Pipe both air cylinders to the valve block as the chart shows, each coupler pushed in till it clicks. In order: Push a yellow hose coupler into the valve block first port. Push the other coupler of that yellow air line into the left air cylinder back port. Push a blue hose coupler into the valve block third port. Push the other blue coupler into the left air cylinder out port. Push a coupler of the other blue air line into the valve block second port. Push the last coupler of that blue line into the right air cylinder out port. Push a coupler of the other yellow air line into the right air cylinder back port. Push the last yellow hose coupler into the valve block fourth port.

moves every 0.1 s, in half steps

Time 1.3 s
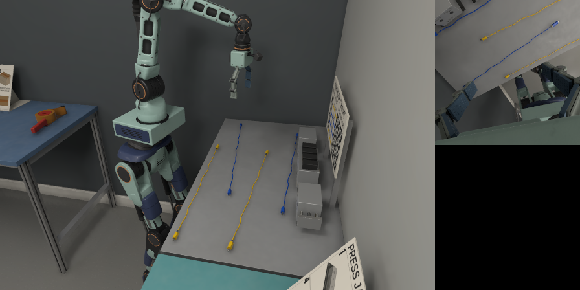C530 R526619568500600501453501412138e442526569

hold
B500502500
B500508500
B500516500
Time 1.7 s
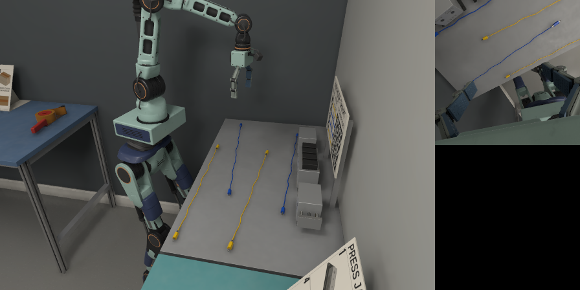C530 R527619569500600501453501412138e442526571

B499523500
B499528500
B499531501
B499532501
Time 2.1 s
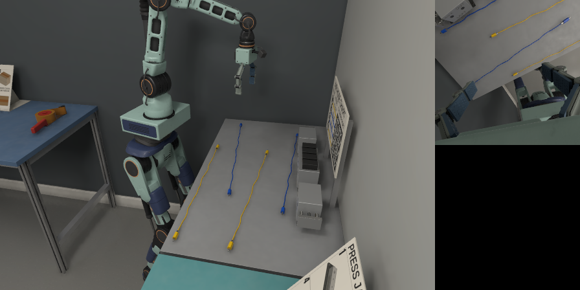C530 R533619581500600501453501411138e448526581

B499530500
B500526500
B500521500
B500515500
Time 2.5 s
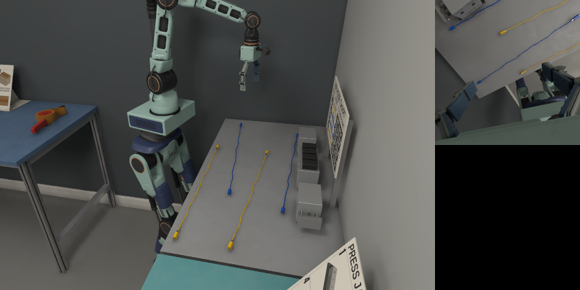C530 R538619591500600501453501411138e453526592

B500507500
hold
hold
hold
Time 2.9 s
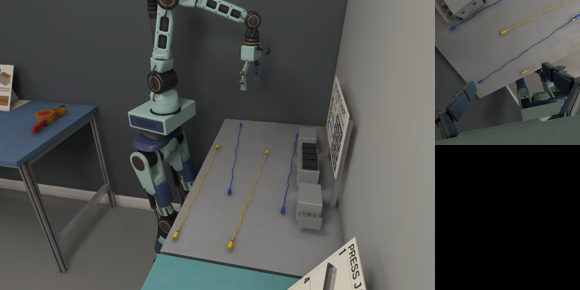C530 R538619591500600501453501411138e454526593

hold
hold
hold
R495510472498504499460
R489522441498510499460
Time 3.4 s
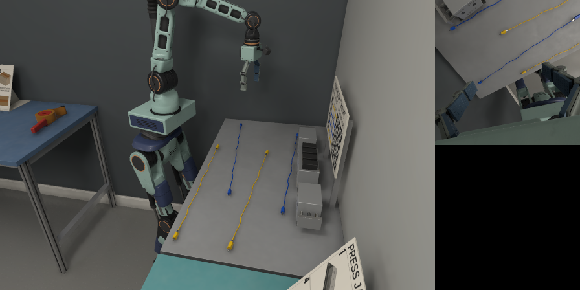C530 R538620589500600500452500412137e454526593

R484530417498518499460
R483534403497524497460
R482538401495526496460
R481536398495526496460
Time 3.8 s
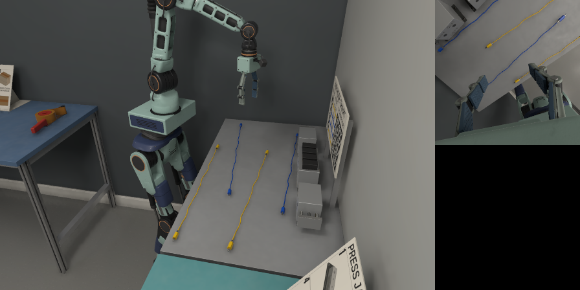C530 R535628569502600498438500421088e454526590

R481536398495526496460
R482536396495526496460
R481538398495526496474
R483538399495526496500
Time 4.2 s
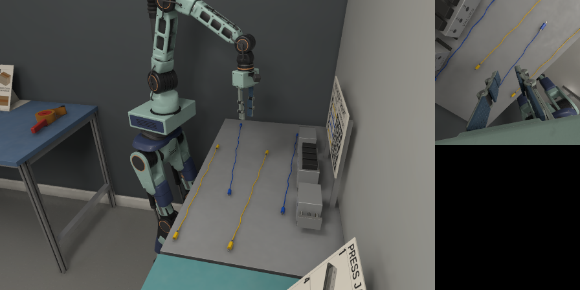C530 R531636546505600495424500435032e456528583

R482536401495526498500
R482536396495528498500
R484536397495528498500
R480538395493526497500
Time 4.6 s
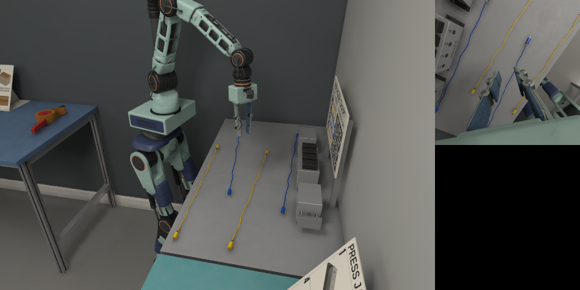C530 R527644523505600492412500453032e461531573

R481538398493526497500
R483536399493528497500e517528446
R483536399495526498500e518530444
R482538396495526498500e521534446
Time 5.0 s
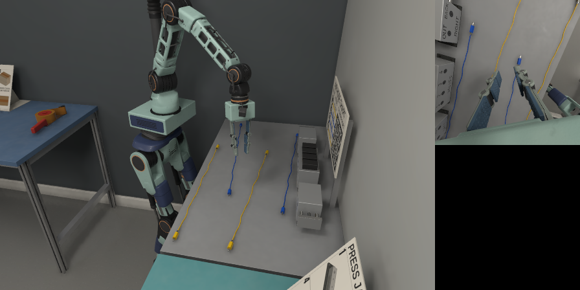C530 R523652501504599487404500472032e465538561

R483536399492526499500e522536449
R483536399492526499500
R483536399494526499500
R482538396494528499500
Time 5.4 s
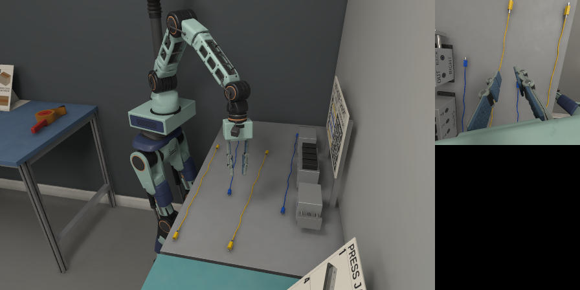C530 R519661478501598483400500491032e471547549

R483538399492528499500
R481538398492526499500
R483538399493526501500
R484538401493526501500
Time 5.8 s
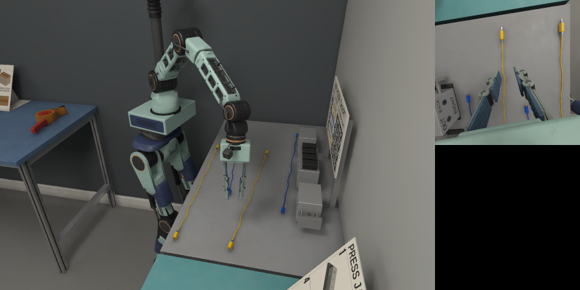C530 R515669455497598479401499512032e476562536

R486540407494526499500
R486542413494524499500
R486540426494516499500
R490534443496510500500
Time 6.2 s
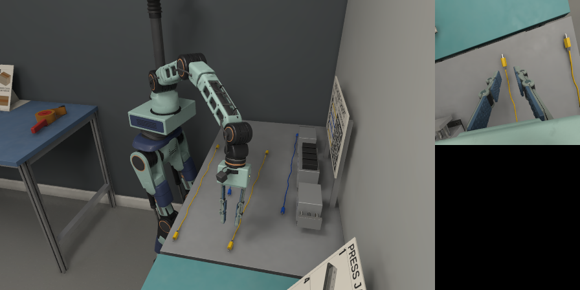C530 R511678436492597477404500529032e478581526

R498518471
R500506489
hold
hold
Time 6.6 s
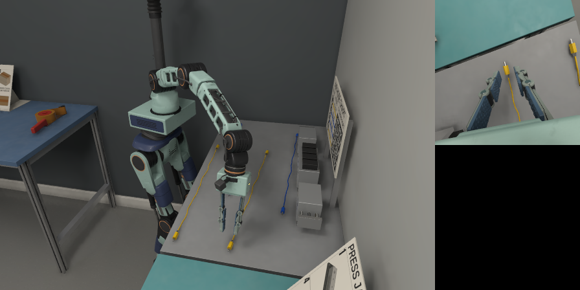C530 R511681432492597476405500531032e479587523

R505520498498502499500
R508540497
R508550497
R505550498
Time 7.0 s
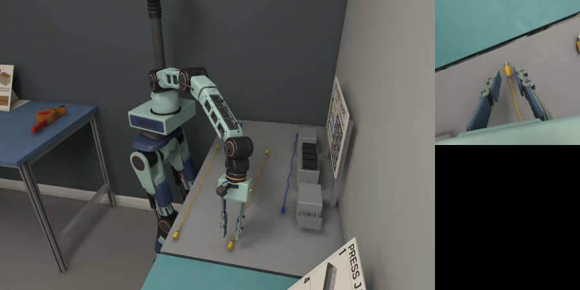C530 R512688431492597476405500532032e480592522

R502546501
R503536499
R503522499
R500510500
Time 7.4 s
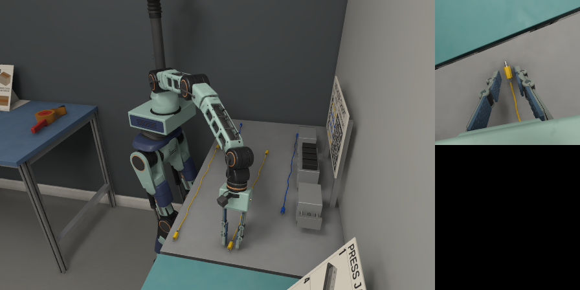C530 R513696431492597475405500532032e481597521

hold
hold
hold
R500500500500500500467
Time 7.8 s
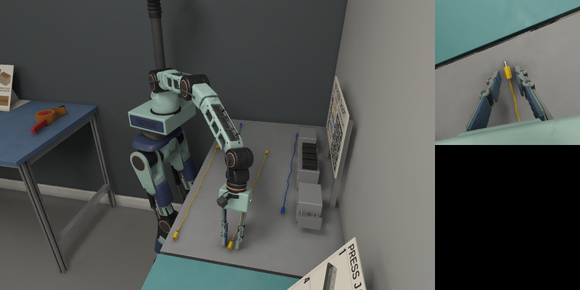C530 R512696431492597475405500532032e481597521

hold
hold
hold
hold
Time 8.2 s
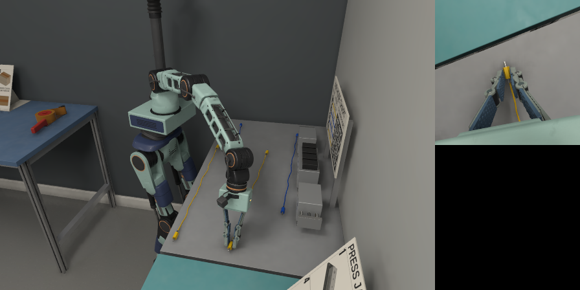C530 R512696431492597475405500532014e481597521

hold
R501496503
R503472508500498500500
R508446517500494500500
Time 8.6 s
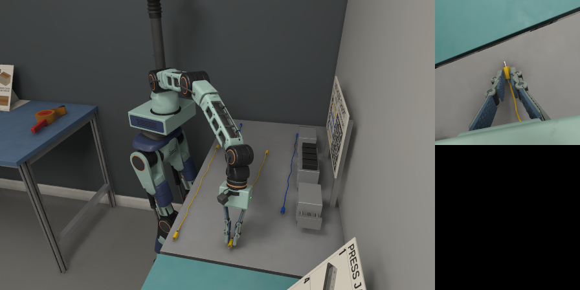C530 R513692432492596475405501531013e481594522

R516426533500482500500
R526424551502472501500
R535442570502466501500e490412537
R541468586502464501500e492420542
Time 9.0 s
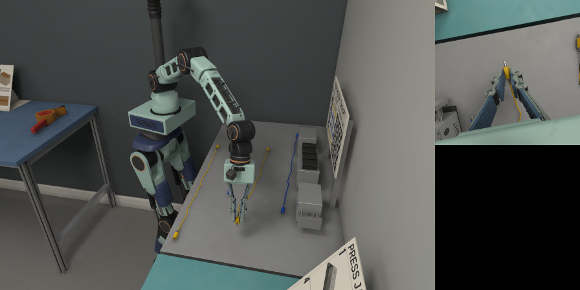C530 R519678445498596474400501509013e479575529

R546484594502464501500e499432543
R548492595502464501500e502446540
R547498597502464501500e500454539
R545498596502466501500e499460537
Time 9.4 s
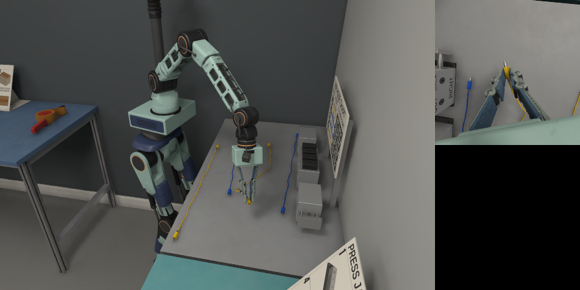C530 R529677467505596474402500482013e479561540

R546498594502464501500
R548498595502464501500
R545498596502464501500
R547498597502464501500
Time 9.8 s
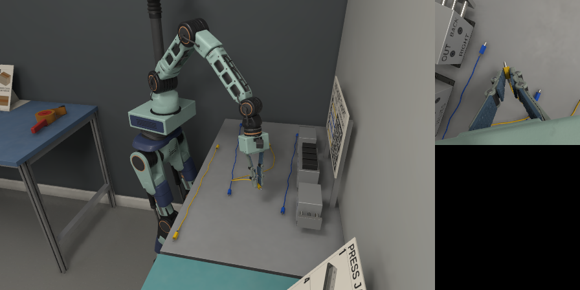C530 R539676488511596476411500455013e480554548

R547498597502464501500
R548496595503466499500
R547498597503464499500
R546498594500464500500
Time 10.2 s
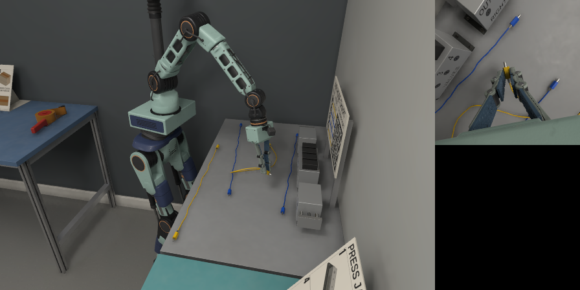C530 R550676510518597481426500432013e481549554

R547498597500464500500
R545496596500464500500
R546498599502464501500
R547498597502464501500e510500511
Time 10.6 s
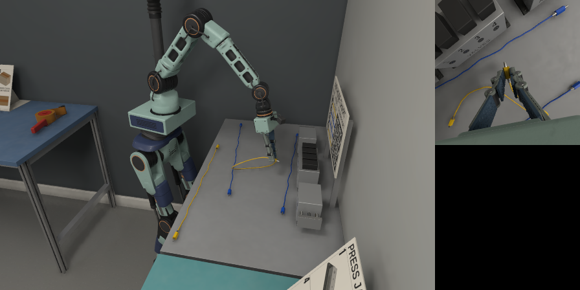C530 R560675531522597486447500415013e484547561

R545498596502464501500
R545500592501466498500
R553512580501468498500
R558526562502470501500
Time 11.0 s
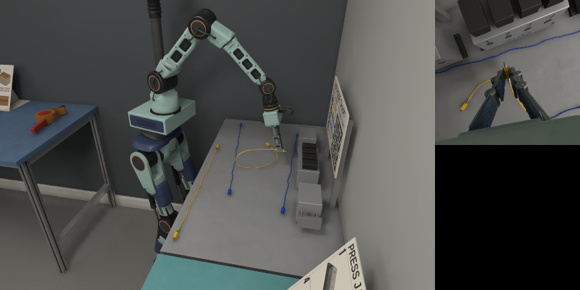C530 R571677550525597492471500404013e488549563

R553536534502480501500
R542534509501492498500
R523520501
R507508499
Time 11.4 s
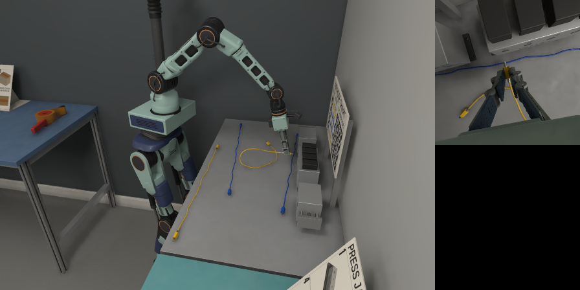C530 R578683553525597494477500403013e496556562

hold
hold
hold
hold
R511498490
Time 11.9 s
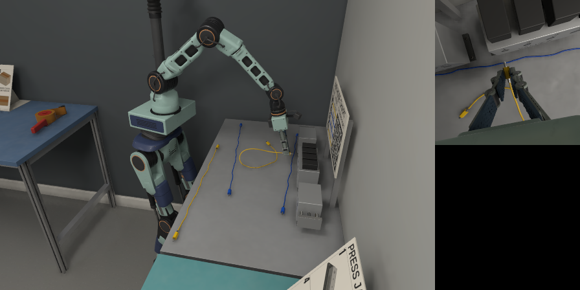C530 R578683553525597494477500403013e496556562

R522498479
R523500482
R519500491
R514500497
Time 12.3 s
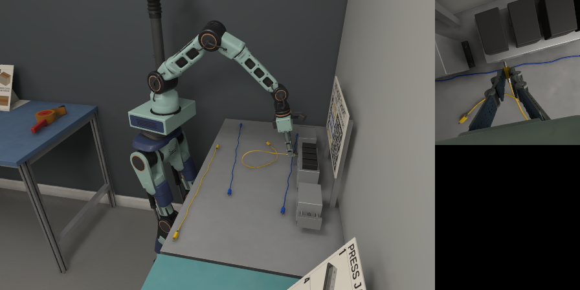C530 R583683549525597495477500403013e497559560

R514500497
R518500495499500497500
R525500493
R530500491498500495500
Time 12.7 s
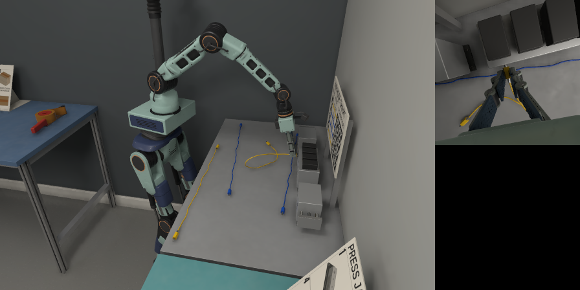C530 R585683549525597495477500403013e499561560

R536500492497500492500
R534500491
R523498493
R511498496498500495500
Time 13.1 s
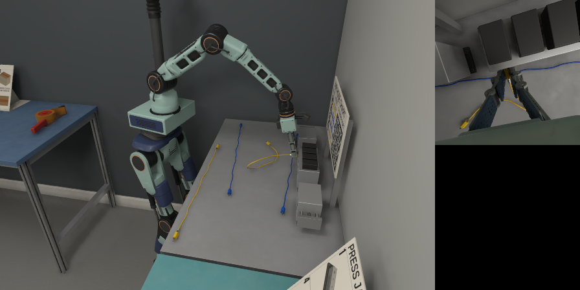C530 R586683549525597494477500403013e500562560

R498498499499500497500
R494498499
R496498500500500500500
hold
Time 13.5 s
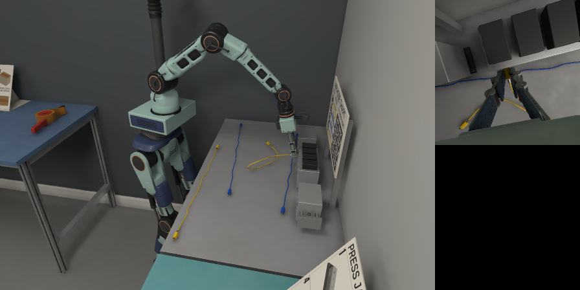C530 R586683549526596494477500403013e499561560

hold
R496498500500500500518
hold
hold
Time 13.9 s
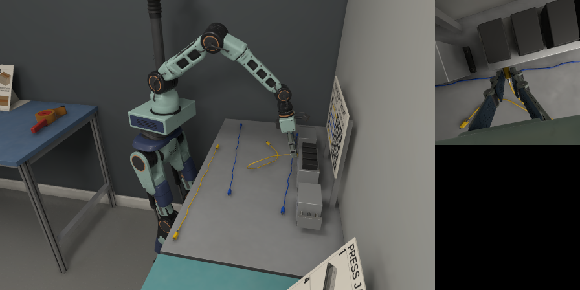C530 R586683549525597494477500403022e499561560

hold
R499496502
R492474503500498500500
R486452507500492500500
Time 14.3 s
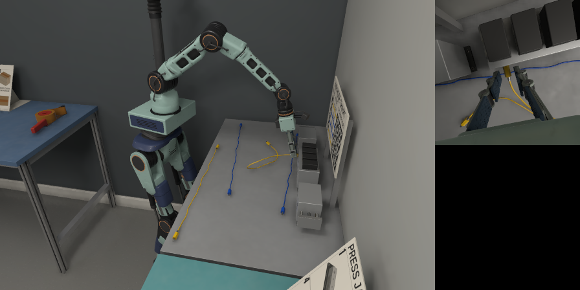C530 R585682549525597494477500403032e498559560

R482454516500480500500
R486470522500468500500
R489484526501464503500e477498473
R490492528501462503500
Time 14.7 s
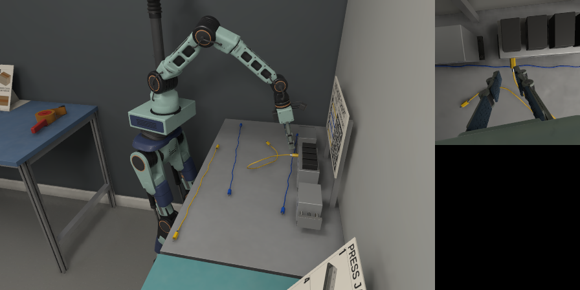C530 R582673554526597499499500400032e491555557

R490498528500464500500
R489502530500464500500
R490502528502462501500
R490502528502462501500
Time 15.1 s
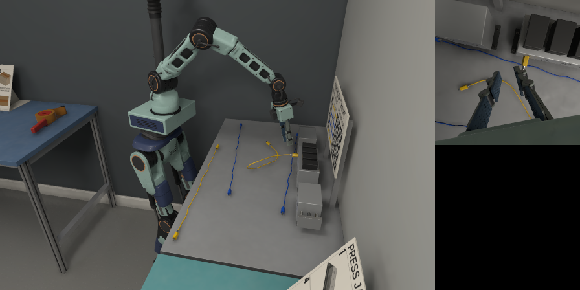C530 R579673560525597507527500404032e489556553

R492500529500464500500
R491500531500464500500
R489500530502464501500
R490500528502464501500
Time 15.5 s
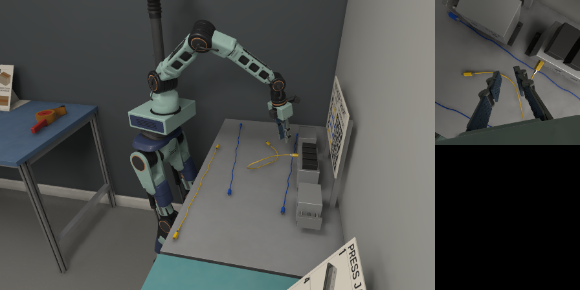C530 R577673567522597514553500415032e487558549

R492500529500464500500
R492502529500462500500
R490502528500462500500
R490500528500464500500
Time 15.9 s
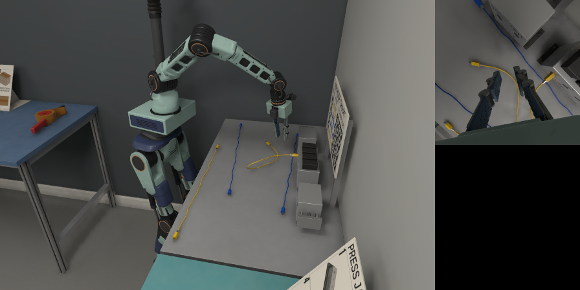C530 R575673573518597519575499434032e488561546

R489500530500464500500
R490500528500462500500
R490502528502464501500
R490504528501464503500e510524487
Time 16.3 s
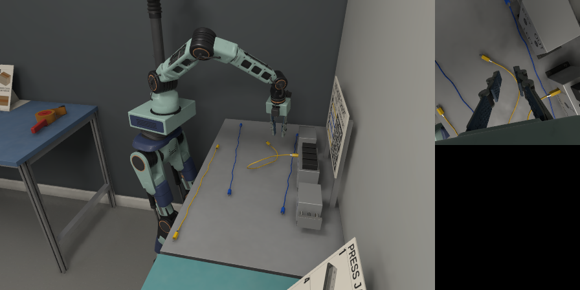C530 R572673580511596524591500457032e489564544

R492506529499464502500
R490506528500464500500
R490508528500464500500
R490508528500464500500
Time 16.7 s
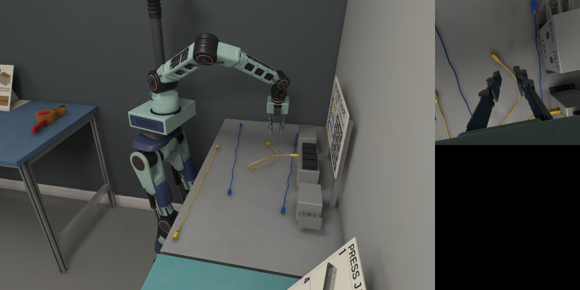C530 R570674586504597525599500484032e492569543

R490510528500464500500
R491512526500462500500
R491514525500464500500
R492516529500466500500
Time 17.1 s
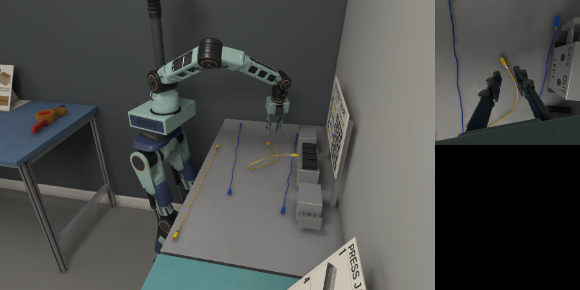C530 R568677592497597526599500513032e496573544

R491518531500472500500
R489520530500478500500
R492514518500488500500
R498504505
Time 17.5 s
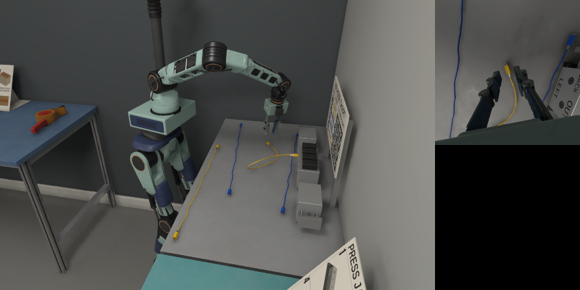C530 R566680598493597525596500529032e499576545

hold
hold
R500520500500498500500
R500540500500494500500e513530495
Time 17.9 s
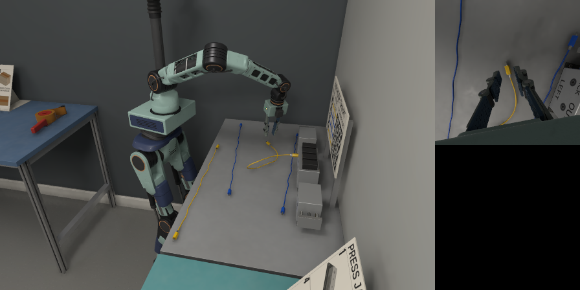C530 R566682598493597525595500530032e500577545

R500550500500494500500
R500550500500494500500
R499544502
R500538500
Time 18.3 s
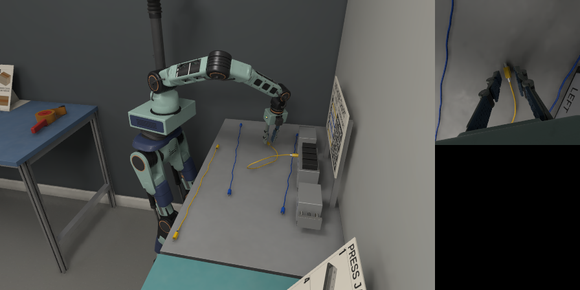C530 R566694598491597524594500534032e503584545

R499522497
R500508500
R500502500
hold
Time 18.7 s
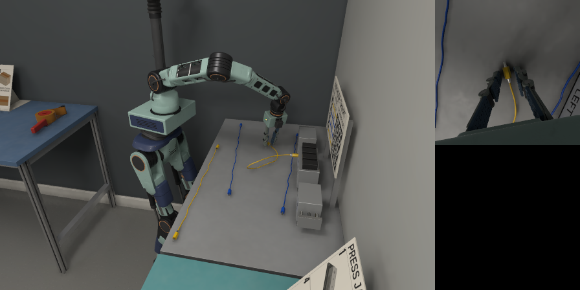C530 R566696598491597524594500534032e504585545

R500500500500500500468
hold
hold
hold
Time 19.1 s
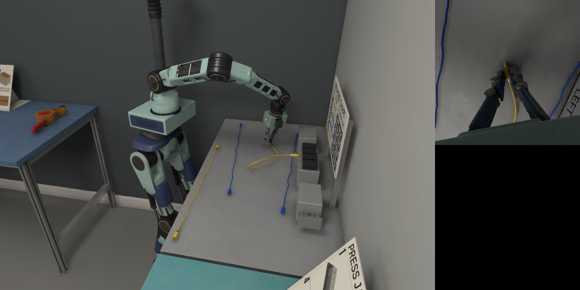C530 R566696598491597524594500534014e504585545

hold
hold
R500496500
R502478501500506500500
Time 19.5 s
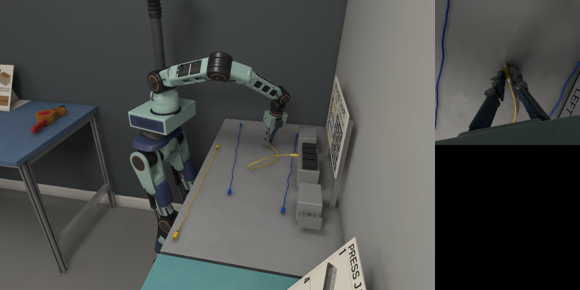C530 R566695598491597524594500533013e504585545

R505460502500514500500
R505460502500524500500
R504470502500532500500
R504478500502538501500
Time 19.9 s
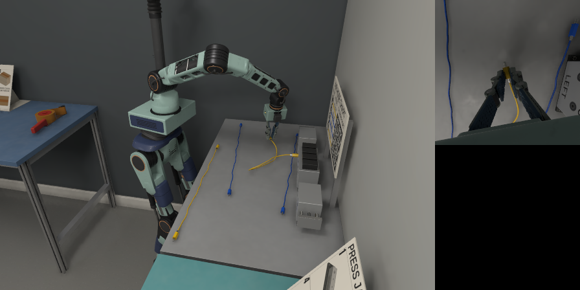C530 R567687598497597525599500513013e501578546

R504482500502538501500
R506482501500536500500
R507482503500536500500
R507482503500538500500e489472510
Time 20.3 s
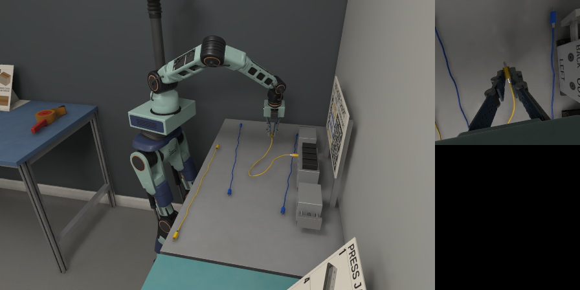C530 R569683599504597526599500484013e498571547

R505484502500538500500
R508484501500538500500
R510486502500536500500
R510486502500536500500
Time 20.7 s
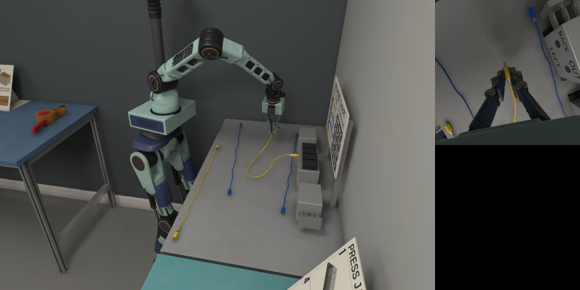C530 R570680599511597523590500457013e496565551

R512486503500538500500
R511486505500538500500
R514488504500536500500
R515490505500536500500
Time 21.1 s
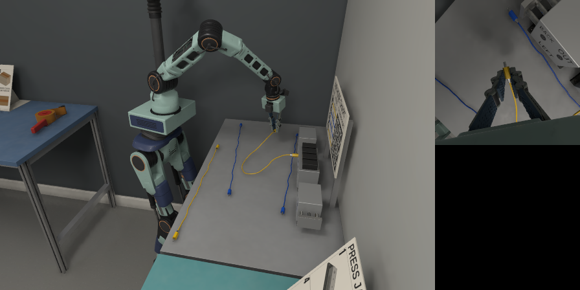C530 R573677600517597519574500433013e495559558

R515492505500538500500
R515494505498538499500
R515496505498538499500
R518496504500538500500
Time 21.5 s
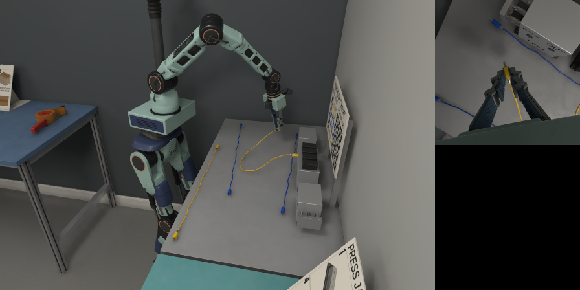C530 R577676601522597513551500414013e496554567

R518498504501536498500
R516500503501538498500
R516502503500538500500
R517502501498536499500
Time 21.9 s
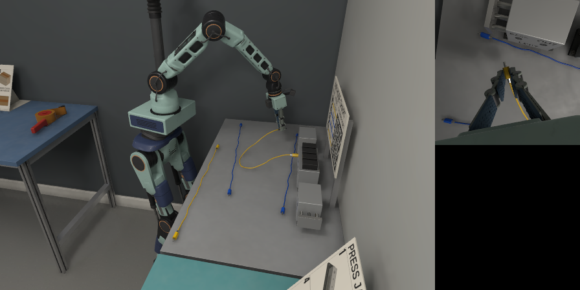C530 R581676601525597507524500403013e499552575

R517504501498536499500
R517506501500538500500
R518508499500538500500
R518510499498538499500
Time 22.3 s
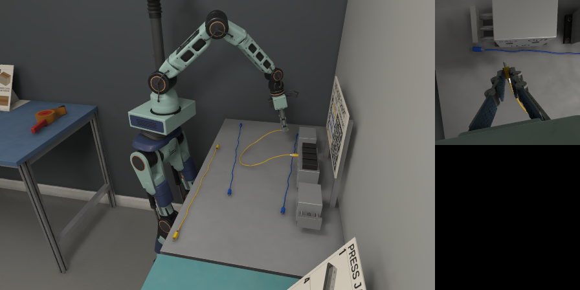C530 R585678601526597499496500400013e502553584

R520512498498536499500e519514532
R528520497500526500500
R530528496500516500500
R521520496
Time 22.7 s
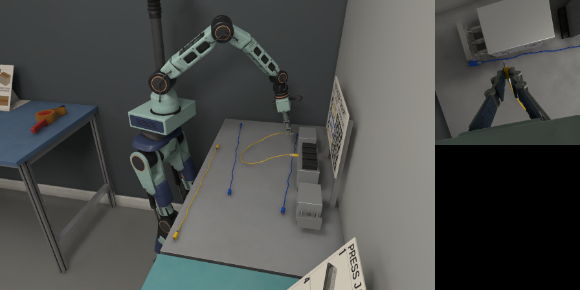C530 R590683600525597494478500402013e507558589

hold
R498500499
hold
R500500500500502500500
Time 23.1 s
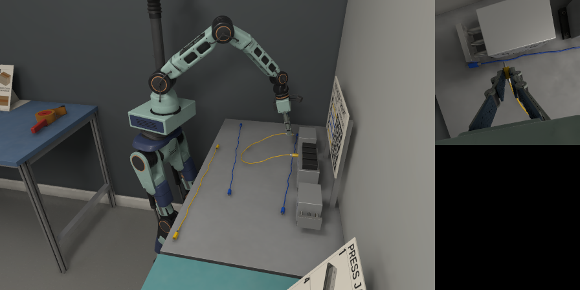C530 R591683600525597494478500402013e508558590

hold
R506500492500502500500
R511500485500504500500
R515500487
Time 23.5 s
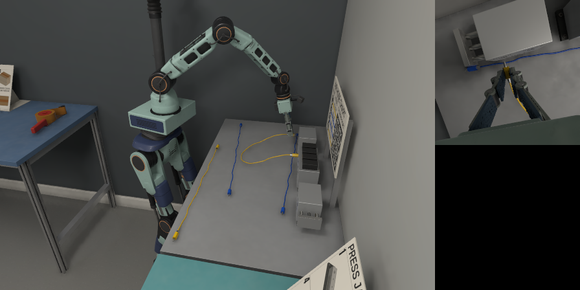C530 R592683598525597493475500403013e508559589

R516498494
R515500496
R515500496
R518500495
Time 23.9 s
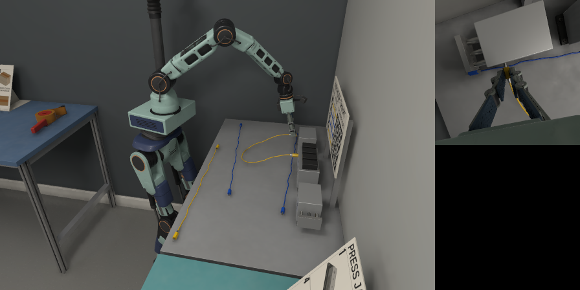C530 R595683598525597494475500403013e510561588

R525500493500500496500
R532502492499500493500
R536500492
R537498490
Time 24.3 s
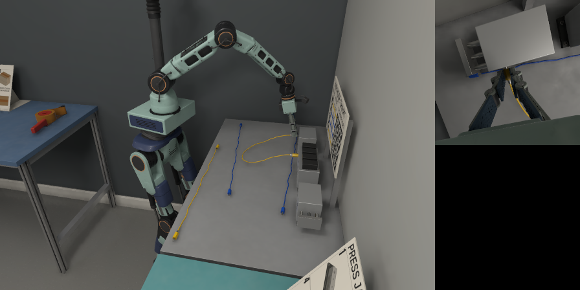C530 R597683597523597494476500403012e511564588

R528498490
R511498494498500490500
R499498497500500496500
R496496498
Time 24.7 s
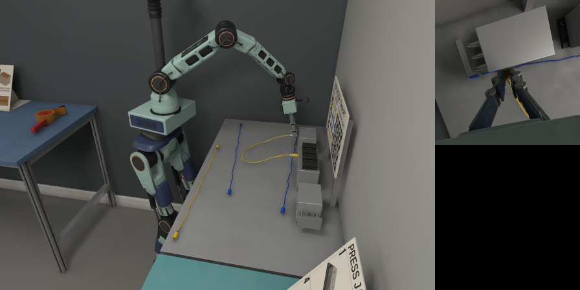C530 R597683597524597494476500403012e511563588

hold
hold
R494496499
R488496501
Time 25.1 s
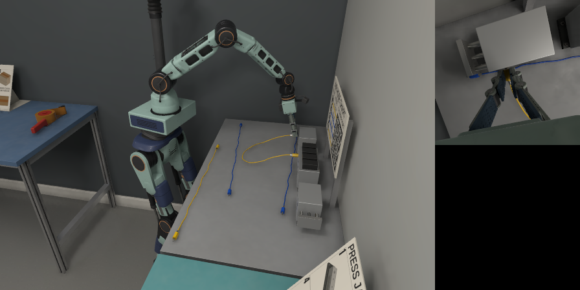C530 R597683597525597494476500403012e510562588

R481496503
R473496506
R470498513
R483498514
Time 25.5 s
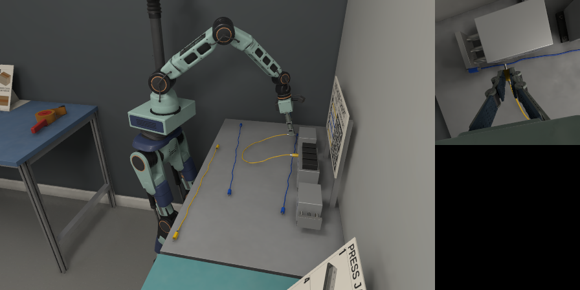C530 R593682599526596494475500403012e509560589

R495502511
hold
hold
hold
R501500494500500504500
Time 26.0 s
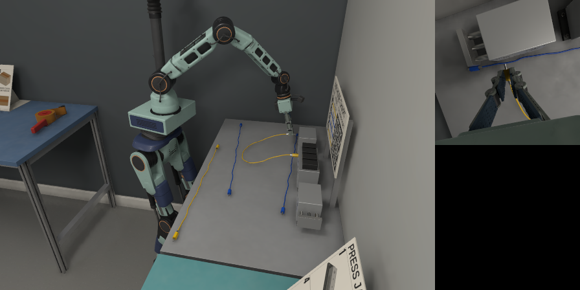C530 R592683600525597494475500403012e508559590

R501498492502498510500
R502498490504498511500
R501500492502498510500
R505500493
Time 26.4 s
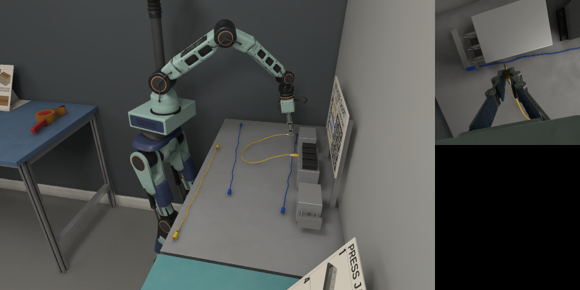C530 R593682598518598496477500403012e510562587

R512500497
R512502497
R512500499
R512500499
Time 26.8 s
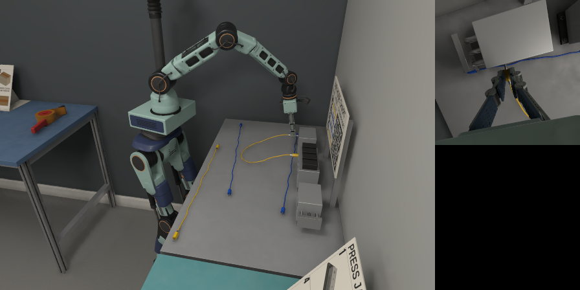C530 R595683597518598496477500403012e512564586

R514500497
R518500495
R526502492500500496500
R534502491499500493500
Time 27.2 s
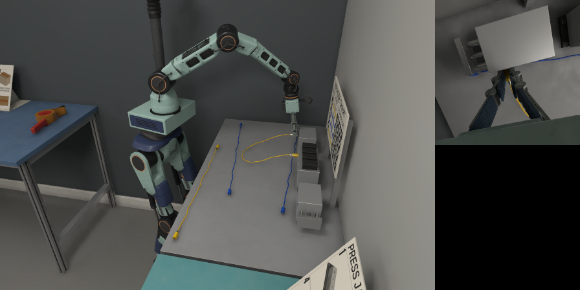C530 R597682597517598496477500403012e513567586

R542502490
R535502489499500493500
R532502488
R517502492499500493500
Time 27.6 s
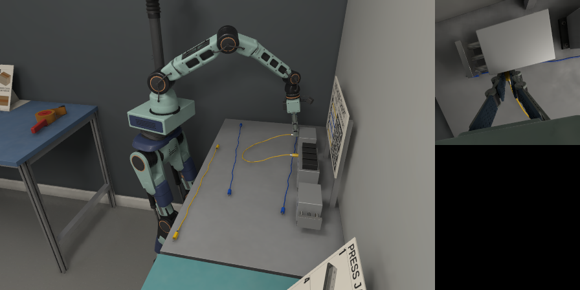C530 R598682597517598496477500403012e514568586

R502500496499500497500
R499500497
R499500497500500500510
hold
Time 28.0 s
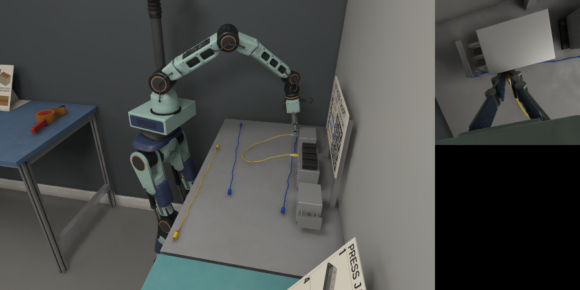C530 R598682597518598496477500403015e513566586

hold
hold
hold
R496500500
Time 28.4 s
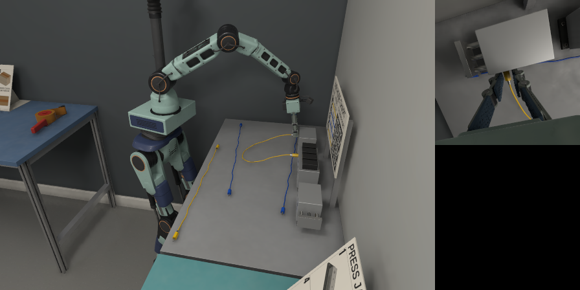C530 R598682597518598496477500403022e513567586

R490500502
hold
hold
hold
R500502500500500500478
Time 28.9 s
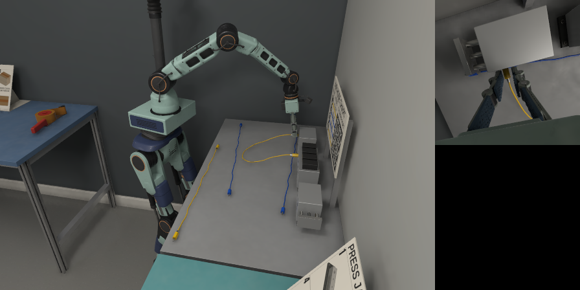C530 R597682597518598496477500403022e512566586

hold
R500500500
hold
hold
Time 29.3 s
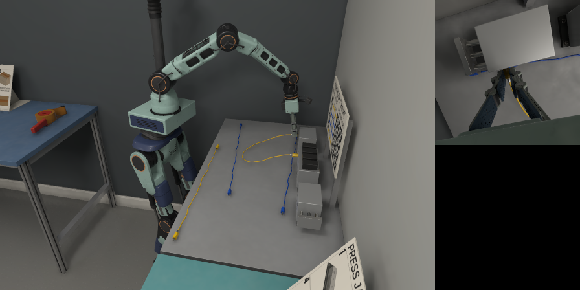C530 R597683597518598496477500403012e512566586

hold
R503500497
R513500495499500497500
R523500493500500496500
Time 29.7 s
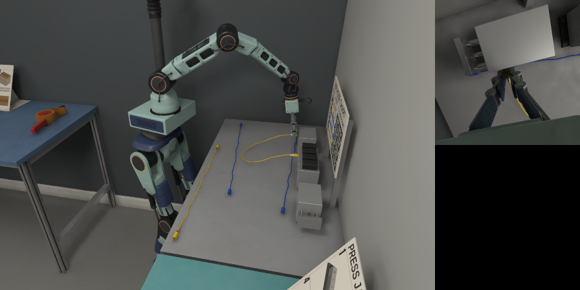C530 R597683597517598496478500403012e513566586

R532500492499500493500
R534500491
R535500489
R524500491499500493500
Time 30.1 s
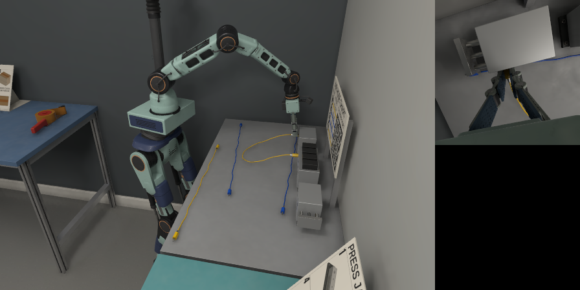C530 R597683597516599496477500403012e514568586

R506500496500500496500
R496500498
hold
hold
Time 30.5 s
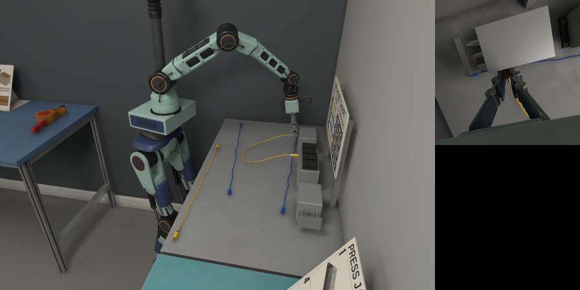C530 R597683597518598496478500403012e512565586

R499498497499500502520
hold
hold
R499500502
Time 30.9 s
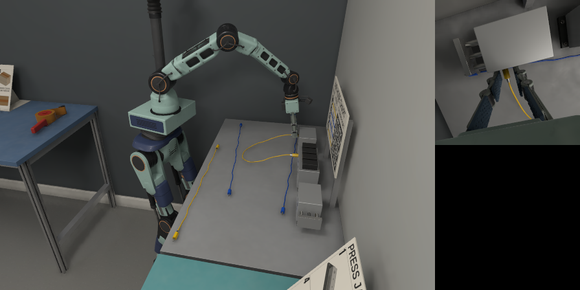C530 R597682597518598496478500403032e512566586

R499496502
R494472499500502500500
R488450493500506500500
R479450463501516498500e470464483
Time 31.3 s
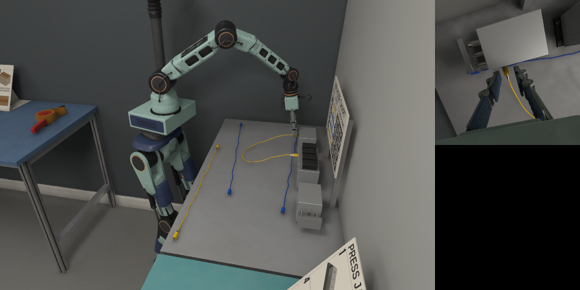C530 R596677596518598495476500403032e510562586

R474468430501526498500e470468474
R473486407500534500500e476478474
R473496401498536499500e480484476
R473500403498536499500
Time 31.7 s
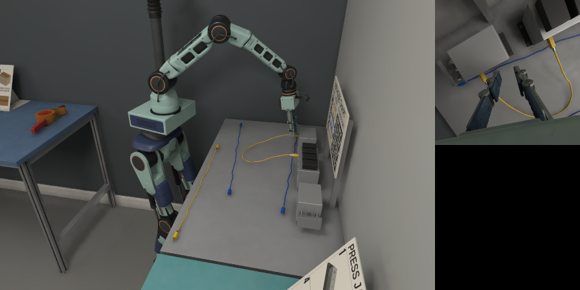C530 R590672578518598491454500411032e504556581

R472500400498536499500
R472500400498536499500
R473500403498536499500
R473500403498536499500
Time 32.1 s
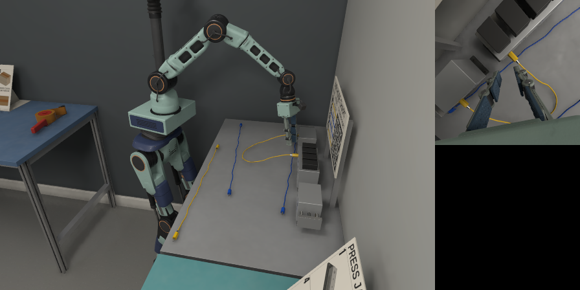C530 R584672556515598486431500428032e501555576

R473500401498536499500
R474500399498536499500
R472502400498536499500
R471502402498536499500
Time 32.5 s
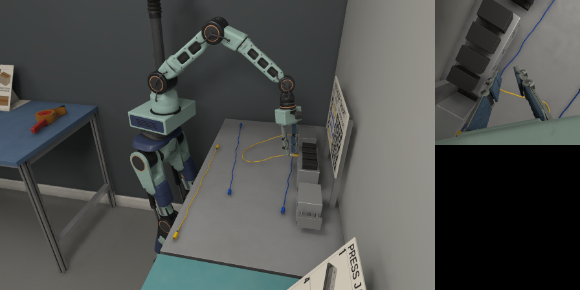C530 R578672534511598481414500450032e500556570

R471500402496536498500
R473500401496536498500
R473500401498536499500e503524464
R472502400497536501500e502530460
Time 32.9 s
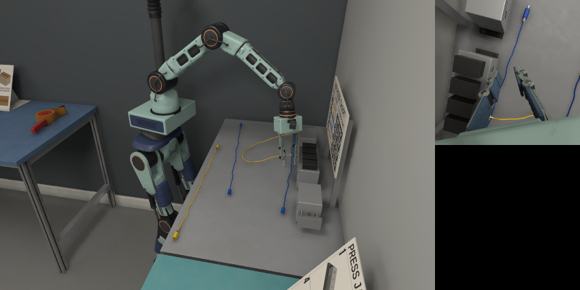C530 R572673512506597478403500475032e500561563

R472502400496536500500
R472502400496536498500
R473506403498536499500
R473518407497536501500
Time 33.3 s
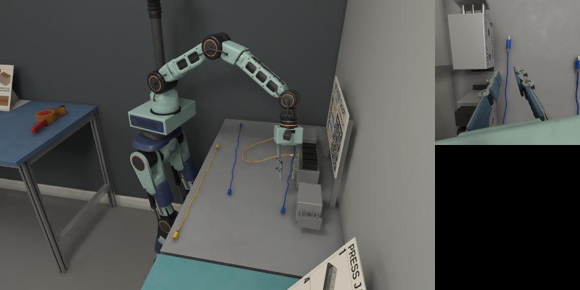C530 R566673490499597476400500503032e502569554

R476528415496532500500
R480532430496524498500
R486528448498514499500
R493518471
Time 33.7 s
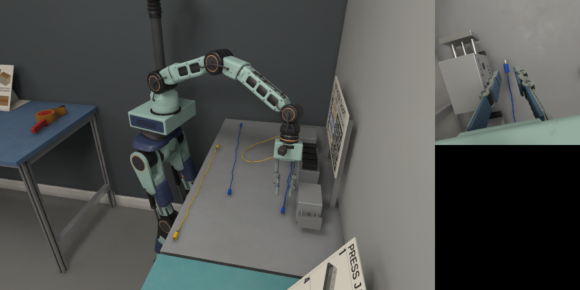C530 R561679475494597475402500522032e503582546

R500506491498502499500
hold
hold
R505512502500506500494
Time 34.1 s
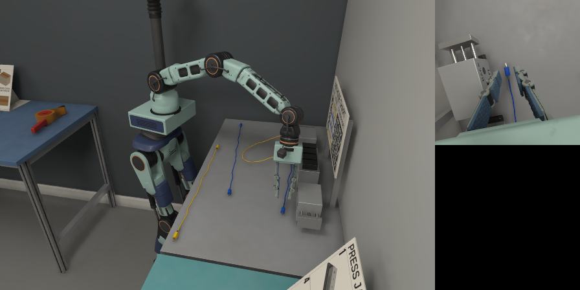C530 R561680473494597475403500523032e503583546

R510524502500512500500
R510534502500510500500
R504536502
R500538500500502500500
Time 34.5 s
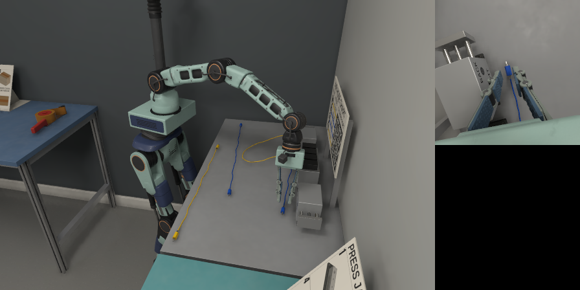C530 R563687474492597475404500529026e506589545

R500538500
R500538500
R500534500
R502520501
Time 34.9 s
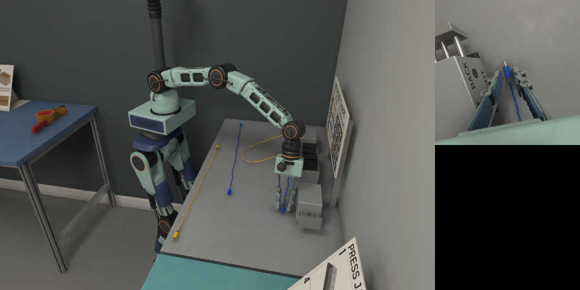C530 R563695474492597476404500530026e507595545

R500510500
hold
hold
hold
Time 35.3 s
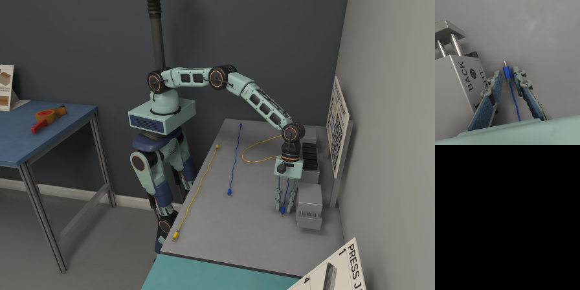C530 R563696474492597476404500530026e507595545

R500500500500500500474
hold
hold
hold
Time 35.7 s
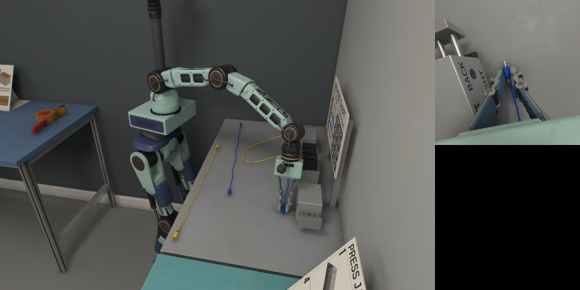C530 R563696474492597476404500530014e507595545

hold
hold
R496486505500498500500
R490462513500494500500
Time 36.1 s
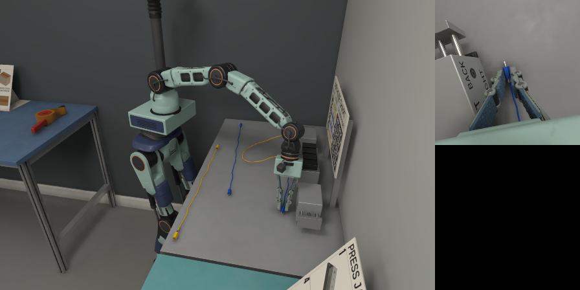C530 R562694475493597475404500528013e507593545

R488446519500484500500
R488450523500472500500
R491458526502466501500
R493462530501464503500
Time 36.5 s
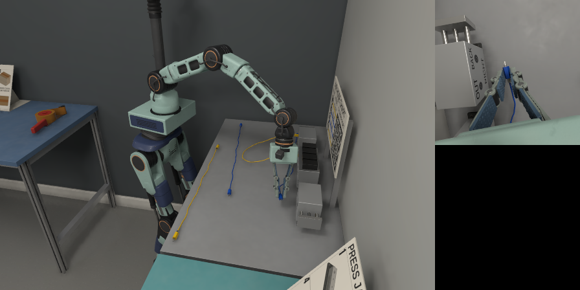C530 R560683480499597474400500507013e502577549

R498466534501464503500
R500472539502464501500
R500480544502462501500
R503486547502462501500
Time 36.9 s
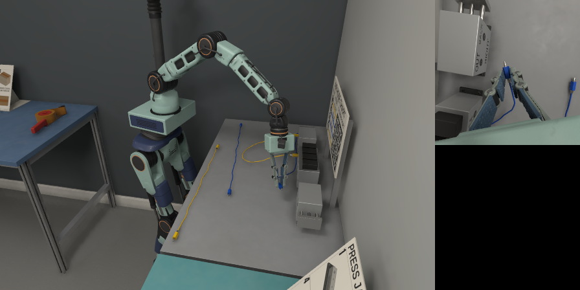C530 R560678489506597475402500478013e497566552

R508490547502464501500
R510494548500464500500e477472503
R508498547500464500500
R508496547502464501500
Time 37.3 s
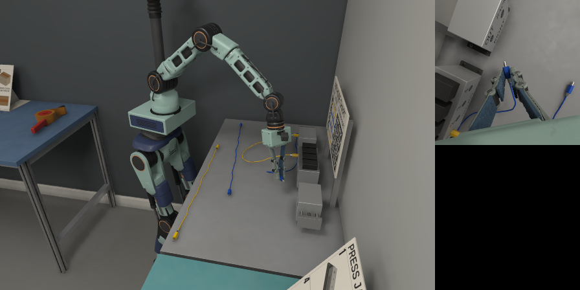C530 R561677500512596477412499452013e492559554

R509496550503462499500
R509498550502462501500
R508498547502464501500
R510498548502464501500
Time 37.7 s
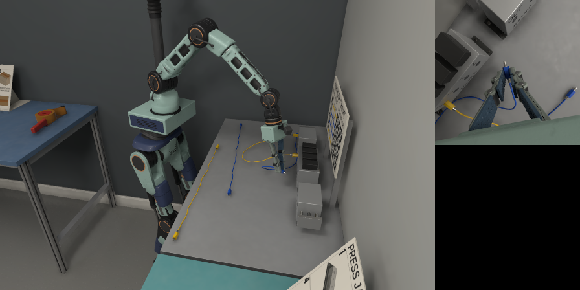C530 R563676510518597482430500429013e489555554

R509498550500462500500
R509496550500462500500
R510498548503464499500
R510500546503464499500
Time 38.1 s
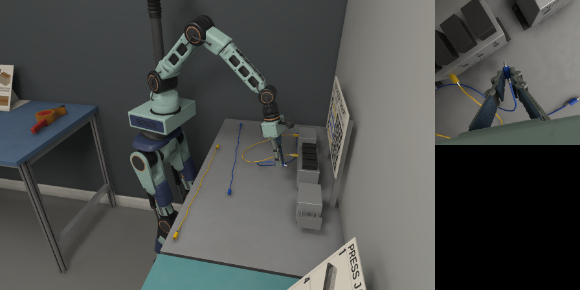C530 R565675521523597488452500412013e485553554

R516506544500464500500
R524516539500464500500
R532528527502470501500
R536536512502482501500
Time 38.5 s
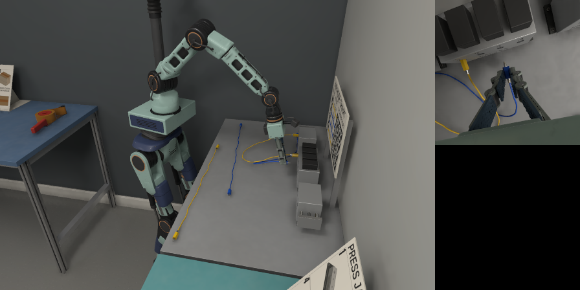C530 R571680528525597494475500403013e487556551

R531532505501492498500
R514516502
hold
hold
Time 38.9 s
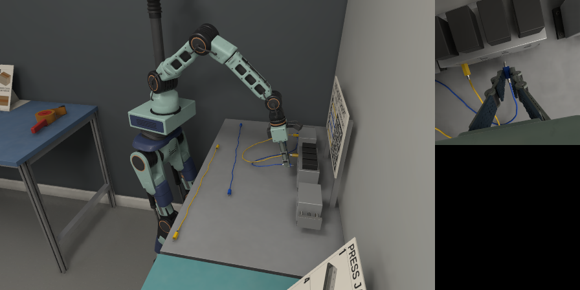C530 R574683529526597494477501403013e490560549

hold
R506500492
R513498486
R516498488
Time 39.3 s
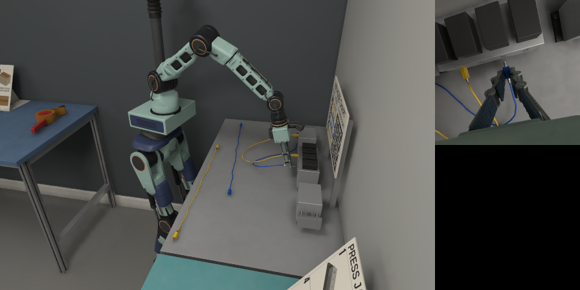C530 R576683527525597495477501403013e490561548

R516500494
R515500496498500499500
R515500496
R517500496
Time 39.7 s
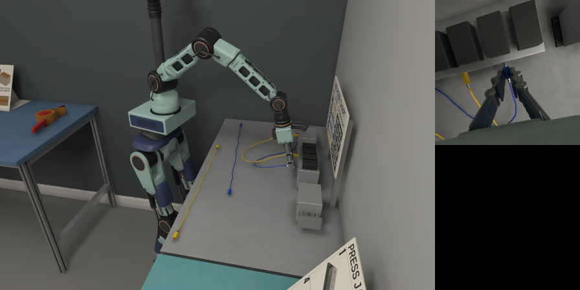C530 R579683526525597494477500403013e492564548

R522500494499500497500
R532500492498500495500
R534500493497500492500
R534498491
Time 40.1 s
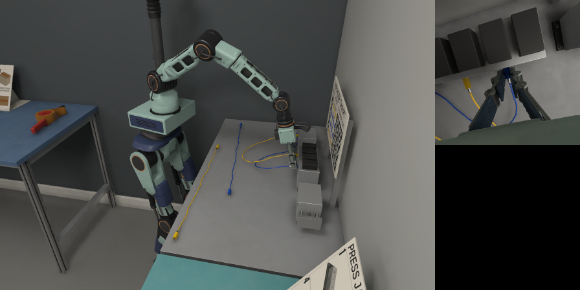C530 R581683526525597494477500403014e494566548

R523498493
R509498495498500495500
R496498500499500497500
R494496499500500500500
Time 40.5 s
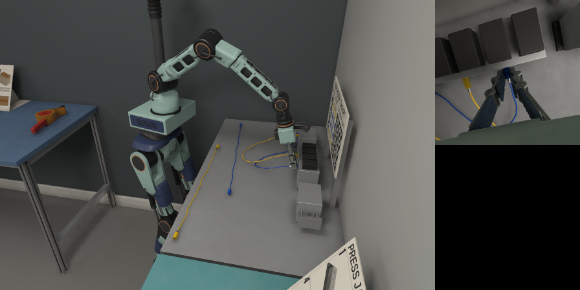C530 R581683526526596494477500403013e493565548

hold
R496496500
hold
R496498500500500500518
hold
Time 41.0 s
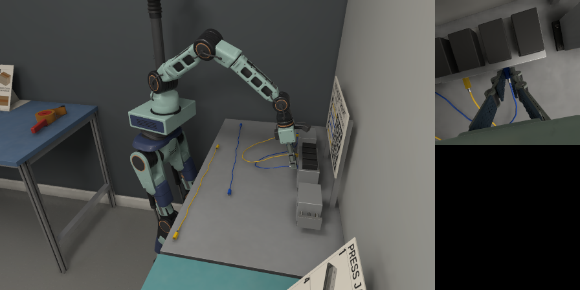C530 R581683526525597494478500403015e493565548

hold
hold
R497496501
R485474504500498500500
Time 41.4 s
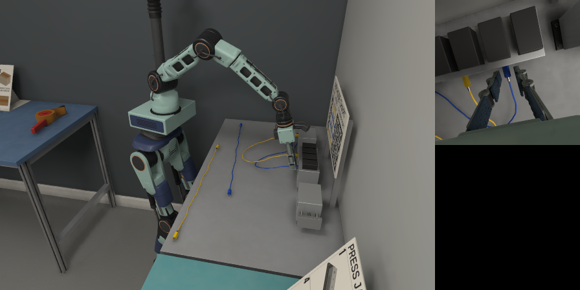C530 R580682526525597494477500403032e493564548

R471448507500496500500
R461428509500484500500
R460424517500470500500e436454492
R471438542502464501500e448466495
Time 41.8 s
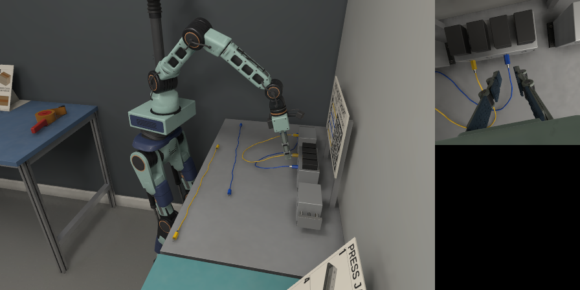C530 R572668528526596497490500401032e482554549

R490458568501462503500e472478505
R507480588499460502500
R516496594500462500500
R519502596502462501500
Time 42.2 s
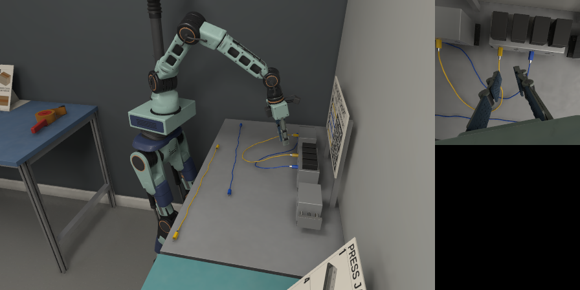C530 R572663546526596504519499402032e479550551

R520500594502462501500
R519500596502460501500
R517500595500462500500
R519500596500462500500
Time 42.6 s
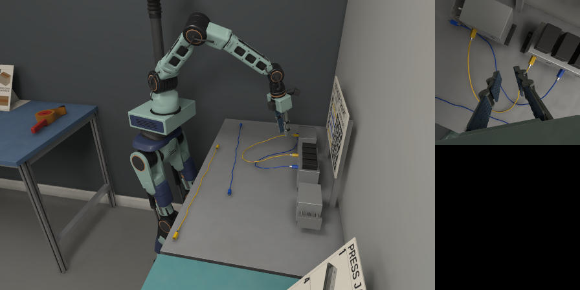C530 R576663567523597512547499411032e484552554

R519500596502462501500
R518500593502462501500
R518500593500462500500
R519500596500462500500
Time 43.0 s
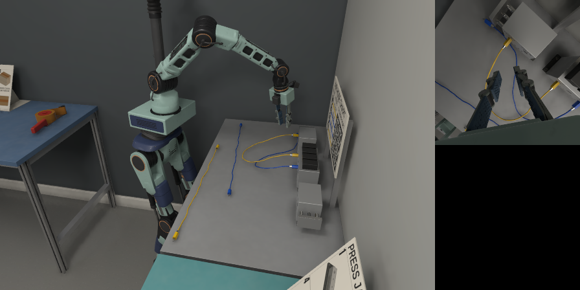C530 R580663588518597518570500429032e491555557

R519500596500462500500e539528515
R523506593500462500500
R529512589503464499500
R539526576503464499500
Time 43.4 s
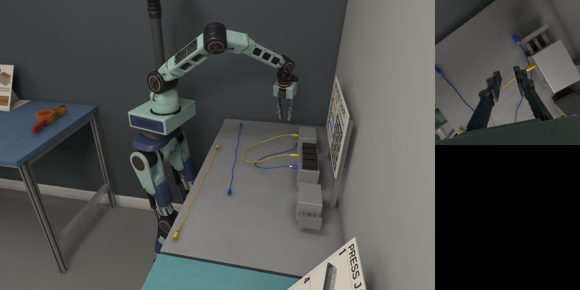C530 R585664609512597523588500452032e502563562

R551542559500464500500
R559554541500464500500
R562558529501466498500
R555554520499474497500
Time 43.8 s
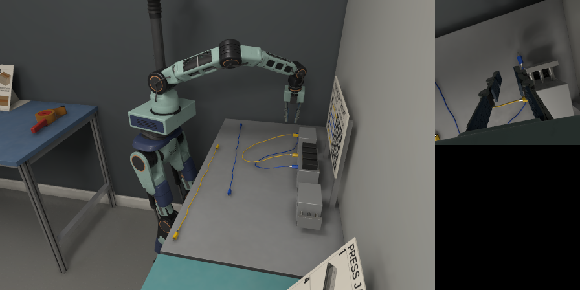C530 R598675619505597526598501479032e516581569

R543544517499484497500
R526526509
hold
R501498498501500498500
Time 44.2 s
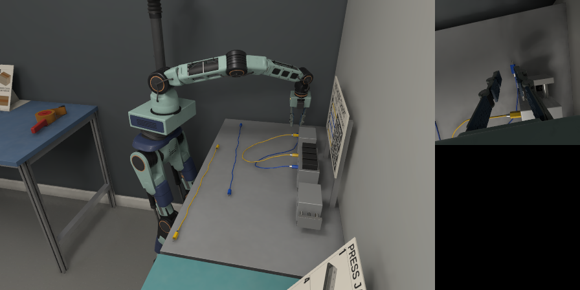C530 R604681621503597526599500486032e521590574

hold
hold
R505504502488502501500
R512508503479502504500
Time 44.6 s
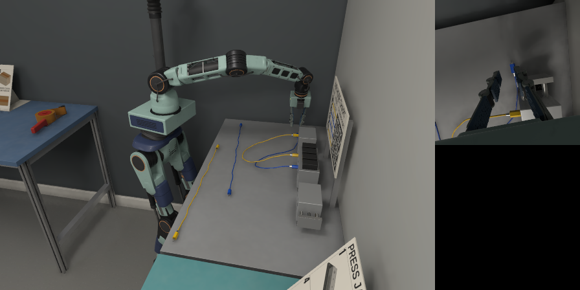C530 R604681621503597523599500486032e522590576

R516514507472502505500
R518520504470504504500
R513532506480504502500
R505546502491502500500
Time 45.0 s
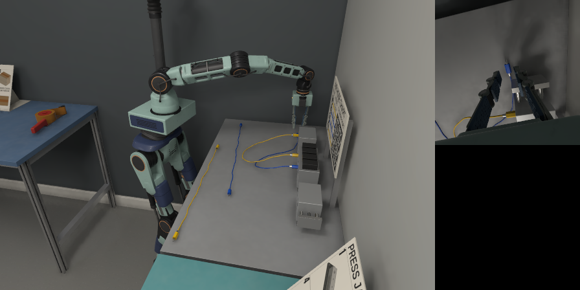C530 R607686622500600505599500484032e526596592

R501552498
R500546500498500499492
R499530502
R500514500500500500489
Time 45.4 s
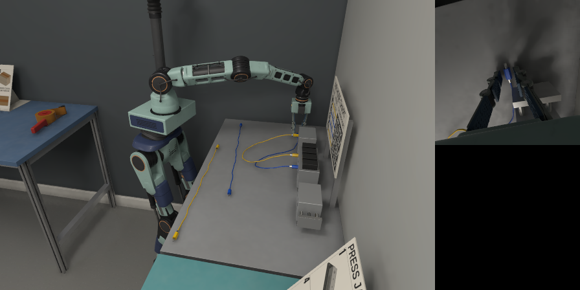C530 R607695622500600503599500483024e527602593

R498502499
R493498501
R485498504
R476498505501500498500
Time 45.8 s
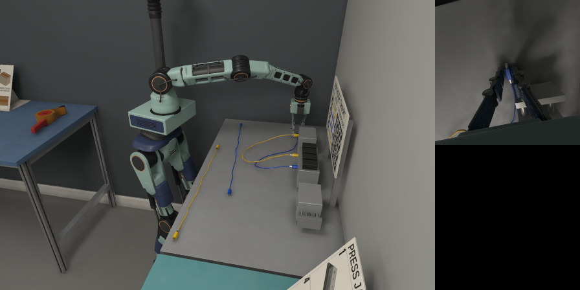C530 R606696623500600503599500483020e527600592

R471500502505500498500e490468458
R472498499512500499500
R476500496520498498500
R478500495526500496500
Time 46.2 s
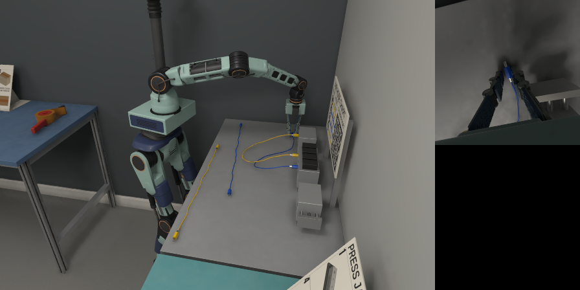C530 R600696623502599511599500484020e524593581

R485500494525500498500
R492500494520500498500
R499502497512500499500
R500500500
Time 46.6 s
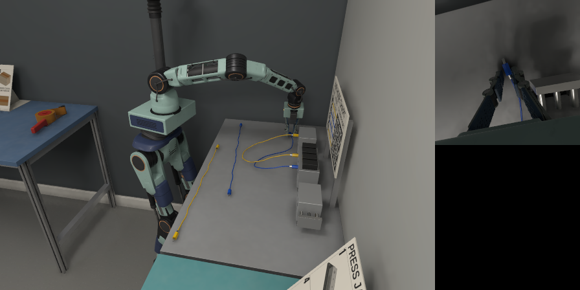C530 R598696621504597525599500483020e521593571

R499500502
hold
hold
hold
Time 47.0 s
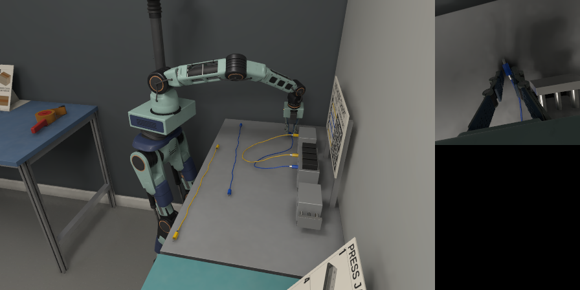C530 R598696622504597525599500483020e521593570

hold
R504500506500488500500
R508502512500476500480
R507502509500482500500
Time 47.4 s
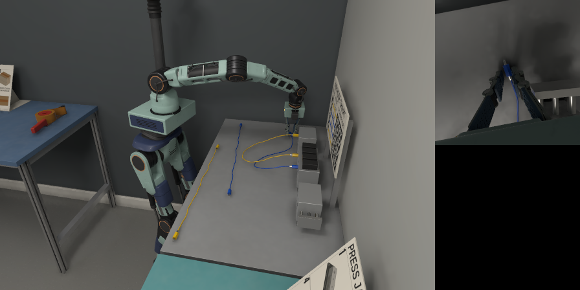C530 R598696623502597526600500492019e522596572

hold
hold
hold
R500500500
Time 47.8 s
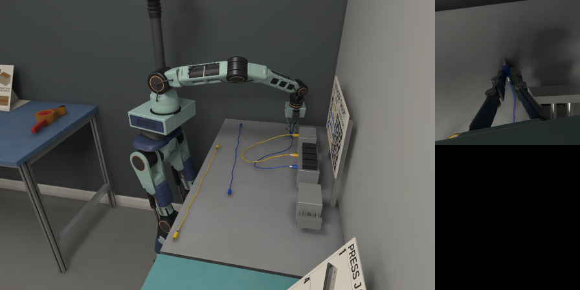C530 R599696623501597526600500495012e522596573

R497496501500502500500
R485478500500504500500
R472460499500510500500
R468456499500522500500
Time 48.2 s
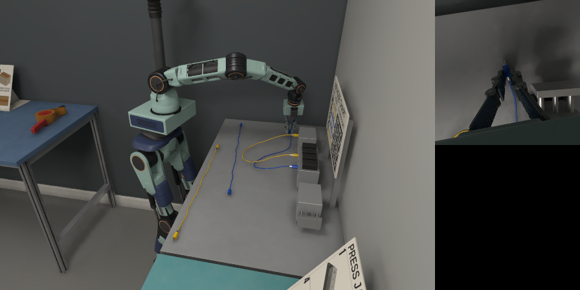C530 R597693623502597526600499492012e520590570

R471462501502530501500
R476466500502534501500
R477468497499536502500
R476468496499536502500
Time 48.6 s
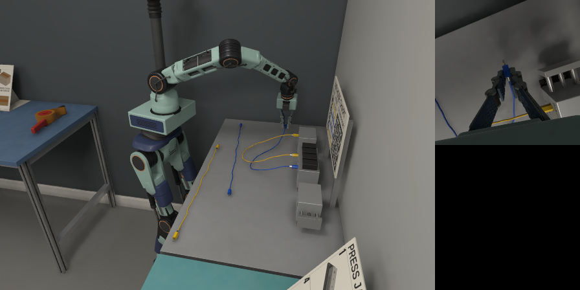C530 R590684623509597524594499466012e514577568

R475470491500536500500
R477472483502536501500
R477476477501536503500
R479480473499536502500
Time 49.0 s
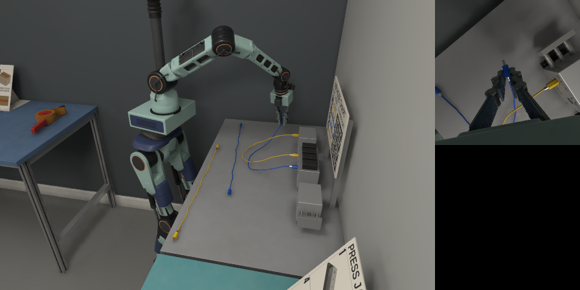C530 R585678619516596521581500441012e507565569

R480484472500536500500
R483488469500536500500
R487494464499534502500e479474504
R490496463499536502500
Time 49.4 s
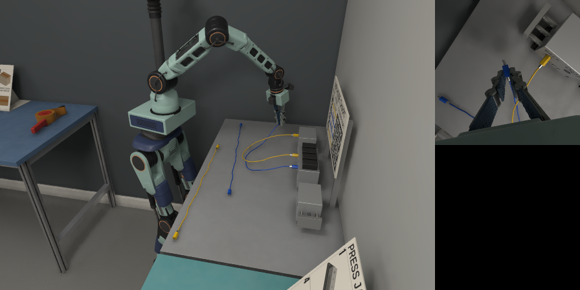C530 R581675612521597516561500421012e501557571

R489498460500536500500
R490496463500534500500
R490498463500536500500
R491500461499536502500
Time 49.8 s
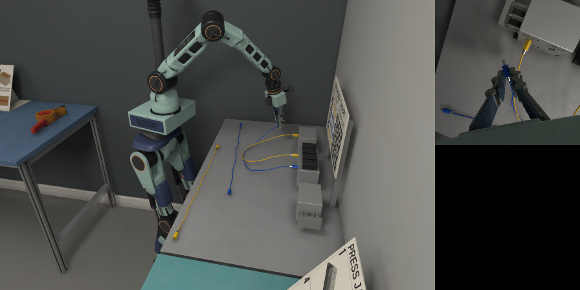C530 R579674604524597510537500407012e497552574

R493500460498536499500
R495502461498536499500
R501504463500536500500
R505510463499536502500
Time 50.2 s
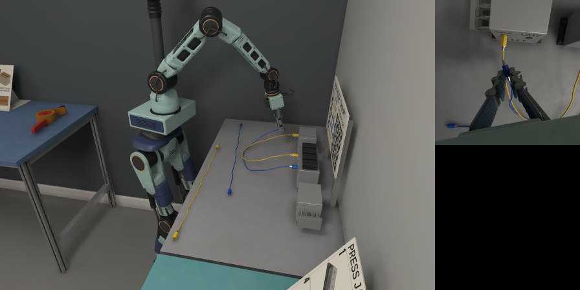C530 R578675595526597503510500400012e496549578

R513516464500536500500
R522520470498536499500
R526522474498532499500
R533526479498522499500
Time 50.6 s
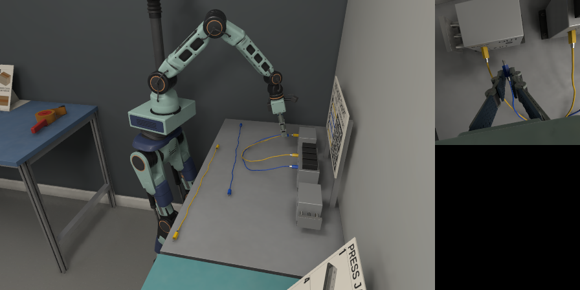C530 R582679588525597495483500401012e501552582

R534528482500512500500
R523518488
hold
hold
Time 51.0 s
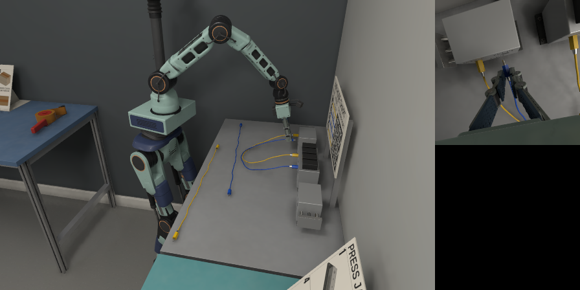C530 R587683586525597494478500402012e505557582

hold
hold
R503500493
R507498488
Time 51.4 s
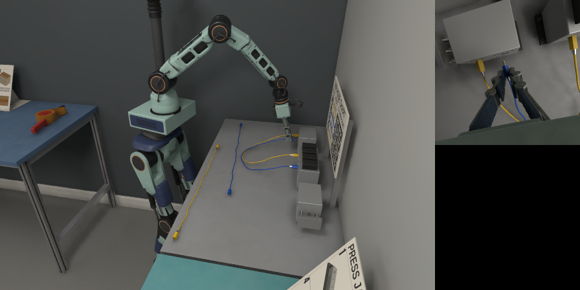C530 R587683585525597494478500402012e505557582

R511498490
R513500495
R514500497
R517500496
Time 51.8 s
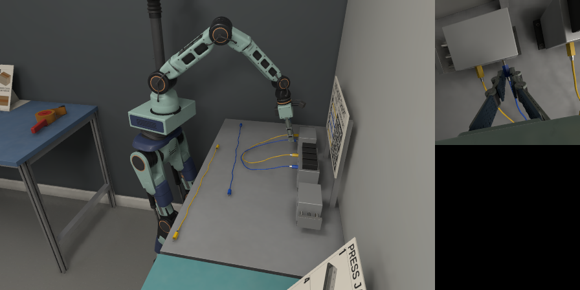C530 R590683583525597494478500402012e506558580

R519500497500500496500
R526500496
R532500497499500493500
R537500494
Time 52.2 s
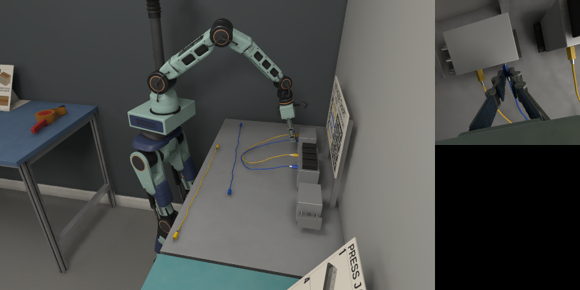C530 R592683583525597494477500403012e507560580

R533500495499500493500
R527500494
R512498497500498496500
R500498500501498498500
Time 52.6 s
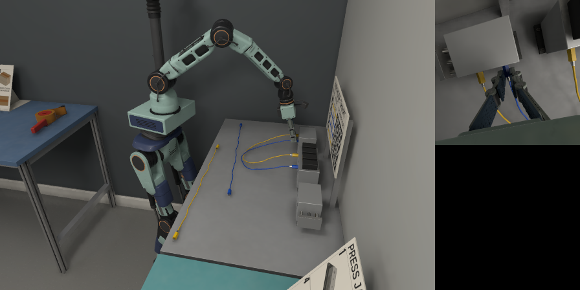C530 R593683583525597494477500403012e508561580

R497498501
hold
R499498502500500500500
hold
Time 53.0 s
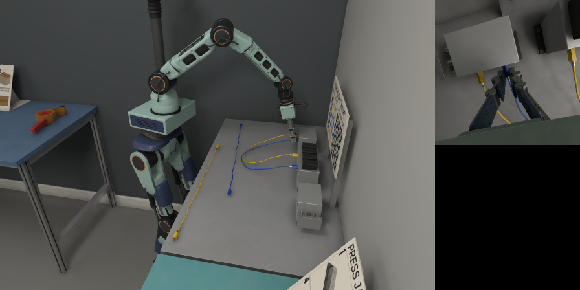C530 R593683583525597494477500403012e507560580

hold
R497498501500500500520
hold
hold
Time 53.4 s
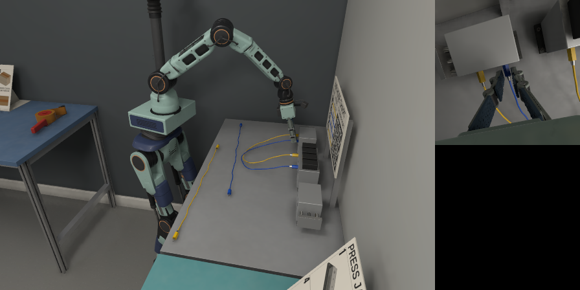C530 R592683583525597494477500403024e507560580

hold
R500496500
R492474503500498500500
R483452508500494500500
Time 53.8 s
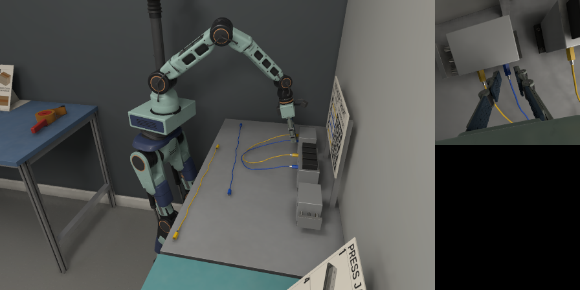C530 R592682583525597494478500403032e506558580

R471450522500482500500
R462466538500472500500
R460484546500466500500e471476487
R461496550499464502500
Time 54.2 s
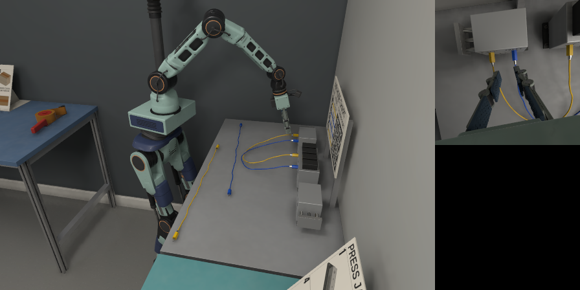C530 R585673589527596498493500400032e498550579

R462500551501462503500
R462500551502464501500
R461500550502464501500
R461500550500464500500
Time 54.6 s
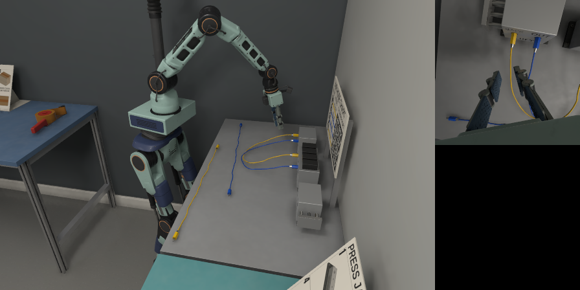C530 R575673602526596506525500403032e494548578

R461500550500464500500
R461500550501464503500
R461500550501462503500
R461502550502464501500
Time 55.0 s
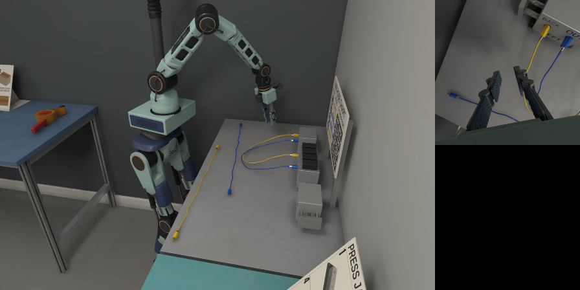C530 R566673613522597513551500414032e492546576

R461500550500464500500
R460500552500464500500
R461500550502464501500
R461500549502464501500
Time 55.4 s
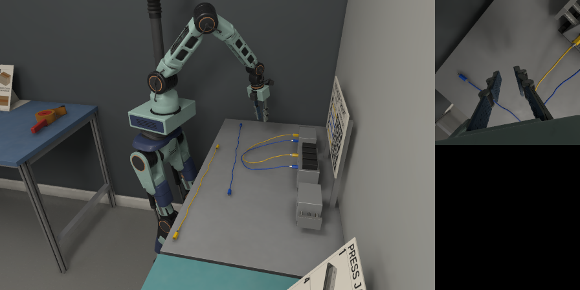C530 R557673624518597519573499431032e491545576

R461500549500464500500
R460502552499464502500
R460502552501464503500e510512491
R461502550502464501500e513512490
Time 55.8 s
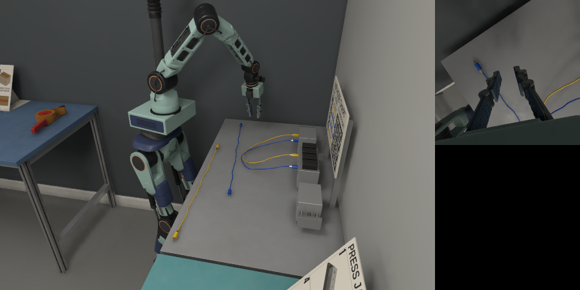C530 R549673635512597523589500454032e492546575

R461506549500464500500e514512497
R461512550500464500500
R461520549500464500500
R463524545502466501500
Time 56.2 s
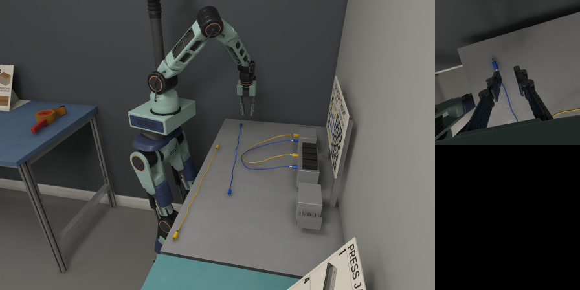C530 R540675646506597525598499480032e496549576

R466526542502472501500
R472526534500482500500
R481518522
R495506507500498500500
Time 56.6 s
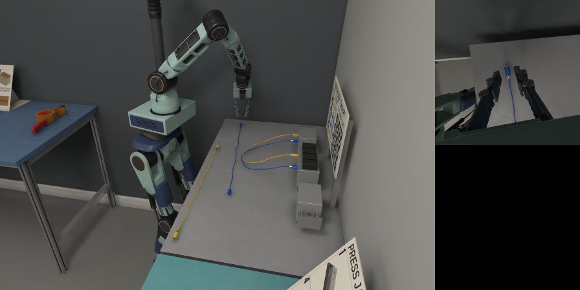C530 R534681653502597526600500495032e500553580

hold
hold
R496518498500506500500
R495540498500510500500
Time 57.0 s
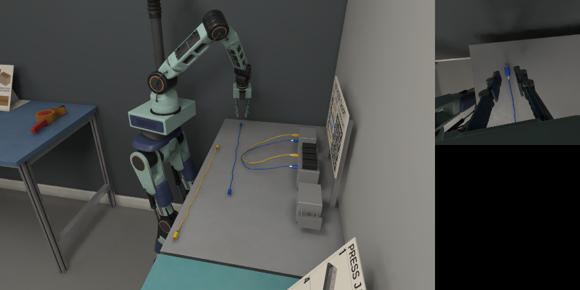C530 R534682653502597526600500493032e501553581

R495550498500512500500
R495550496500510500500
R495546496
R498538499500502500500
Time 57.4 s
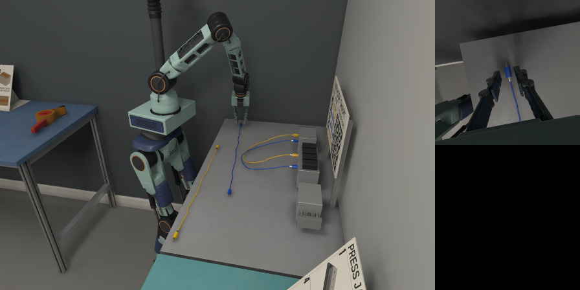C530 R533693652503597526599500487032e505556587

R500522500
R500510500
hold
hold
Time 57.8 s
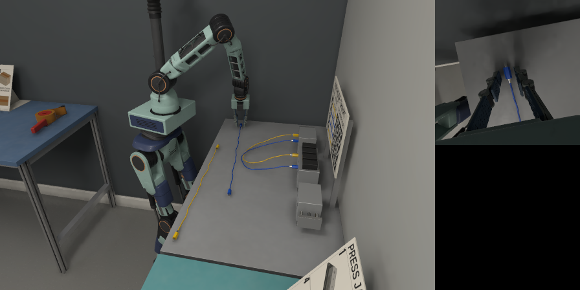C530 R533696652504597526599500486032e507557588

R500502500500500500468
hold
hold
hold
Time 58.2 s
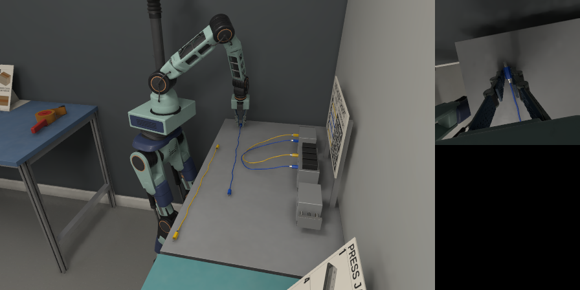C530 R533696652504597526599500486014e507558588

hold
hold
R501494498
R503472493500502500500
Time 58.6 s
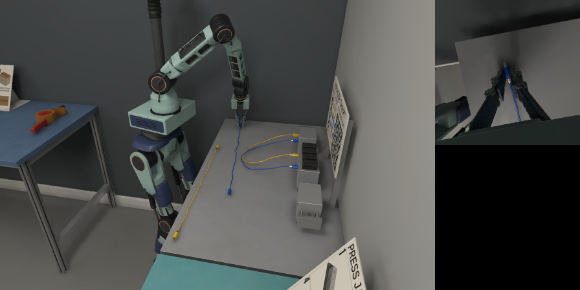C530 R533696652504597526599500486013e506557588

R505448485500506500500
R511434470500518500500
R516430454500530500500
R520444439499534502500
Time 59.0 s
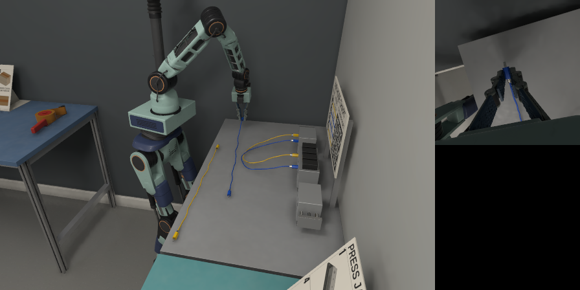C530 R535682646508597525596499473013e496548582

R526462426499534502500
R528482416502534501500
R529494412502536501500
R528498412500536500500
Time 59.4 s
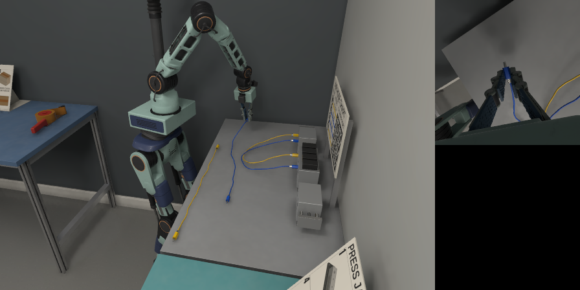C530 R541677628513596523586500449013e488544573

R529498412498536499500
R529498414498536499500
R529498412498536499500
R528498412500534500500
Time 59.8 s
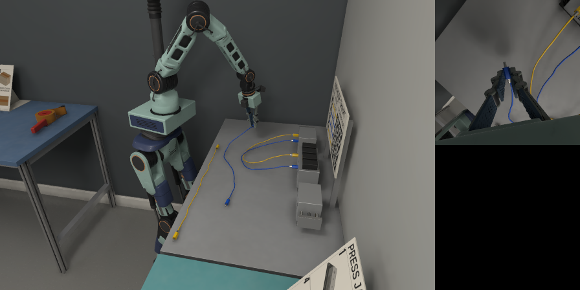C530 R547677609519596518568500427013e483543569

R528496410500536500500
R528498412497536501500e491502481
R529498414498536499500e495504482
R529498414500536500500e497504488
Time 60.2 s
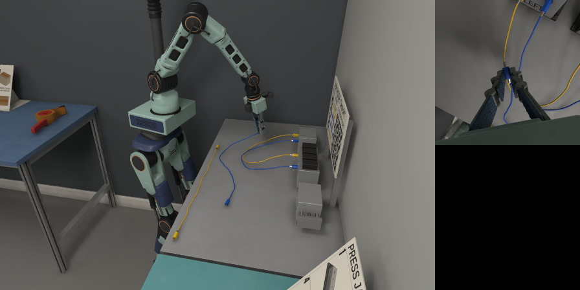C530 R554676589523597512546500411013e481543564

R529496412500536500500e499504488
R528498412498534499500
R528498412498534499500
R529498414498536499500
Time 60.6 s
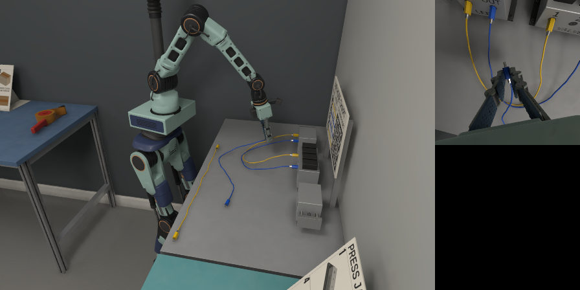C530 R560676570525597506520501402013e481545561

R529498414498536499500
R529498414498536499500
R531500413500536500500
R536512422500534500500
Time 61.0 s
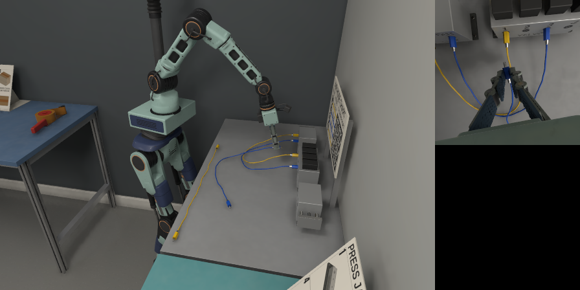C530 R567675551526597499493501400013e484549558

R541526435498530499500
R542534459498518499500
R538534477498508499500
R521520492
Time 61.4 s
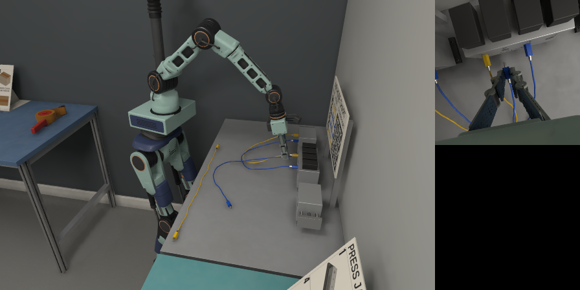C530 R576682541525597495478501402013e493557556

hold
R499500502498500499500
hold
hold
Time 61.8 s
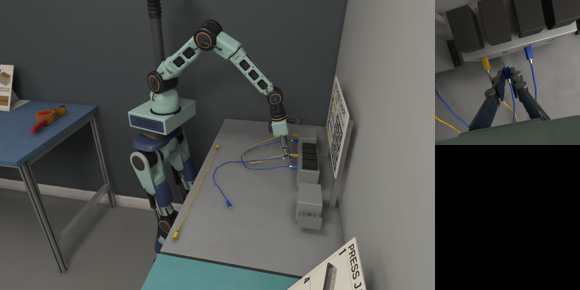C530 R577683541525597494478500403013e494558557

hold
R506498492500502500500
R514498484500504500500
R516500488
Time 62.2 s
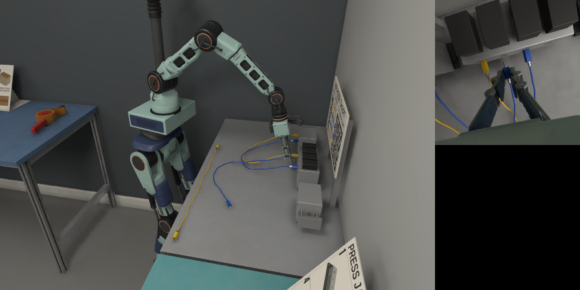C530 R578683539525597494476500403013e494559556

R516500494
R514500497
R515500496
R518500495499500497500
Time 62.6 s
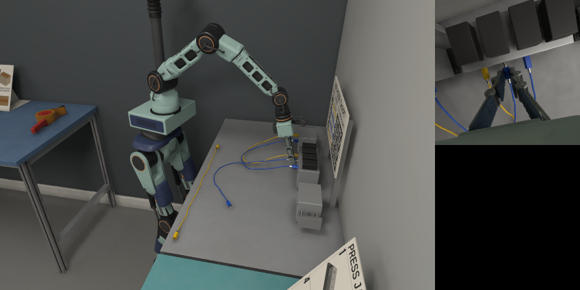C530 R581683538525597494476500403013e496561556

R524498495
R531500494498502495500
R534500493499500493500
R533500490
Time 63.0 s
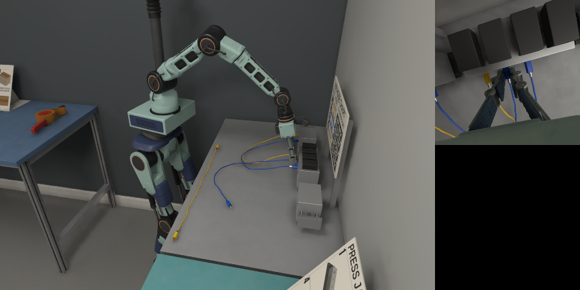C530 R584683537525597493476500403014e498563555

R521498492499500493500
R509498495498502495500
R496498500499502497500
R493498501500500500500
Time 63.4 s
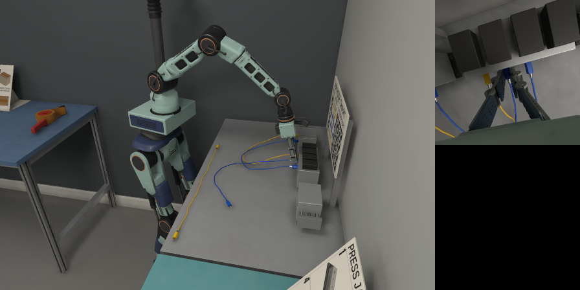C530 R584683537526596494476500403013e497562555

hold
hold
R493498501500500500518
hold
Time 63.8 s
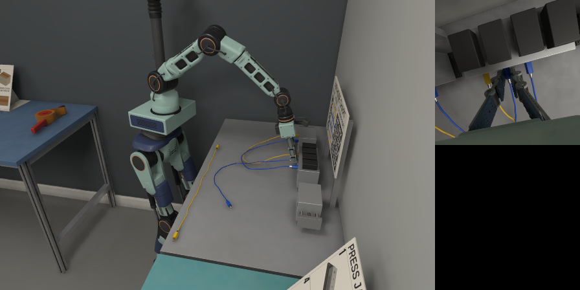C530 R583683537525597494476500403016e497562555

hold
hold
R500496500
R491472500500502500500
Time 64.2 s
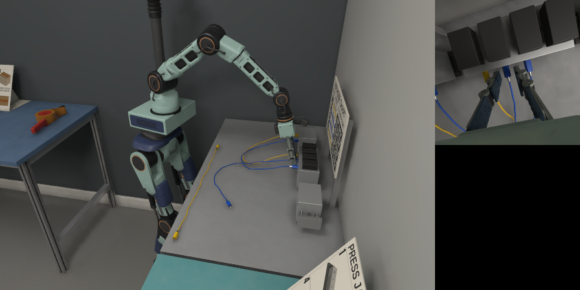C530 R583682537526596494476500403032e496562555

R477448497500504500500
R451450477500514500500e456458500
R429468454500524500500
R417486440502528501500
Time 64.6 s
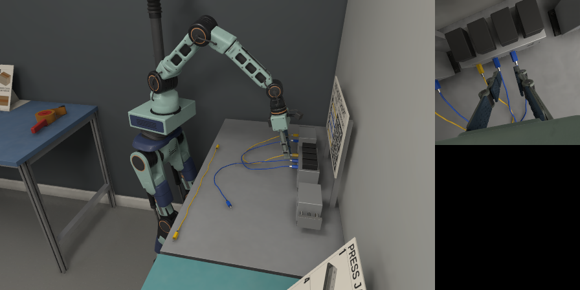C530 R573673532525596491466500406032e487553556

R413496434501530503500
R413500434499530502500
R414502436500530500500
R411500433500532500500
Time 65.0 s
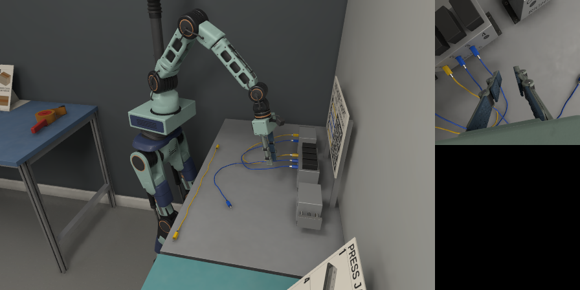C530 R554673518522596486445500416032e478547556

R411500433499530502500
R411500433499530502500
R413500434502530501500
R413502434502530501500
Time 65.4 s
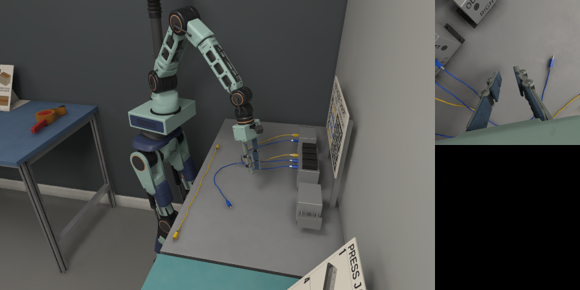C530 R534672503518596481427500431032e471544554

R413508434499530502500
R421518441499528502500
R426526446500528500500
R438532453500522500500
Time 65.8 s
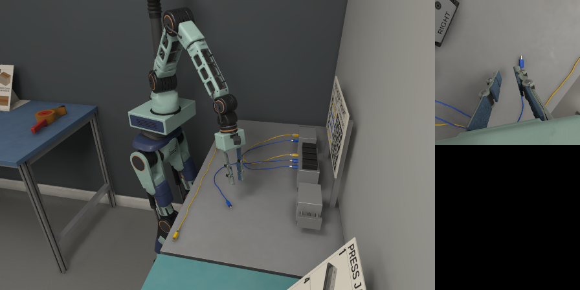C530 R516676489514597478414501449032e466545550

R452532464499512502500
R476520481
hold
hold
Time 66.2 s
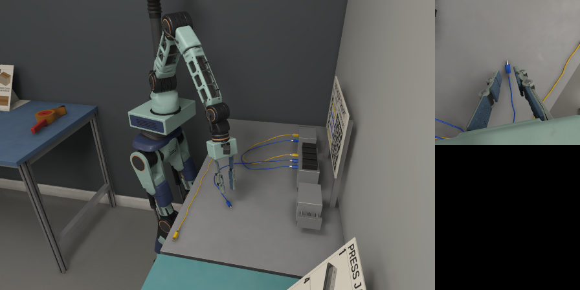C530 R510681484512597477411500454032e466547546

R500500500500502500500
R500500500
R500502500
R503518499500506500500
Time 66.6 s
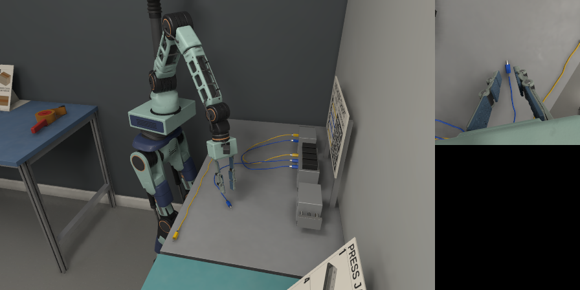C530 R510681484512597477411500455032e466547546

R503536497500514500500
R505550498500516500500
R505552498498514499500
R503546499
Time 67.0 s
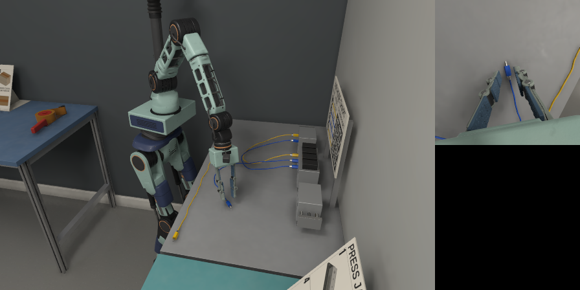C530 R511690484509597476407500464032e473553544

R502540501
R500524500
R500510500
hold
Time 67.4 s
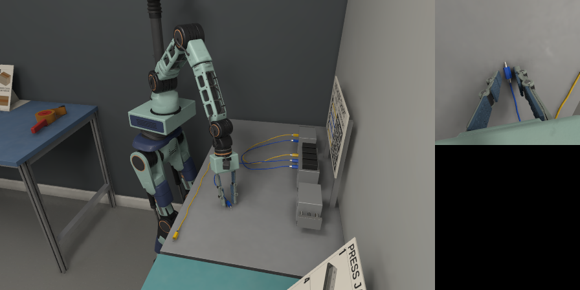C530 R511696484509596475406500465032e476556542

hold
R500502500500502500468
hold
hold
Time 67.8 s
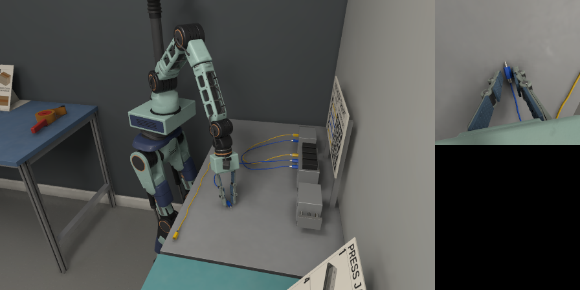C530 R511696484509596475406500466019e476556542

hold
hold
hold
R502496501
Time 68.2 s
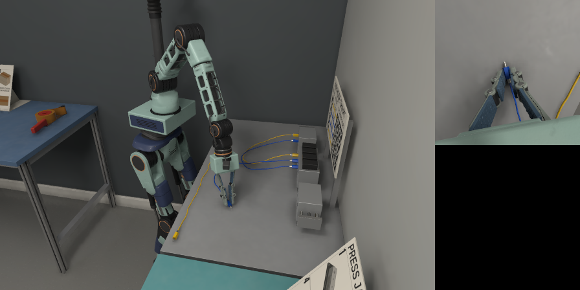C530 R511696484509596475406500466013e476557542

R506474501500496500500e485486504
R515450500500492500500e474474510
R523438501502480501500
R532438501502470501500
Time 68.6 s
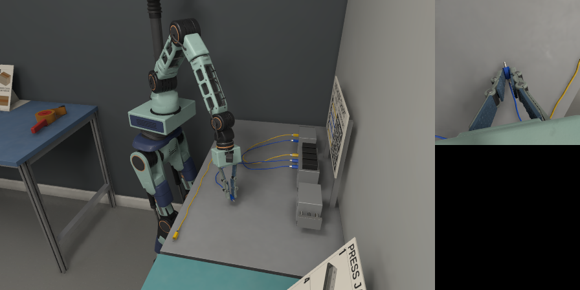C530 R514687484511597476409500459013e471552544

R542448499500466500500
R553458499500464500500
R560472502500464500500
R563482501500464500500
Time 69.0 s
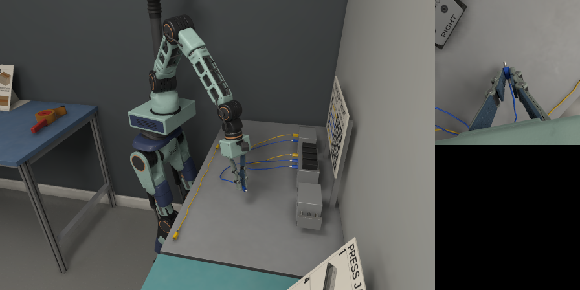C530 R525678484516597480423500436013e467551543

R565490502500464500500
R567494501501466498500
R567496501501466498500
R567496501500464500500
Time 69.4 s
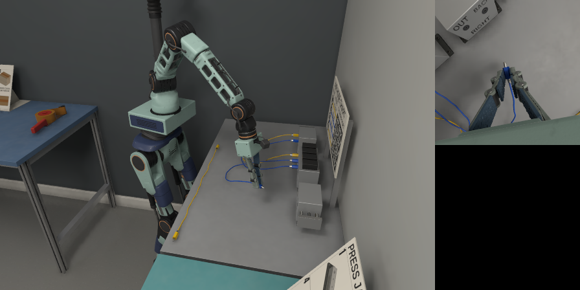C530 R540676485521597486444500417013e469556538

R567500501498464499500
R567504501499466497500
R564514498499466497500
R561522496501470498500
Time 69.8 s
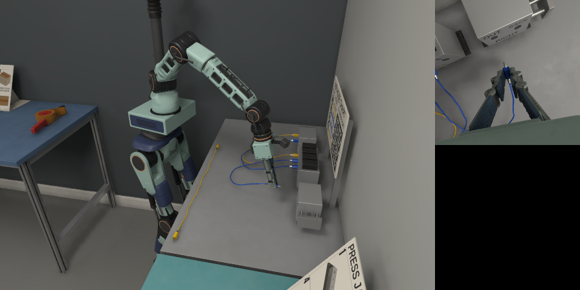C530 R554677485524597492468500405013e474566532

R553530495500480500500
R543532492498490499500
R524522495
hold
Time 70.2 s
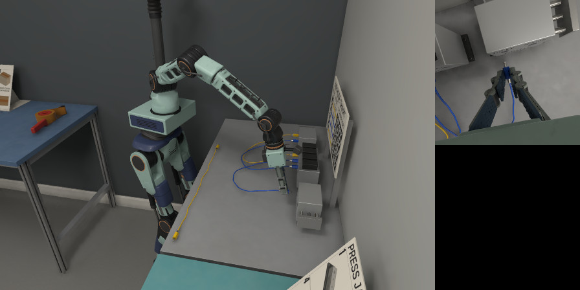C530 R564683484525597495478500402013e480575529

hold
R500498500
hold
R503500499
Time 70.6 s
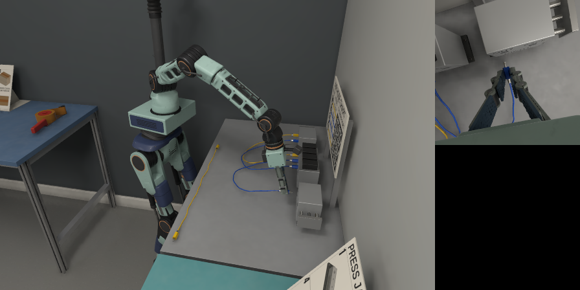C530 R564683483526597494478500403013e479575529

R509498493
R517498486
R518500488
R516502494
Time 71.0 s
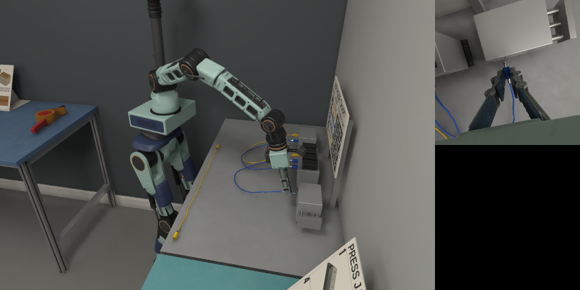C530 R566683481525597494478500403013e482578529

R515500496
R515500496
R517500496
R524500495499500497500
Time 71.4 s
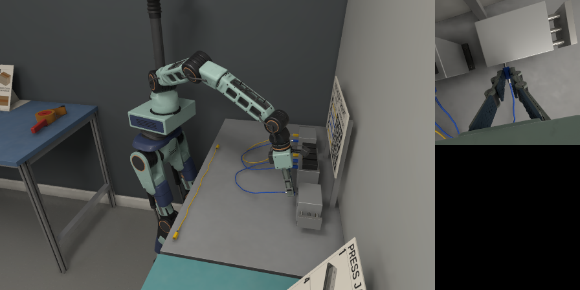C530 R569683481525597495478500403013e484581529

R531500494498500495500
R535500494497500492500
R534500491
R523500493
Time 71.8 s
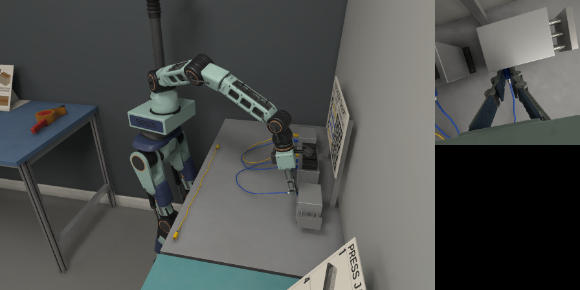C530 R571683480525597495478500402013e486584529

R511500496498500495500
R496498500498500499500
R495498502
R495498502
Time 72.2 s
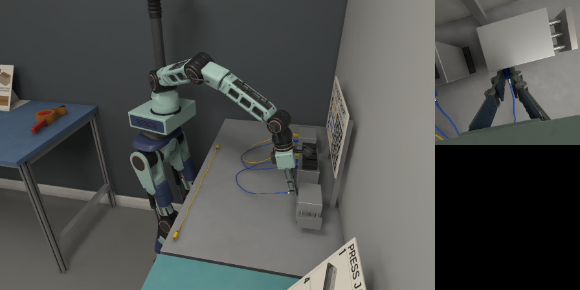C530 R571683480525596494478499403013e485582530

hold
hold
R496498500502500501518
hold
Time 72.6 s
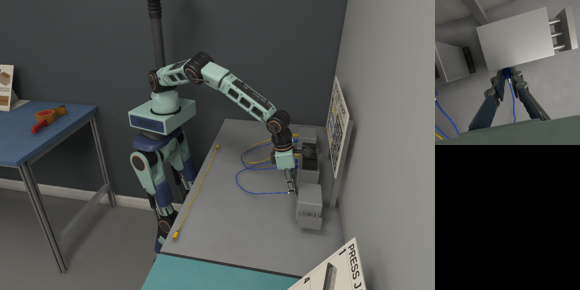C530 R571683480525597494478500403019e485582529

hold
hold
hold
hold
R495486502
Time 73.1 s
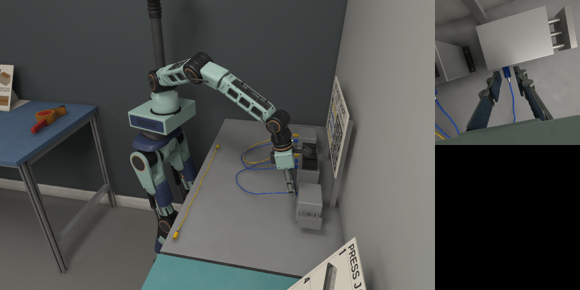C530 R570683480525597494478500403032e485582529

R486460503500502500500e480470502
R466446494500510500500
R437458484500524500500
R422476475500532500500
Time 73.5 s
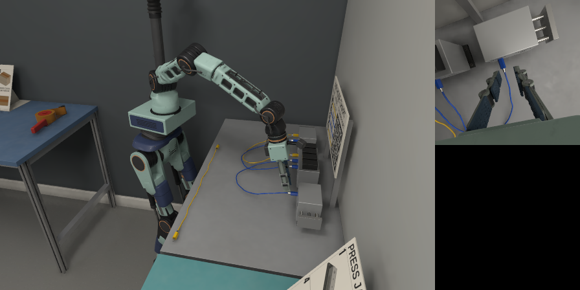C530 R562674479525596492469500405032e478572530

R412490471500536500500
R410498467502538501500
R410502467502538501500
R411502468500536500500
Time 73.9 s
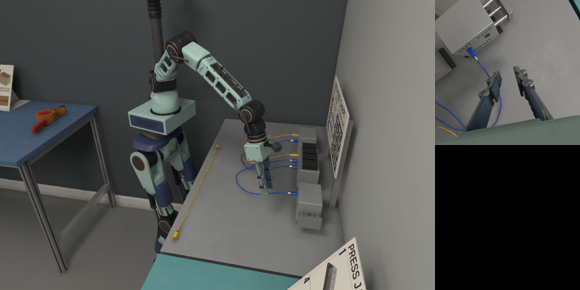C530 R543673472522596485443500418032e469563532

R411500468500536500500
R411498468502536501500
R410500467501536503500
R410500467499538502500
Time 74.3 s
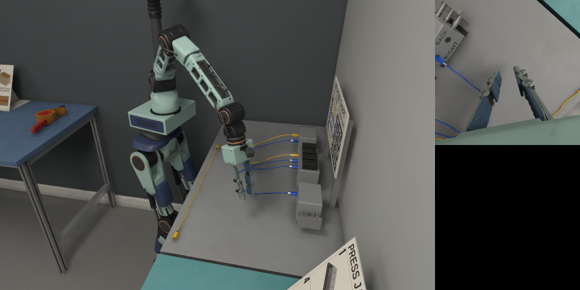C530 R523673465517597480423500436032e463557534

R411500468500538500500
R409500469500536500500
R410502467499536502500
R411500468499536502500
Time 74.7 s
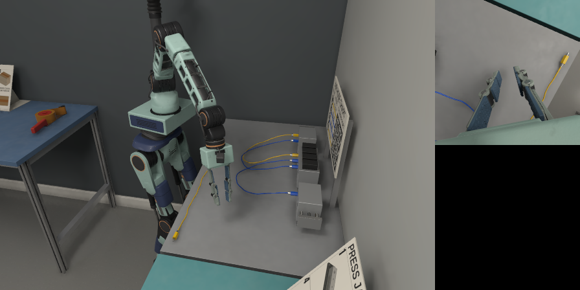C530 R503673457510596476408500461032e459554535

R411500468500538500500e478498495
R409502469502538501500e477500492
R409504469502536501500e484504491
R413512469499536502500e488510488
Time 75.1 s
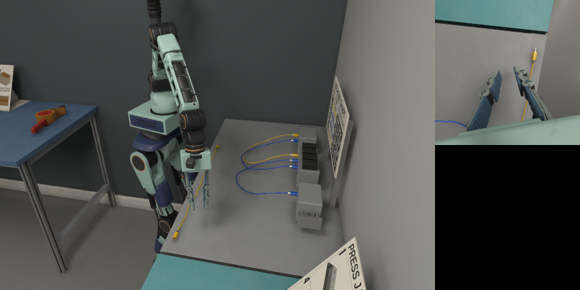C530 R483673450503597475401501489032e454554534

R415522469499538502500
R422530473500532500500
R438534477500520500500
R459526484499512502500
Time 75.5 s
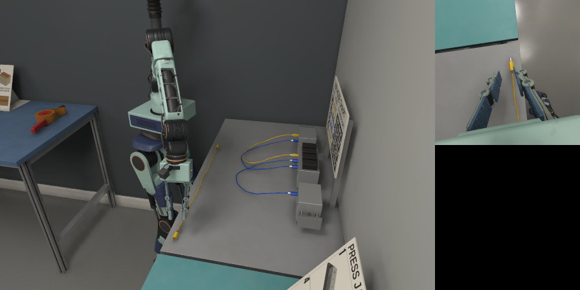C530 R467679444498597475401500512032e451559529

R483512495
hold
hold
hold
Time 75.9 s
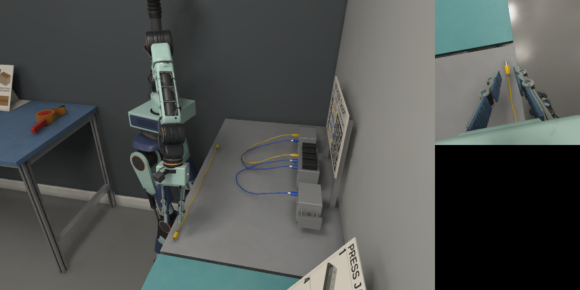C530 R464681443496597475401500514032e451560529

R503520499500506500500
R505540498498512499500
R506550496500512500500
R505548498500510500500
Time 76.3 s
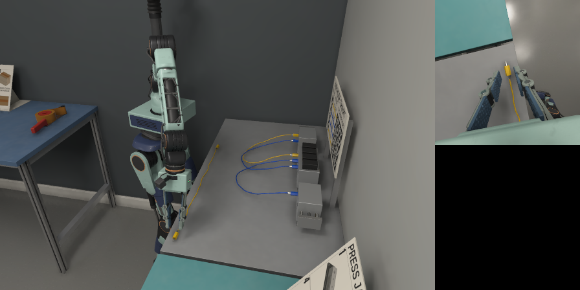C530 R465688443495597475402500520032e454564526

R503544499
R502538501
R500524500
R500510500
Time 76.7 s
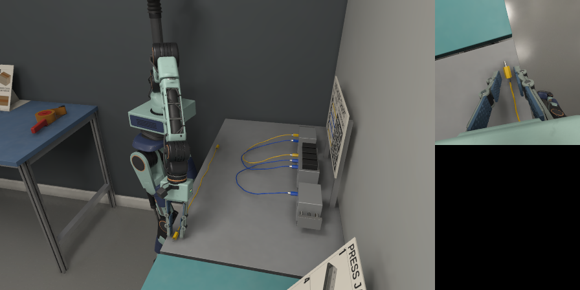C530 R466695443494597475403500523032e456569523

hold
hold
R500500500500500500468
hold
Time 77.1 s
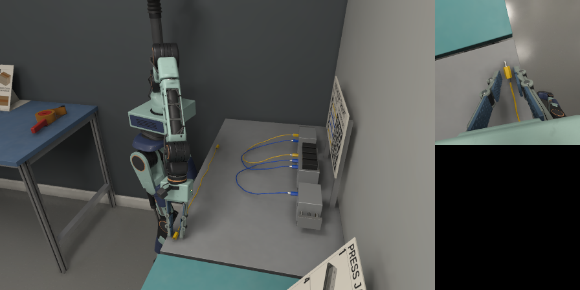C530 R466696443494597475403500523025e456569523

hold
hold
hold
hold
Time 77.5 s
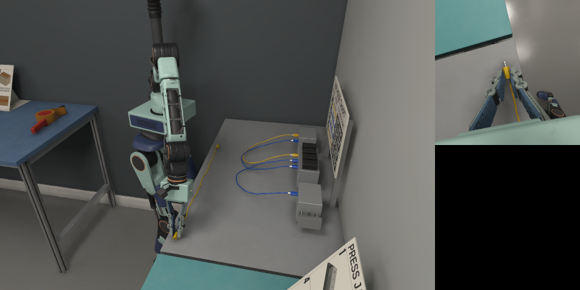C530 R466696443494597475403500523014e456569523

R504486502
R512460503500496500500
R521438507500488500500
R532432512500476500500
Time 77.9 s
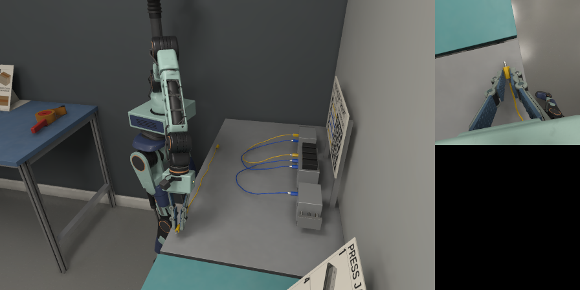C530 R469686444496596474401500516013e456564527

R546440514502466501500
R560454517502462501500
R569472521500464500500
R575486522500464500500
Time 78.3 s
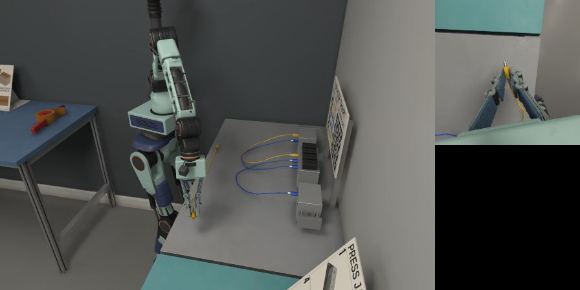C530 R483677448503596474401500488013e455557531

R575494522500464500500
R577496523501464498500
R577496523501464498500
R577498523500464500500
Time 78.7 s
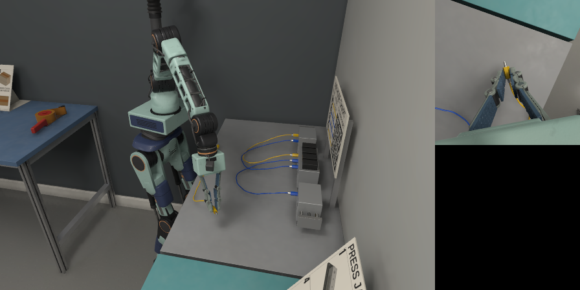C530 R500676453510597476408500461013e457557532

R577498525500464500500
R578498525501464498500
R577498525501464498500
R575498522500464500500
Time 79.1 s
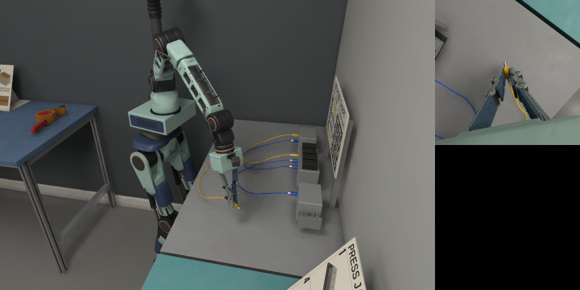C530 R517676459516597480422500437013e460560531

R575498524500464500500e510520487
R577498525500464500500
R575496522500464500500
R578498525501464498500
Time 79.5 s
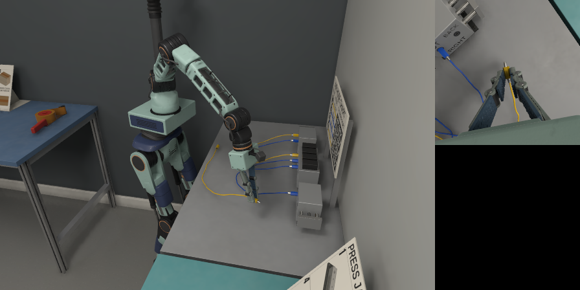C530 R534675464521597485443500418013e464564529

R577500523501464498500
R575500522500464500500
R574508519500464500500
R572520514499466497500
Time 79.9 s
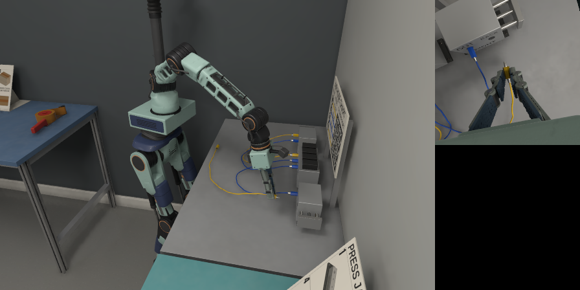C530 R549676469524597491465500406014e470572526

R566530505499474497500
R554534497498486499500
R537528496498494499500
hold
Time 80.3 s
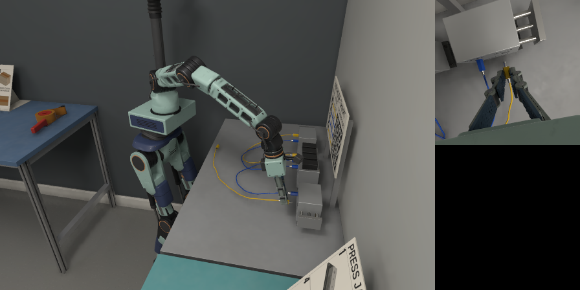C530 R561683469525597494478500403014e478584524

R501500498
hold
hold
R508500492
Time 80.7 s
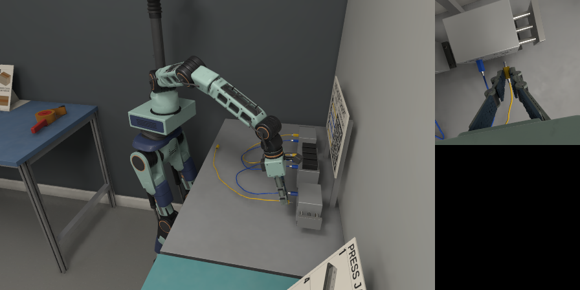C530 R561683469526596494477500403014e478584524

R513498486502500501500
R516500488
R518500495
R517500496
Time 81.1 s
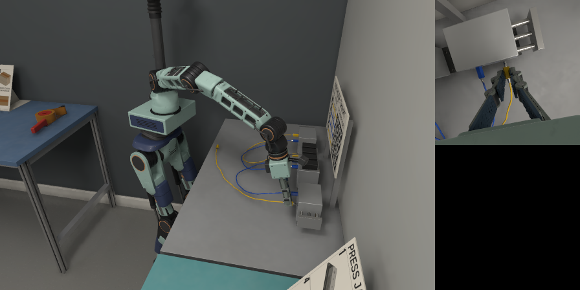C530 R565682467525597495478500403014e482589524

R515500496498500499500
R517502496498500499500
R522502494499500497500
R531502494498500495500
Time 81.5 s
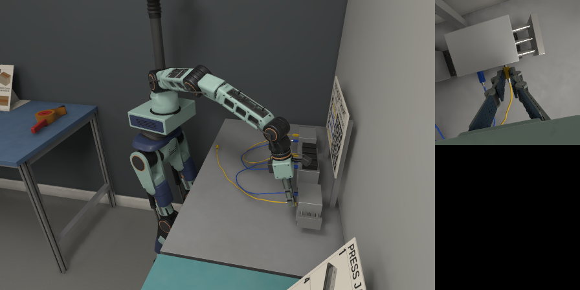C530 R567682466525597495478500402014e485593525

R535502494497500492500
R534500493
R523500493
R509500495499500497500
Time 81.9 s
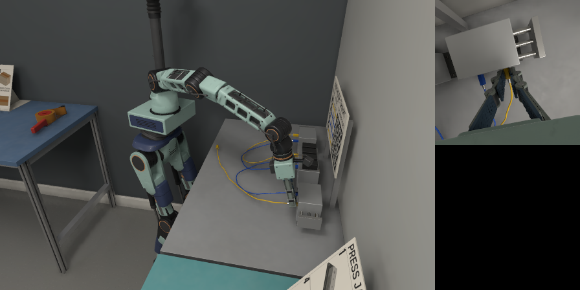C530 R568683466525597495478500402013e486595525

R496498500498502499500
R495498502
R495498502500500500500
hold
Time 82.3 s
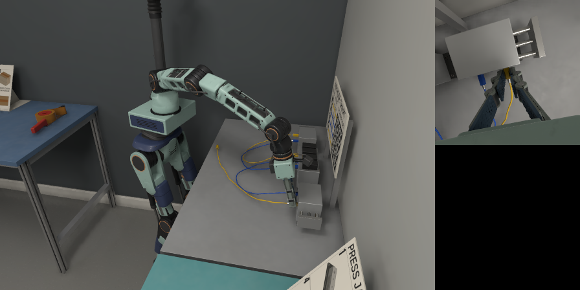C530 R568683466525596494477500403013e485592525

hold
R496498500502500501518
hold
hold
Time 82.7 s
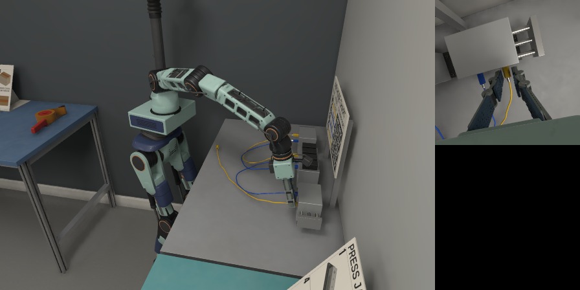C530 R567682466525597494477500403029e485593525

R499500502
R499498502
R492474503500498500500
R484452511498496499500
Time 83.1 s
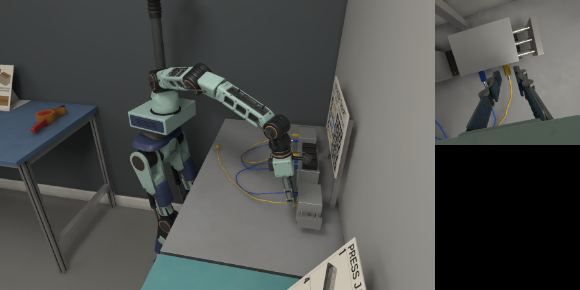C530 R566679466525597494478500402032e484591525

R471450536500484500500
R460466561500472500500e443424501
R457482577500466500500e437428503
R457492584502464501500
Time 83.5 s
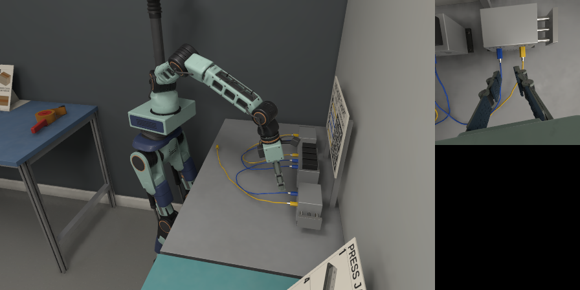C530 R557672480526596498499499400032e472574526

R459498585502464501500
R458502586502464501500
R458500586504464502500
R459500585504464502500
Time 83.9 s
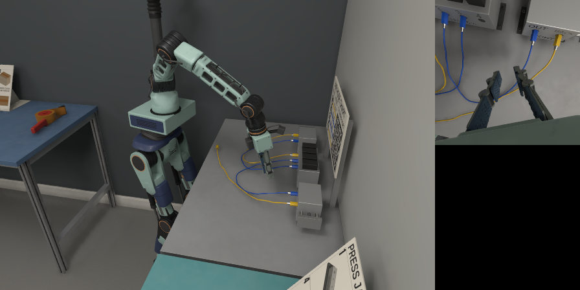C530 R548672499525597506526499403032e462563529

R459502585502462501500
R459500585502462501500
R457500584502464501500
R456500586502464501500
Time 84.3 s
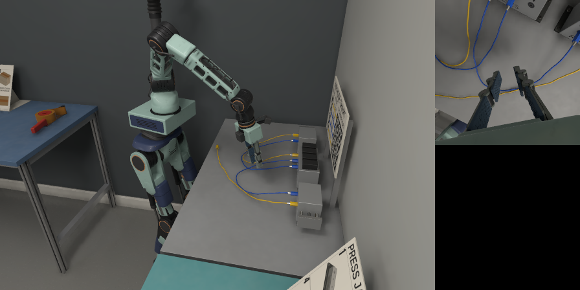C530 R538673518523597512551499414032e455556533

R459500585502464501500e468484508
R459500585502464501500
R459502585502464501500
R459500585502464501500
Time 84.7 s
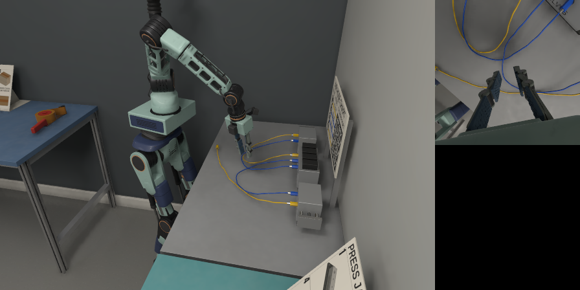C530 R529673537519597518573499431032e448551536

R456500586503464503500
R457500584501464503500
R459500585502462501500
R460500583502464501500
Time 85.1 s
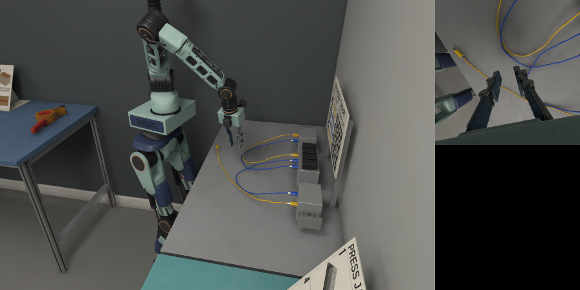C530 R519673555512597522589499454032e445547540

R458502582502464501500
R457502584502464501500
R457502584502464501500
R459506585502464501500
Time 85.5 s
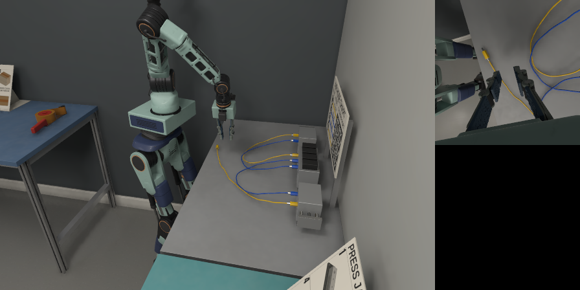C530 R509673574506597525598499480032e444544544

R460518581502466501500
R462528577502466501500
R468532563502476501500
R477530549502484501500
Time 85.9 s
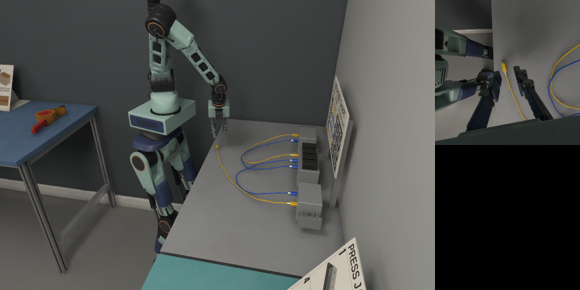C530 R502679589500597526600500502032e451543546

R487516525
hold
R500500500
hold
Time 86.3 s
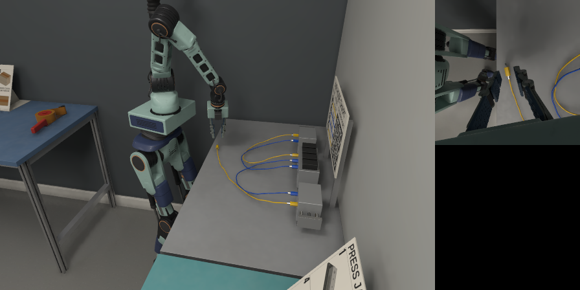C530 R500681591499597526600500503032e454544546

hold
R496520498500502500500
R493540495500504500500
R495548496500504500500
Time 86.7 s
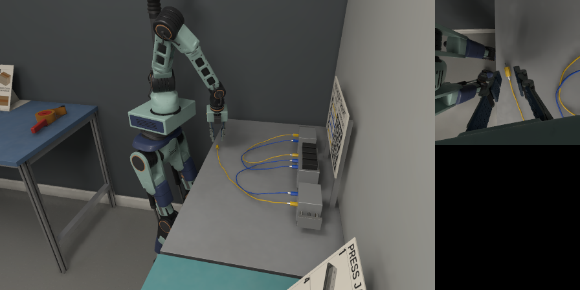C530 R500687590499596526600500502032e458545545

R497548497
R496546498
R498536499498502499500
R500520500
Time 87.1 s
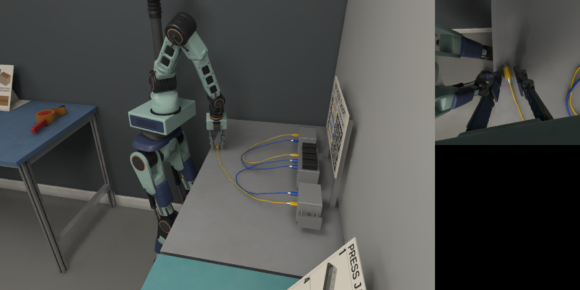C530 R499696590500596526600500500032e469550545

R500508500
hold
hold
hold
R501502498500500500468
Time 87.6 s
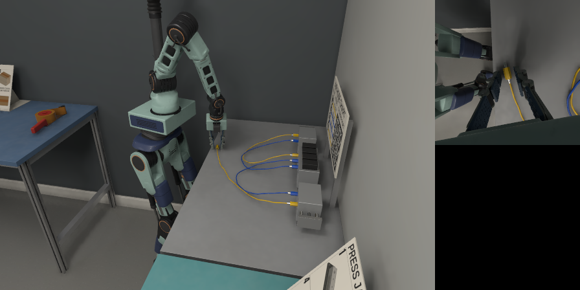C530 R499696590500597526600500500032e470550545

hold
hold
hold
hold
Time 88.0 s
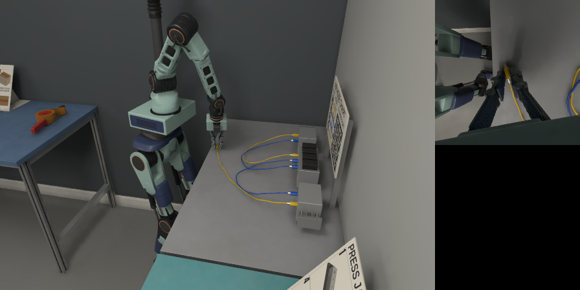C530 R499696590500597526600500500014e470550545

hold
R503484497500502500500
R508456491500504500500
R514438482500514500500
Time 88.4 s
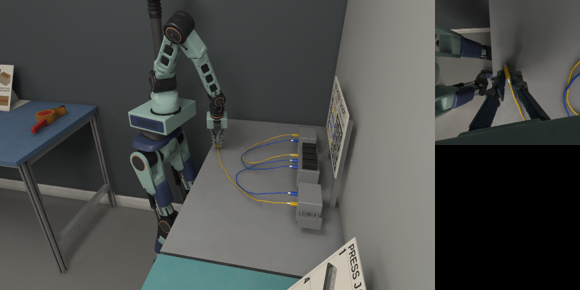C530 R500692589500597525600500499013e465548545

R522434475502528501500
R530442465502536501500
R539454456503538499500
R546470450501538498500e471496496
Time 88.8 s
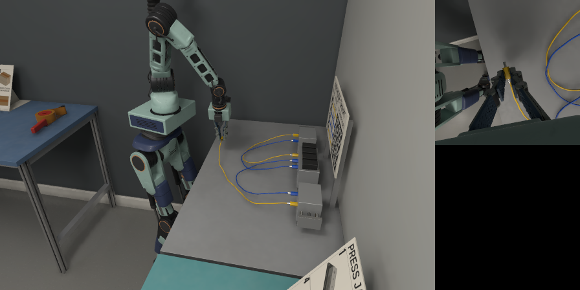C530 R507679582507597525597500474013e451542547

R550486445500538500500e494504493
R553494443500540500500
R553496444500538500500
R551496444498538499500
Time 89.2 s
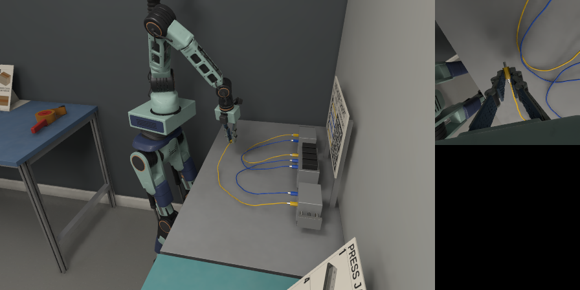C530 R518677570513596523585500448013e451544545

R551498444498538499500
R552498442498538499500
R551498444500538500500
R551496444500538500500
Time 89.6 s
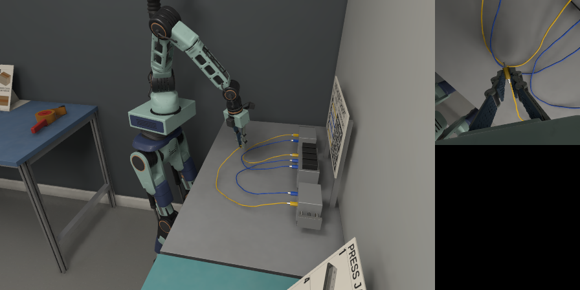C530 R530677557519597518567501425013e456545545

R552496442498538499500
R549498443498538499500
R548498445498538499500
R551498444498538499500
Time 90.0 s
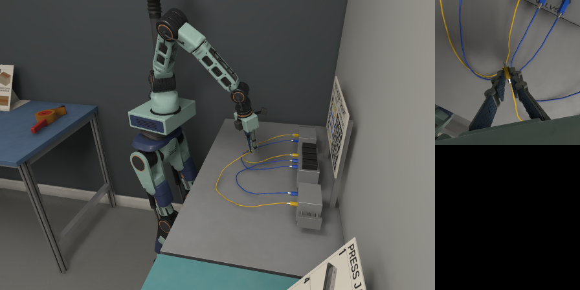C530 R539676546523597512545501411013e462547545

R551496444498538499500
R551496444498538499500
R552496442498538499500
R551500444498538499500
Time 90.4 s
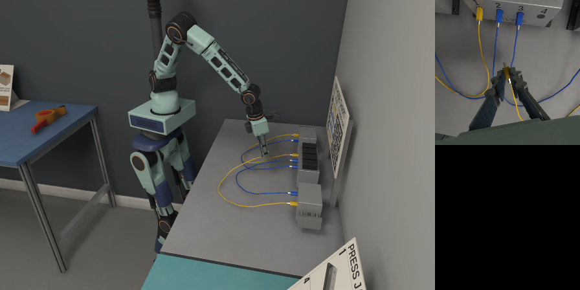C530 R552675532525597504514501401013e471550545

R550502445498538499500
R553506449498536499500
R555518454498536499500
R553528464498530499500
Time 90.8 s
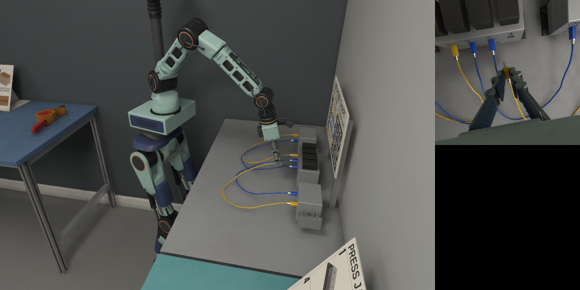C530 R564677521525597497486501401013e481556546

R548534475498518499500
R532530486
R513516495
R502502501499500497500
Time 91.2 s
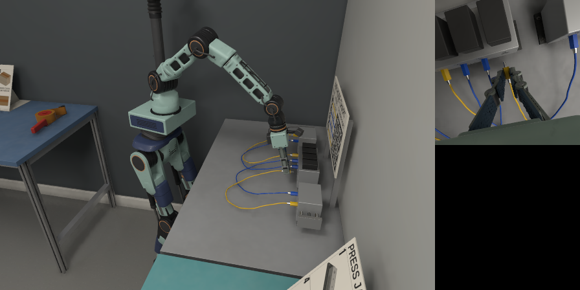C530 R572683517525597494478500403013e489563546

hold
hold
R506498492500502500500
R514498484500504500500
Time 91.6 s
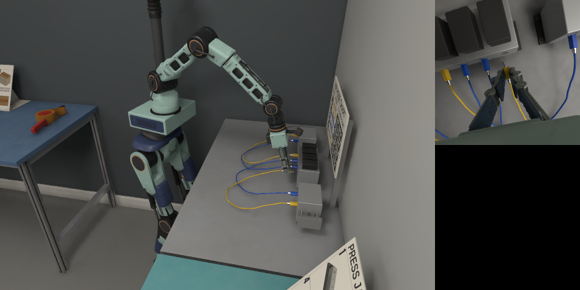C530 R572683516526596494477500403013e489562546

R516500488
R516500494
R515498496
R515500496
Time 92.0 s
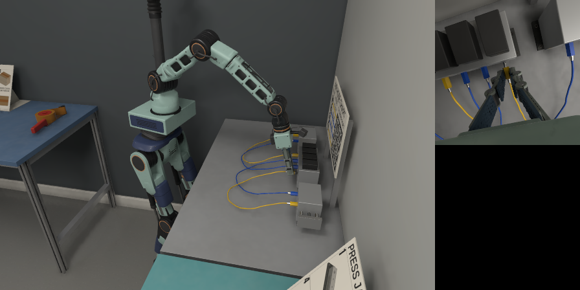C530 R575682514525597494476500403013e491565545

R519502497
R525500493498502495500
R531500494497502492500
R534500493
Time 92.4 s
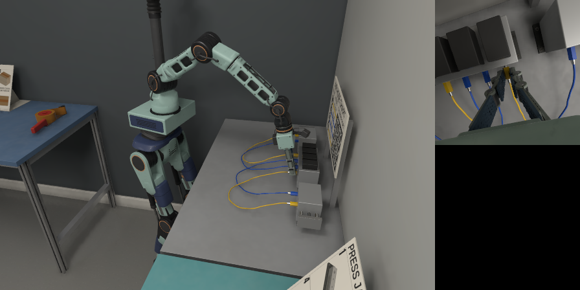C530 R577683514525597494475500403013e492567545

R534500491
R523500493
R509498495498500495500
R496498498499500497500
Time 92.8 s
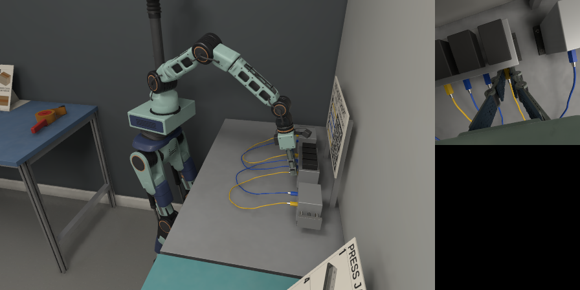C530 R578683514525597494476500403013e493568545

R494498499
hold
hold
R496498500499500502518
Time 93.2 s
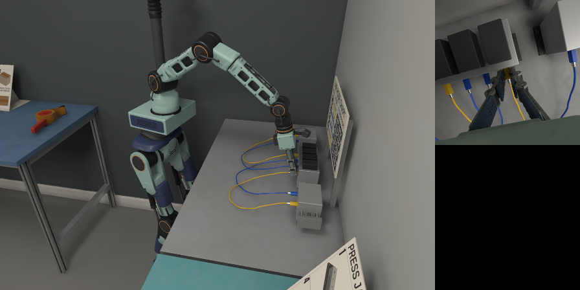C530 R578683514526596494476500403013e492567545

hold
hold
hold
R500500500
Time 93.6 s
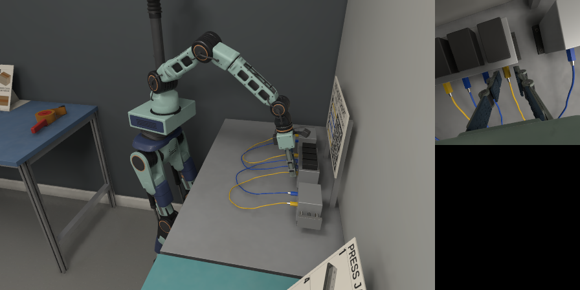C530 R578683514525597493476500403032e492566545

hold
R499496502e494500493
R493476501e486486498
R486452503500500500538
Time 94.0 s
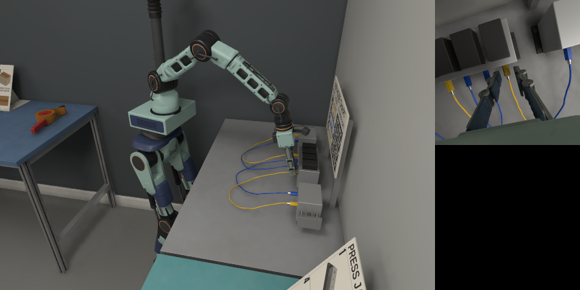C530 R577681514525597493476500403032e491565545

R474432508
R461426509
R450426511
R444430513502500501500
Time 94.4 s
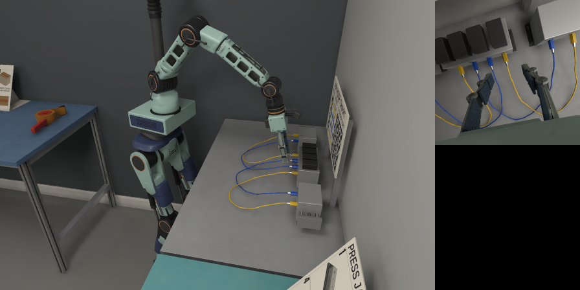C530 R567663516526596493476499403070e481553550

R450442511
R461456509
R481478505
hold
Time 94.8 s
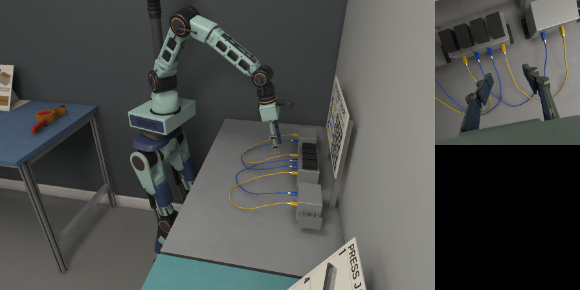C530 R560655518526596493475500403070e473545554

hold
hold
hold
hold
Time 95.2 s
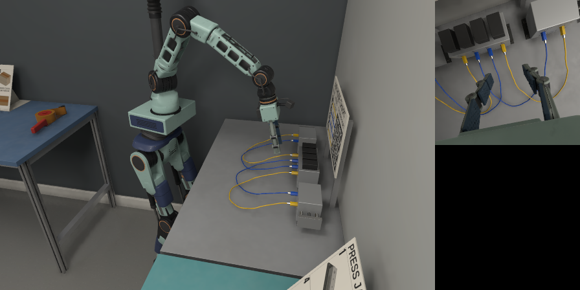C530 R561655518525597494475500403070e473545553

hold
hold
hold
hold
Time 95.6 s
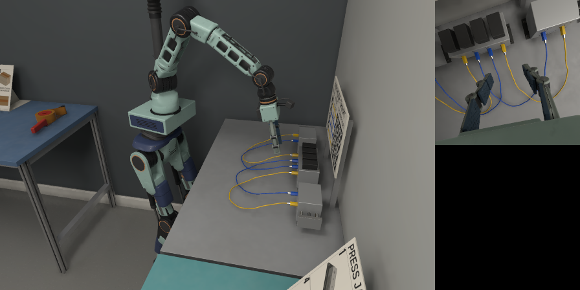C530 R561655518525597494476500403070e473545553

done
